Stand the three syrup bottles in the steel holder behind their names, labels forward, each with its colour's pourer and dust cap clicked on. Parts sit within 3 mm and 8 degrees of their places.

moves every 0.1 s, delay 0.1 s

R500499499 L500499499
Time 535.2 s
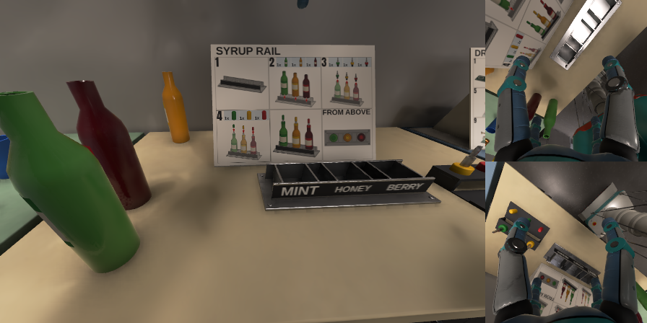C531 R597490276501600500400501508126t500427623i572500623m500572623r428500623e643449222 L520480310499600500600501492126t500573623i573500623m500427623r427500623e450437296 E504531

B496500500
B486500500
B473500500
B461500500
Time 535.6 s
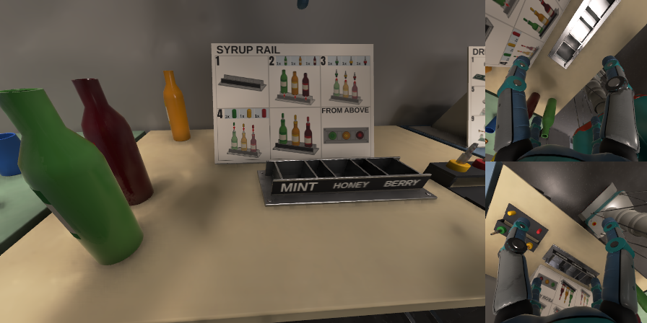C531 R597490276501600499400501508126t500427623i572500623m500572623r428500623e643449223 L520480310499600500600501492126t500573623i573500623m500427623r427500623e450437296 E504531

B452500500
B445500500
B441500500
B440500500
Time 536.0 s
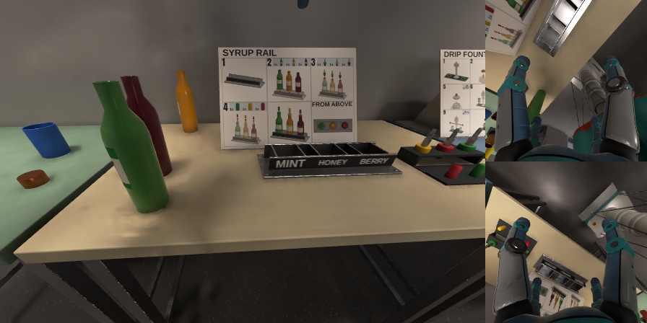C531 R597490276501600500400501508126t500427623i572500623m500572623r428500623e643449225 L520480310499600500600501492126t500573623i573500623m500427623r427500623e450437299 E504531

B443500500
B450500500
B460500500
B472500500
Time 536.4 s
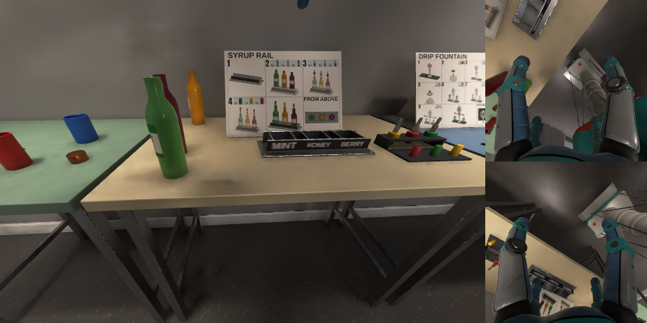C531 R598490276501600500400501508126t500427623i572500623m500572623r428500623e643449225 L520480310499600500600501492126t500573623i573500623m500427623r427500623e450437298 E504531

B485500500
B496500496
B503500487
B508500473
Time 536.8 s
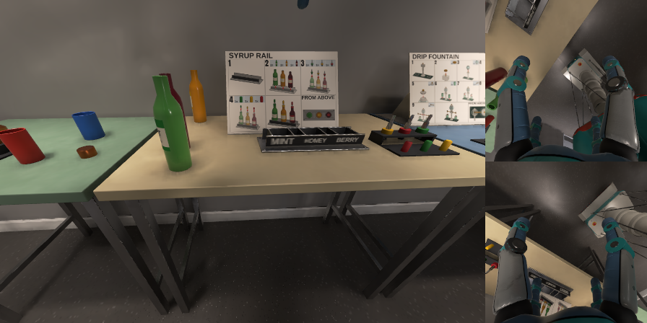C531 R597490276501600500400501508126t500427623i572500623m500572623r428500623e643449222 L520480310499600500600501492126t500573623i573500623m500427623r427500623e450437295 E504531

B512499461
B515498453
R501499500 L501499501 B518496446
L501499501 B520495438
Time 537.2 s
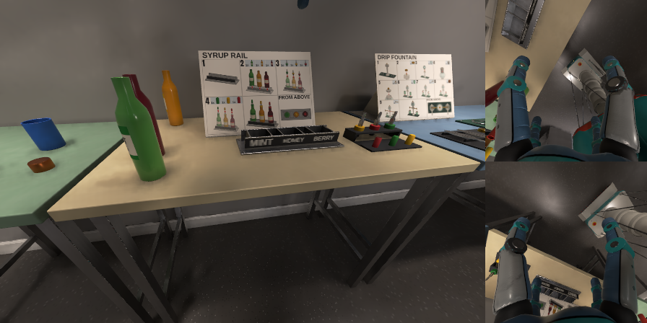C531 R598490276501600500400501508126t500427623i572500623m500572623r428500623e643449225 L520480310499600500600501492126t500573623i573500623m500427623r427500623e448437294 E504531

B522493438
L501499499 B523490445
B523489446
R500499500 B524487444
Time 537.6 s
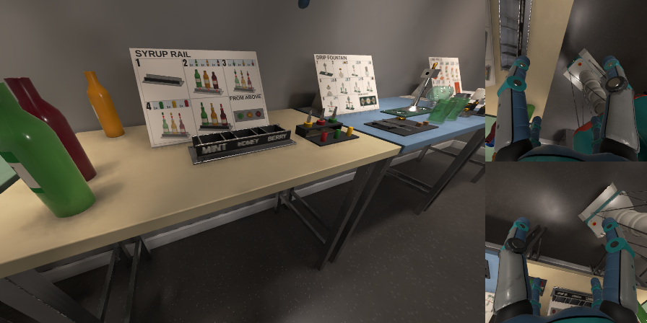C531 R598490276501600500400501508126t500427623i572500623m500572623r428500623e643449224 L520480310499600500600501492126t500573623i573500623m500427623r427500623e448437293 E504531

B524485448
B523483453
B522481457
B520480465
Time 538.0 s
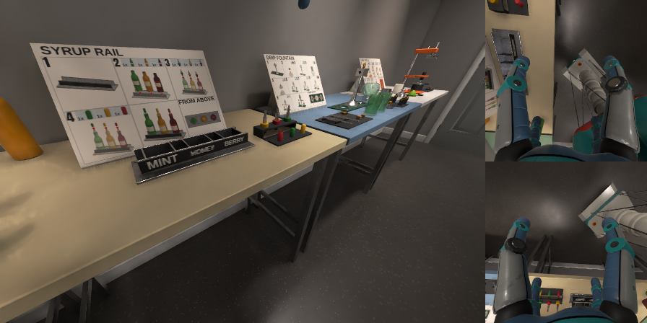C531 R598490276501600500400501508126t500427623i572500623m500572623r428500623e643449224 L520480310499600500600501492126t500573623i573500623m500427623r427500623e448437293 E504531

B517478475
R500499500 B513476486
B509475496
L499498499 B505474508
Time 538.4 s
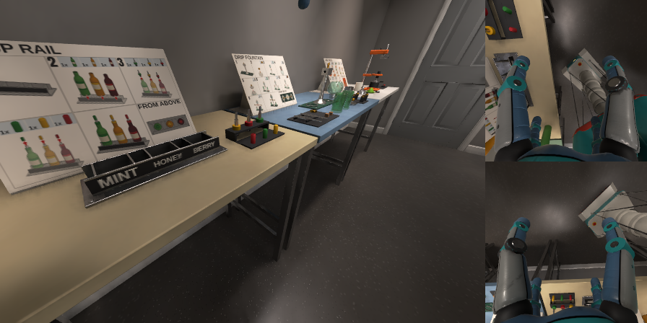C531 R598490276501600500400501508126t500427623i572500623m500572623r428500623e643449222 L520480310499600500600501492126t500573623i573500623m500427623r427500623e450437294 E504531

R499498499
hold
hold
hold
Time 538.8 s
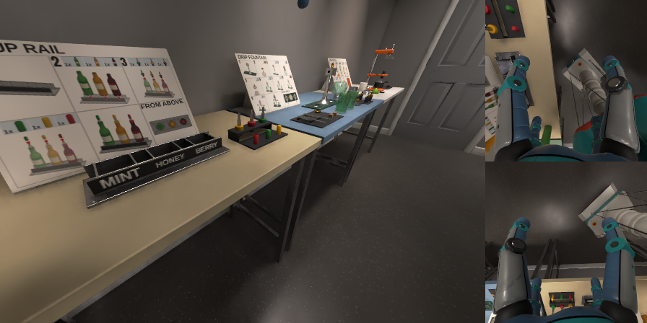C531 R598490276501600500400501508126t500427623i572500623m500572623r428500623e643449222 L520480310499600500600501492126t500573623i573500623m500427623r427500623e450437295 E504531

hold
hold
B500500500 E503498
E521486
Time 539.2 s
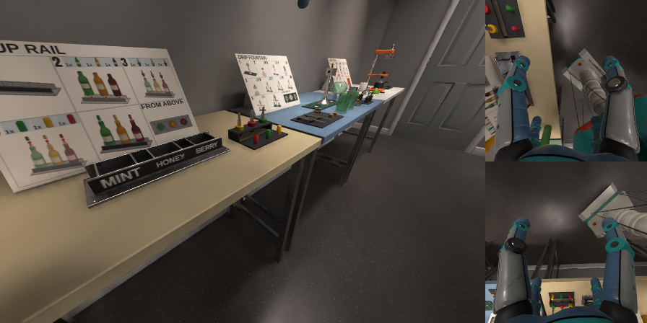C531 R598490276501600500400501508126t500427623i572500623m500572623r428500623e643449222 L520480310499600500600501492126t500573623i573500623m500427623r427500623e450437295 E504531

E551466
E582446
E600434
E597435
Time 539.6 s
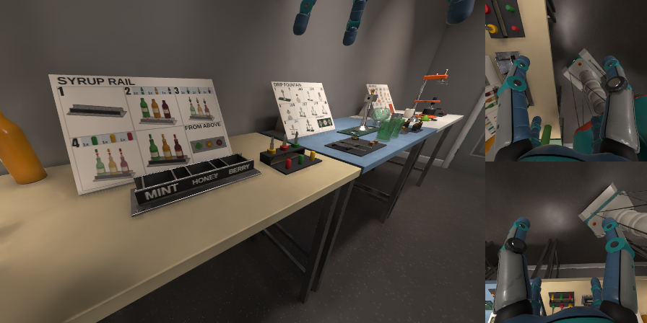C522 R606493251500600500405501531126t500427623i572500623m500572623r428500623e638452188 L539483302499600500595501469126t500573623i573500623m500427623r427500623e467441304 E518522

E574450
hold
hold
hold
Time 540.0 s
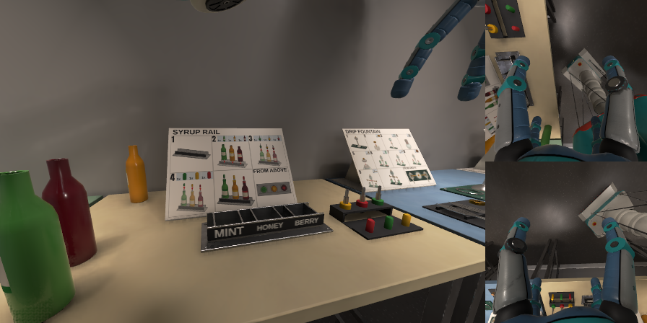C510 R609498218500600499419501558126t500427623i572500623m500572623r428500623e620457148 L560488286500600500581501442126t500573623i573500623m500427623r427500623e492445310 E535510

hold
hold
hold
hold
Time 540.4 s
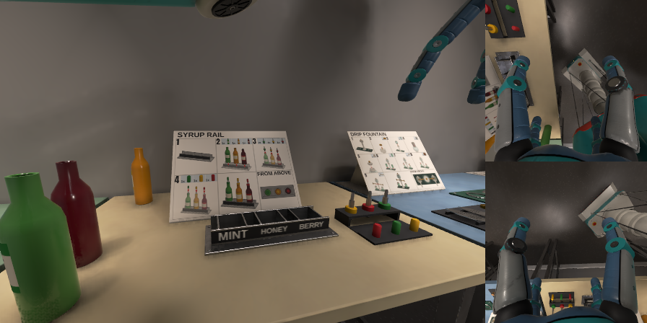C510 R609498216500600499419501559126t500427623i572500623m500572623r428500623e619457146 L560488286500600500581501441126t500573623i573500623m500427623r427500623e493445310 E536510

L488500503t500492500i492500500m500508500r508500500
L475502507500501500500t500488500i488500500m500512500r512500500
L463503512500502500500t500489500i489500500m500511500r511500500
L455504514t500491499i489500499m500511499r511500499
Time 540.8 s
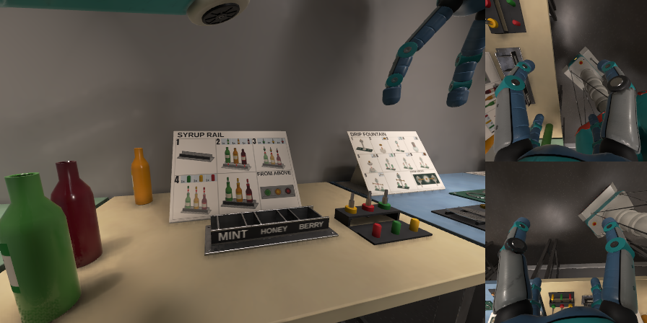C510 R609498216500600499419501559126t500427623i572500623m500572623r428500623e619457146 L553489288500600501580500440113t500563623i563500624m500437624r437500624e488445314 E536510

L451505515500502500500t500494500i489500500m500511500r511500500
L450505516t500495500i489500500m500511500r511500500
L450505516499502501500t500495500i488500500m500512500r512500500
L450505515t500494500i488500500m500512500r512500500
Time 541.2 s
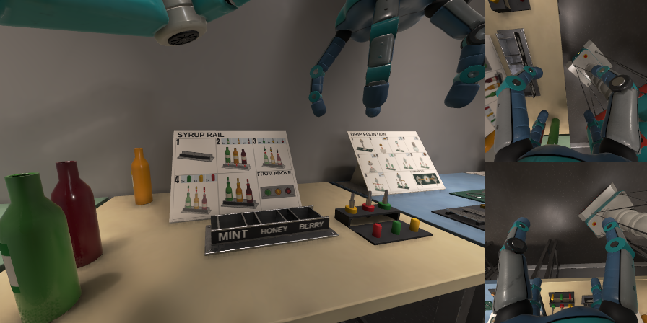C510 R609498216500600499419501559126t500427623i572500623m500572623r428500623e619457146 L532491296501600501578500438093t500556623i551500623m500449623r449500623e470447327 E536510

L451505515500502501500t500492500i488500500m500512500r512500500
L450505516t500491500i488500500m500512500r512500500
L450505516500502500500t500491500i488500500m500512500r512500500
L450505516t500492500i495500500m500505500r505500500e445505503
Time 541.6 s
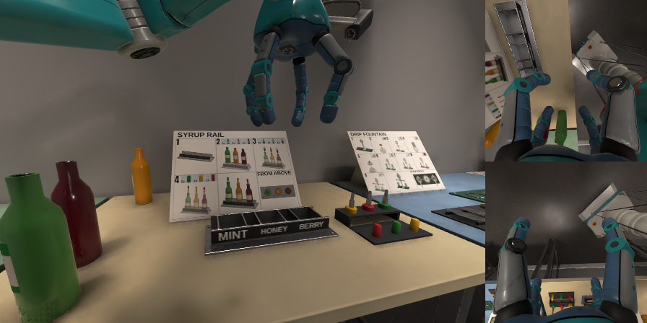C510 R609498216500600499419501559126t500427623i572500623m500572623r428500623e619457146 L510494303500600500577500436070t500546623i537500623m500463623r463500623e448449334 E536510

L450505515500502501500t500488500i495500500m500505500r505500500e444503498
L451504514t500491500i499500500m500501500r501500500e444503493
L450504512500502500500t500493498i487500496m500513496r513500496
L450505510t500497500i499500500m500501500r501500500
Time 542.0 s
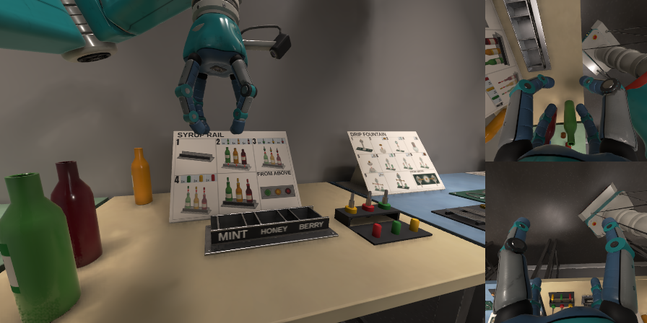C510 R609498216500600499419501559126t500427623i572500623m500572623r428500623e619457146 L488497310500600501575500434053t500534623i532500623m500468623r468500623e423451334 E536510

L449505510500502500500t500493498i490500497m500510497r510500497
L449505509t500484496i482500493m500518493r518500493
L449505509500502501500t500499501i504500501m500496501r496500501
L449505509500502500500
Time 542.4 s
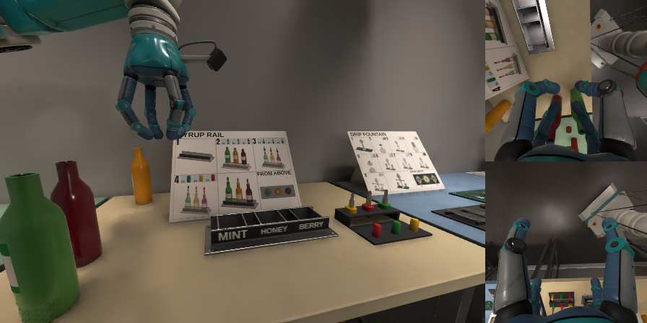C510 R609498216500600499419501559126t500427623i572500623m500572623r428500623e619457146 L466500315500600501573500432027t500523620i518500619m500482619r482500619e396453323 E536510

L449504509
L449504509500501500500
L449505510500502500500e470495444
L449505510500502500500e476498446
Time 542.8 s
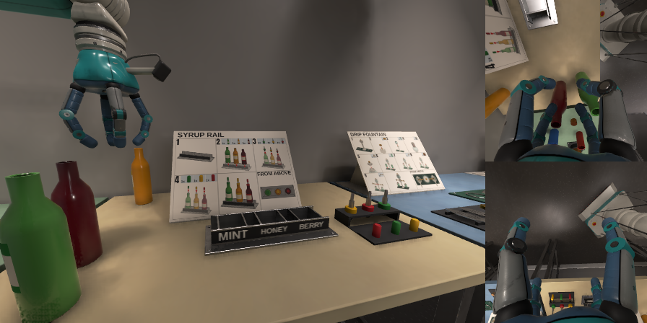C510 R609498216500600499419501559126t500427623i572500623m500572623r428500623e619457147 L443502319500600500572500430047t500530623i530500623m500470623r470500623e376450299 E536510

L450505510500502500500
L453506509501502501500
L464507506
L477507504500501500500
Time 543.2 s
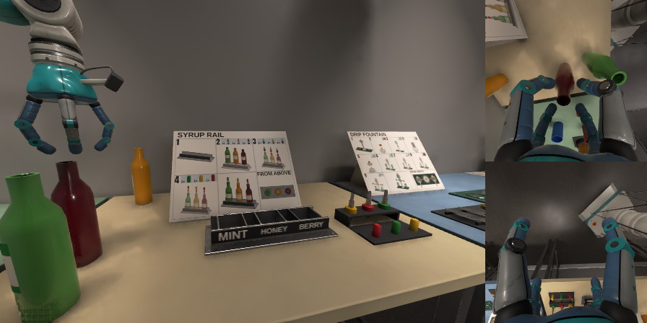C510 R609498216500600499419501559126t500427623i572500623m500572623r428500623e619457147 L423505323500600500570500428047t500530623i531500623m500469623r469500623e368449277 E536510

L488504503
L495501501
L499500500
hold
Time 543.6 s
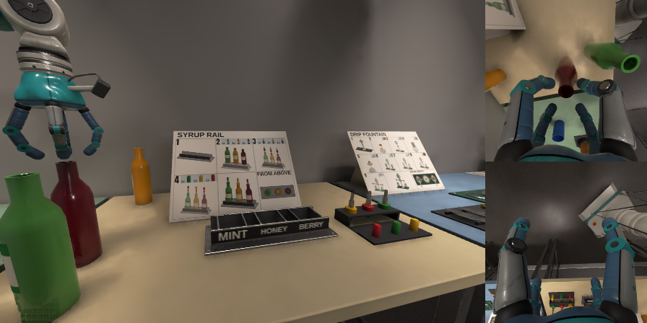C510 R609498216500600499419501559126t500427623i572500623m500572623r428500623e619457147 L418507324501600500569499428047t500530623i531500623m500469623r469500623e367449272 E536510

L500499500
hold
hold
hold
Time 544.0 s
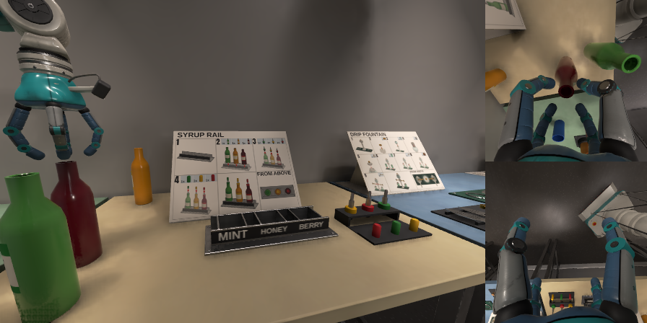C510 R609498216500600499419501559126t500427623i572500623m500572623r428500623e619457147 L418507324500600500569500428047t500530623i531500623m500469623r469500623e367449272 E536510

hold
L500498499
hold
L499498500
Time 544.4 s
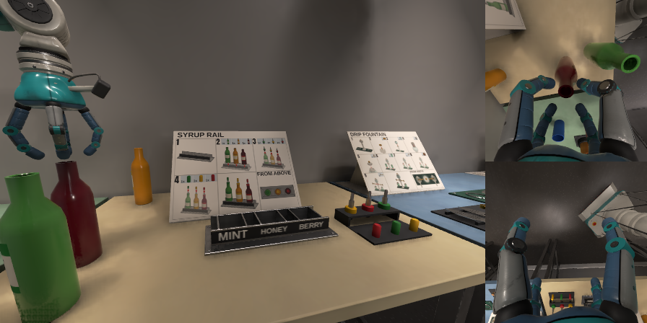C510 R609498216500600499419501559126t500427623i572500623m500572623r428500623e619457146 L418507324500600500569500428047t500530623i531500623m500469623r469500623e367449272 E536510

hold
hold
L500506500t500495500i496500500m500504500r504500500
L500513501t500494500i495500500m500505500r505500500
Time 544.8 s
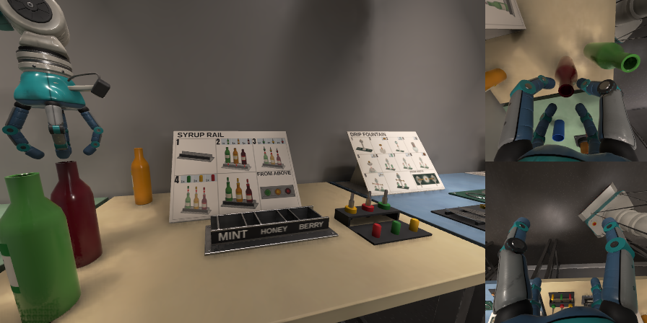C510 R609498216500600499419501559126t500427623i572500623m500572623r428500623e619457147 L418507324500600500569500428047t500530623i531500623m500469623r469500623e367449272 E536510

L500520500t500494500
L500522500t500494500i495500500m500505500r505500500
L500516500t500494500i495500500m500505500r505500500
L500508499t500494500i495500500m500505500r505500500
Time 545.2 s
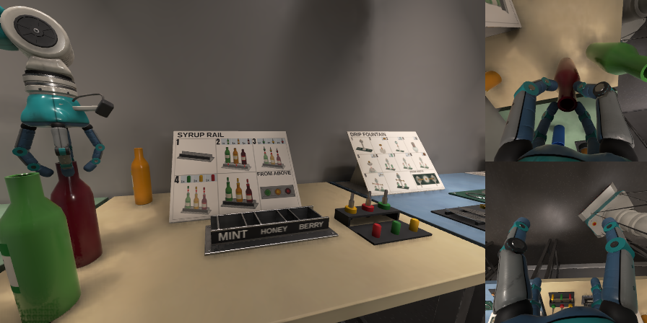C510 R609498216500600499419501559126t500427623i572500623m500572623r428500623e619457147 L418516325500600500569499428034t500522624i525500623m500475623r475500623e367448274 E536510

Lt500494500i495500500m500505500r505500500
Lt500494500i495500500m500505500r505500500
Lt500499499i495500500m500505500r505500500
Li495500500m500501500r501500500
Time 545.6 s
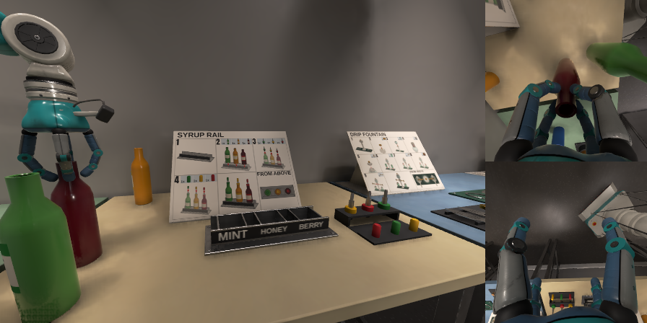C510 R609498216500600499419501559126t500427623i572500623m500572623r428500623e619457147 L418518324501600500569499428024t500517624i519500623m500480623r480500623e367448274 E536510

Li495500500
Lt500499499i499500499m500502499r502500499
Lt500489495i486500493m500516493r517500492
Lt500481490i476500485m500526485r527500484
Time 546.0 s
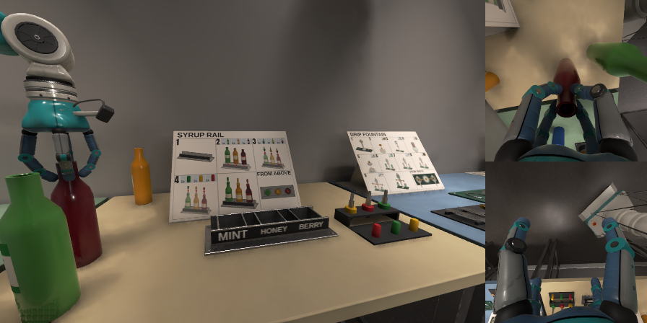C510 R609498216500600499419501559126t500427623i572500623m500572623r428500623e619457146 L418518324501600500569499428024t500518623i517500623m500481623r480500624e367448274 E536510

L500496501t500479488i473500482m500529482r530500481
L504489501r529500482e499504503
L511482502500499500500t500479488i472500481m500530481r530500481
L524480505500494501500t500477485i469500477m500532477r533500477
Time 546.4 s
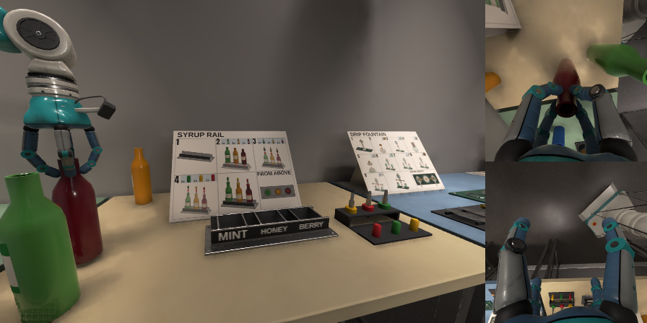C510 R609498216500600499419501559126t500427623i572500623m500572623r428500623e619457146 L419515325501600500569499428020t500516623i516500622m500482623r482500623e367449274 E536510

L538481508500489501500t500475483i466500473m500535473r535500473
L547484511500486500500t500474482i465500472m500536472r537500472
L550486511500484499500
L550486511500484500500
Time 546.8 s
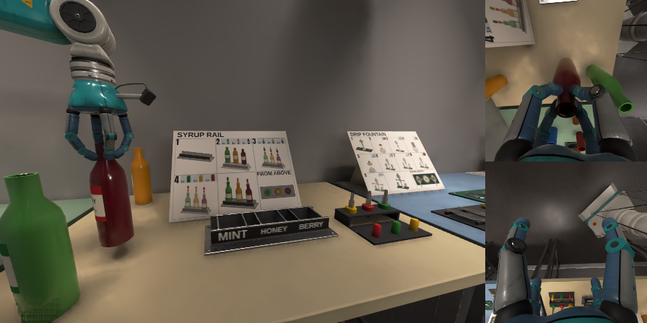C510 R609498216500600499419501559126t500427623i572500623m500572623r428500623e619457146 L436509329500600500580500441019t500515622i515500622m500483623r482500623e371449290 E536510

L551486511500484500500
L551487511500484500500
L551487511500484500500
L551488511500484500500e546505540
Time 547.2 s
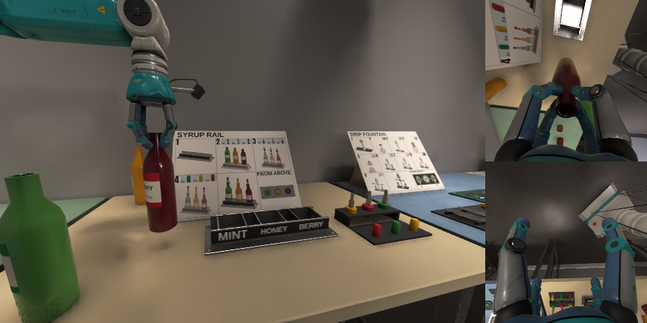C510 R609498216500600499419501559126t500427623i572500623m500572623r428500623e619457146 L459504334500600500592500462019t500515622i515500622m500483623r482500623e386454314 E536510

L552490511500484500500e548501534
L552492511500484500500e549502529
L551495511500484500500
L551496511501484500500
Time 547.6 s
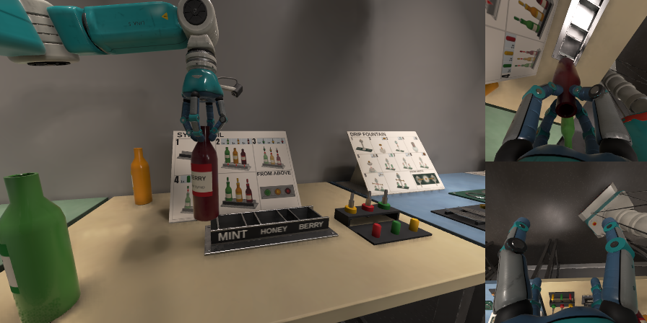C510 R609498216500600499419501559126t500427623i572500623m500572623r428500623e619457146 L482501339500600499599500486019t500515622i515500622m500483623r482500623e407455330 E536510

L552495511501484500500
L552495510501484499500
L552496511501484499500
L551495511500484500500
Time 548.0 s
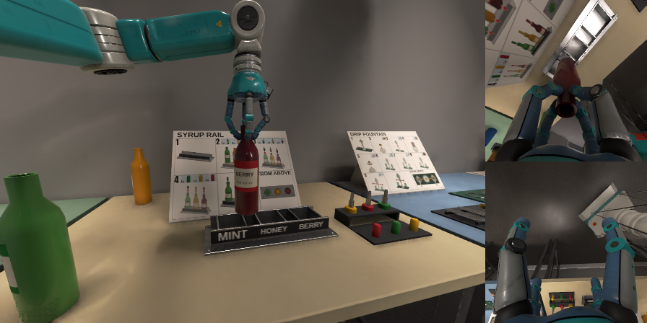C510 R609498216500600499419501559126t500427623i572500623m500572623r428500623e619457146 L505500343500600500599500510019t500515622i515500622m500483623r482500623e430457337 E536510

L551495511500485500500
L550495511501485499500
L547496510501486499500
L540496509501488499500
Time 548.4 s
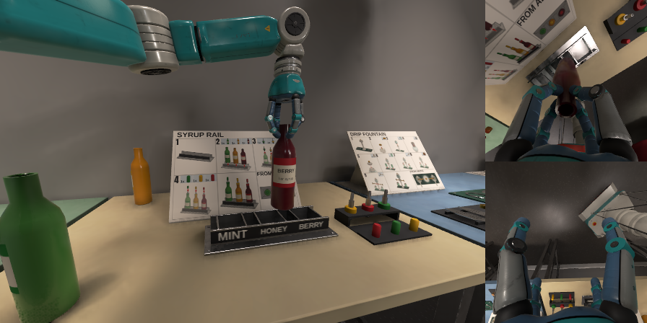C510 R609498216500600499419501559126t500427623i572500623m500572623r428500623e618457146 L528500348500600500594500533019t500515622i515500622m500483623r482500623e454457336 E536510

L533497507501490499500
L522500504501493500500
L513501502
L506500501500499499500
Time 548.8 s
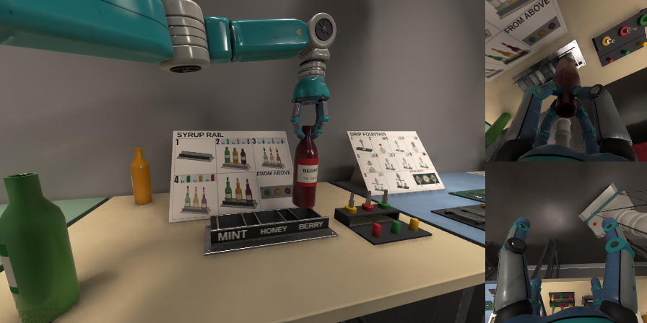C510 R609498216500600499419501559126t500427623i572500623m500572623r428500623e618457146 L541501351499600500589501546019t500515622i515500622m500483623r482500623e471458330 E536510

hold
hold
L500496499
hold
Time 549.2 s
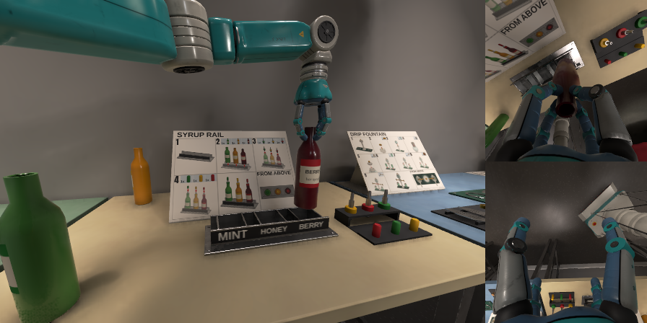C510 R609498216500600499419501559126t500427623i572500623m500572623r428500623e619457146 L542501352500600500589500546019t500515622i515500622m500483623r482500623e473458330 E536510

hold
L499497499
hold
hold
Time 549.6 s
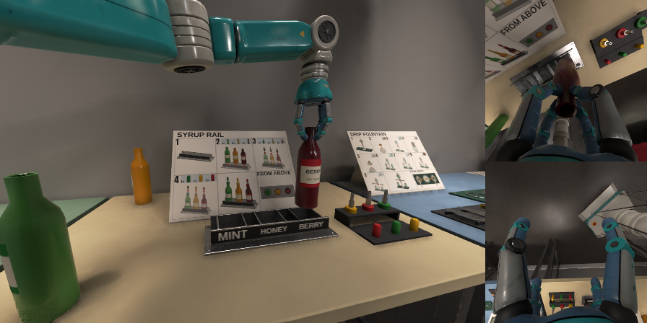C510 R609498216500600499419501559126t500427623i572500623m500572623r428500623e619457146 L542501352500600500589500546019t500515622i515500622m500483623r482500623e474458329 E536510

hold
hold
L498496498
hold
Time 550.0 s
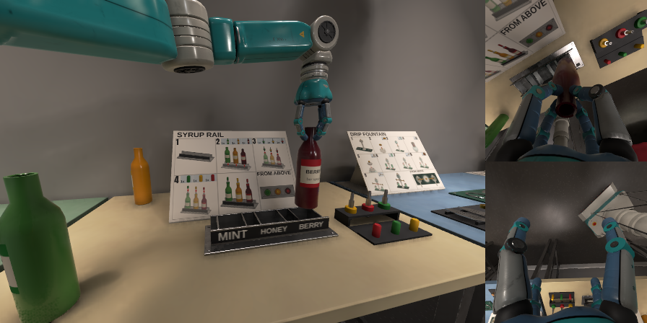C510 R609498216500600499419501559126t500427623i572500623m500572623r428500623e619457146 L542501352500600500589500546019t500515622i515500622m500483623r482500623e473458329 E536510

hold
hold
L498505499
L496512499
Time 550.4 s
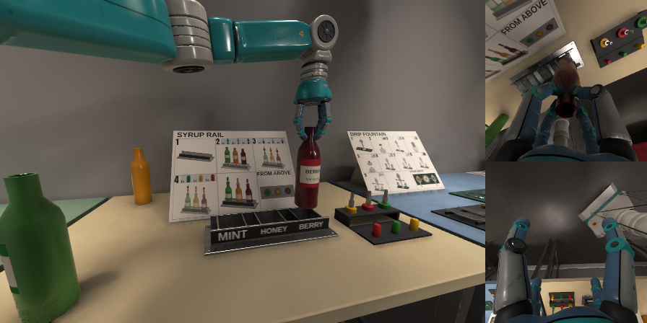C510 R609498216500600499419501559126t500427623i572500623m500572623r428500623e619457146 L542501351500600500589500546019t500515622i515500622m500483623r482500623e473458330 E536510

L497513499500499500500
L499510499
L500511499
L499514499
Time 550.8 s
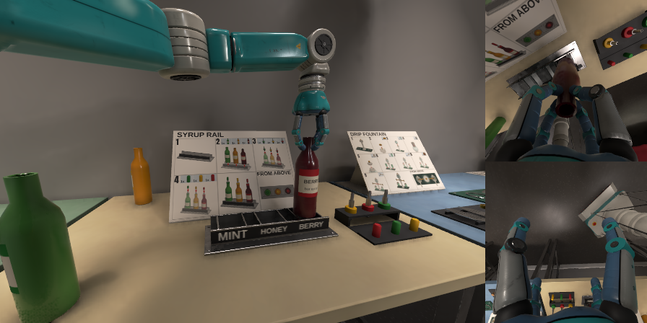C510 R609498216500600499419501559126t500427623i572500623m500572623r428500623e619457146 L541508351500600500588500547019t500515622i515500622m500483623r482500623e471461331 E536510

L498515499500499500500
L499511499t500475483i465500471m499536471
L499507499
L500503499
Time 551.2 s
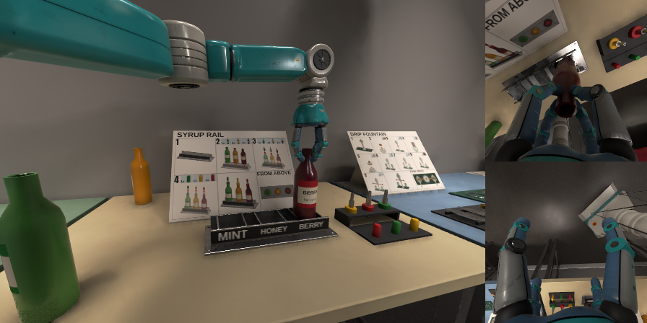C510 R609498216500600499419501559126t500427623i572500623m500572623r428500623e619457146 L541515351500600500588500547019t500515622i515500622m500483623r482500623e471465332 E536510

hold
L499497499
hold
hold
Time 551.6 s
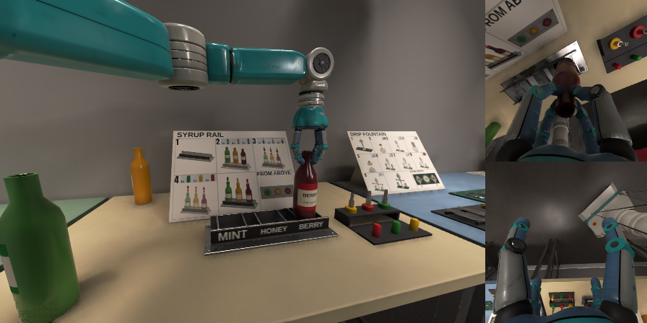C510 R609498216500600499419501559126t500427623i572500623m500572623r428500623e619457146 L541516351500600500588500547019t500515622i515500622m500483622r482500623e471466332 E536510

L499497499t500480488i472500480m499530480r530500481
Lt500493497i489500495m500511495r511500495
L500496499t500501500i501500500m500499500r499500500
L499493499t500502500i502500500m500498500r498500500
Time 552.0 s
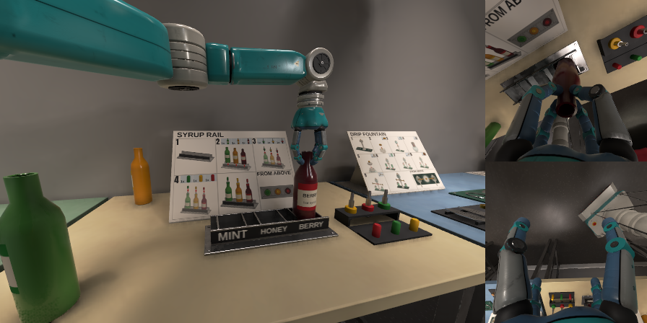C510 R609498216500600499419501559126t500427623i572500623m500572623r428500623e619457146 L541516351500600500588500547021t500516623i516500623m500482623r481500623e470466332 E536510

L498483499t500503500i503500500m500497500r498500500
L494472500500501500500t500503499i503500499m500497499r497500499
L485469504500502500500t500512499i512500500m500489500r489500499
L474472507500502500500t500513499m500490500r487500499
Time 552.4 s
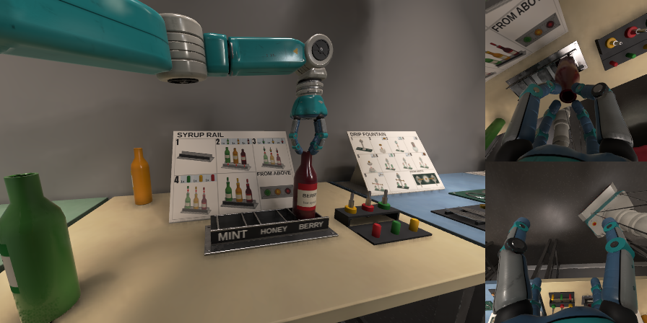C510 R609498216500600499419501559126t500427623i572500623m500572623r428500623e618457146 L540508352500600500589500547029t500521623i519500622m500479623r478500623e470463332 E536510

L461479511500502500500t500509500r492500500
L451486514500503500500t500503501i505500501
L447490515500503501500r501500501
L447490515500503501500
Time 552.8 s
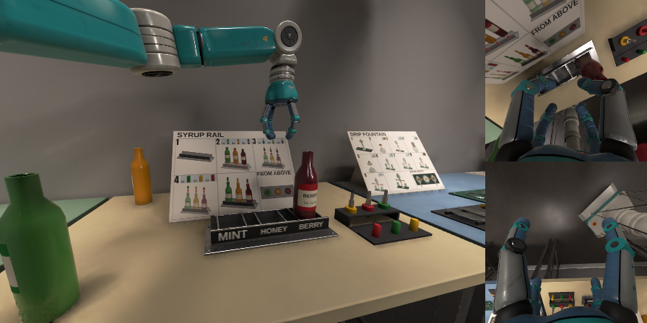C510 R609498216500600499419501559126t500427623i572500623m500572623r428500623e619457146 L522500358501600500590499543048t500531623i530500623m500470623r468500623e455458336 E536510

L448489515500503500500i501500500r501500500e455492501
L447490515499502500500e455494498
L447490515499502500500
L447490516500503500500
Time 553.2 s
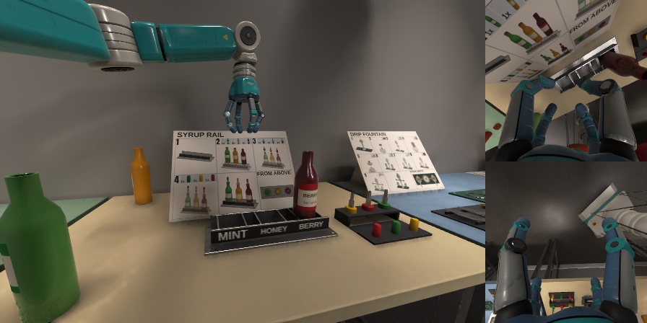C510 R609498216500600499419501559126t500427623i572500623m500572623r428500623e619457146 L499496365500600500592500540048t500531623i531500623m500469623r469500623e435455337 E536510

L448489515500503500500
L448489515500503500500
L448490515
L448490516500502501500
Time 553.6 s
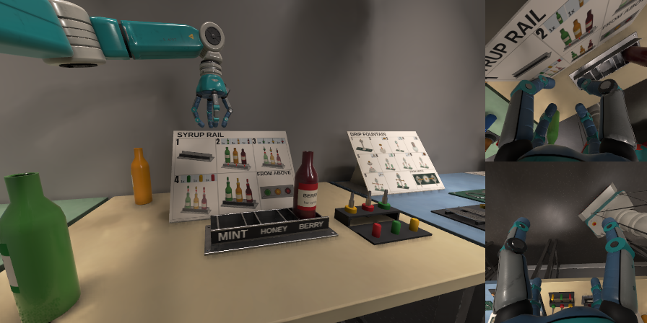C510 R609498216500600499419501559126t500427623i572500623m500572623r428500623e619457146 L476492372501600500593499536048t500531623i531500623m500469623r470500623e418455334 E536510

L448492515500503500500
L447494515500503500500
L446496516500503500500
L447498516501503500500
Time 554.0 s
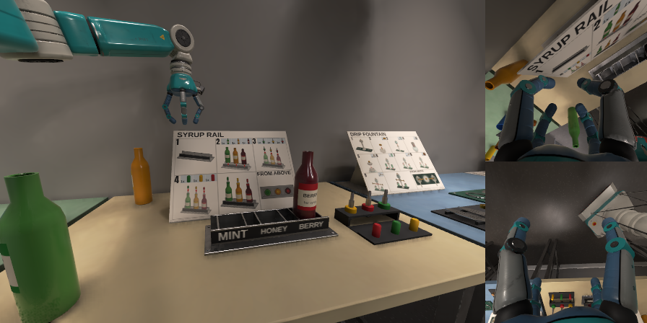C510 R609498216500600499419501559126t500427623i572500623m500572623r428500623e619457146 L453489380501600500595500532048t500531623i531500623m500469623r469500623e405455329 E536510

L447499516501502501500
L448501515500502501500
L449508515500503500500
L451517515501503500500
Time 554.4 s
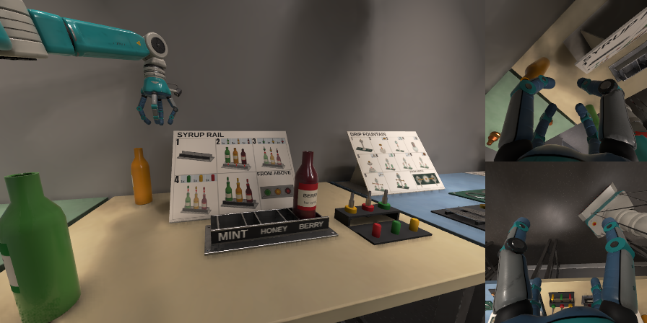C510 R609498216500600499419501559126t500427623i572500623m500572623r428500623e619457146 L430490387500600500596500528048t500531623i531500623m500469623r469500623e398455325 E536510

L455526513
L461530511500502501500
L472526509
L483519506501501500500
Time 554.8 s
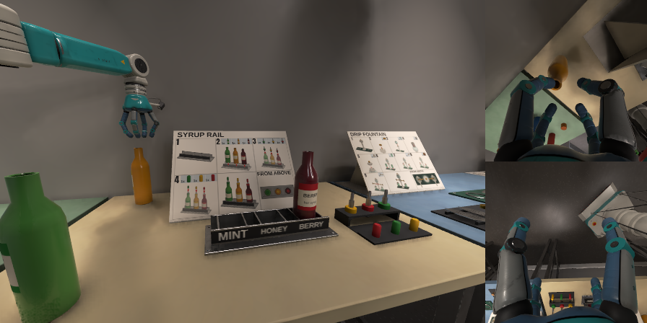C510 R609498216500600499419501559126t500427623i572500623m500572623r428500623e619457146 L411502393500600499597500525048t500531623i531500623m500469623r469500623e394458323 E536510

L492510502501501500500
L496503500
hold
hold
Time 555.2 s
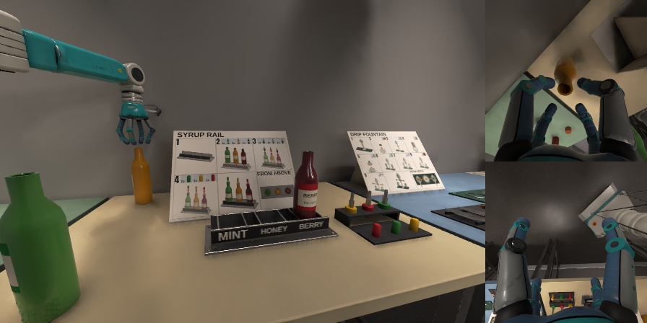C510 R609498216500600499420501559126t500427623i572500623m500572623r428500623e619457146 L408507394500600500597500524048t500531623i531500623m500469623r469500623e393460323 E536510

L500499500
hold
L500499499
hold
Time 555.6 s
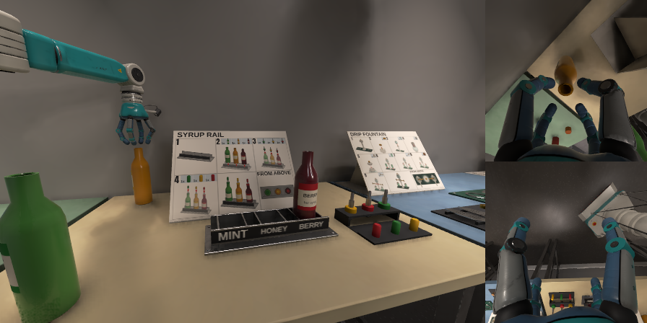C510 R609498216500600499419501559126t500427623i572500623m500572623r428500623e619457146 L408507394500600500597500524048t500531623i531500623m500469623r469500623e393460323 E536510

hold
hold
L499506501t500495500i495500500m500504500r505500500
L499514502e501501501
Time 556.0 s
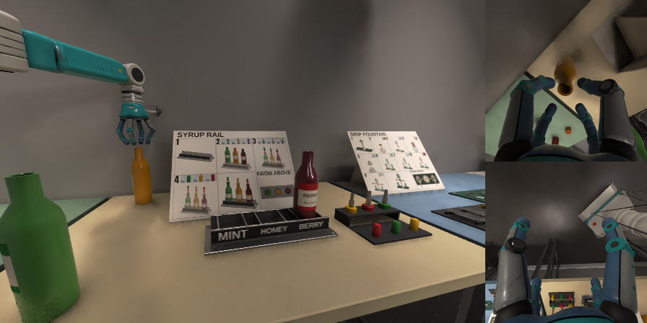C510 R609498216500600499419501559126t500427623i572500623m500572623r428500623e619457146 L408507394500600500597500524048t500531623i531500623m500469623r470500623e393460323 E536510

L500521501t500495500i495500500m500504500
L500523500t500495500i494500500m500505500r505500500
L499518499t500495500i494500500r505500500
L500508499t500495500i494500500m500504500
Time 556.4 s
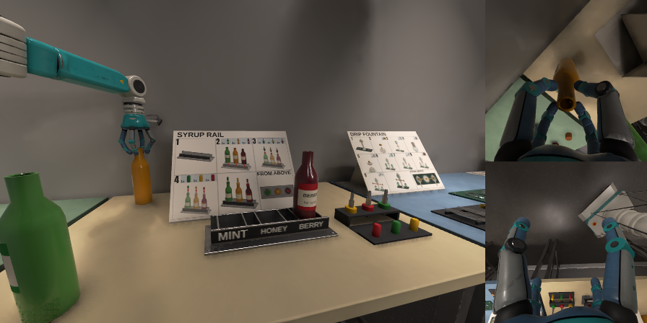C510 R609498216500600499419501559126t500427623i572500623m500572623r428500623e619457146 L408516395500600500597500524036t500524623i524500623m500474623r475500623e393462323 E536510

L500502500t500495500i494500500m500505500r505500500
Lt500495500i494500500r505500500
Lt500495500i494500500m500505500r505500500
Lt500495500i494500500m500505500r499500500
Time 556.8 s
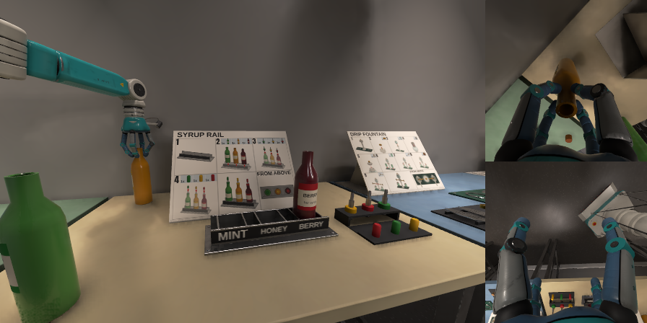C510 R609498216500600499419501559126t500427623i572500623m500572623r428500623e619457146 L408518395500600500597500524026t500518623i518500624m500479623r480500623e393462323 E536510

Lt500500499i499500499m500505500r499500499
Lt500489494i484500491m500514493r517500492
Lt500481488i473500482m500525484r529500483
Lt500479488i471500481m500527482r531500482
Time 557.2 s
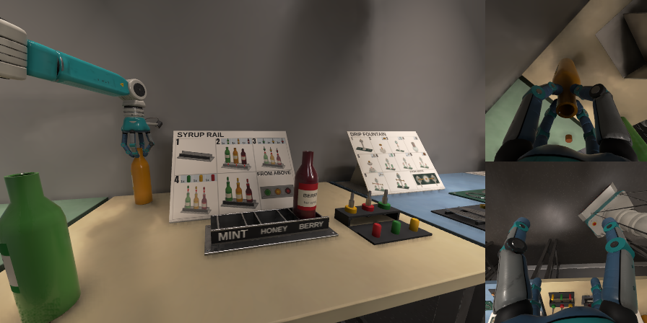C510 R609498216500600499419501559126t500427623i572500623m500572623r428500623e619457146 L408518395500600500597500524021t500517623i516500623m500482623r480500623e393462323 E536510

Lr529500482
L501498499i473500482r529500483
hold
hold
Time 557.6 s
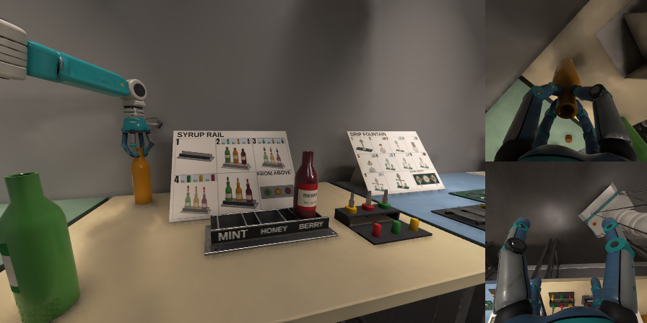C510 R609498216500600499419501559126t500427623i572500623m500572623r428500623e619457146 L408518395500600500597500524020t500516622i515500623m500482622r481500622e393462323 E536510

hold
L501489497
L504480493500499500500
L511476482500493500500t500479488i472500481m499528482r531500481
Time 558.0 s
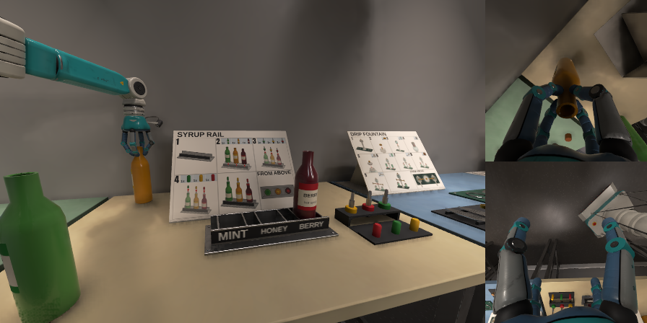C510 R609498216500600499419501559126t500427623i572500623m500572623r428500623e619457146 L408516394500600500597500524020t500516622i515500623m500482622r481500623e392462323 E536510

L518477470500485500500t500477485i469500477m499531478r534500477
L523479462500481499500t500475483i466500473m499533475r537500473
L526481458499479499500t500474482i465500471m499535473r538500471
L527483456499478500500m499535473
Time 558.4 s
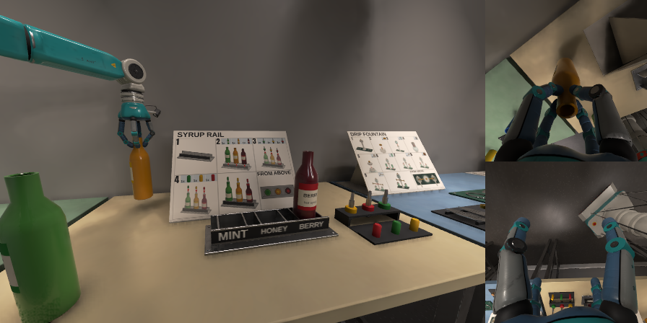C510 R609498216500600499419501559126t500427623i572500623m500572623r428500623e619457146 L417508381500600501589500545020t500516622i515500622m500483622r481500623e386457316 E536510

L527483457499478500500m499535473
L528483458499477499500
L530482459499477499500
L534482464499478500500
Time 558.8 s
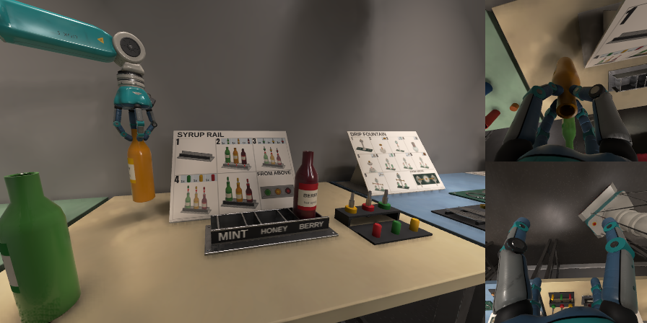C510 R609498216500600499419501559126t500427623i572500623m500572623r428500623e619457146 L429501362500600500569500572020t500516622i515500622m500483622r482500623e381453308 E536510

L539483471499478500500
L545487482499478500500
L550491491499477500500
L552496496499477500500e532502532
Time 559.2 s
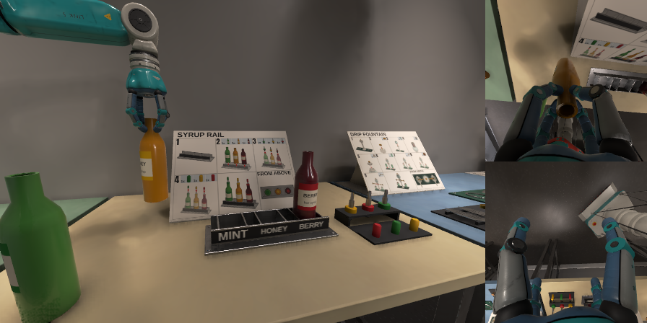C510 R609498216500600499419501559126t500427623i572500623m500572623r428500623e619457147 L447496351500600500542500591020t500516622i515500622m500483622r482500623e384453312 E536510

L553499497500477500500e535501530
L552500497500478500500i465501472m499535472r537501471e538502528
L551501497500478500500e540503526
L551501497500478500500e542502523
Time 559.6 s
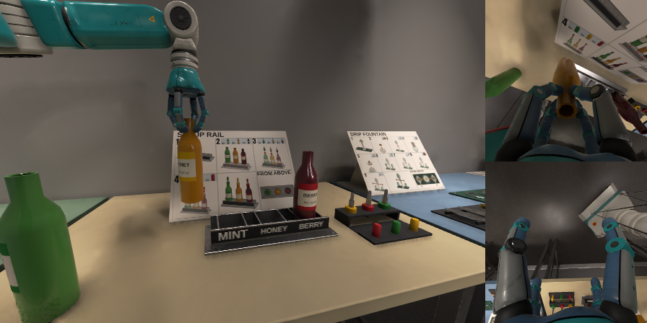C510 R609498216500600499419501559126t500427623i572500623m500572623r428500623e619457146 L470496350500600500509500600020t500516622i515500622m500483622r482500623e399454325 E536510

L552501497500478499500i465501472m499535472r537501471e545502520
L552501496500477499500i465501472m499535472r537501471e546501516
L551500496500477500500i465501472m499535472r537501471e548498512
L549500497500479500500i465501472m499535472r537501471
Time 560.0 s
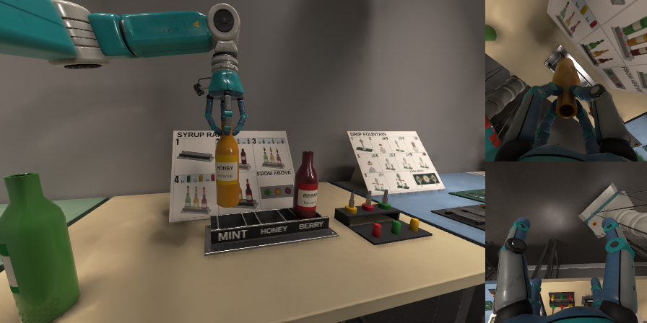C510 R609498216500600499419501559126t500427623i572500623m500572623r428500623e619457146 L493498348500600500475500597020t500516622i515500622m500483622r482500623e419455334 E536510

L546500497500480500500i465501472m499535472r537501471
L539500497501483500500i465501472m499535472
L531501498501487500500i465501472m499535472
L521502498500491499500i465501472m498535472
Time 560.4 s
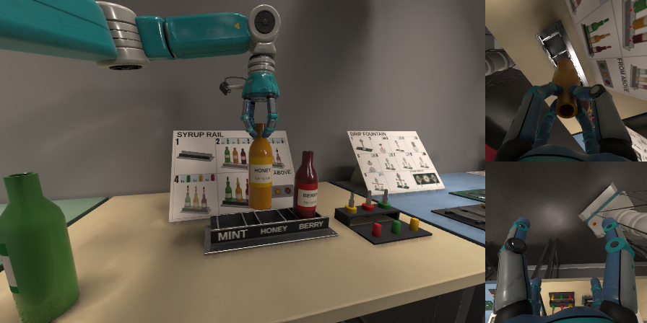C510 R609498216500600499419501559126t500427623i572500623m500572623r428500623e618457146 L512500347499600500449500586019t500516622i515500622m500483622r482500623e439455337 E536510

L513503498500494499500i465501472m498535472r537501470
L506501499i465501472m498535472r537501470
Li465501473m498535473r537501471
L500497499i465501472m498535472r537501471
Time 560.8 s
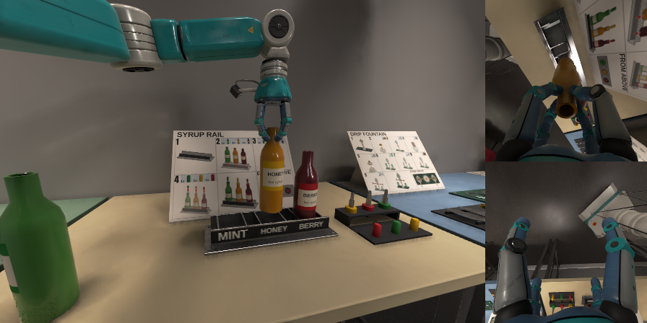C510 R609498216500600499419501559126t500427623i572500623m500572623r428500623e619457146 L518502347500600500443500582019t500516622i515500622m500483622r482500623e445456337 E536510

Li465501472m498535472r537501471
Li465501472m498535472r537501471
Li465501472m498535472r537501471
L499497499i465501473m498535472r537501471
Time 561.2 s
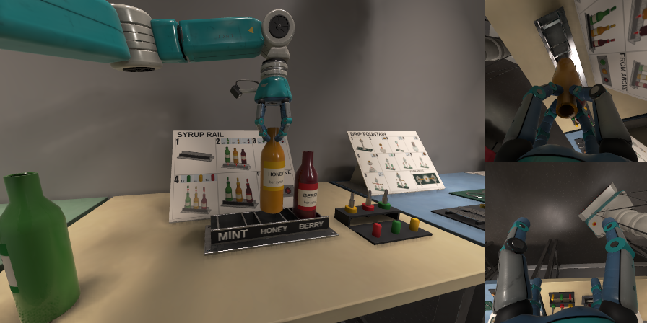C510 R609498216500600499419501559126t500427623i572500623m500572623r428500623e619457146 L518502347500600500443500582019t500516622i515500622m500483622r482500623e446456337 E536510

Li465501473m498535472r537501471
Li465501473m498535472r537501471
Li465501473m498535472r537501471
L499498499i465501473m498535472r537501471
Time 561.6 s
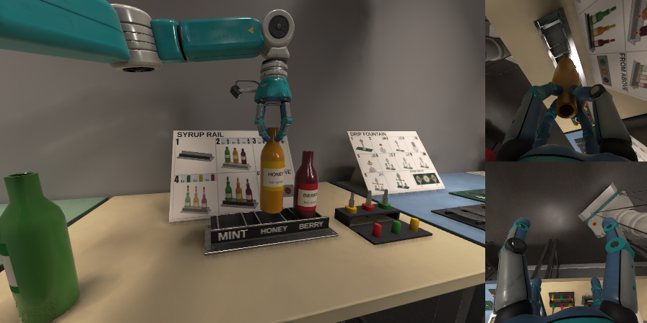C510 R609498216500600499419501559126t500427623i572500623m500572623r428500623e619457146 L518502347500600500443500582019t500516622i515500622m500483622r482500623e446456337 E536510

L497502499i465501473m498535472r537501471
L496506499i465501473m498535472r537501471
L497506499501500500500i465501473m498535472r537501471
L499505499i465501473m498535472r537501471
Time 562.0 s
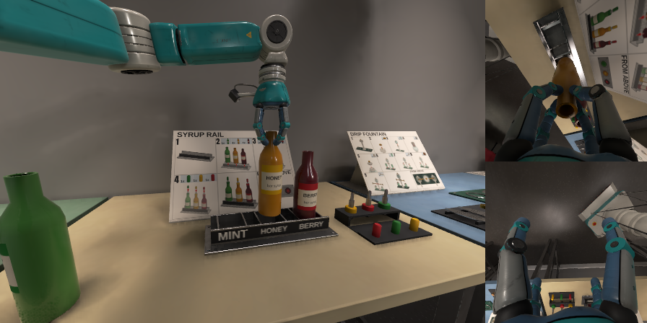C510 R609498216500600499419501559126t500427623i572500623m500572623r428500623e619457146 L517504347500600500443500582019t500516622i515500622m500483622r482500623e445457337 E536510

L500506498i465501473m498535472r537501471
L500508498500501500500i465501473m498535472r537501471
L500511499500502500500i465501473m498535472r537501471
L499514499i465501473m498535472r537501471
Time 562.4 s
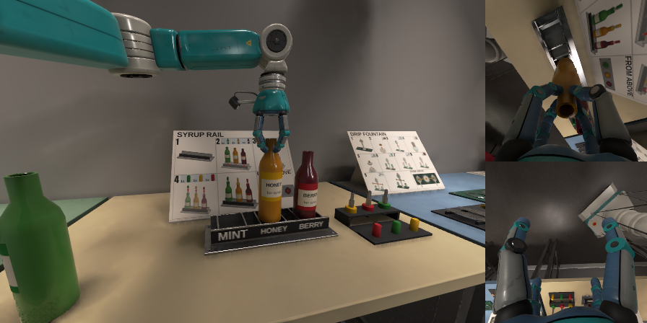C510 R609498216500600499419501559126t500427623i572500623m500572623r428500623e619457146 L517509347500600501444500583019t500516622i515500622m500483622r482500623e444458337 E536510

L499514499501501500500i465501473m498535472r537501471
L499511499501501500500i465501473m498535472r537501471
L500507499500501500500i465501473m498535472r537501471
L500503499i465501473m498535472r537501471
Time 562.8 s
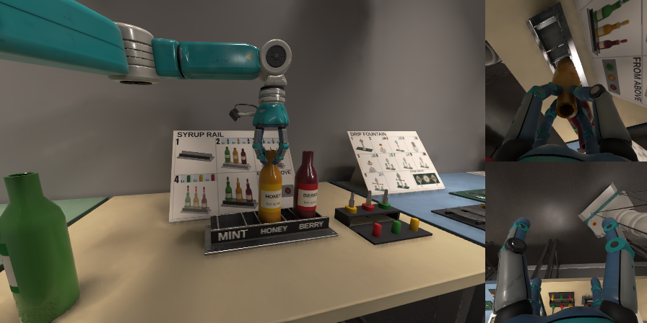C510 R609498216500600499419501559126t500427623i572500623m500572623r428500623e619457146 L517516347500600501445499584019t500516622i515500623m500483622r482500623e444462338 E536510

Li465502473m498535472r537501471
L499499499i465502473m498535472r537501471
Li465502473m498535472r537501471
Li465502473m498535472r537501471
L499500500t500480488i472501482m498529481r530501480
Lt500493497i489501495m499511495r512501495
L500499499t500501500i501500500m500499500r499500500
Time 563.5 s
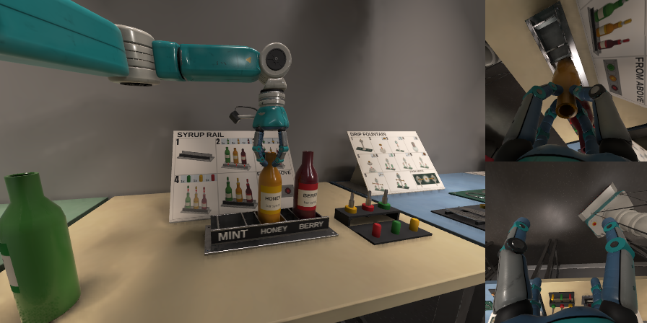C510 R609498216500600499419501559126t500427623i572500623m500572623r428500623e619457147 L517516347500600501446499584020t500516622i515500623m500482622r482500623e444462339 E536510

L500498500t500502500i502500500m500498500r498500500
L500497500t500503500i502500500m500497500r497500500
L500491499t500504500i503500500m500497500r497500500
L500483499t500512500i514500499m500489500r489500500
L499474499i516500499m500490500r491500500
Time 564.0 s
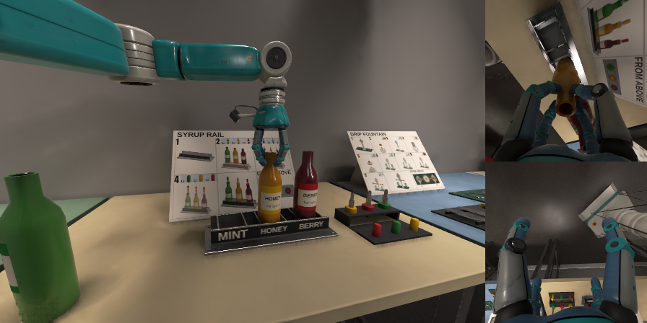C510 R609498216500600499419501559126t500427623i572500623m500572623r428500623e619457146 L517515347500600501446499584027t500520623i519500623m500479623r478500623e444462338 E536510

L499470499499500500500i511500500m500493500
L499475499i504500500
L500482499m500499500
L500490500
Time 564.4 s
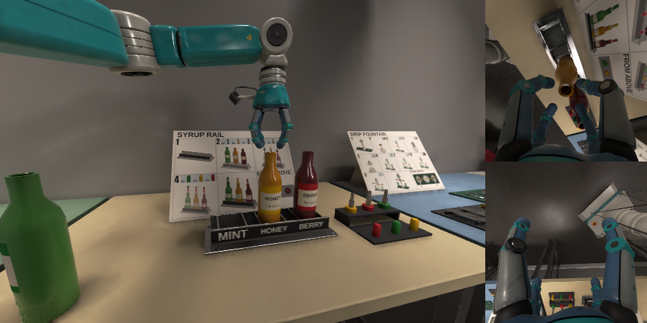C510 R609498216500600499419501559126t500427623i572500623m500572623r428500623e619457146 L517504347500600500445500584047t500530623i532500623m500470623r470500623e445457337 E536510

hold
hold
hold
B501500506
B503500516
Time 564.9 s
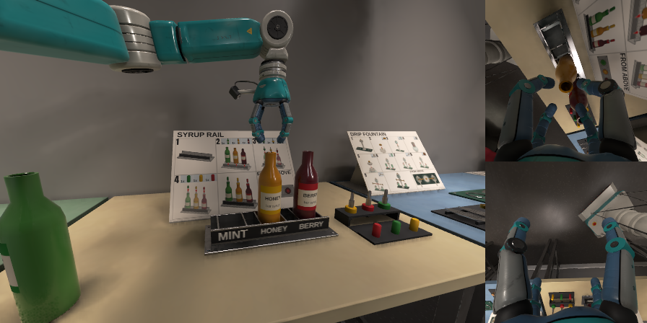C510 R609498216500600499419501559126t500427623i572500623m500572623r428500623e619457146 L517502347500600500445500584047t500530623i531500623m500469623r470500623e445456337 E536510

B505500530
L498498500 B507501541
R499499501 L498499500 B509503551
R500499502 L499500501 B510504557
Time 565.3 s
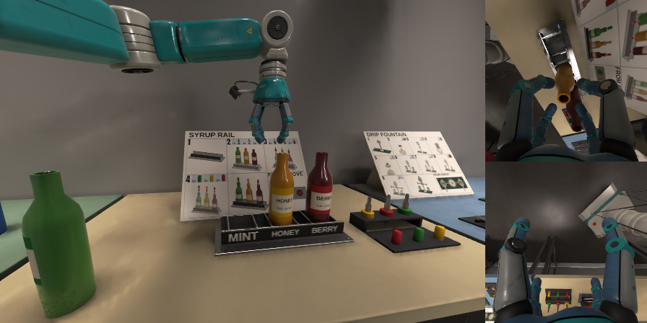C510 R609498216500600500419501559126t500427623i572500623m500572623r428500623e619457147 L517502347500600500445500584047t500530623i531500623m500469623r469500623e445456337 E536510

B511505563
B512508563
B514510563
B514513559
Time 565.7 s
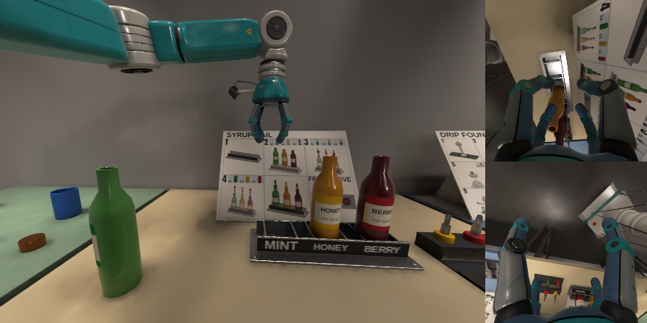C510 R609498217500600500419501559126t500427623i572500623m500572623r428500623e619458147 L516502347500600500445500584047t500530623i531500623m500469623r469500623e445456337 E536510

R500499501 L500499500 B513514558
B512517552
B511520546
B509522540
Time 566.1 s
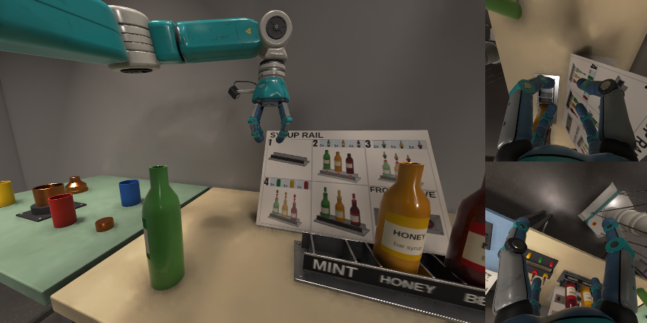C510 R608498217500600499419501559126t500427623i572500623m500572623r428500623e619458147 L516502347500600500446500584047t500530623i531500623m500469623r469500623e444456337 E536510

R499499499 L500499500 B507524533
B506526523
R500499499 B503528513
L501499500 B501530503
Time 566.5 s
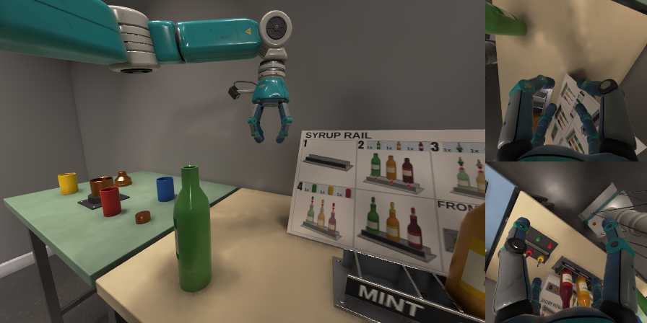C510 R608498217500600499420501559126t500427623i572500623m500572623r428500623e619458147 L516502347500600500446500584047t500530623i531500623m500469623r469500623e444456337 E536510

B498530498
hold
hold
R499499499
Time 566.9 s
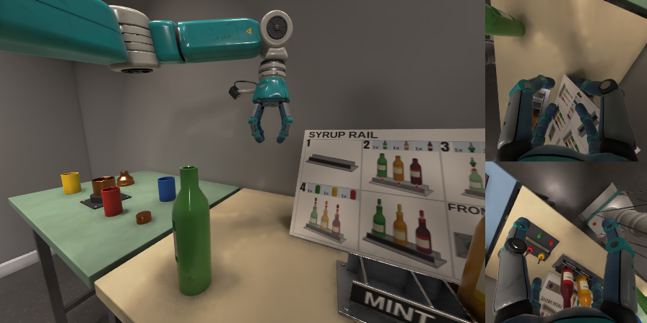C510 R608498216500600499419501559126t500427623i572500623m500572623r428500623e619457147 L516502347500600500446500584047t500530623i531500623m500469623r469500623e445456337 E536510

hold
hold
hold
B500500500 E497501
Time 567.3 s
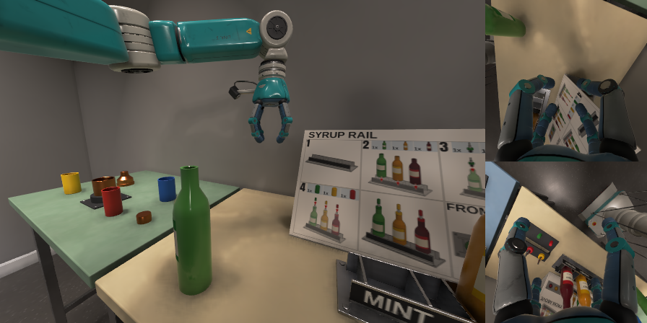C510 R608498216500600499419501559126t500427623i572500623m500572623r428500623e619457147 L516502347500600500445500584047t500530623i531500623m500469623r469500623e445456337 E536510

E481503
E452506
R499498499 L497498498 E419509
R498498499 E388513
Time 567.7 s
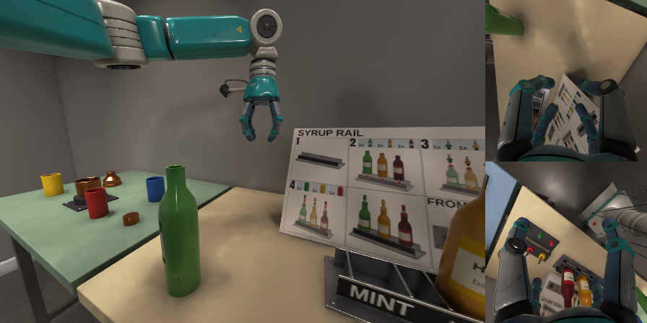C511 R609498225500600499415501553126t500427623i572500623m500572623r428500623e624457155 L507502348499600500439500580047t500530623i531500623m500469623r469500623e436456332 E532511

R499499500 L500499500 E366516
R501499500 L502500501 E355517
L501499500 E356517
E368515
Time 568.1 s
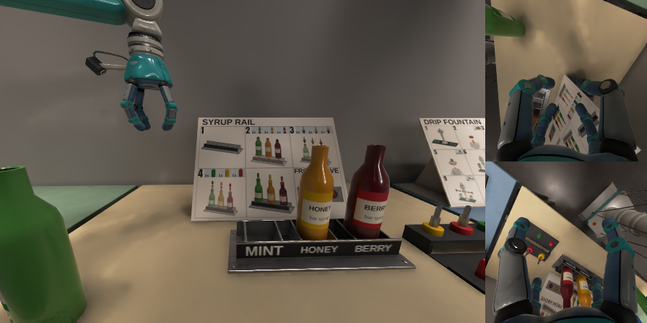C514 R594497281501600500400501503126t500427623i572500623m500572623r428500623e643456229 L444501335500600500407500538047t500530623i531500623m500469623r469500623e391455286 E501514

R500499498 E391513
E424509
hold
hold
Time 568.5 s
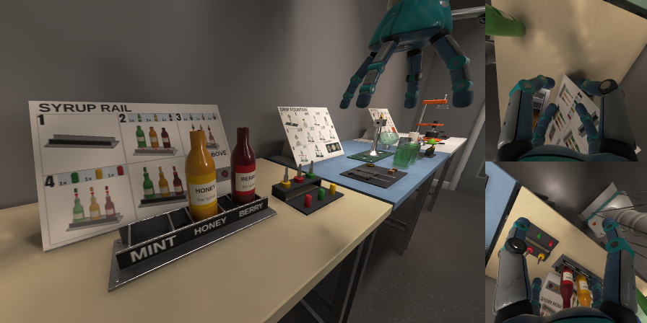C517 R556495321501600500412501453126t500427623i572500623m500572623r428500623e623454300 L398499295500600500401500487047t500530623i531500623m500469623r469500623e376453226 E472518

hold
hold
hold
hold
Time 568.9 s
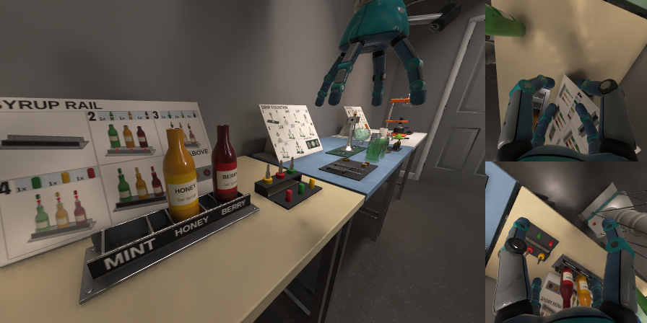C518 R550495324501600500415501448126t500427623i572500623m500572623r428500623e618454307 L394499288500600500402500481047t500530623i531500623m500469623r469500623e376453218 E468518

hold
R499505509500495500500t500507500i494500500m500494500r506500500 L505499488500512500500
R498513521500490500500t500512500i488500500m500488500r512500500 L511500476500525500500
R496520531500485500500t500511500i489500500m500489500r511500500 L515501466500535500500
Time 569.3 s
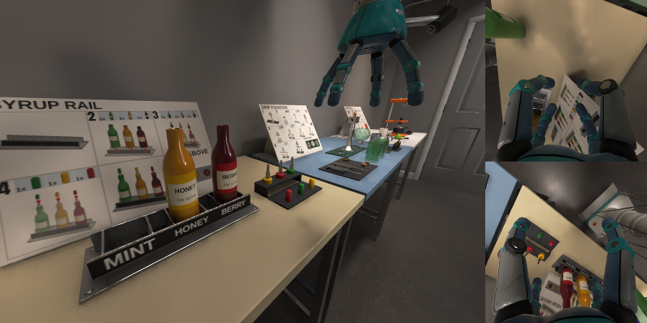C518 R550496326501600500416501445126t500429623i571500623m500571623r429500623e618455308 L395499286500600500401500489047t500530623i531500623m500469623r469500623e375453217 E468518

R495525539500482500500t500509499i490500499m500490499r510500499 L517502459500542500500
R494527543500480500500t500506500i490500500m500490500r510500500 L517502457500545500500
R494527543501479501500t500505500i489500500m500489500r511500500 L518501457500545500500
R494528543501479501500t500505500i488500500m500488500r512500500 L519501457500545499500
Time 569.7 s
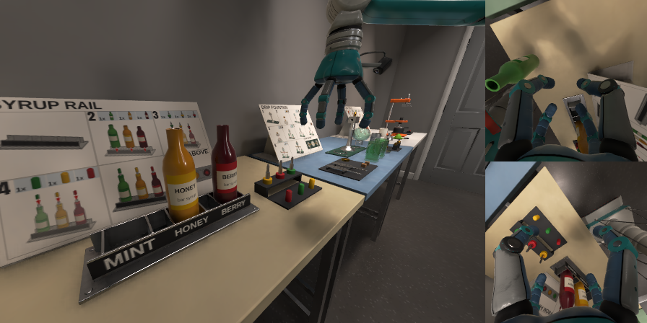C518 R547507342501600499433500426101t500442623i557500623m500557623r443500623e613464315 L402500270499600500412499547047t500530623i531500623m500469623r469500623e371454204 E468518

R495528543501480500500t500506500i489500500m500489500r511500500 L518502457499545499500
R495527543501479500500t500507500i489500500m500489500r511500500 L518502457499545500500
R494527543501479500500t500508500i489500500m500489500r511500500 L517503459500543500500e498498471
R494527542501480500500t500509500i495500500m500495500r505500500 L514505468500533499500e499499477
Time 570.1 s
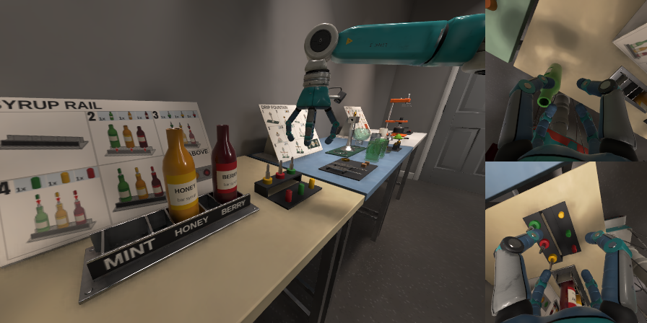C518 R545519361500600499460499409081t500449623i544500623m500544623r456500623e605474323 L410501251499600500462500592047t500530623i531500623m500469623r469500623e368454191 E468518

R494526540501481501500t500509500i495500500m500495500r505500500 L509506479499522499500e499501486
R496522530501485501500t500510500 L504505489499512500500
R498516518501491500500t500506499i487500497m500487497r513500497 L502502495500504500500
R499507509502495500500t500503500i499500500m500499500r501500500 L502499497500501500500
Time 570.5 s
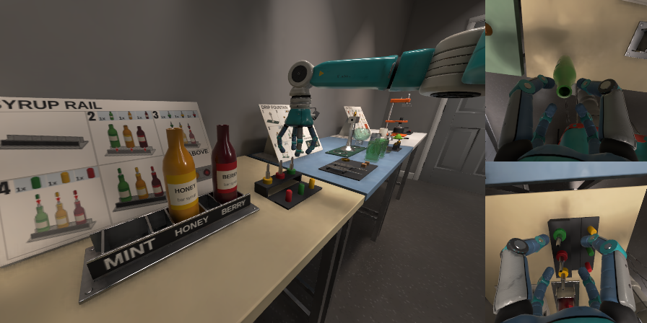C518 R543531378500600499486499401063t500460623i537500623m500537623r463500623e595482328 L414504241500600500498500600047t500530623i531500623m500469623r469500623e368454184 E468518

R499502503t500502500i501500500m500501500r499500500
hold
R500499500 L500499500
hold
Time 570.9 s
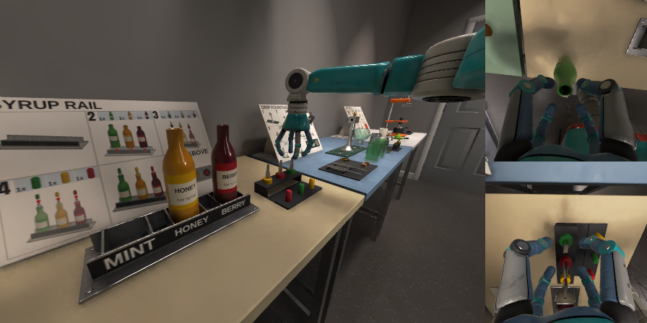C518 R543534380500600500490500400057t500464623i535500623m500535623r465500623e593483329 L414504240500600500499500600047t500530623i531500623m500469623r469500623e368454184 E468518

hold
hold
hold
hold
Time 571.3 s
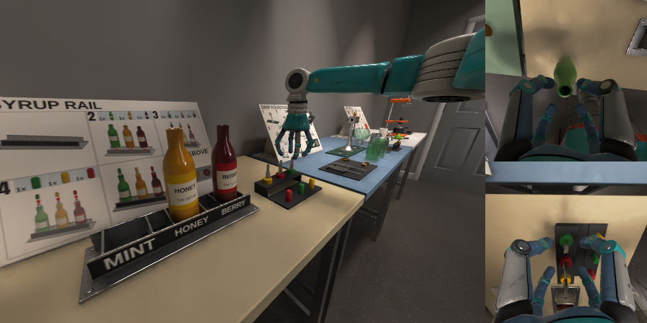C518 R543534380500600500490500400057t500465623i535500623m500535623r465500623e593483329 L414504240500600500499500600047t500530623i531500623m500469623r469500623e368454184 E468518

R501498499
R501497499
hold
hold
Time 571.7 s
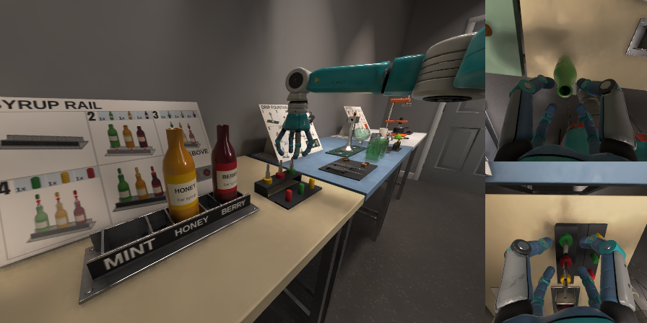C518 R543533380500600500490500400057t500465623i535500623m500535623r465500623e593483329 L414504240500600500498500600047t500530623i531500623m500469623r469500623e368454184 E468518

hold
R501499499 L499505499t500496500i496500500m500505500r505500500
L498513499
L498519499t500496500i496500500r505500500
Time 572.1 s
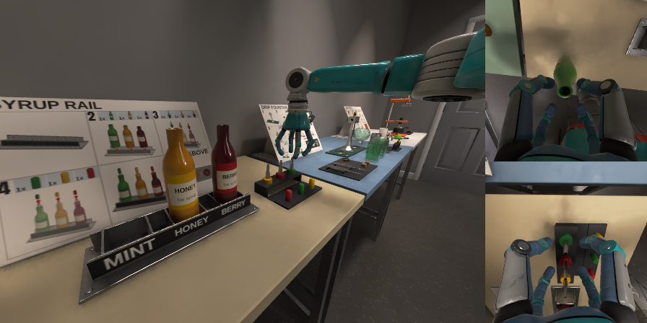C518 R543533380500600500490500400057t500465623i535500623m500535623r465500623e593483328 L414505240500600500499500600046t500530623i531500623m500470623r470500623e368455184 E468518

L499521499t500496500i496500500m500505500r505500500
L500515499t500496500i496500500m500505500r505500500
L501507499t500496500i496500500r505500500
L501502499t500496500i496500500m500505500r505500500
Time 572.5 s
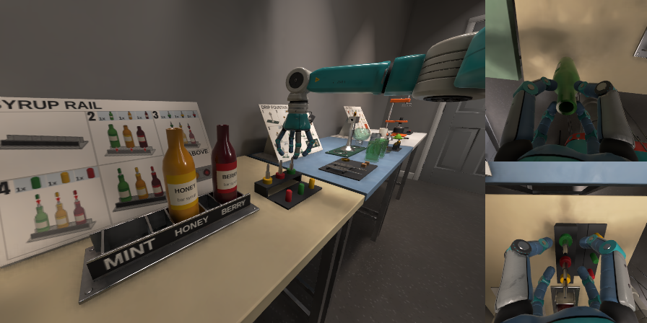C518 R543533380500600500490500400057t500465623i535500623m500535623r465500623e593483328 L413513240500600500499500600035t500524623i526500623m500476623r476500623e367459184 E468518

Lt500496500i496500500m500505500r505500500
Lt500496500i496500500m500505500r505500500
Lt500496500i496500500m500505500r501500500
Lt500496501i496500501m500499500
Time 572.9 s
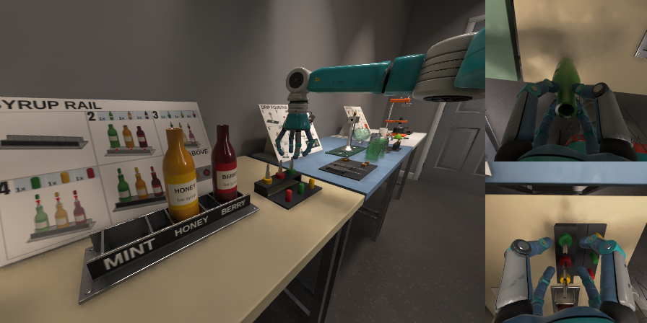C518 R543533380500600500490500400057t500465623i535500623m500535623r465500623e593483328 L413514240500600500499500600025t500519623i521500623m500481623r481500624e367459184 E468518

Lt500501500i496500500m500499499r499500499
Li495500500
Li494500500
L500498499t500493497i492500496m500509496r509500496
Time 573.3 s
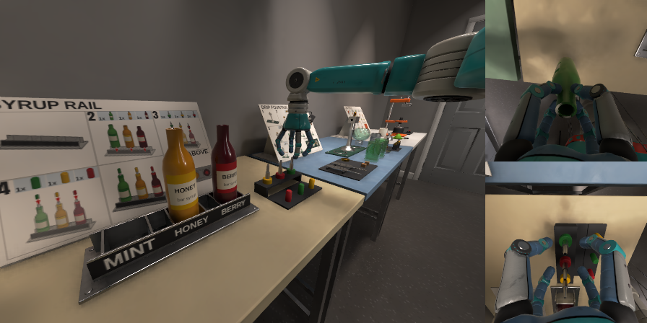C518 R543533380500600500490500400057t500465623i535500623m500535623r465500623e593483328 L413514240500600500499500600026t500519623i518500623m500480623r480500623e367459184 E468518

Lt500482491i477500486m500524487r525500487
L501497500t500475485i468500475m500533478r535500477
L503489503t500479488i472500480m500529482r531500481
L506481508500498500500r530500481
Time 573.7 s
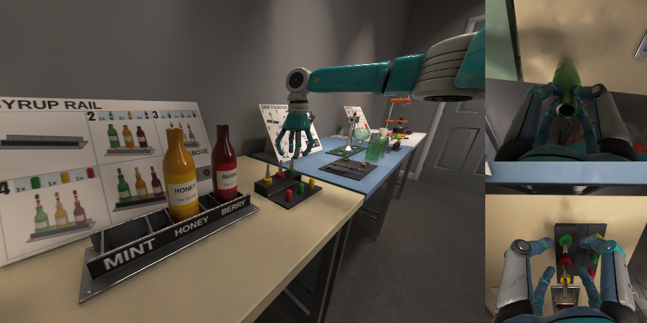C518 R543533380500600500490500400057t500465623i535500623m500535623r465500623e593483328 L413514240500600500499500600020t500516622i515500623m500482622r481500623e367459184 E468518

L512480519500490500500t500478486i470500477m500531479r532500478
L518483531500481500500t500475484i467500474m500534475r535500474
L522484540500476500500t500474483i466500472m500535474r537500472e510492551
L524484543500474500500m500535473
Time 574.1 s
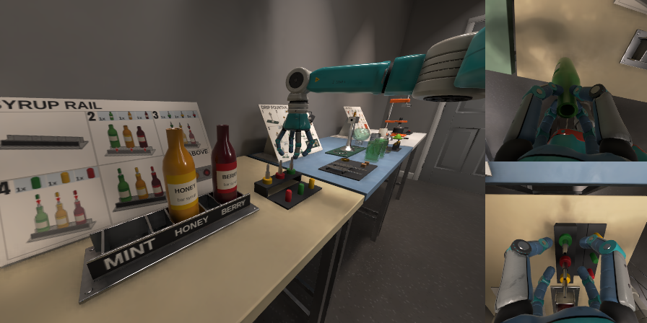C518 R543533380500600500490500400057t500465623i535500623m500535623r465500623e593483329 L418508249500600500483500599020t500516622i515500622m500483622r482500623e368457196 E468518

L526485543501473501500
L526486543501472501500
L525486544500472500500
L525486544500472500500
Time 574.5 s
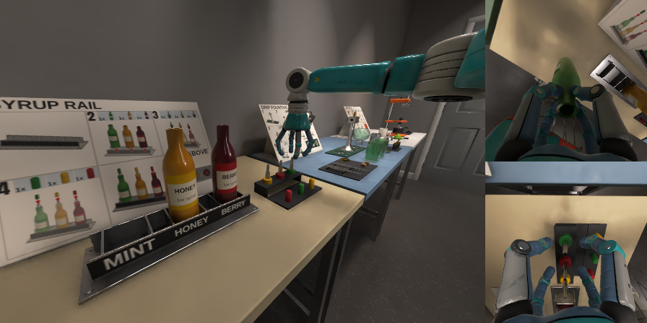C518 R543533380500600500490500400057t500465623i535500623m500535623r465500623e593483328 L429502268500600500446500584019t500515622i515500622m500483622r482500622e376453218 E468518

L525487544501472500500
L526488544501472500500
L525491542501474500500
L523493539501476500500
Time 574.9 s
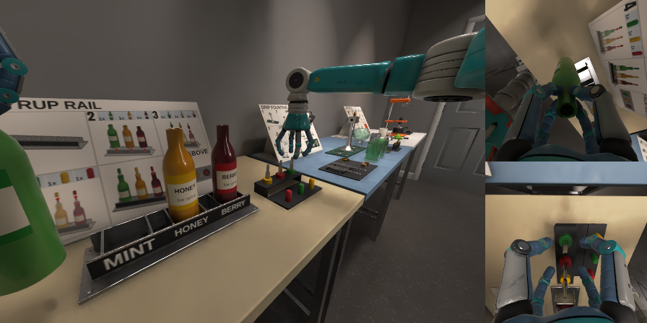C518 R543533380500600500490500400057t500465623i535500623m500535623r465500623e593483328 L440498288500600499415500553019t500515622i515500622m500483622r482500622e390450236 E468518

L519495534501479500500
L516497527501483500500
L511499518501489500500
L507501511501494500500
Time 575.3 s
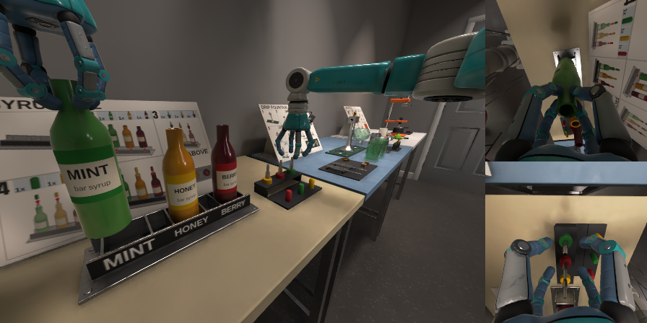C518 R543533380500600500490500400057t500465623i535500623m500535623r465500623e593483328 L449497303500600500403500524019t500515622i515500622m500483622r482500622e403449247 E468518

L504500505500497500500
L502498501
L501497499501500500500
Lt500474482i466499473m501535473
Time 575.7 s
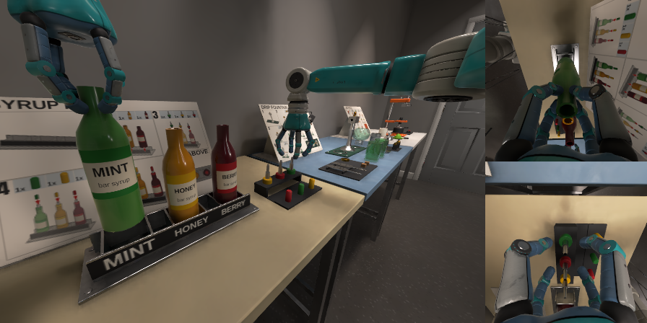C518 R543533380500600500490500400057t500465623i535500623m500535623r465500623e593483328 L451498307500600499402500518019t500515622i515500622m500483622r482500622e407450249 E468518

L500497499
hold
hold
hold
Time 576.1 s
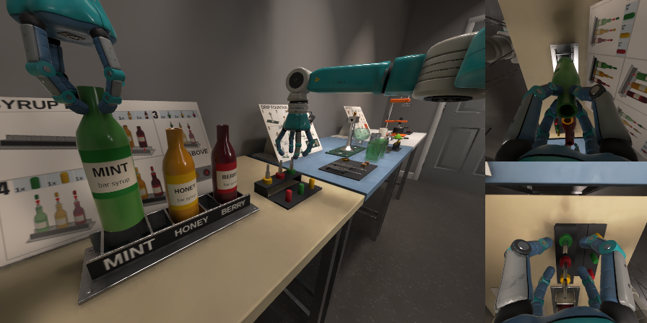C518 R543533380500600500490500400057t500465623i535500623m500535623r465500623e593483328 L451498307500600500402500518019t500515622i515500622m500483622r482500622e406449249 E468518

hold
hold
L501497498i467499474m501535473r536499471
hold
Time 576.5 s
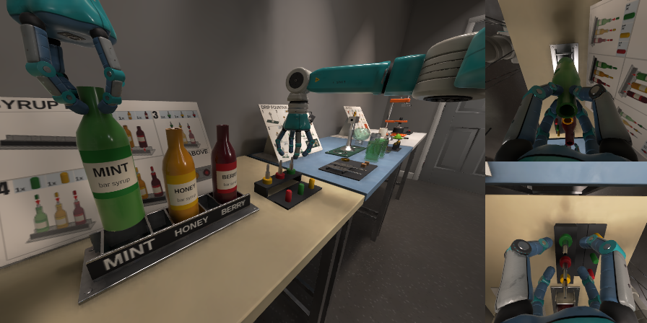C518 R543533380500600500490500400057t500465623i535500623m500535623r465500623e593483328 L451498307500600500402500518019t500515622i515500622m500483622r482500622e406449249 E468518

hold
hold
L500504497
L500511496
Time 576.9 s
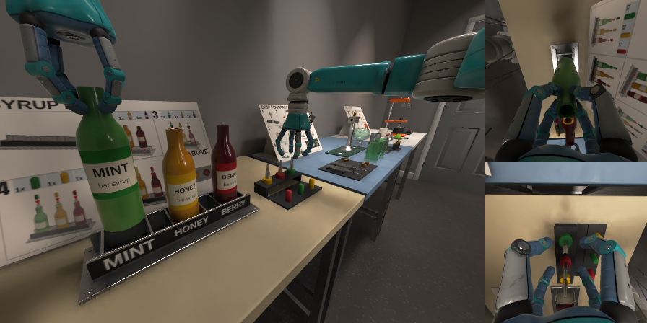C518 R543533380500600500490500400057t500465623i535500623m500535623r465500623e593483328 L451498307500600500402500518019t500515622i515500622m500483622r482500622e406449249 E468518

L500512496
L501510497i467499474m501535473r536499471
L501512498i467499474m501535473r536499471
L501514499501500501500i467499475m501535473r536499472
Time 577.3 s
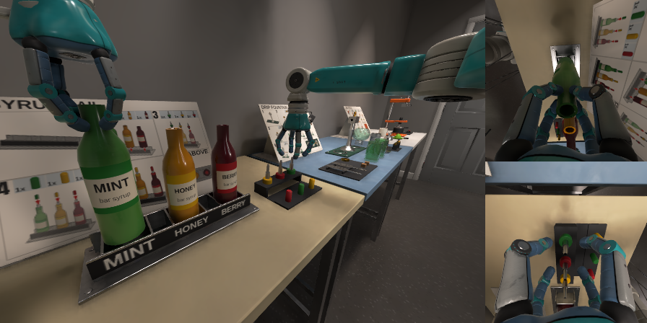C518 R543533380500600500490500400057t500465623i535500623m500535623r465500623e593483328 L451504306500600500402500518019t500515622i515500622m500483622r482500622e404452249 E468518

L501514499i467499475m501535473r536499472
L501511499i467499475m501535473r536499472
L500507499i467499475m501535473r536499472
L501503499i467499475m502535473r537499471
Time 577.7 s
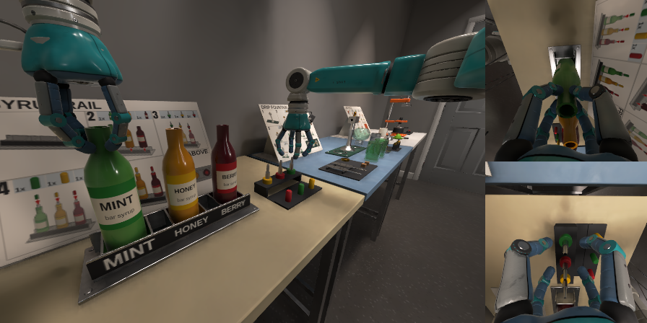C518 R543533380500600500490500400057t500465623i535500623m500535623r465500623e593483328 L451511306499600501402499518019t500515622i515500622m500483622r482500622e404456249 E468518

L501500499i467499475m502535473r537499471
Li467499475m502535473r537499471
Li467499475m502535473r536499471
Li467499475m502535473r536499471
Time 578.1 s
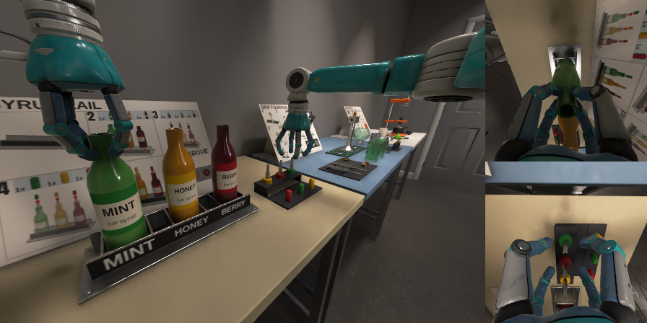C518 R543533380500600500490500400057t500465623i535500623m500535623r465500623e593483328 L451513306500600501402499518019t500515622i515500622m500483622r482500622e404456249 E468518

R500499499t500504500i496500500m500496500r504500500 L500498499t500480487i474499482m502529481r530499480
R499505500t500505500i495500500m500495500r505500500 Lt500493496i490499495m501511495r511499495
R499512500t500505500 L500497499t500501500i501500500m500499500r499500500
R499520500t500505500i495500500m500495500r505500500 L500497499t500502500i502500500m500498500r498500500
R500525500t500505500i495500500m500495500r505500500 L501497499t500503500i503500500m500497500r498500500
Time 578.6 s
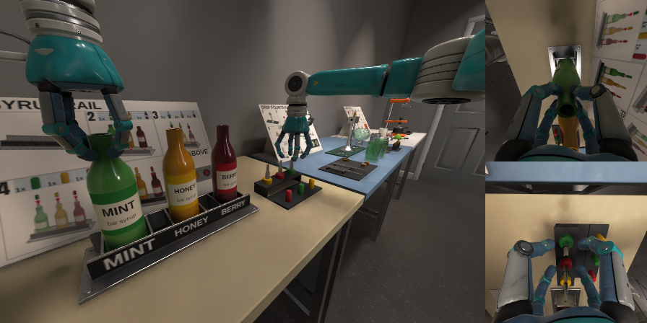C518 R542536380500600500490500400049t500469623i531500623m500531623r469500623e592484329 L451513306500600501402499518022t500517622i516500623m500481622r481500623e404456249 E468518

R501525499t500505500i495500500m500495500r505500500 L501497499t500503500i503500500m500497500r497500500
R501520499t500505500i495500500m500495500r505500500 Lt500512500i514500500m500488500r488500500
R501511499500500500500t500505500i495500500m500495500r505500500 Lt500512500i514500500r489500500
R500504499t500505500i495500500m500495500r505500500 Lt500510500
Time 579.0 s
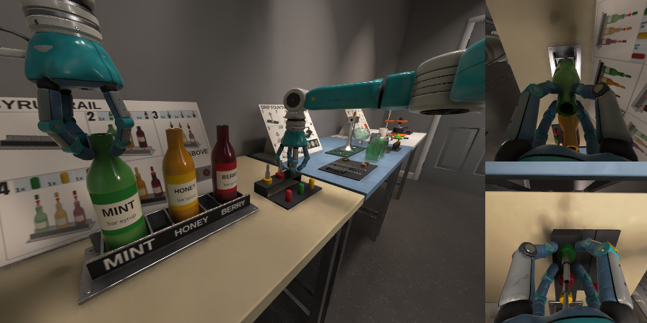C518 R542547381500600500490500400038t500475623i526500623m500526623r474500623e592489328 L451512306499600501402499518032t500522623i521500623m500477622r476500623e404456249 E468518

Rt500505500i495500500m500495500r505500500
Rt500505500i495500500m500495500r505500500
Rt500505500i495500500m500495500r505500500
Rt500503500i495500500m500495500r505500500
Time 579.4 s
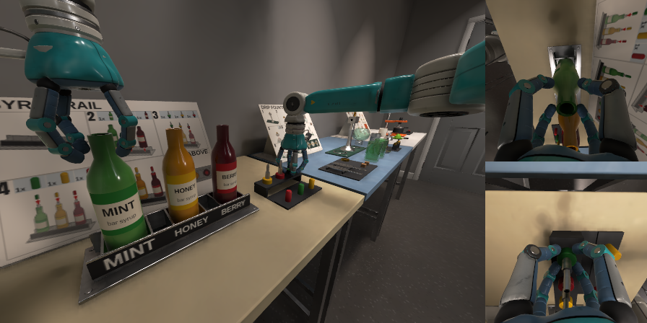C518 R542549381500600500490500400026t500481623i521500623m500521623r479500623e591490328 L451512306499600501402499518051t500532623i532500623m500468623r468500623e404456249 E468518

Rt500500499i500500499m500500499r503500500
Rt500511494i484500492m500484492r515500492
Rt500522487i471500481m500470481r528500481
Rt500528481i463500471m500462471r536500470
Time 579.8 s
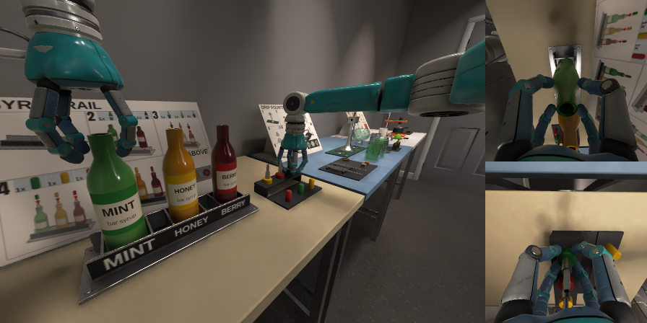C518 R542548381500600500490500400024t500482623i519500623m500520623r482500623e592490328 L451512306500600501402499518051t500532623i532500623m500468623r468500623e404456249 E468518

R500492499t500527482r535500472 L500492498
R500479499i464500472m500464472r535500473 L499481497
R497465495 L497473493
R493454488i464500473 L492471487
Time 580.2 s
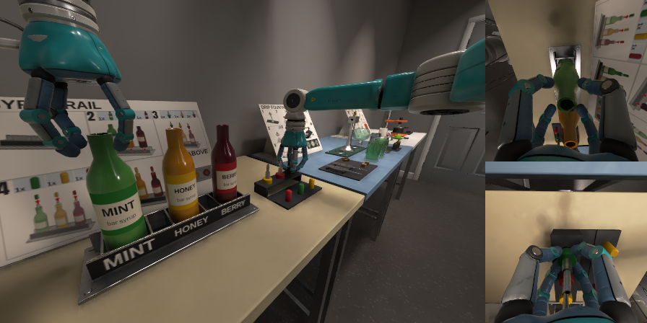C518 R542545380500600500490500400021t500484622i518500622m500518622r483500622e592488328 L450509305499600501402499518051t500532623i532500623m500468623r468500623e403454249 E468518

R487452479 L485475478
R481456472 L478485467499500499500
R476464466 L473493460
R473472461 L471495458
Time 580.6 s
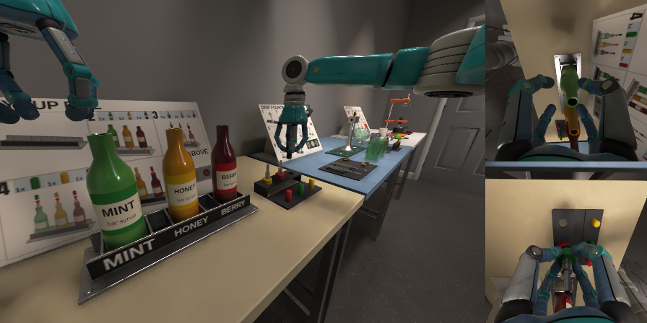C518 R536526372500600500490500400021t500484622i518500622m500518622r483500622e593480329 L444499296500600501402500518051t500532623i532500623m500468623r468500623e395449241 E468518

R472477458 L471495458
R472479457 L472495458
R471479457e487485505 L472495458
R470479457e483483506 L471495458
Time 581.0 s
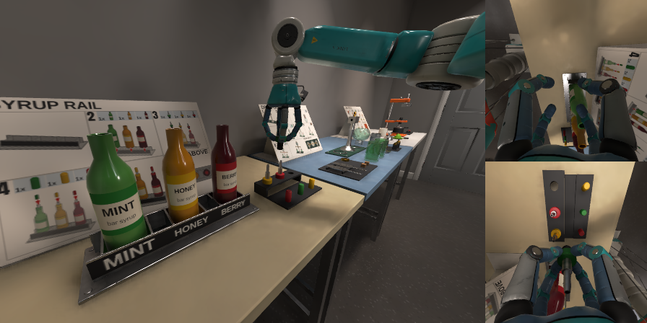C518 R524516355500600501490501400021t500484622i518500622m500518622r483500622e590477330 L431498278500600501402500518051t500532623i532500623m500468623r468500623e381448224 E468518

R471480457e479481507 L472495458
R471483456e475486507 L473496459499500500500
R469484456 L476498465
R469486456e467482504 L482502474
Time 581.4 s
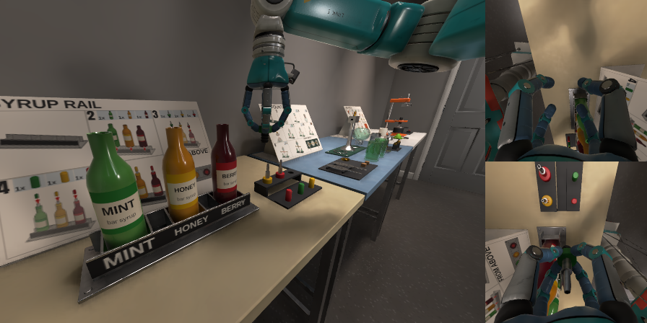C518 R511507336500600501490501400021t500484622i518500622m500518622r483500622e581469333 L418496260500600501402500518051t500532623i532500623m500468623r468500623e372448203 E468518

R466488459 L490503485e497500481
R462487464 L496501494
R456486471
R452488479e449484494
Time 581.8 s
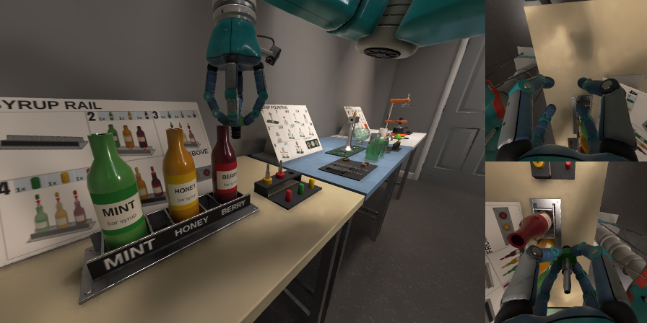C518 R495502318500600500490500401021t500484622i518500622m500518622r483500622e563463334 L412497253500600501402500518051t500532623i532500623m500468623r468500623e370448193 E468518

R449487485
R448486487 L501498499
R449488488
R449489488
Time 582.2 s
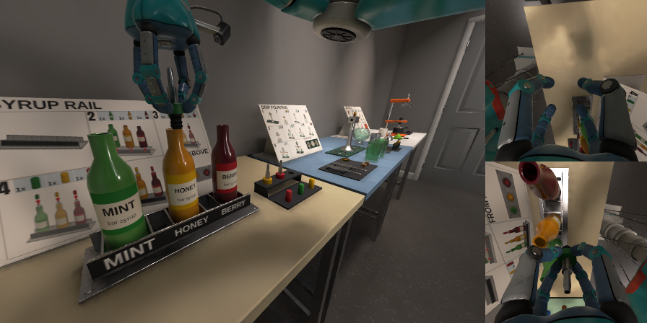C518 R473497311500600500490500401021t500484622i518500622m500518622r483500622e540457330 L412497253500600500402500518051t500532623i532500623m500468623r468500623e370448193 E468518

R456494489
R469501492
R482504496
R492501498
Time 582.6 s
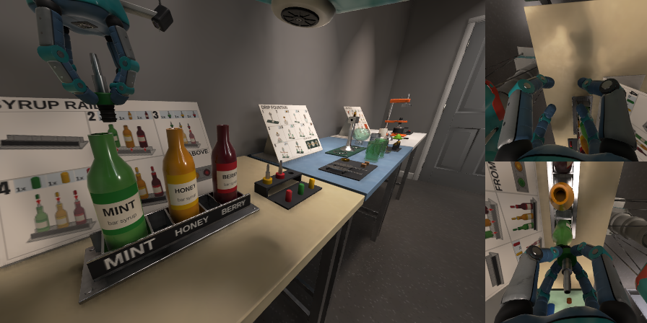C518 R454495307500600500490500401021t500484622i518500622m500518622r483500622e523455322 L413497253500600500402500518051t500532623i532500623m500468623r468500623e370448193 E468518

R497499498
hold
hold
hold
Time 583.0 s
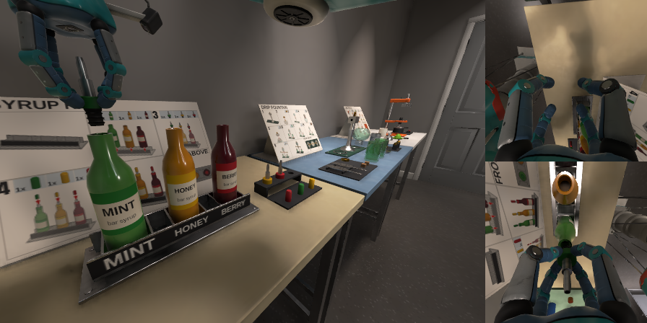C518 R451496307500600500490500401021t500484622i518500622m500518622r483500622e520455321 L413497253500600500402500518051t500532623i532500623m500468623r468500623e370448193 E468518

hold
hold
R500502501
R499505502
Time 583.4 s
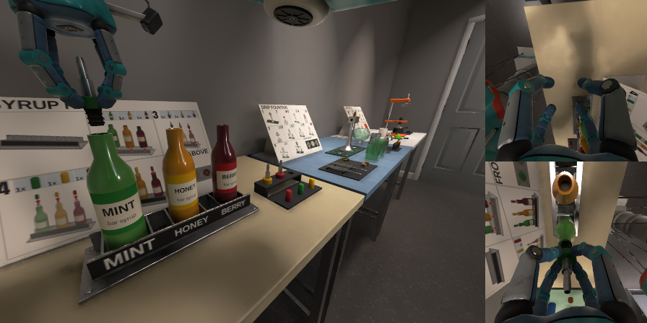C518 R451496307499600500490500401021t500484622i518500622m500518622r483500622e520455321 L413497253500600500402500518051t500532623i532500623m500468623r468500623e370448193 E468518

R499507501
R500509500
R501512499
R501514499
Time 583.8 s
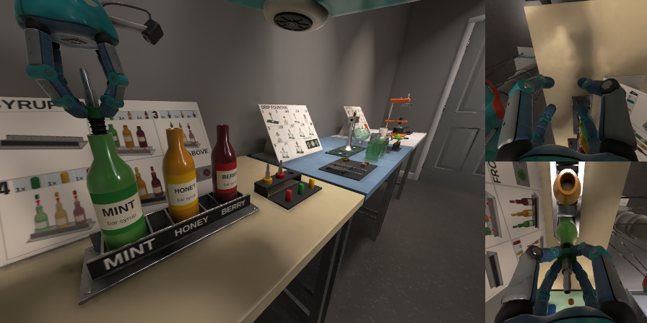C518 R451499308500600500490500401021t500484622i518500622m500518622r483500622e520457321 L413497253500600500402500518051t500532623i532500623m500468623r468500623e370448193 E468518

R501514499
R500513499
R501510500
R501510500
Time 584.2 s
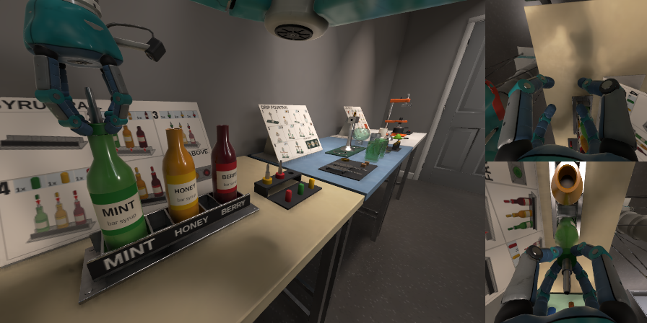C518 R450504308499600500490500401021t500484622i518500622m500518622r483500622e520460322 L413497253500600500402500518051t500532623i532500623m500468623r468500623e370448193 E468518

R501508500
R501506500
R501502500
R501498500
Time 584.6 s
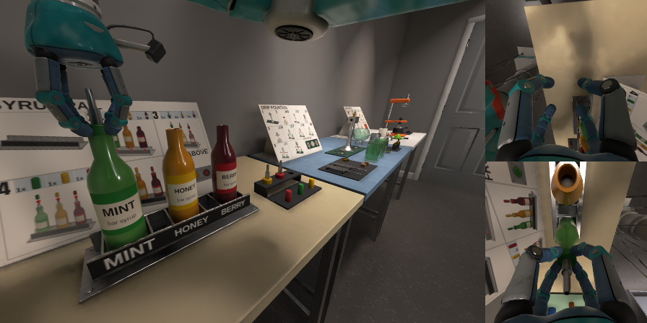C518 R450505308499600500490500401021t500484622i518500622m500518622r483500622e520460322 L413497253500600500402500518051t500532623i532500623m500468623r468500623e370448193 E468518

R501497500
R501496500
hold
hold
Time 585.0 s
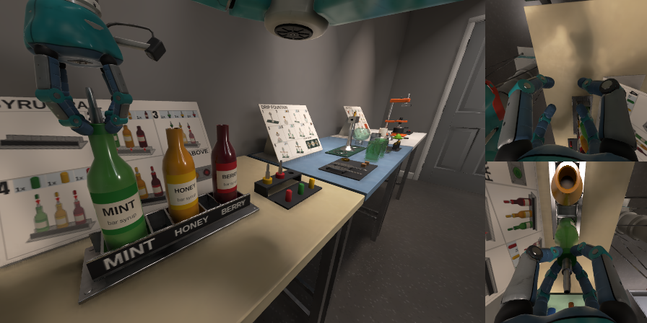C518 R451504308500600500490500400021t500484622i518500622m500518622r483500622e521460322 L413497253500600500402500518051t500532623i532500623m500468623r468500623e370448193 E468518

hold
R500498499t500514493i479500489m500479489r520500489
R500500499t500500501i499500500m500499500r501500500
Rt500499500i501500500m500501500r499500500
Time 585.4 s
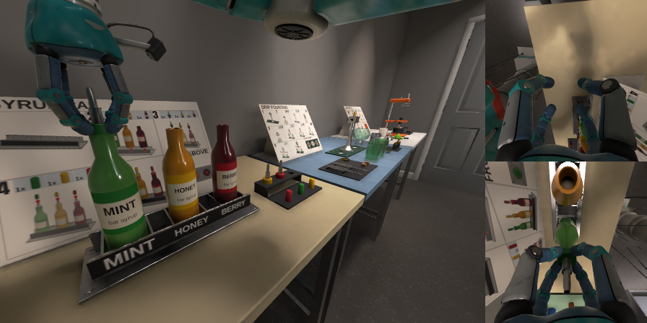C518 R451504308499600500490500401021t500484622i518500622m500518622r483500622e521460322 L413497253500600500402500518051t500532623i532500623m500468623r468500623e370448193 E468518

R501497499t500498500i502500500m500502500r498500500
R504487502t500497499i503500499m500503499r497500499
R507474504t500492500i507500500m500507500r492500500
R511462507t500484500i515500500m500516500r484500500
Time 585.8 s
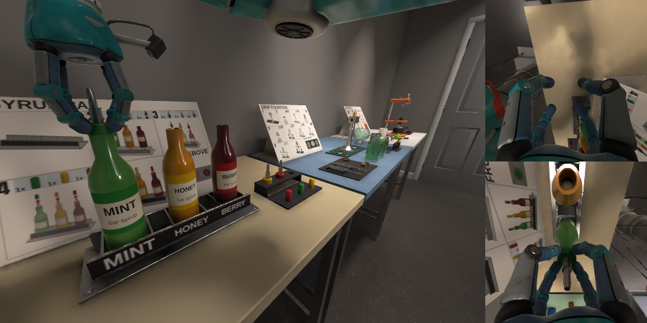C518 R451502308499600500490500400027t500481623i521500623m500521623r480500623e521459322 L413497253500600500402500518051t500532623i532500623m500468623r468500623e370448193 E468518

R515457511m500513501e512470499
R523470517m500509500e522476505
R531488523i504500500
R538502529
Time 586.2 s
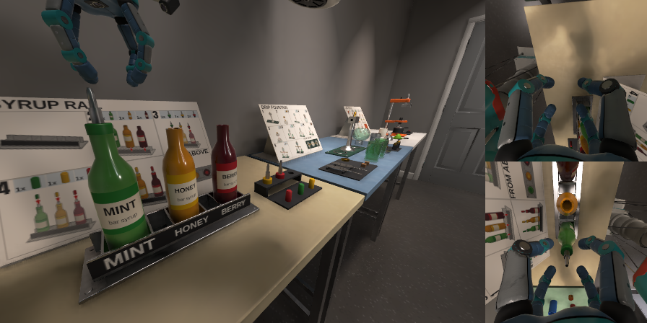C518 R458487313499600500490500401055t500466623i534500623m500534623r466500623e528449323 L413497253500600500402500518051t500532623i532500623m500468623r468500623e370448193 E468518

R541510532
R542513532
R542513532
R541513532
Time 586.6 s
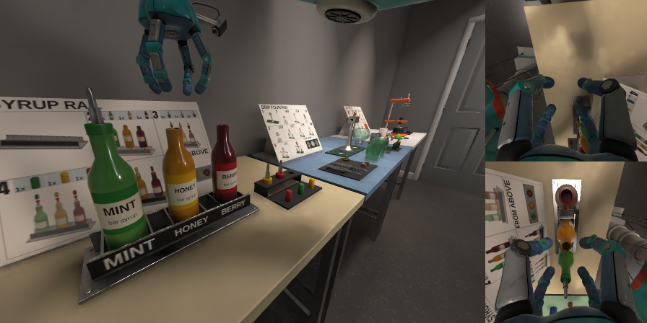C518 R475491327499600500490500401057t500465623i535500623m500536623r464500623e546452330 L413497253500600500402500518051t500532623i532500623m500468623r468500623e370448193 E468518

R541513533
R541513532
R541516531
R537524528
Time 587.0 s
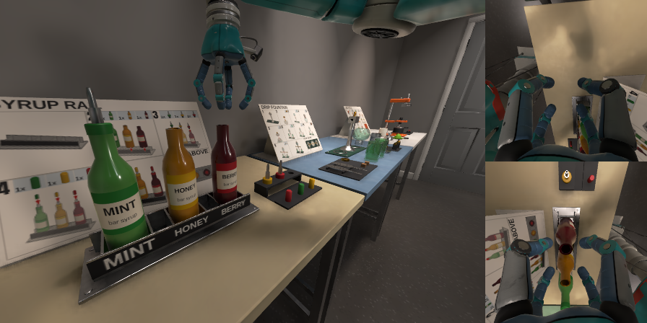C518 R494497341499600500490500401057t500465623i535500623m500536623r464500623e564456333 L413497253500600500402500518051t500532623i532500623m500468623r468500623e370448193 E468518

R532533524
R528539522
R526542521
R525543520
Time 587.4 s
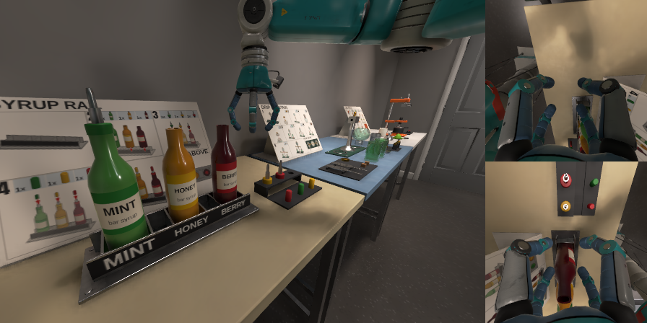C518 R508511352500600500490500400057t500465623i535500623m500536623r464500623e577463333 L413497253500600500402500518051t500532623i532500623m500468623r468500623e370448193 E468518

R524541518
R518532513
R511522507
R506511503
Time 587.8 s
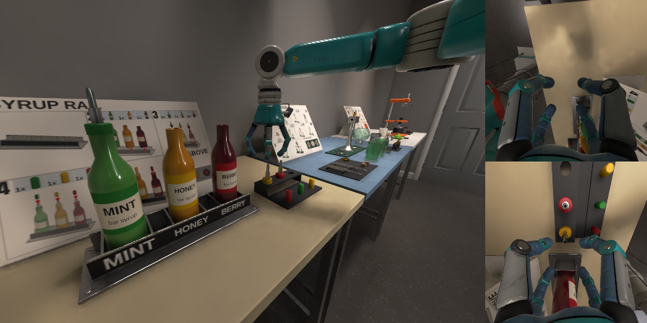C518 R518529360500600500490500400057t500465623i535500623m500536623r464500623e584470332 L413497253500600500402500518051t500532623i532500623m500468623r468500623e370448193 E468518

R502504501
R501500500
hold
hold
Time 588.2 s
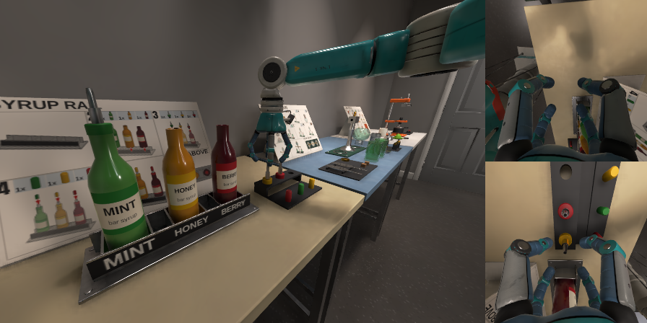C518 R519533361500600500490500400057t500465623i535500623m500536623r464500623e585472332 L413497253500600500402500518051t500532623i532500623m500468623r468500623e370448193 E468518

R500499499
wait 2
R500506500t500504500i496500500m500495500r504500500
R500514501
R500522501t500504500i496500500r504500500
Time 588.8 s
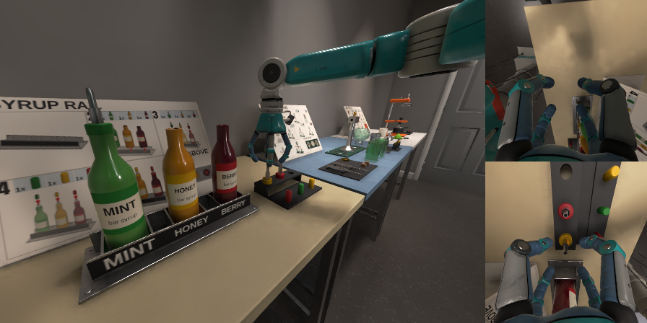C518 R519534361500600500490500400056t500465623i535500623m500535623r465500623e585473332 L413497253500600500402500518051t500532623i532500623m500468623r468500623e370448193 E468518

R499527500t500504500i496500500m500495500r504500500
R500526499t500504500i496500500m500495500r504500500
R501520499t500504500i496500500r504500500
R500512499t500504500i496500500m500495500r504500500
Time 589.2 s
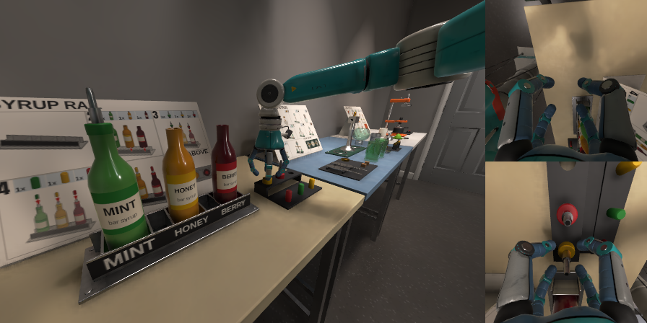C518 R519545362500600500490500400044t500471623i530500623m500529623r470500623e583478332 L413497253500600500402500518051t500532623i532500623m500468623r468500623e370448193 E468518

R500506499t500504500i496500500m500496500r504500500
Rt500504500i496500500m500495500r504500500
Rt500504500i496500500m500496500r504500500
Rt500504500i496500500m500496500r504500500
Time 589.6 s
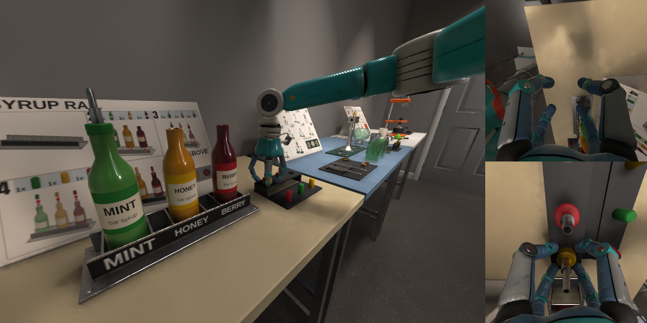C518 R519549362500600500490500400035t500476623i525500623m500524623r474500623e583480332 L413497253500600500402500518051t500532623i532500623m500468623r468500623e370448193 E468518

Rt500504500i496500500m500496500r504500500
Rt500504500i496500500m500496500r504500500
Rt500504500i496500500m500496500r504500500
R501497500t500500501i496500500m500498500r504500500
R500486500t500499500i496500500m500501500r504500500
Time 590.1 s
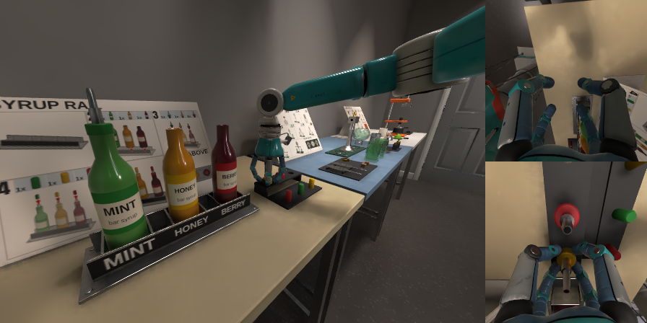C518 R519549362500600500490500400025t500481623i520500623m500520623r480500623e583480332 L413497253500600500402500518051t500532623i532500623m500468623r468500623e370448193 E468518

R499472499t500501500i499500500m500499500r501500500
R493459493t500512494i485500492m500483492r515500492
R486452488t500522487i471500481m500470481r528500481
R482450484t500528481i463500471m500463471r536500472
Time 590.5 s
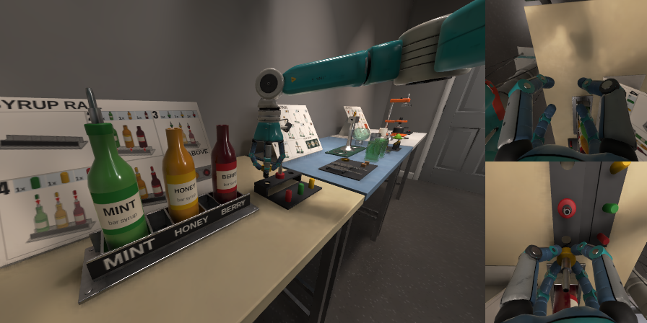C518 R517536360500600500490500400023t500482623i518500623m500518623r482500622e583475332 L413497253500600500402500518051t500532623i532500623m500468623r468500623e370448193 E468518

R479451481i464500473
R478452481t500526483i465500473m500464473r534500474
R477452481
R477452481
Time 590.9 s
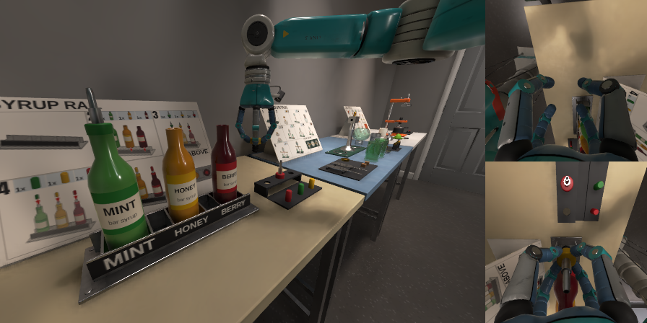C518 R508515353500600500490500400021t500483622i517500622m500518622r483500622e578467333 L413497253500600500402500518051t500532623i532500623m500468623r468500623e370448193 E468518

R477453480
R475460477
R470469474
R464482470
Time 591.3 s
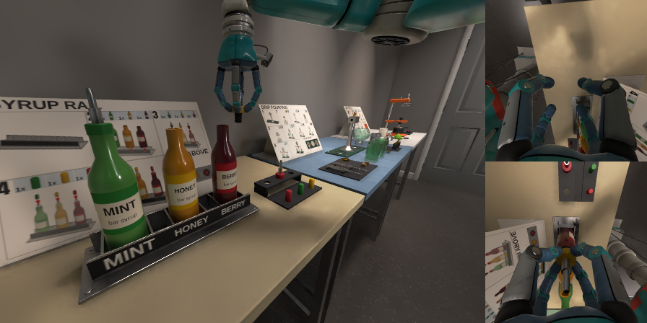C518 R496497343500600500490500400021t500483622i517500622m500518622r483500622e568458333 L413497253500600500402500518051t500532623i532500623m500468623r468500623e370448193 E468518

R460493467
R459499465
R460500466
R469502474
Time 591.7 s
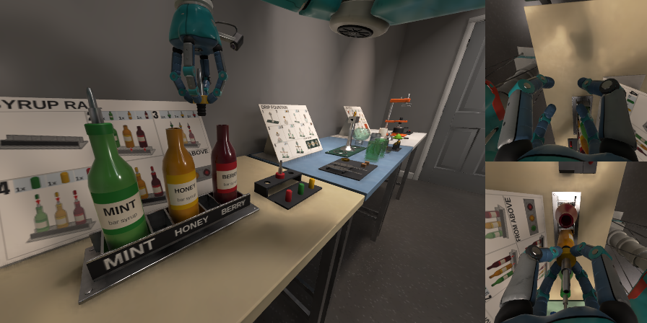C518 R479494329500600500490500401021t500483622i517500622m500518622r483500622e551456332 L413497253500600500402500518051t500532623i532500623m500468623r468500623e370448193 E468518

R480504483
R491504491
R497501496
hold
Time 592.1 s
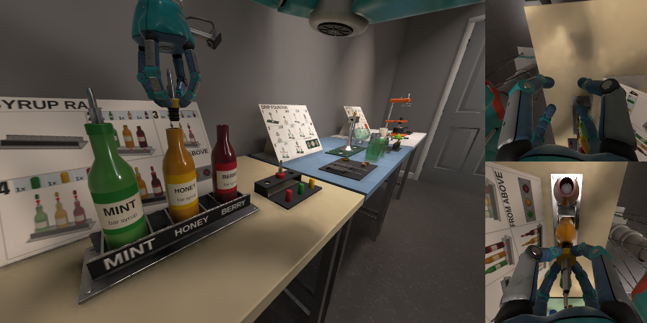C518 R471496323500600500490500401021t500483622i517500622m500518622r483500622e541456330 L413497253500600500402500518051t500532623i532500623m500468623r468500623e370448193 E468518

R500499498
hold
hold
hold
R500502500
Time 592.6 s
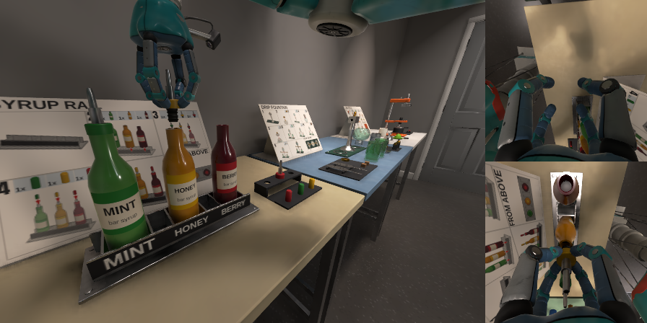C518 R470496323500600500490500401021t500483622i517500622m500518622r483500622e541456330 L413497253500600500402500518051t500532623i532500623m500468623r468500623e370448193 E468518

R499506500
R500508500
R501509499
R501511499
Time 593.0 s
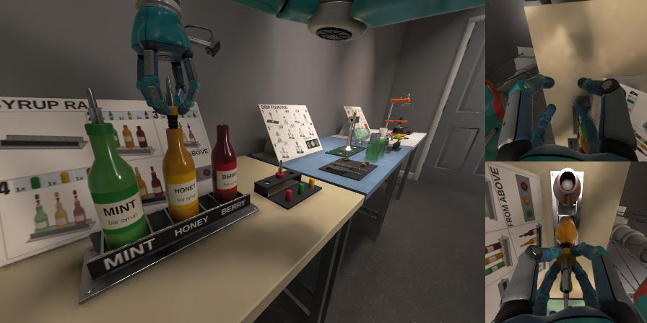C518 R470499323500600500490500401021t500483622i517500622m500518622r483500622e541457331 L413497253500600500402500518051t500532623i532500623m500468623r468500623e370448193 E468518

R500514499
R500514499
R501513500
R501510500i465500474m500464472r534500476
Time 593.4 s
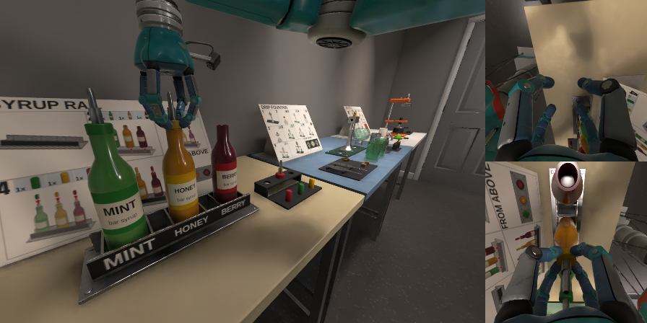C518 R470504323499600500490500401021t500483622i517500622m500518622r483500621e541460331 L413497253500600500402500518051t500532623i532500623m500468623r468500623e370448193 E468518

R501510500
R501508500m500464473r534500474
R501506500
R501502499
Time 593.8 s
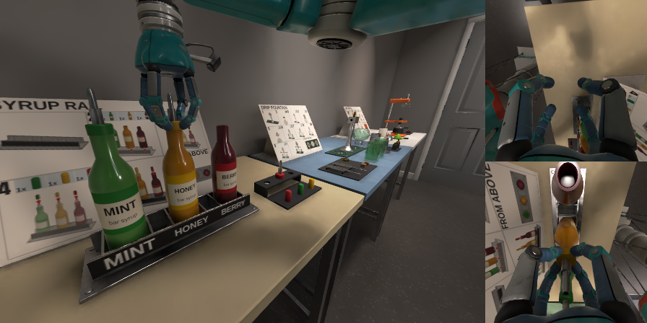C518 R470505323499600501490500401021t500483622i517500622m500518622r483500621e541461332 L413497253500600500402500518051t500532623i532500623m500468623r468500623e370448194 E468518

R501498499
R501497500
R501496499
hold
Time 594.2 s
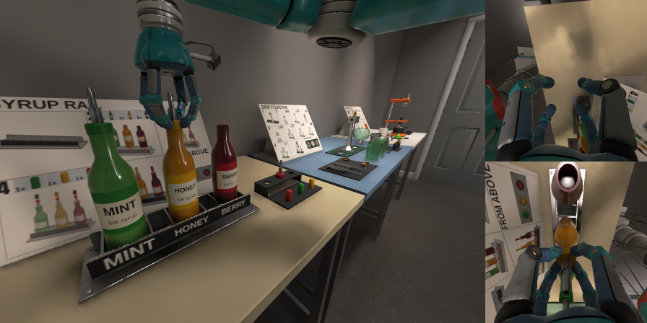C518 R470504323500600500490500401021t500483622i517500622m500518622r483500621e541460331 L413497253500600500402500518051t500532623i532500623m500468623r468500623e370448193 E468518

hold
hold
R500498499t500514493i480500489m500479489r520500490
R500500499t500500499i499500500m500499500r501500500
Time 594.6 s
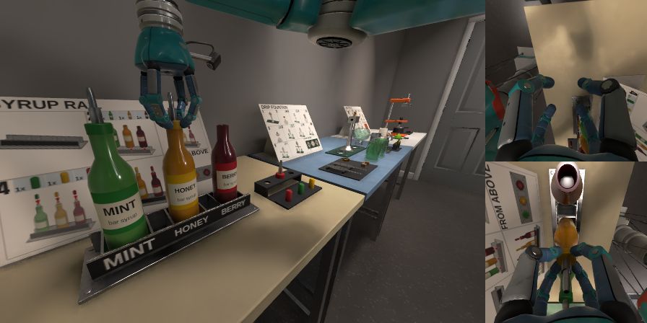C518 R470504323500600500490500401021t500483622i517500622m500518622r483500621e541460331 L413497253500600500402500518051t500532623i532500623m500468623r468500623e370448193 E468518

Rt500499500i501500500m500501500r499500500
R501497500t500498500i502500500m500502500r498500500
R504487502t500497499i503500499m500503499r497500499
R507474505t500492500i508500500m500508500r492500500
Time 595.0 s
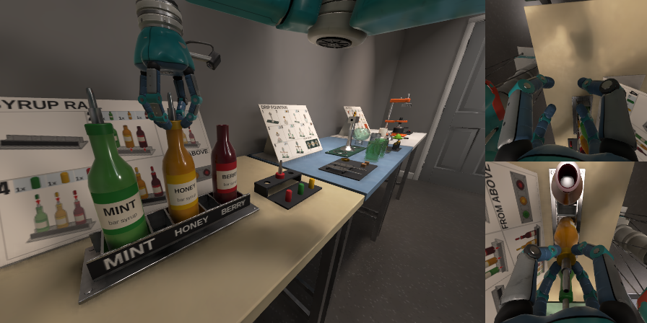C518 R470503323500600500490500400026t500481622i520500623m500521623r480500622e541460331 L413497253500600500402500518051t500532623i532500623m500468623r468500623e370448193 E468518

R511462507t500485501i515500501m500516500r484500501
R515458510t500487501m500514500r487500501e512475497
R522471516m500509500e521476498
R529491522t500496500i505500500r496500500e528489502
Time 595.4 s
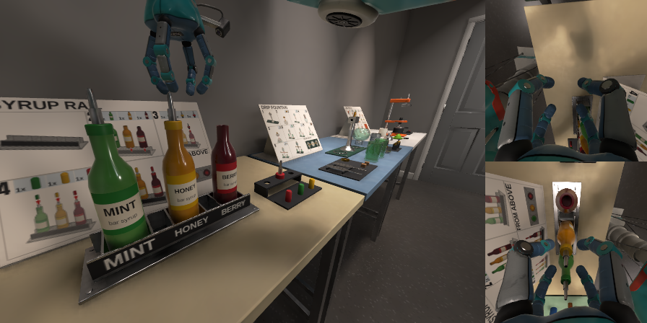C518 R476488327499600500490500401053t500467623i532500623m500534623r467500623e545452330 L413498253500600500402500518051t500532623i532500623m500468623r468500623e370448193 E468518

R534509527
R537519530
R538524530
R538525529
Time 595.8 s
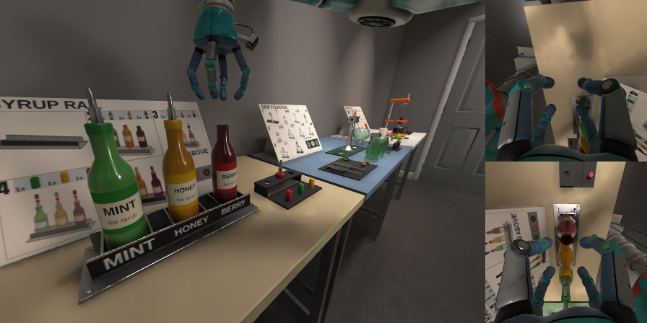C518 R491493339499600500490500401058t500464623i536500623m500535623r465500623e559452332 L413497253500600500402500518051t500532623i532500623m500468623r468500623e370448193 E468518

R537527528
R535529528
R534531527
R534532526
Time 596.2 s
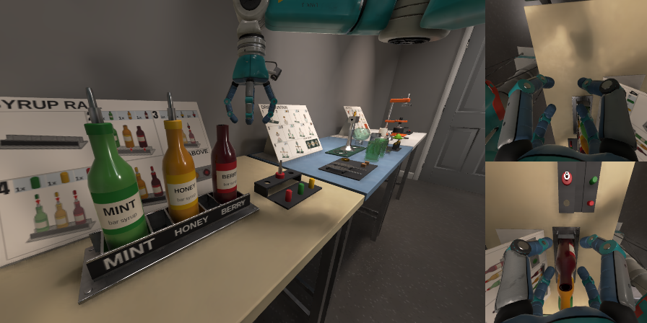C518 R507506352500600500490500400058t500464623i536500623m500535623r465500623e574459333 L413497253500600500402500518051t500532623i532500623m500468623r468500623e370448193 E468518

R534533526
R534532526
R534532526
R531531524
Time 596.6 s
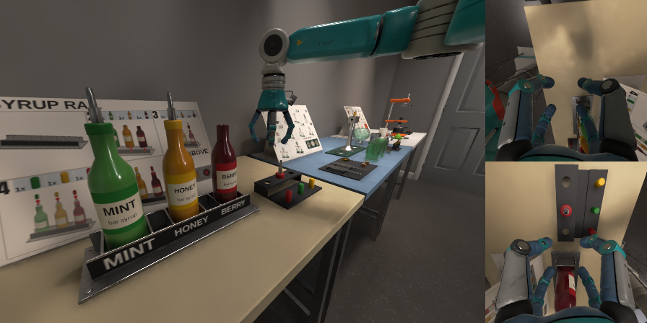C518 R522521364500600500490500400058t500464623i536500623m500535623r465500623e585465331 L413497253500600500402500518051t500532623i532500623m500468623r468500623e370448193 E468518

R523526518
R514518511
R507510505
R503504501
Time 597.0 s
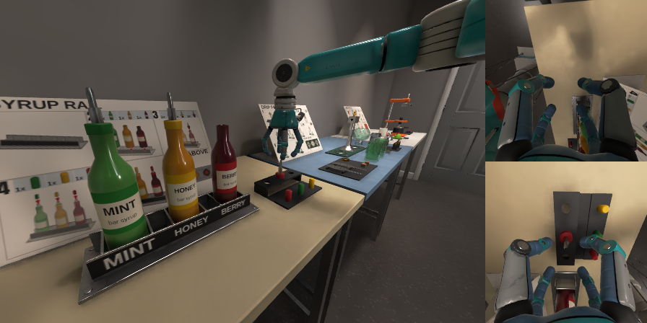C518 R531532371500600500490500400058t500464623i536500623m500535623r465500623e589470330 L413497253500600500402500518051t500532623i532500623m500468623r468500623e370448193 E468518

hold
hold
hold
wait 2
R500506500t500505500i495500500m500496500r505500500
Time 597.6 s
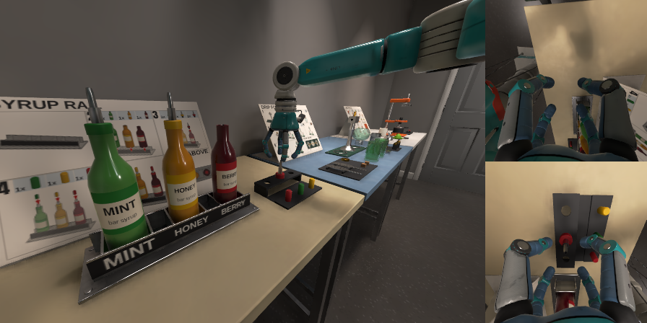C518 R531532371500600500490500400058t500464623i536500623m500535623r465500623e590470330 L413497253500600500402500518051t500532623i532500623m500468623r468500623e370448193 E468518

R500514501
R501522501t500505500i495500500m500496500r505500500
R501527500t500505500i495500500m500496500r505500500
R500526498t500505500i495500500m500496500r505500500
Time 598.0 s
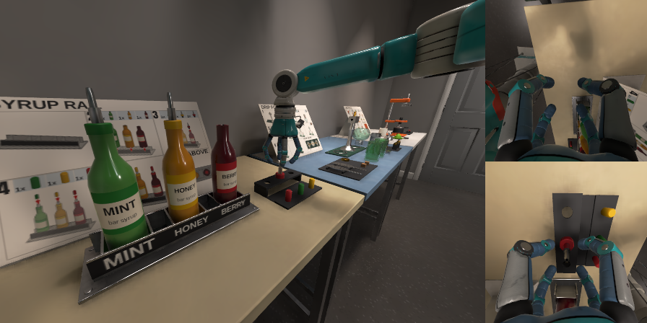C518 R531538371500600500490500400050t500469623i532500623m500532623r469500623e589473330 L413497253500600500402500518051t500532623i532500623m500468623r468500623e370448193 E468518

R500521499t500505500i495500500m500496500r505500500
R500513500t500505500i495500500m500496500r505500500
R500506499t500505500i495500500m500496500r505500500
Rt500504500i495500500m500496500r505500500
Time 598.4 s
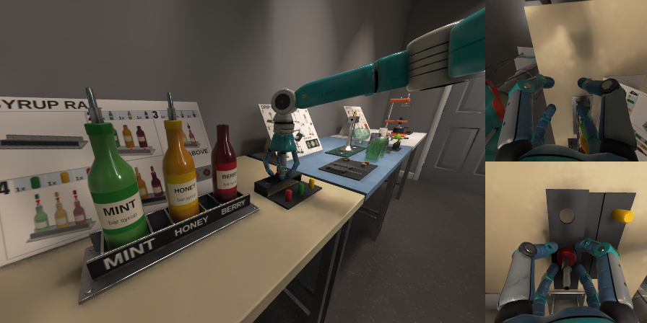C518 R531548371500600500490500400039t500475623i526500623m500528623r474500623e588478331 L413497253500600500402500518051t500532623i532500623m500468623r468500623e370448193 E468518

Rt500505500i495500500m500496500r505500500
Rt500504500i495500500m500496500r505500500
Rt500505500i495500500m500496500r505500500
Rt500505500i495500500m500496500r505500500
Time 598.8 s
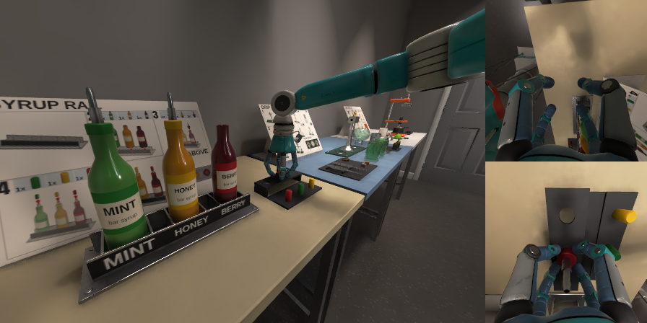C518 R531549371500600500490500400029t500481623i521500623m500523623r480500623e588478331 L413497253500600500402500518051t500532623i532500623m500468623r468500623e370448193 E468518

Rt500503500i499500500m500496500r501500500
R501497500t500501499i498500499m500499500r502500499
R501487499t500511494i483500492m500485493r517500491
R499475498t500521487i470500480m500471482r531500480
R491464492t500527481i462500470m500463472r538500470
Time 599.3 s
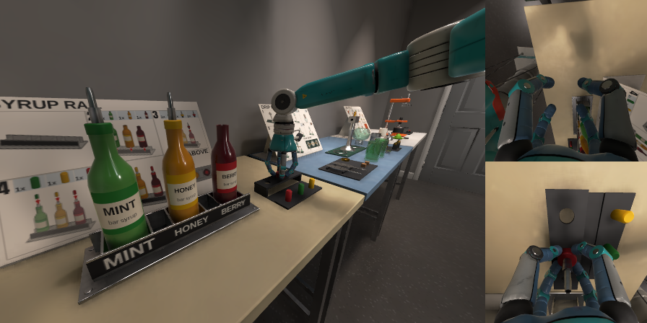C518 R531547371500600500490500400024t500483623i519500623m500520623r482500623e588477331 L413497253500600500402500518051t500532623i532500623m500468623r468500623e370448193 E468518

R483458486i463500471m500465474r537500471
R477458481t500526482i464500472
R473460477
R472461476r536500472
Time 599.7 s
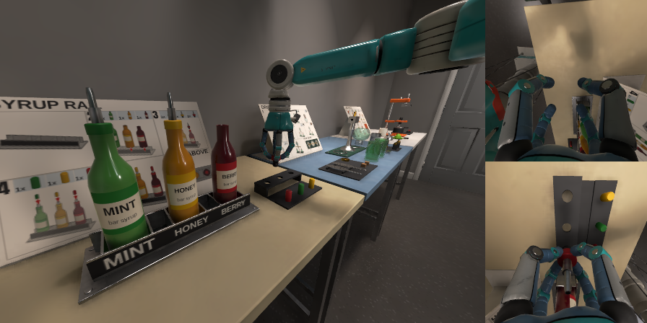C518 R524530366500600500490500401021t500485622i518500622m500519622r483500622e587470331 L413497253500600500402500518051t500532623i532500623m500468623r468500623e370448193 E468518

R472461476
R471462476
R471462476
R472462476
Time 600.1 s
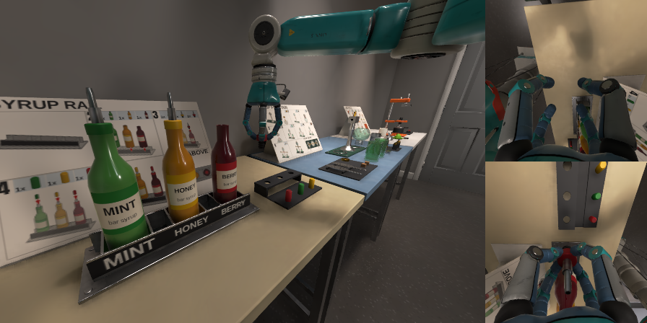C518 R511514356500600500490500401021t500485622i518500622m500519622r483500622e579464333 L413497253500600500402500518051t500532623i532500623m500468623r468500623e370448193 E468518

R472462476
R471466475
R470473475
R475485479
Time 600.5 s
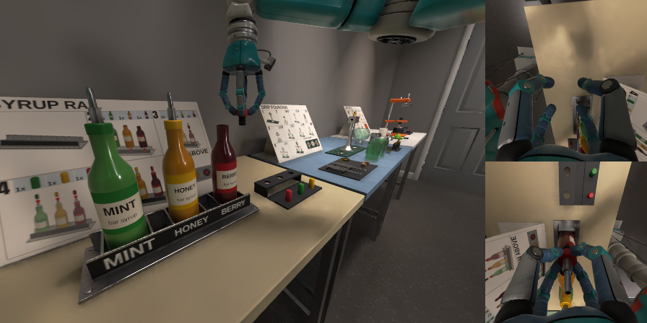C518 R498498345500600500490500400021t500485622i518500622m500519622r483500622e568457333 L413497253500600500402500518051t500532623i532500623m500468623r468500623e370448193 E468518

R483498485
R492502491
R497501496
hold
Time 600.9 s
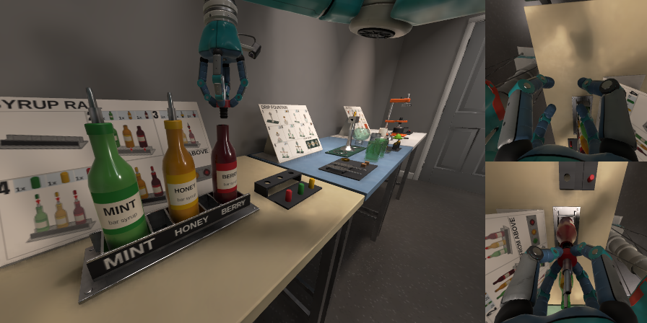C518 R490495339500600500490500401021t500485622i518500622m500519622r483500622e560456333 L413497253500600500402500518051t500532623i532500623m500468623r468500623e370448193 E468518

R500499499
hold
hold
hold
R500502499
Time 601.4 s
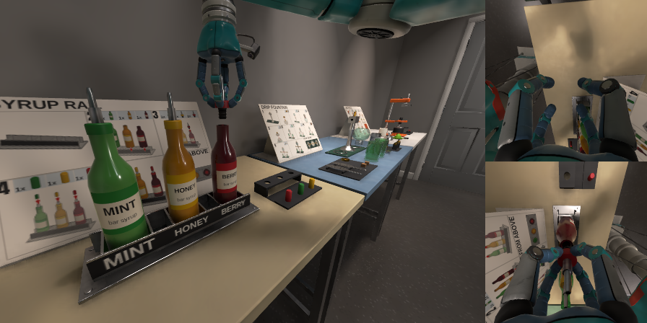C518 R490496339500600500490500401021t500485622i518500622m500519622r483500622e560456333 L413497253500600500402500518051t500532623i532500623m500468623r468500623e370448193 E468518

R500506500
R500508500
R500509499
R500512499
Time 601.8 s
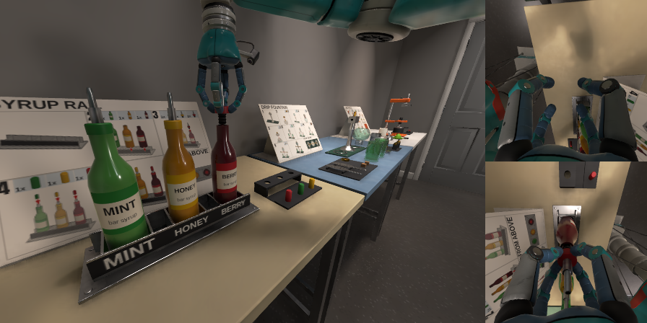C518 R490499339500600500490500401021t500485622i518500622m500519622r483500622e560457333 L413497253500600500402500518051t500532623i532500623m500468623r468500623e370448193 E468518

R501514499
R501515500
R501513500
R500510499
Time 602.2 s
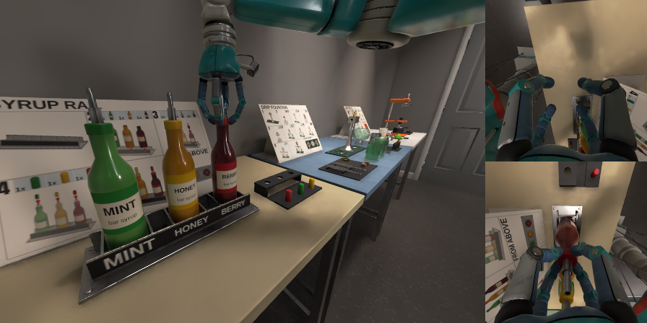C518 R489504339499600500490500400021t500485622i518500622m500519622r483500622e561460334 L413497253500600500402500518051t500532623i532500623m500468623r468500623e370448193 E468518

R500510500
R500508500
R501506500
R501502500
R500498499
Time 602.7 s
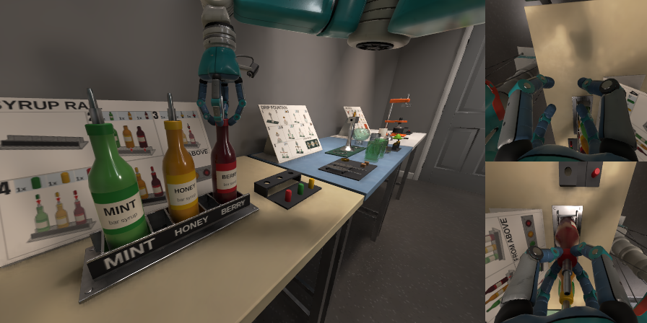C518 R489505339499600500490500401021t500485622i518500622m500519622r483500622e561460334 L413497253500600500402500518051t500532623i532500623m500468623r468500623e370448194 E468518

R500497499
R500496499
hold
hold
R501498499t500514493i479500489m500480490r521500489
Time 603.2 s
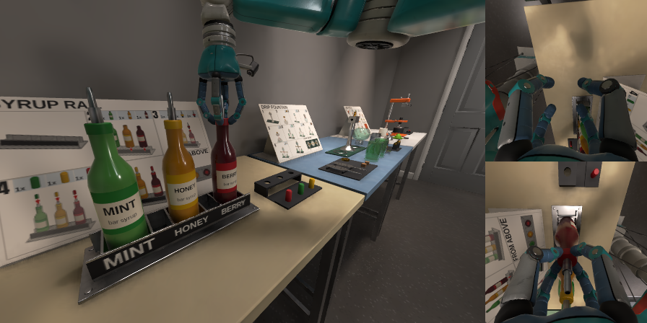C518 R489504339500600500490500401021t500485622i518500622m500519622r483500622e561460334 L413497253500600500402500518051t500532623i532500623m500468623r468500623e370448193 E468518

R501500499t500500499i499500500m500499500r501500500
Rt500499500i501500500m500501500r499500500
R501497500t500498500i502500500m500502500r498500500
R502487500500499499500t500497499i503500499m500503499r497500499
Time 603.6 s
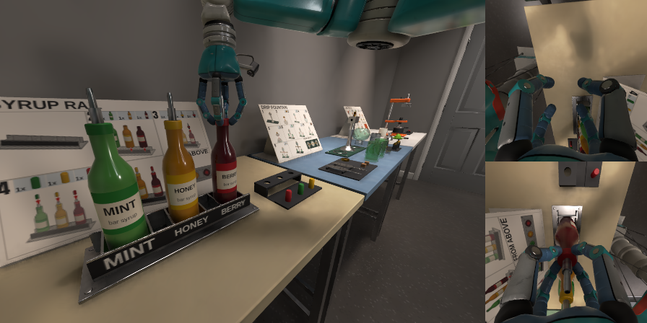C518 R489504339499600500490500401025t500482623i520500623m500521623r481500623e561460334 L413497253500600500402500518051t500532623i532500623m500468623r468500623e370448193 E468518

R504474501500498500500t500492500i507500500m500507500r492500500
R508462501500497500500t500492500m500509500
R512458503500497500500t500493501m500505501
R522468506500496500500m500501501
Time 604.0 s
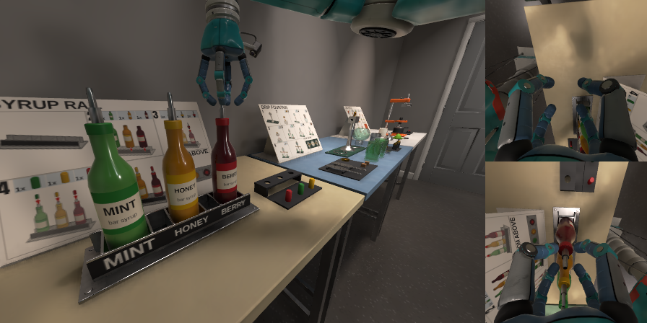C518 R492492339500600500493500400040t500475622i526500623m500528622r474500623e561456333 L413497253500600500402500518051t500532623i532500623m500468623r468500623e370448193 E468518

R532486509500496500500
R538507512500497500500i501500500r499500500
R538524512500497500500e538509497
R534535511500496500500
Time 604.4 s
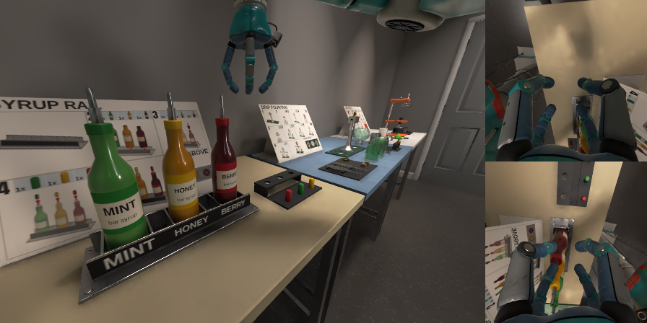C518 R506490344500600500499500400042t500473623i527500623m500528623r473500623e572453332 L413497253500600500402500518051t500532623i532500623m500468623r468500623e370448193 E468518

R531539509500496500500
R529541509500496500500
R529542509500496500500
R529542509500496500500
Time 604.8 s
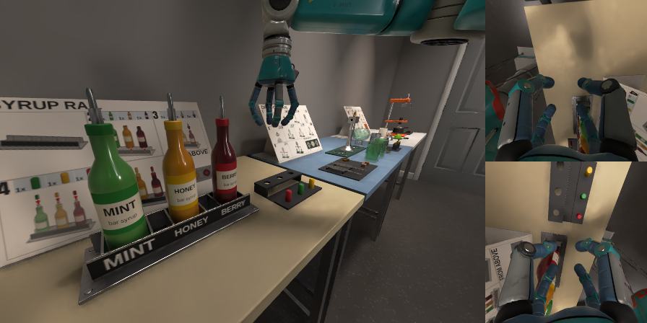C518 R519508348500600500505500400042t500473623i527500623m500528623r472500623e587460330 L413498253500600500402500518051t500532623i532500623m500468623r468500623e370448193 E468518

R530542509500496500500
R530542509501496500500
R529542509501496500500
R529541509500496500500
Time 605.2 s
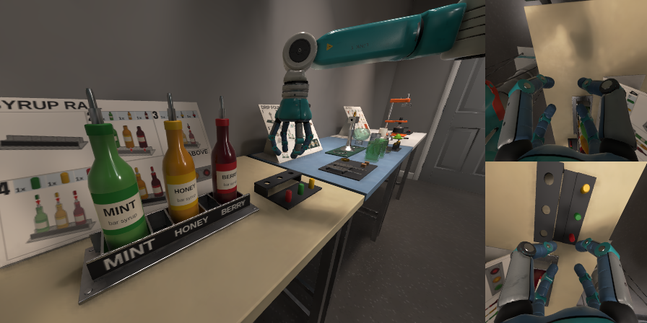C518 R532527352500600500511500401042t500473623i528500623m500528623r472500623e598466326 L413498253500600500402500518051t500532623i532500623m500468623r468500623e370448193 E468518

R527539508500497500500
R520531506500498500500
R512522503500498500500
R506511501
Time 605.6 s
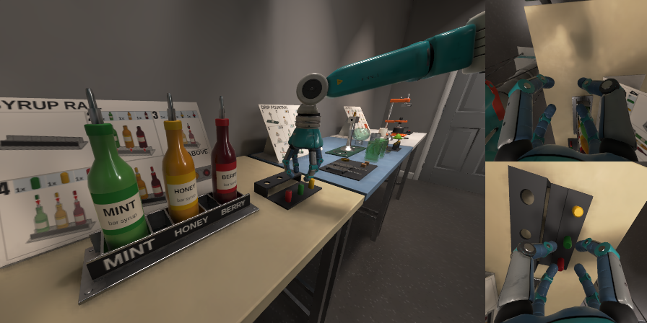C518 R542543356500600499516500401042t500473623i528500623m500528623r472500623e604471323 L413497253500600500402500518051t500532623i532500623m500468623r468500623e370448193 E468518

R502503500
R501500500
hold
hold
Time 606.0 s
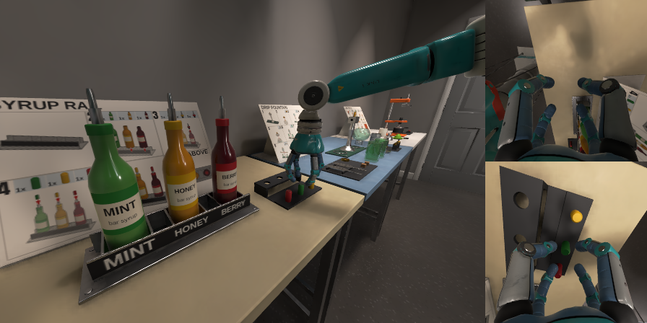C518 R543545356500600500516500401042t500473623i528500623m500528623r472500623e604472323 L413498253500600500402500518051t500532623i532500623m500468623r468500623e370448193 E468518

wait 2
R499503499t500504500i495500500m500495500r505500500
R499509499e498501503
R500514499t500505500m500495500r505500500
R500515500t500505500i495500500m500494500r505500500
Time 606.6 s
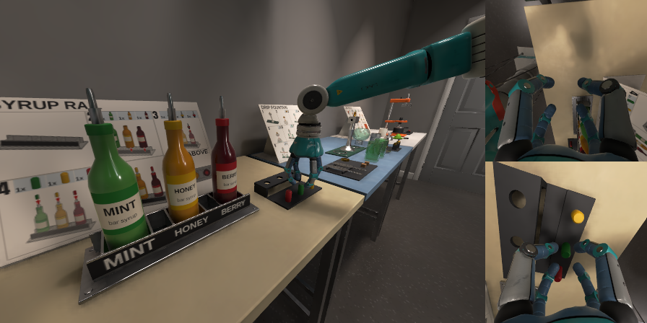C518 R543548356500600500516500401035t500476623i524500623m500524623r476500623e604473323 L413497253500600500402500518051t500532623i532500623m500468623r468500623e370448193 E468518

R500510500t500504500i495500500m500495500r505500500
R500504499t500505500i495500500m500494500r505500500
R500501499t500505500i495500500m500494500r506500500
Ri495500500m500494500r506500500
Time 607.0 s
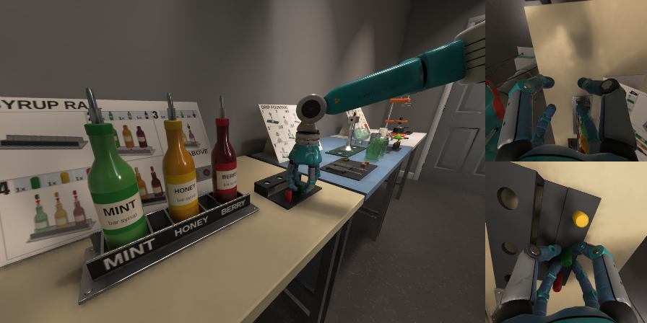C518 R543552356500600500516500401023t500481623i519500623m500518624r481500623e603475324 L413497253500600500402500518051t500532623i532500623m500468623r468500623e370448193 E468518

Rt500505500i495500500m500494500r506500500
Rt500505500i495500500m500494500r506500500
Ri495500500m500494500r506500500
Rt500499500i495500500m500498499r506500499
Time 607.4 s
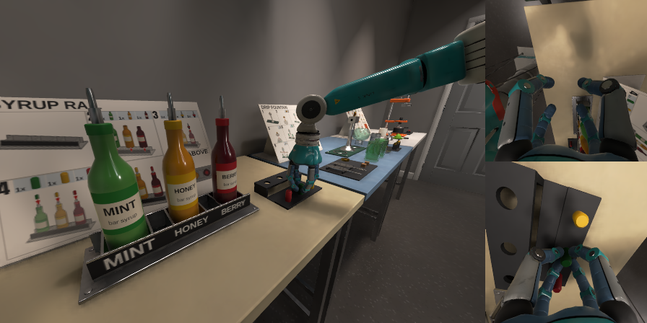C518 R543553356500600500516500401013t500487623i514500623m500513624r487500624e603475324 L413497253500600500402500518051t500532623i532500623m500468623r468500623e370448193 E468518

R500496499t500506497i491500496m500489495r510500495
R496487496t500517490i477500484m500475483r524500483
R491476492t500526482i466500471m500465470r535500470
R482467484500499500500t500527480i464500467m500463466r536500466
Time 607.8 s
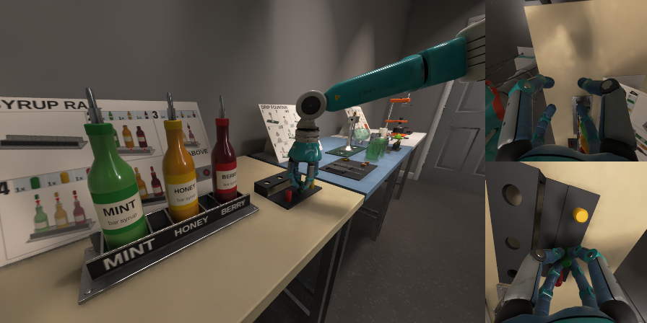C518 R542549355500600500516500401009t500488623i512500623m500510623r489500623e603474324 L413497253500600500402500518051t500532623i532500623m500468623r468500623e370448193 E468518

R475463477t500526481i465500469m500464467r536500468
R470463472500499500500
R468465471500499500500t500525481r535500468
R468466471500499500500
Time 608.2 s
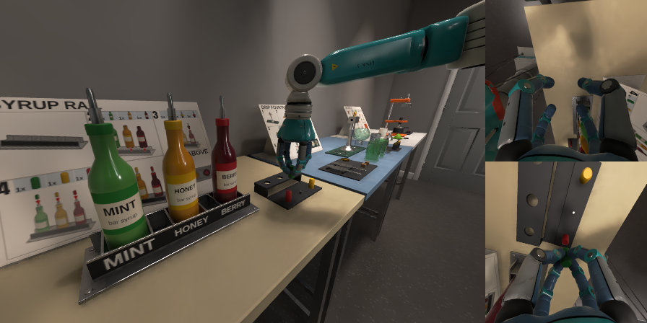C518 R530534345500600500518500402008t500489622i511500622m500510623r490500623e600470325 L413497253500600500402500518051t500532623i532500623m500468623r468500623e370448193 E468518

R468466471500499500500
R467465471500499500500
R467466471e468488510
R468466471499499500500e466485508
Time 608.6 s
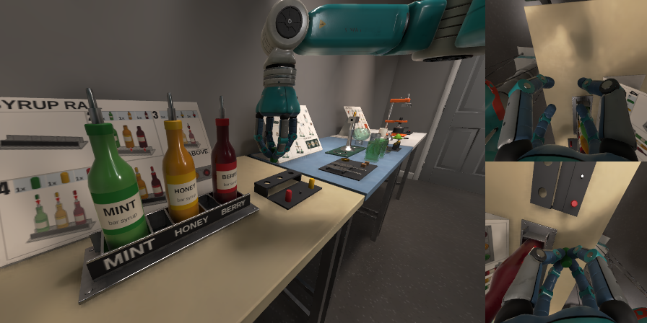C518 R515519332500600501519501402008t500489622i511500622m500510623r490500623e589466330 L413497253500600500402500518051t500532623i532500623m500468623r468500623e370448193 E468518

R468466471499498500500
R467467470
R466467471500499500500
R465468472500499500500
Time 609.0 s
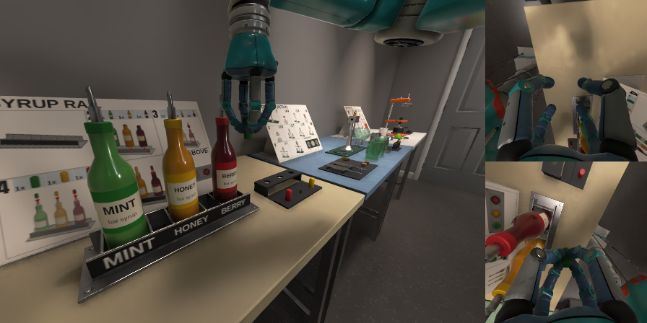C518 R501504320500600500521500402008t500489622i511500622m500510623r490500623e573459333 L413497253500600500402500518051t500532623i532500623m500468623r468500623e370448193 E468518

R463469475500499500500
R460470481500499500500
R456471487500499500500
R453475490500499500500
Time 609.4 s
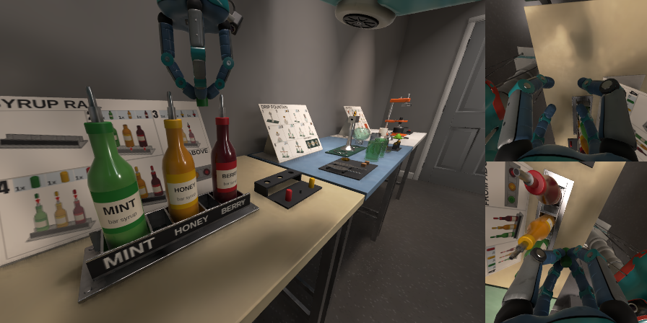C518 R483491311500600500522500403008t500489622i511500622m500510623r490500623e553452332 L413497253500600500402500518051t500532623i532500623m500468623r468500623e370448193 E468518

R451480492500499501500
R450484494500499501500
R451486494e457483475
R462493495501499500500e468486478
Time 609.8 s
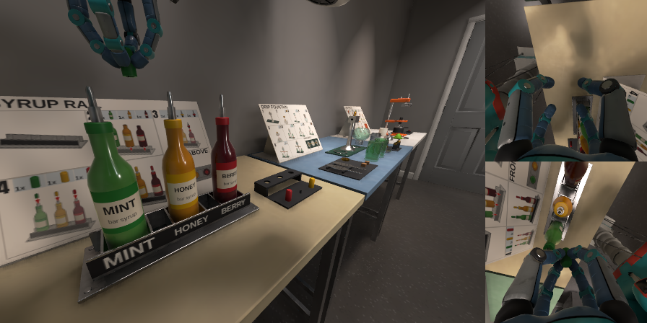C518 R461483308500600499524499403008t500489622i511500622m500510623r490500623e532447324 L413497253500600500402500518051t500532623i532500623m500468623r468500623e370448193 E468518

R475499496e479495485
R488502499
R495499500500500501500
hold
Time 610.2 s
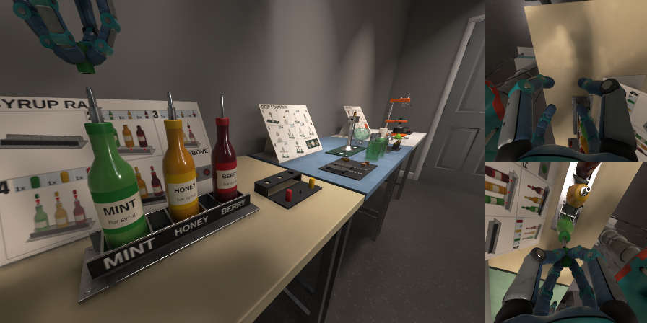C518 R451483307500600500524500403008t500489622i511500622m500510623r490500623e521444317 L413497253500600500402500518051t500532623i532500623m500468623r468500623e370448193 E468518

hold
hold
hold
hold
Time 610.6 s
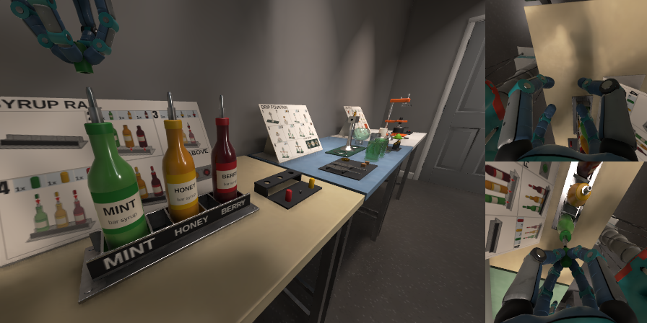C518 R451483307500600500525500403008t500489622i511500622m500510623r490500623e521444317 L413497253500600500402500518051t500532623i532500623m500468623r468500623e370448193 E468518

R500504499
R500510500
R500512500
R500512499
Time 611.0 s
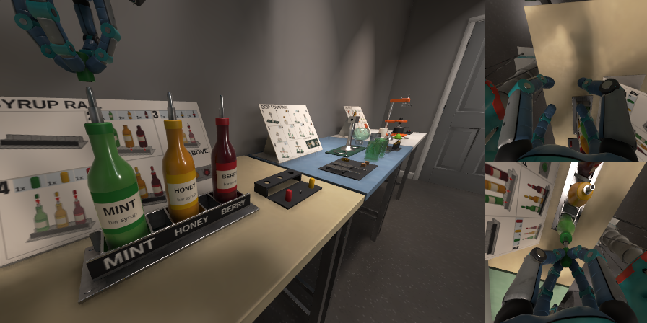C518 R451486307500600500525500403008t500489622i511500622m500510623r490500623e521445318 L413497253500600500402500518051t500532623i532500623m500468623r468500623e370448193 E468518

R500513499
R500514499
R501513499
R501511499
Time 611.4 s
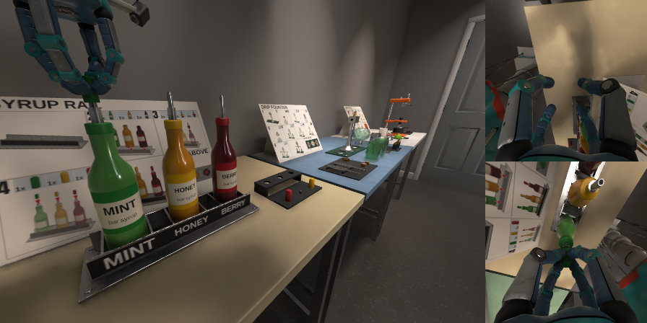C518 R451492307500600500525500403008t500489622i511500622m500510623r490500623e521448319 L413497253500600500402500518051t500532623i532500623m500468623r468500623e370448193 E468518

R501508499
hold
R500506500
R500504500
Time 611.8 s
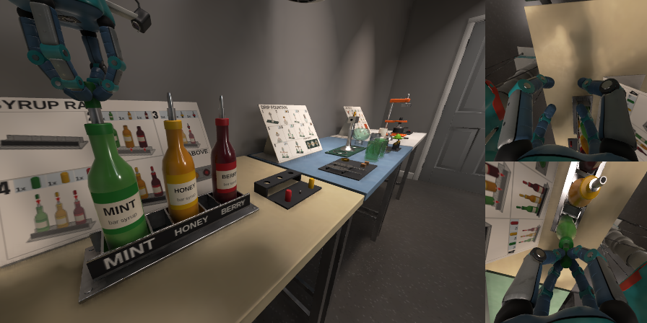C518 R451493307499600500524501403008t500489622i511500622m500510623r490500623e521449320 L413497253500600500402500518051t500532623i532500623m500468623r468500623e370448193 E468518

R501501499
R501498499
R500496500
R500496499
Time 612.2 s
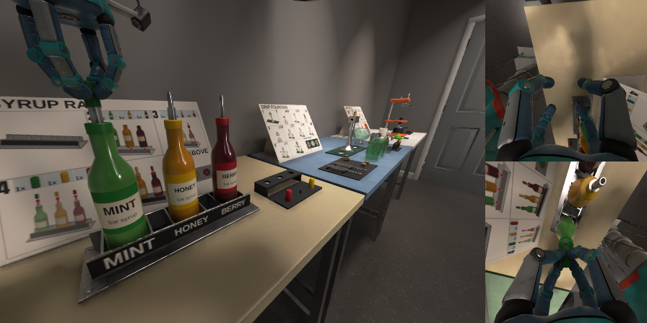C518 R451493307500600500525500403008t500489622i511500622m500510623r490500623e521449319 L413497253500600500402500518051t500532623i532500623m500468623r468500623e370448193 E468518

hold
R501496499
hold
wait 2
R501498499t500519487i471499478m500471478r529499478
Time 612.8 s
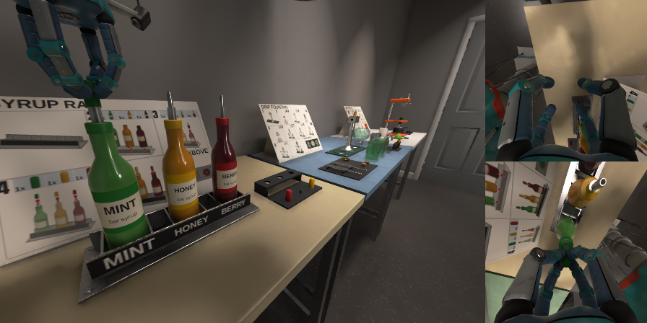C518 R451493307500600500525500403008t500489622i511500622m500510623r490500623e521449319 L413497253500600500402500518051t500532623i532500623m500468623r468500623e370448193 E468518

R501500499t500507496i489500494m500489494r511500494
Rt500499500i501500500m500501500r499500500
R501497499t500498500i502500500m500502500r498500500
R505487500t500497500i503500500m500503500r497500500
R511476502t500497499i503500499m500503499r497500499
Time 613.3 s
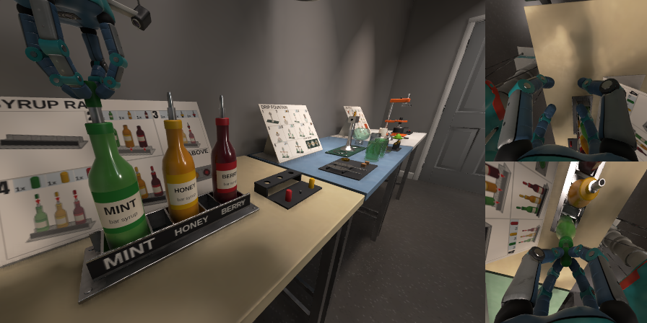C518 R451492307500600500525500403013t500486623i514500623m500513623r487500623e521449319 L413497253500600500402500518051t500532623i532500623m500468623r468500623e370448193 E468518

R524475505t500487500i512500500m500514500r486500499
R536481509500501500500i513500500m500514500r485500499
R546492513t500491501r488500500
R552500514500501500500
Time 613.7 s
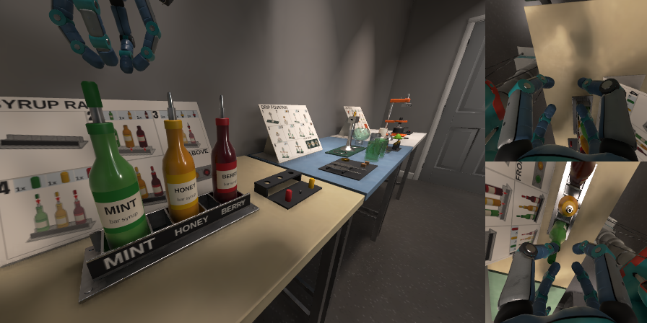C518 R463483310499600500524500403036t500474623i524500623m500524623r475500622e530444323 L413497253500600500402500518051t500532623i532500623m500468623r468500623e370448193 E468518

R553507514r498500500
R552511514500501499500
R552515514
R550519514500501500500r500500501
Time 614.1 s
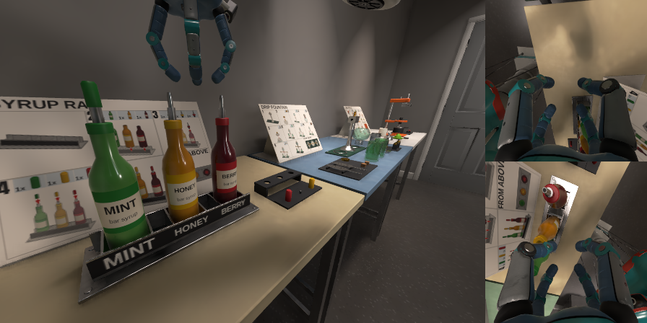C518 R486488317500600500522501403041t500473623i528500623m500527623r472500622e553446330 L413497253500600500402500518051t500532623i532500623m500468623r468500623e370448193 E468518

R548523514
R546525515500501499500
R543528519499501499500
R540530523500501500500
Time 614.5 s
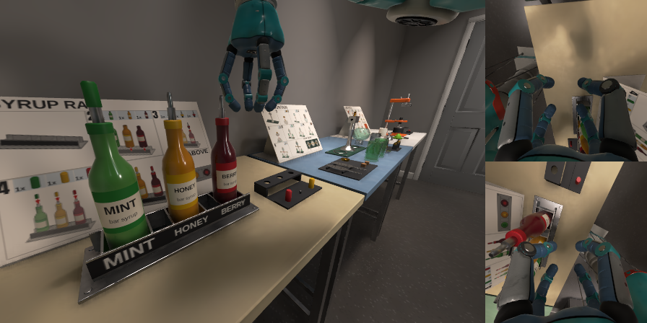C518 R507499323500600500521500402041t500473623i528500623m500527623r472500623e576452331 L413497253500600500402500518051t500532623i532500623m500468623r468500623e370448193 E468518

R537531527500501500500
R535530529500501500500
R534530531500501500500
R533530531
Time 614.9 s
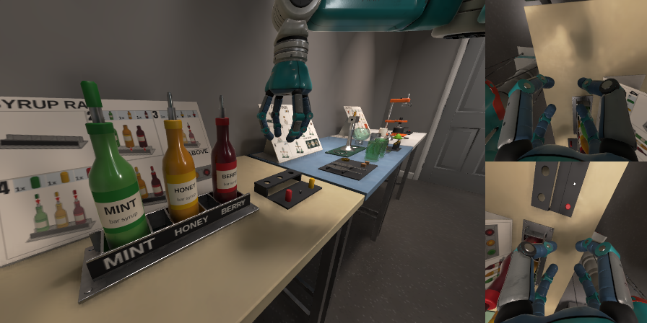C518 R523513336500600500520500402041t500473623i528500623m500527623r472500623e593459327 L413497253500600500402500518051t500532623i532500623m500468623r468500623e370448193 E468518

R533531531500501500500e521506490
R534531532
R534530532501501500500
R533531531
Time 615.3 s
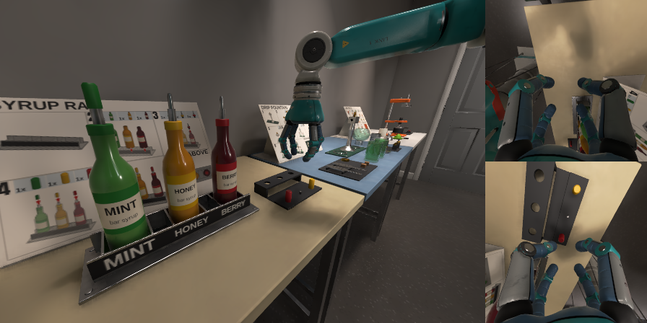C518 R538527350500600499518500402041t500473623i528500623m500527623r472500623e603462323 L413498253500600500402500518051t500532623i532500623m500468623r468500623e370448193 E468518

R532531530501501500500
R531529529500502500500
R524524522
R515518513
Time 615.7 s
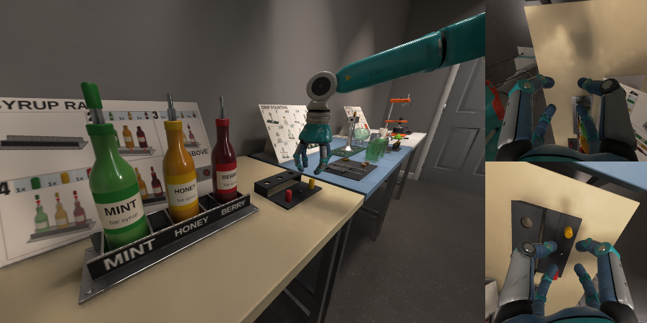C518 R552541363500600499516499401041t500473623i528500623m500527623r472500623e607467321 L413498253500600500402500518051t500532623i532500623m500468623r468500623e370448193 E468518

R507510506
R502503502501500500500
R501500500
hold
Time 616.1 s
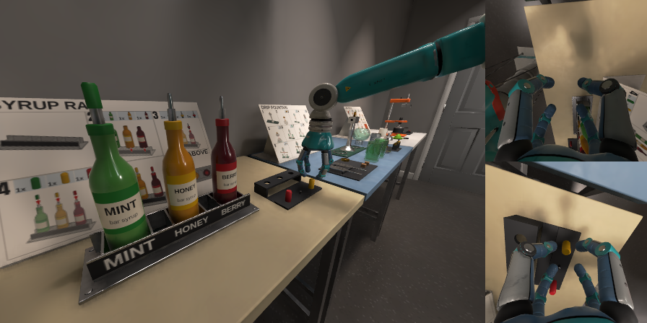C518 R555545365500600500516500401041t500473623i528500623m500527623r472500623e607469321 L413498253500600500402500518051t500532623i532500623m500468623r468500623e370448193 E468518

hold
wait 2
R500503499t500505500i496500501m500495500r506500500
R499508499
R500513499t500505500i495500500m500495500r506500500
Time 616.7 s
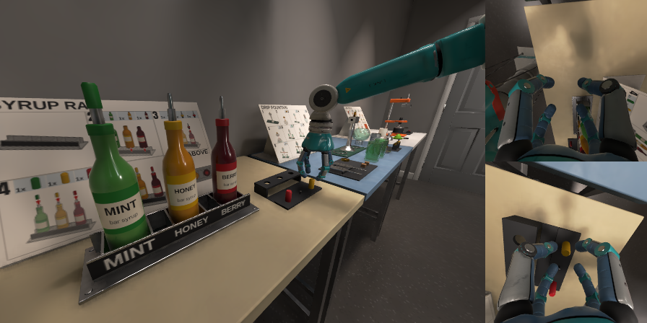C518 R555547365500600500516500401037t500475623i527500623m500526623r474500624e607470321 L413498253500600500402500518051t500532623i532500623m500468623r468500623e370448193 E468518

R500515499t500505500i494500500m500495500r506500500
R500511499t500505500i494500500m500495500r506500500
R501505500t500505500i494500500m500495500r506500500
Rt500505500i494500500m500495500r506500500
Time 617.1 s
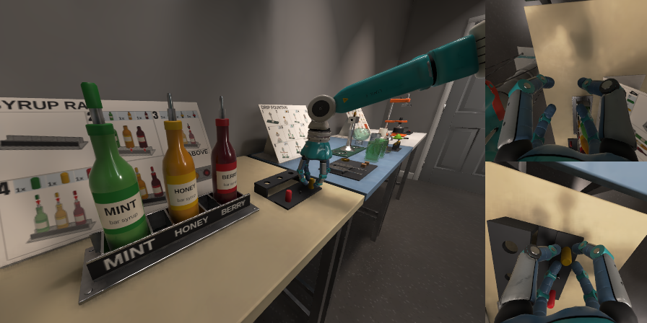C518 R555552365500600500516500401025t500481623i520500624m500520623r481500624e606472322 L413498253500600500402500518051t500532623i532500623m500468623r468500623e370448193 E468518

R500499499t500505500i494500500m500495500r506500500
Rt500505500i494500500m500495500r506500500
Rt500505500i494500499m500494500r507500499
Rt500505500i494500499m500494500r507500499
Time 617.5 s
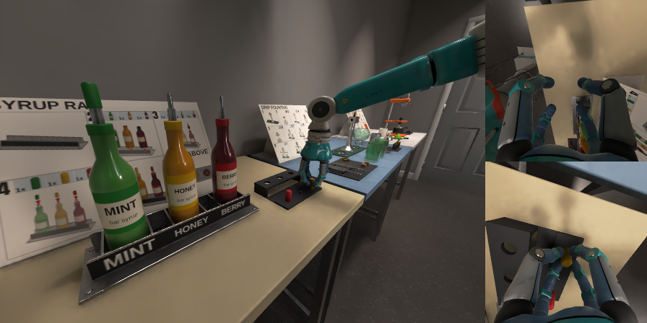C518 R555553365500600500516500401014t500487623i514500624m500515623r487500624e606473322 L413498253500600500402500518051t500532623i532500623m500468623r468500623e370448193 E468518

Rt500501500i498500499m500498500r503500499
R500497499t500511493i483500490m500484490r517500489
R496488497t500520485i470500477m500471477r530500476
R491477495t500527479i462500467m500464467r537500466
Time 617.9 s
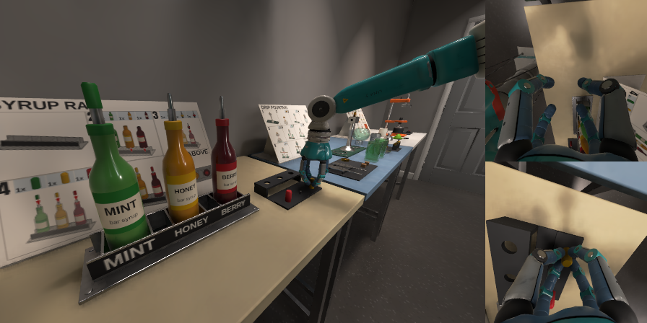C518 R554552365500600500516500401010t500489623i512500623m500512623r489500623e606472322 L413498253500600500402500518051t500532623i532500623m500468623r468500623e370448193 E468518

R481467490t500525480i463500468m500465469
R474462486500499500500t500525481m500466470r536500468e493486503
R471460484i464500469e489485505
R469460483500499500500
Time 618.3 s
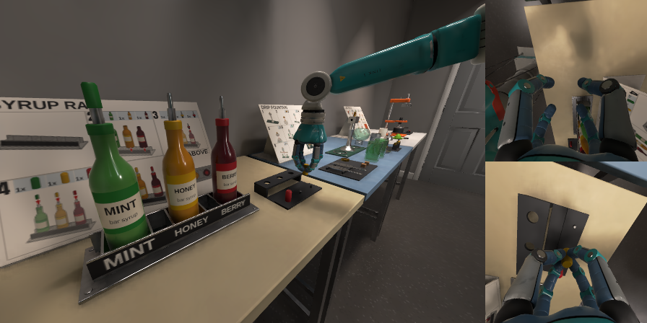C518 R545537360500600500517500402008t500490622i512500623m500511622r490500623e605467322 L413497253500600500402500518051t500532623i532500623m500468623r468500623e370448193 E468518

R469460483
R469460483500499500500
R469460483499498500500
R469461483
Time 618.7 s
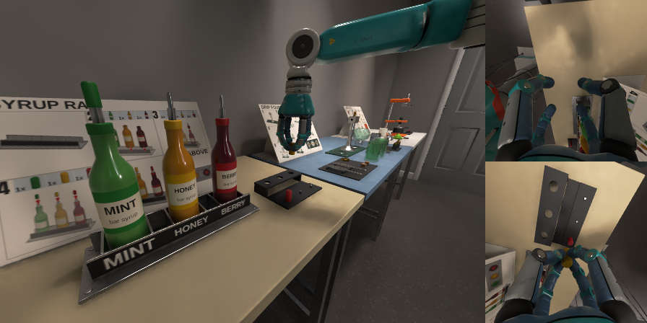C518 R531520353500600500519501402008t500490622i512500623m500511622r490500623e599462325 L413497253500600500402500518051t500532623i532500623m500468623r468500623e370448193 E468518

R470460484500499500500
R470460484
R469460483500499500500
R469462483
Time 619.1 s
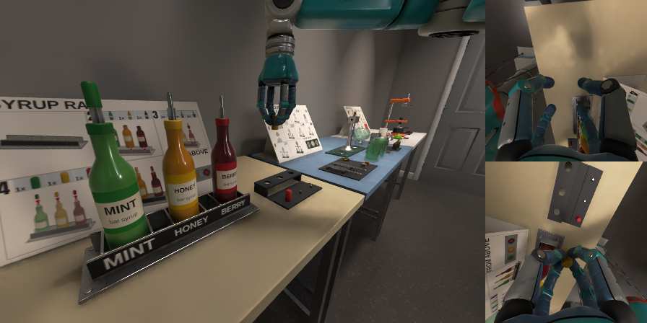C518 R518503346500600500520500402008t500490622i512500623m500511622r490500623e589458329 L413497253500600500402500518051t500532623i532500623m500468623r468500623e370448193 E468518

R468463482500499500500
R466465481500499500500
R464468480500498500500
R462473479e461483499
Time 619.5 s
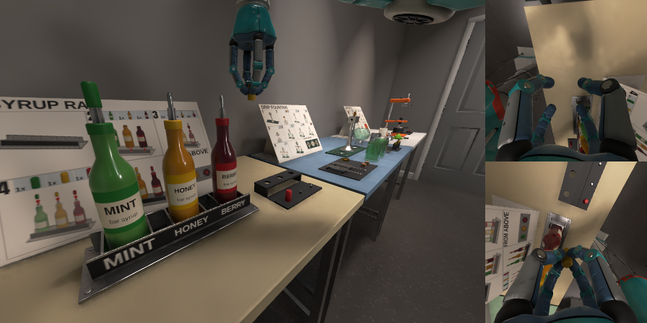C518 R503488339500600500522500402008t500490622i512500623m500511622r490500623e574451331 L413497253500600500402500518051t500532623i532500623m500468623r468500623e370448193 E468518

R459482477500499500500
R456491476
R455497476500499500500
R457499478
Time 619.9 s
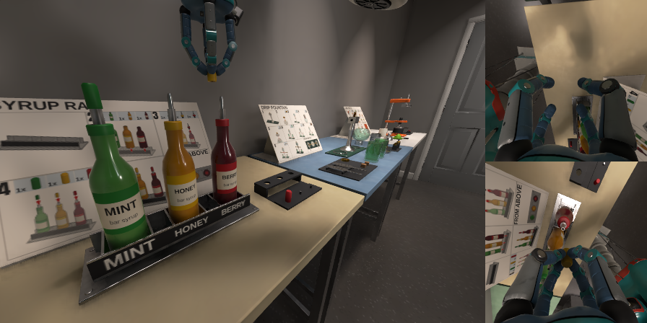C518 R484482329500600500524500403008t500490622i512500623m500511622r490500623e556446330 L413498253500600500402500518051t500532623i532500623m500468623r468500623e370448193 E468518

R468501482
R480503488
R490503494500499501500
R496501497
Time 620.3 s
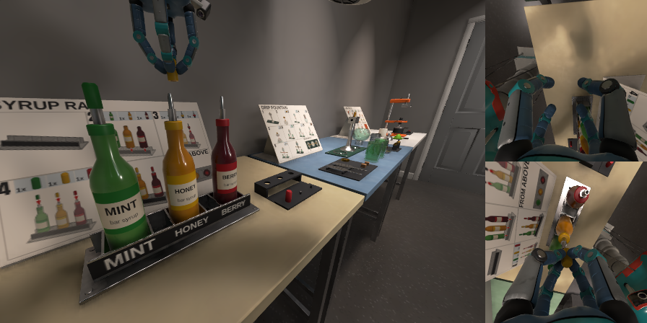C518 R471483323500600500524500403008t500490622i512500623m500511622r490500623e541446327 L413498253500600500402500518051t500532623i532500623m500468623r468500623e370448193 E468518

hold
hold
hold
hold
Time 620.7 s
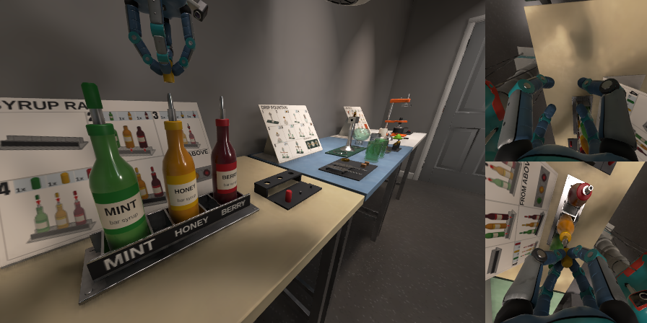C518 R470483323500600500525500403008t500490622i512500623m500511622r490500623e540446327 L413498253500600500402500518051t500532623i532500623m500468623r468500623e370448193 E468518

R500499499
hold
hold
hold
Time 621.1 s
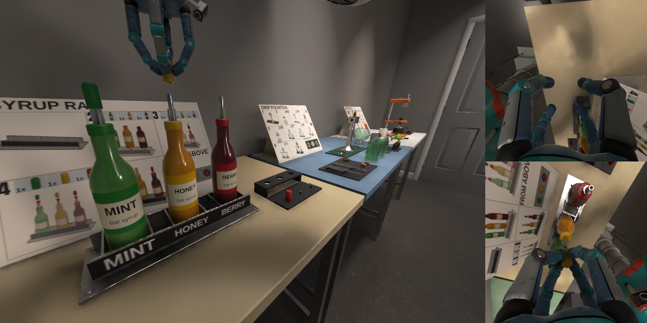C518 R470483323500600500525500403008t500490622i512500623m500511622r490500623e540446327 L413498253500600500402500518051t500532623i532500623m500468623r468500623e370448193 E468518

R500504500
R498510500
R499512499
R500512499
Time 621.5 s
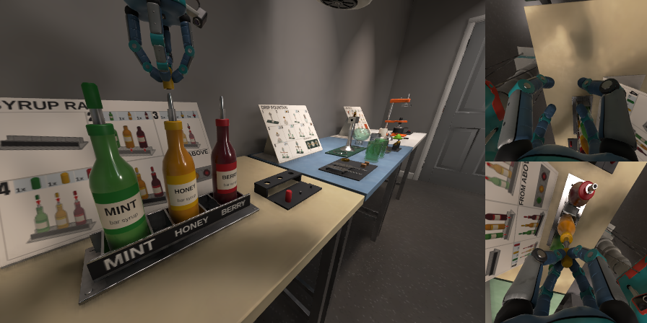C518 R470487323500600500525500403008t500490622i512500623m500511622r490500623e540447328 L413498253500600500402500518051t500532623i532500623m500468623r468500623e370448193 E468518

R500513500
R500514499
R501513499
R501511499
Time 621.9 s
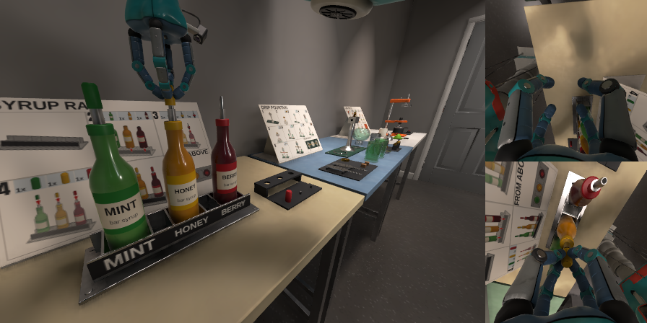C518 R470493323500600500525500403008t500490622i512500623m500511622r490500623e540450329 L413498253500600500402500518051t500532623i532500623m500468623r468500623e370448193 E468518

R501508499
R501508500
R500506500
R500504500
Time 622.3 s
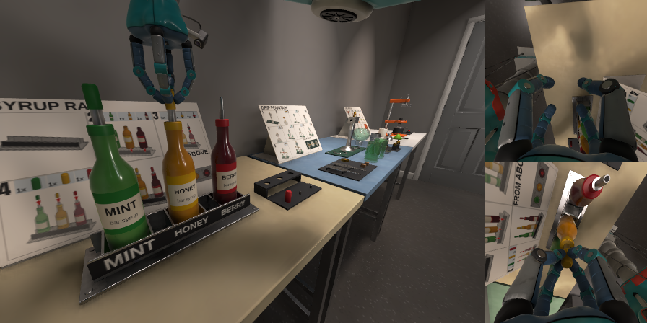C518 R470494323499600500525501403008t500490622i512500622m500511622r490500623e541451329 L413498253500600500402500518051t500532623i532500623m500468623r468500623e370448193 E468518

R501501499
R501498499
R500497500
R500496499
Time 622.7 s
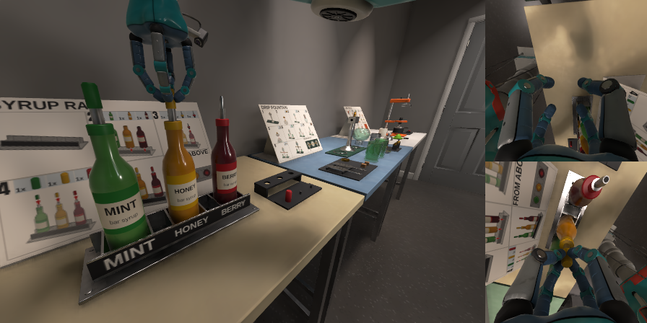C518 R470493323500600500525500403008t500490622i512500623m500511622r490500623e541451329 L413498253500600500402500518051t500532623i532500623m500468623r468500623e370448193 E468518

hold
hold
hold
R501498499t500514492i479500487m500480488r521500487
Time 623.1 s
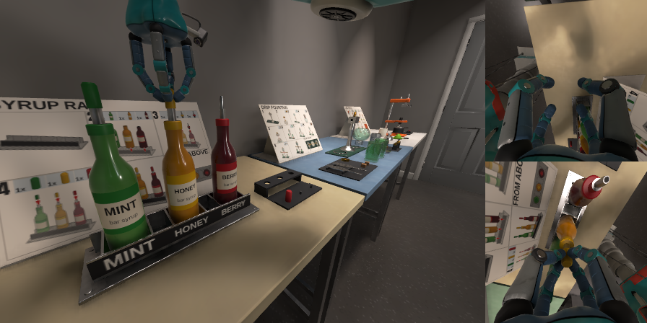C518 R470493323500600500525500403008t500490622i512500623m500511622r490500623e540451329 L413498253500600500402500518051t500532623i532500623m500468623r468500623e370448193 E468518

R501500499t500501500i499500500m500499500r501500500
Rt500498500i501500500m500501500r499500500
R501498499t500497500i502500500m500502500r498500500
R505488499t500497499i503500499m500503499r497500499
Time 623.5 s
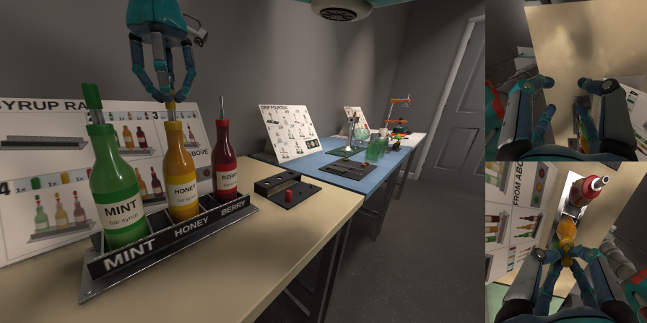C518 R470493323499600500525500403012t500487623i514500623m500513623r488500624e541451329 L413498253500600500402500518051t500532623i532500623m500468623r468500623e370448193 E468518

R510477498500501500500t500492499i507500499m500508499r491500499
R522475494t500486500i513500500m500514500r483500499
R534482492500501499500t500488501m500512501
R543498492r491500501
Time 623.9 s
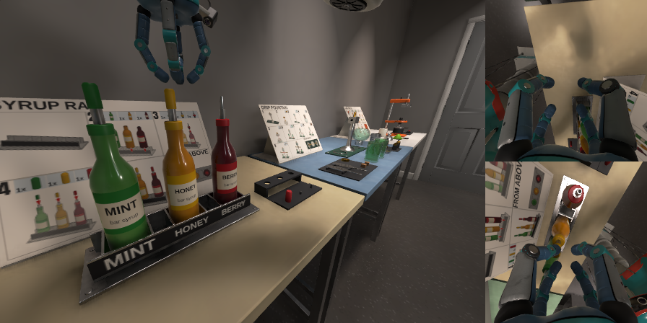C518 R477485321500600500524500403032t500477622i522500623m500522622r477500623e545447329 L413498253500600500402500518051t500532623i532500623m500468623r468500623e370448193 E468518

R546513493500501500500
R547522499500502500500
R544527507r501500500
R537533514499501500500
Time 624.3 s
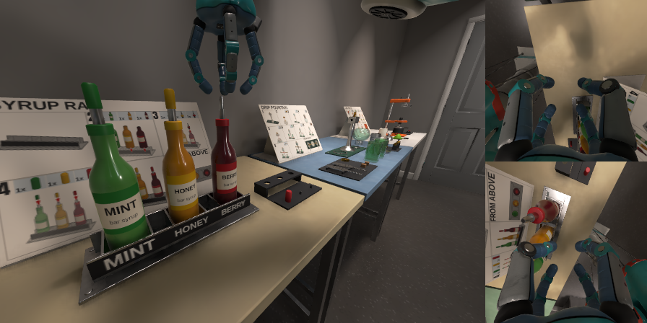C518 R496492320500600501522501402041t500472623i527500623m500527623r472500624e564449331 L413498253500600500402500518051t500532623i532500623m500468623r468500623e370448193 E468518

R531537518499501500500
R528540521500502500500
R527540522
R527540521500501500500
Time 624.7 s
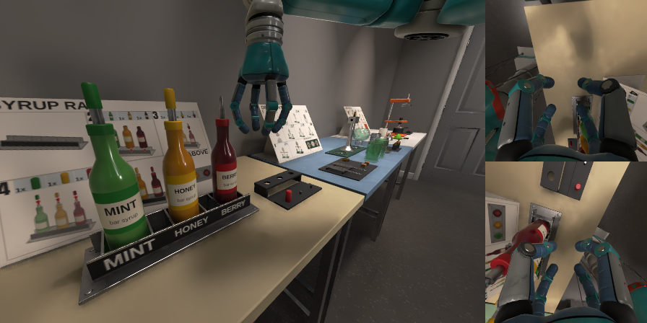C518 R510509328500600500520500402041t500472623i527500623m500527623r472500623e580458331 L413498253500600500402500518051t500532623i532500623m500468623r468500623e370448193 E468518

R527540522e523513494
R526541522500501500500
R526540522501502500500
R526540521501502500500
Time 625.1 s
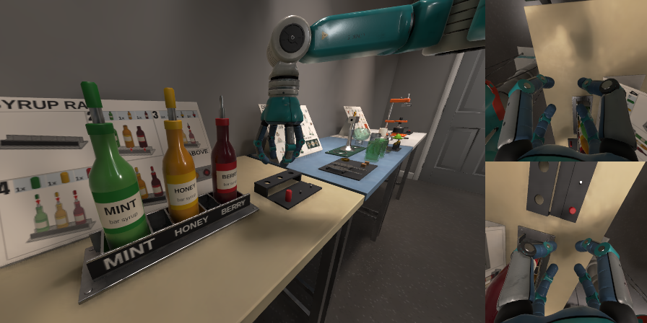C518 R522527338500600499518500402041t500472623i527500623m500527623r472500623e591464329 L413497253500600500402500518051t500532623i532500623m500468623r468500623e370448193 E468518

R524538520
R518531515500501500500
R511521508
R505511503
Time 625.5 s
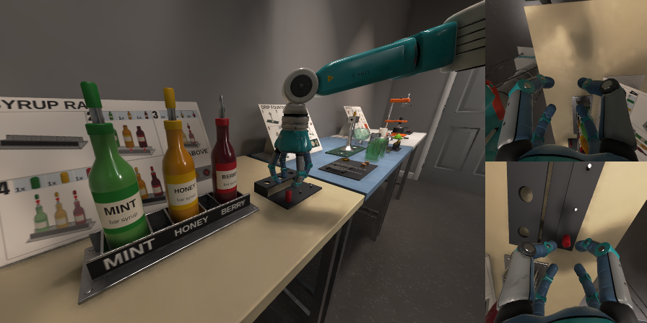C518 R531543345500600500516500401041t500472623i527500623m500527623r472500623e597470327 L413497253500600500402500518051t500532623i532500623m500468623r468500623e370448193 E468518

R502503501
R501500500
hold
hold
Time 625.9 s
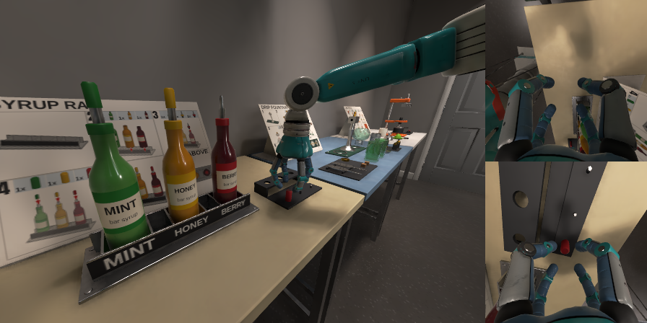C518 R532545346500600500517500401041t500472623i527500623m500527623r472500623e598471326 L413497253500600500402500518051t500532623i532500623m500468623r468500623e370448193 E468518

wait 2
R500503501t500505500i495500500m500495500r506500500
R499508502
R500513501t500505500i495500500m500495500
R500515500t500505500i495500500m500495500r506500500
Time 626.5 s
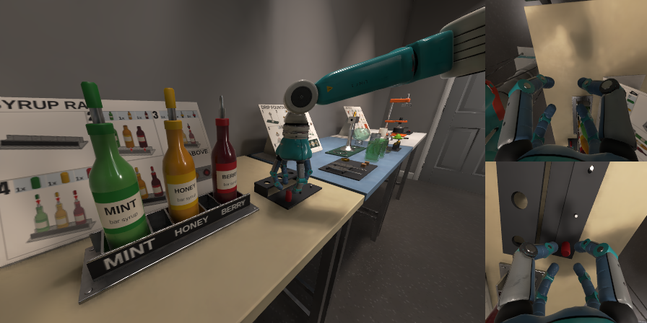C518 R532547347500600500517500401035t500476623i525500623m500525623r476500623e597473327 L413497253500600500402500518051t500532623i532500623m500468623r468500623e370448193 E468518

R500511499t500505500i495500500m500495500r506500500
R500505499t500505500i495500500m500495500r506500500
Rt500505500i495500500m500495500r506500500
Rt500505500i495500500m500495500r506500500
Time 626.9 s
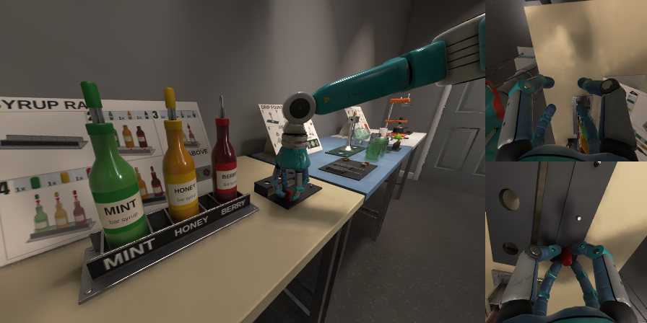C518 R531552347500600500517500401024t500482623i519500623m500519623r482500624e596475327 L413497253500600500402500518051t500532623i532500623m500468623r468500623e370448193 E468518

Rt500505500i495500500m500495500r506500500
Rt500505500i494500500m500494500r506500500
Rt500505500i494500500m500494500r506500500
Ri499500500m500499500r502500499
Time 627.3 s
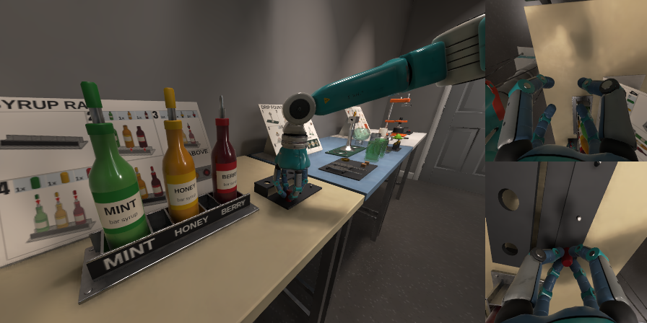C518 R531552347500600500517500401013t500487623i514500624m500514624r488500624e596475327 L413497253500600500402500518051t500532623i532500623m500468623r468500623e370448193 E468518

R500497499t500510494i484500491m500484491r517500490
R498486499t500520485i470500477m500470477r530500476
R494472498t500526478i463500466m500463466r537500465
R488459497500499500500t500525480i464500468m500464468r536500467e495482502 Le500500500
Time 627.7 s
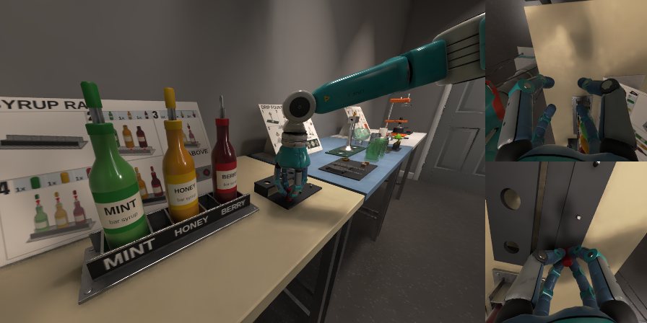C518 R531550347500600500517500401009t500490623i512500623m500512623r490500623e597474327 L413497253500600500402500518051t500532623i532500623m500468623r468500623e370448193 E468518

R483450496500498500500e490479503
R481446495t500524482i465500469
R480447495500498500500
R480447495
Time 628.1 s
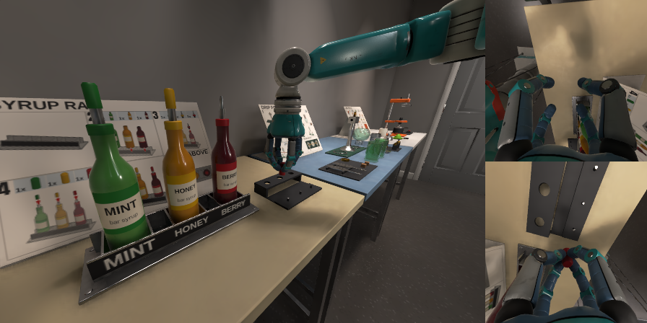C518 R524530345500600500518500402008t500490622i512500623m500512623r490500623e593466328 L413498253500600500402500518051t500532623i532500623m500468623r468500623e370448193 E468518

R480447495500498500500
R480447495
R479447495500498500500
R476450494
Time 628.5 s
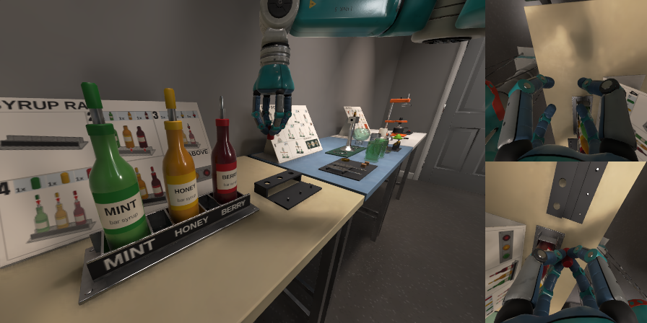C518 R515507344500600500521500402008t500490622i512500623m500512623r490500623e586458330 L413498253500600500402500518051t500532623i532500623m500468623r468500623e370448193 E468518

R471453493500498500500
R463460492e459482502
R459469491500499500500e456483500
R465483492500499500500
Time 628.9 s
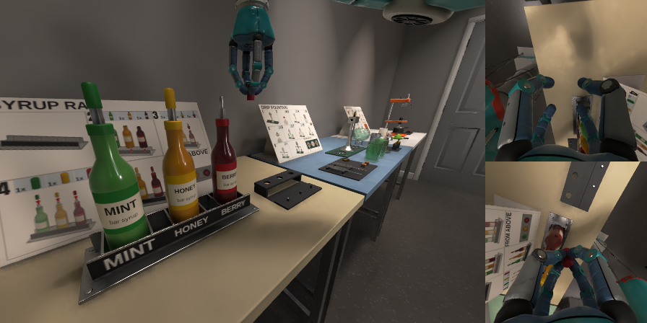C518 R502487341500600500523500403008t500490622i512500623m500512623r490500623e571450331 L413497253500600500402500518051t500532623i532500623m500468623r468500623e370448193 E468518

R475494494500499500500
R487499496
R495500498
R499499499
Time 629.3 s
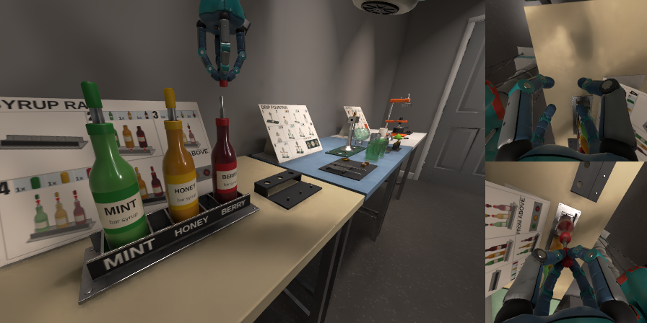C518 R490483339500600500525500403008t500490622i512500623m500512623r490500623e559448331 L413497253500600500402500518051t500532623i532500623m500468623r468500623e370448193 E468518

hold
hold
hold
hold
R499504498
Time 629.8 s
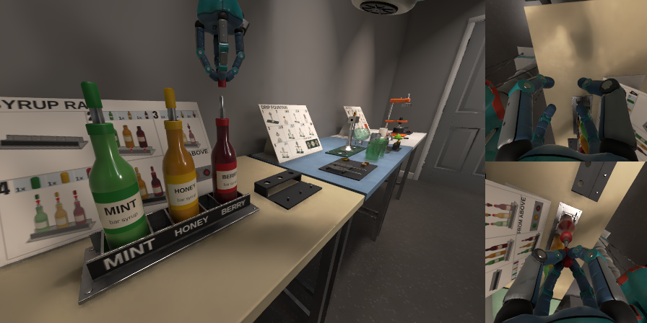C518 R490483339500600500525500403008t500490622i512500623m500512623r490500623e559448331 L413497253500600500402500518051t500532623i532500623m500468623r468500623e370448193 E468518

R499510498
R500512498
R500511499
R500513499
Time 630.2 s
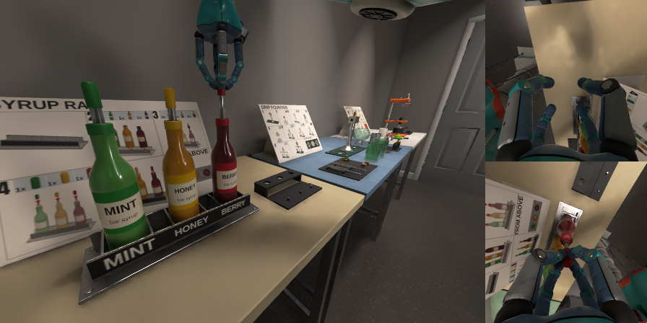C518 R489488338500600500525500403008t500490622i512500623m500512623r490500623e559450331 L413497253500600500402500518051t500532623i532500623m500468623r468500623e370448193 E468518

R500515499
R501513499
R501511499
R501508499
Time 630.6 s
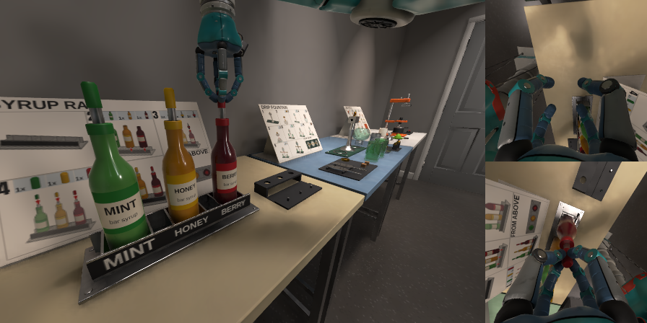C518 R489493338499600500525500403008t500490622i512500622m500512623r490500623e560452332 L413497253500600500402500518051t500532623i532500623m500468623r468500623e370448193 E468518

R501508500i465501469r535501468
R500507500
R500505500
R501501499
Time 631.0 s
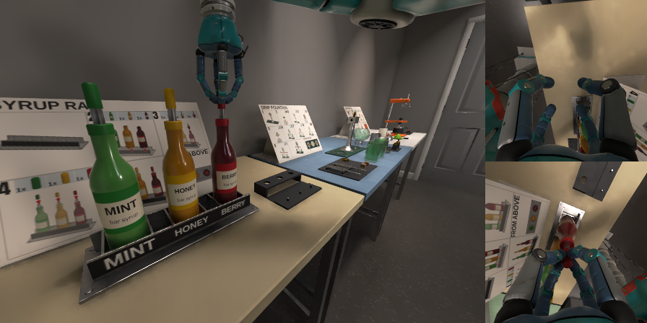C518 R489494338499600500525501403008t500490622i512500622m500512622r490500622e560453333 L413497253500600500402500518051t500532623i532500623m500468623r468500623e370448193 E468518

R501498499
R500497499
R500496499
hold
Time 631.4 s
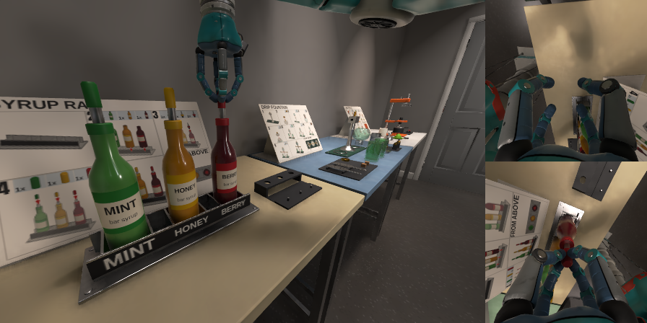C518 R489493338500600500525500403008t500490622i512500622m500512622r490500623e560452332 L413497253500600500402500518051t500532623i532500623m500468623r468500623e370448193 E468518

hold
R501498499t500513492i479500487m500479487r521500487
R501500499t500500499i499500500m500499500r501500500
Rt500499500i501500500m500501500r499500500
R501498500t500498500i502500500m500502500r498500500
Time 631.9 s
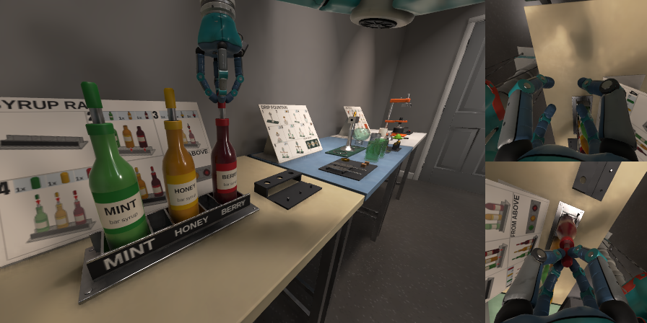C518 R489493338499600500525500403011t500488622i513500623m500513623r489500623e560452332 L413497253500600500402500518051t500532623i532500623m500468623r468500623e370448193 E468518

R504492501t500497499i503500499m500503499r497500499
R509483502t500492500i507500499m500508499r491500499
R516474504t500483501i516500500m500516500r480500499
R522470507t500481501i518500501m500518501r476500499
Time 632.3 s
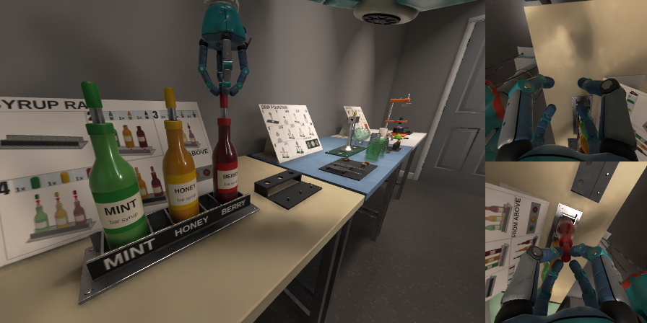C518 R492488339500600500525500403021t500483622i517500622m500518622r483500623e561451332 L413497253500600500402500518051t500532623i532500623m500468623r468500623e370448193 E468518

R527473509r483500500e521485494
R530478510r493500500e525483492
R525486508
R518494505r501500501
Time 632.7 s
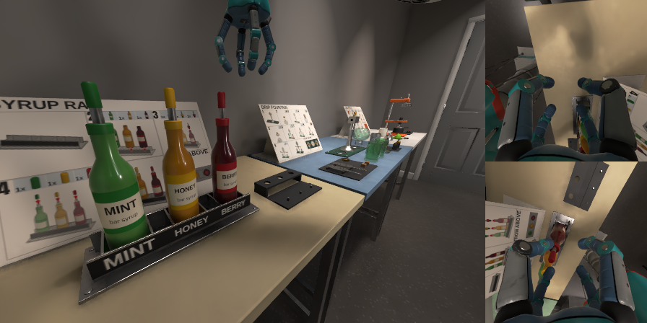C518 R503478343499600500524500403053t500466623i533500623m500533623r465500623e570445329 L413497253500600500402500518051t500532623i532500623m500468623r468500623e370448193 E468518

R509499503
R503499501
Rr501500500
hold
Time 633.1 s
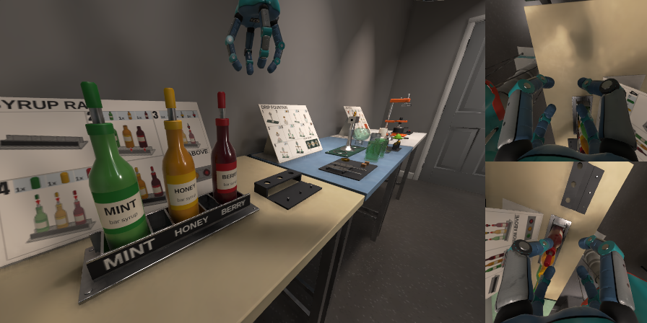C518 R507478345500600500525500403054t500466623i534500623m500534623r465500624e574444329 L413497253500600500402500518051t500532623i532500623m500468623r468500623e370448193 E468518

hold
hold
hold
hold
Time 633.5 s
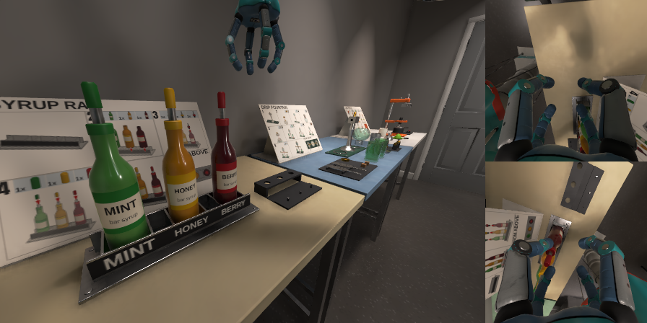C518 R507478345500600500525500403054t500466623i534500623m500534623r466500623e574444329 L413497253500600500402500518051t500532623i532500623m500468623r468500623e370448193 E468518

hold
hold
hold
hold
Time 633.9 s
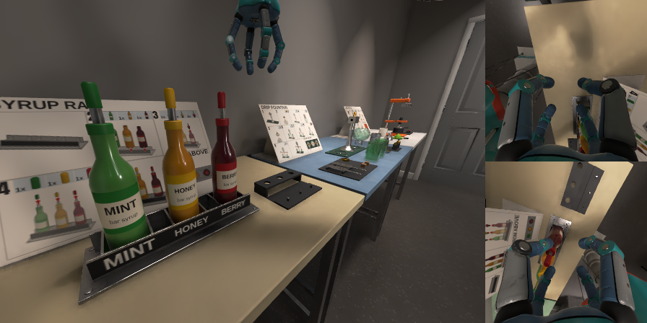C518 R507478345500600500525500403054t500466623i534500623m500534623r466500623e574444329 L413497253500600500402500518051t500532623i532500623m500468623r468500623e370448193 E468518

done
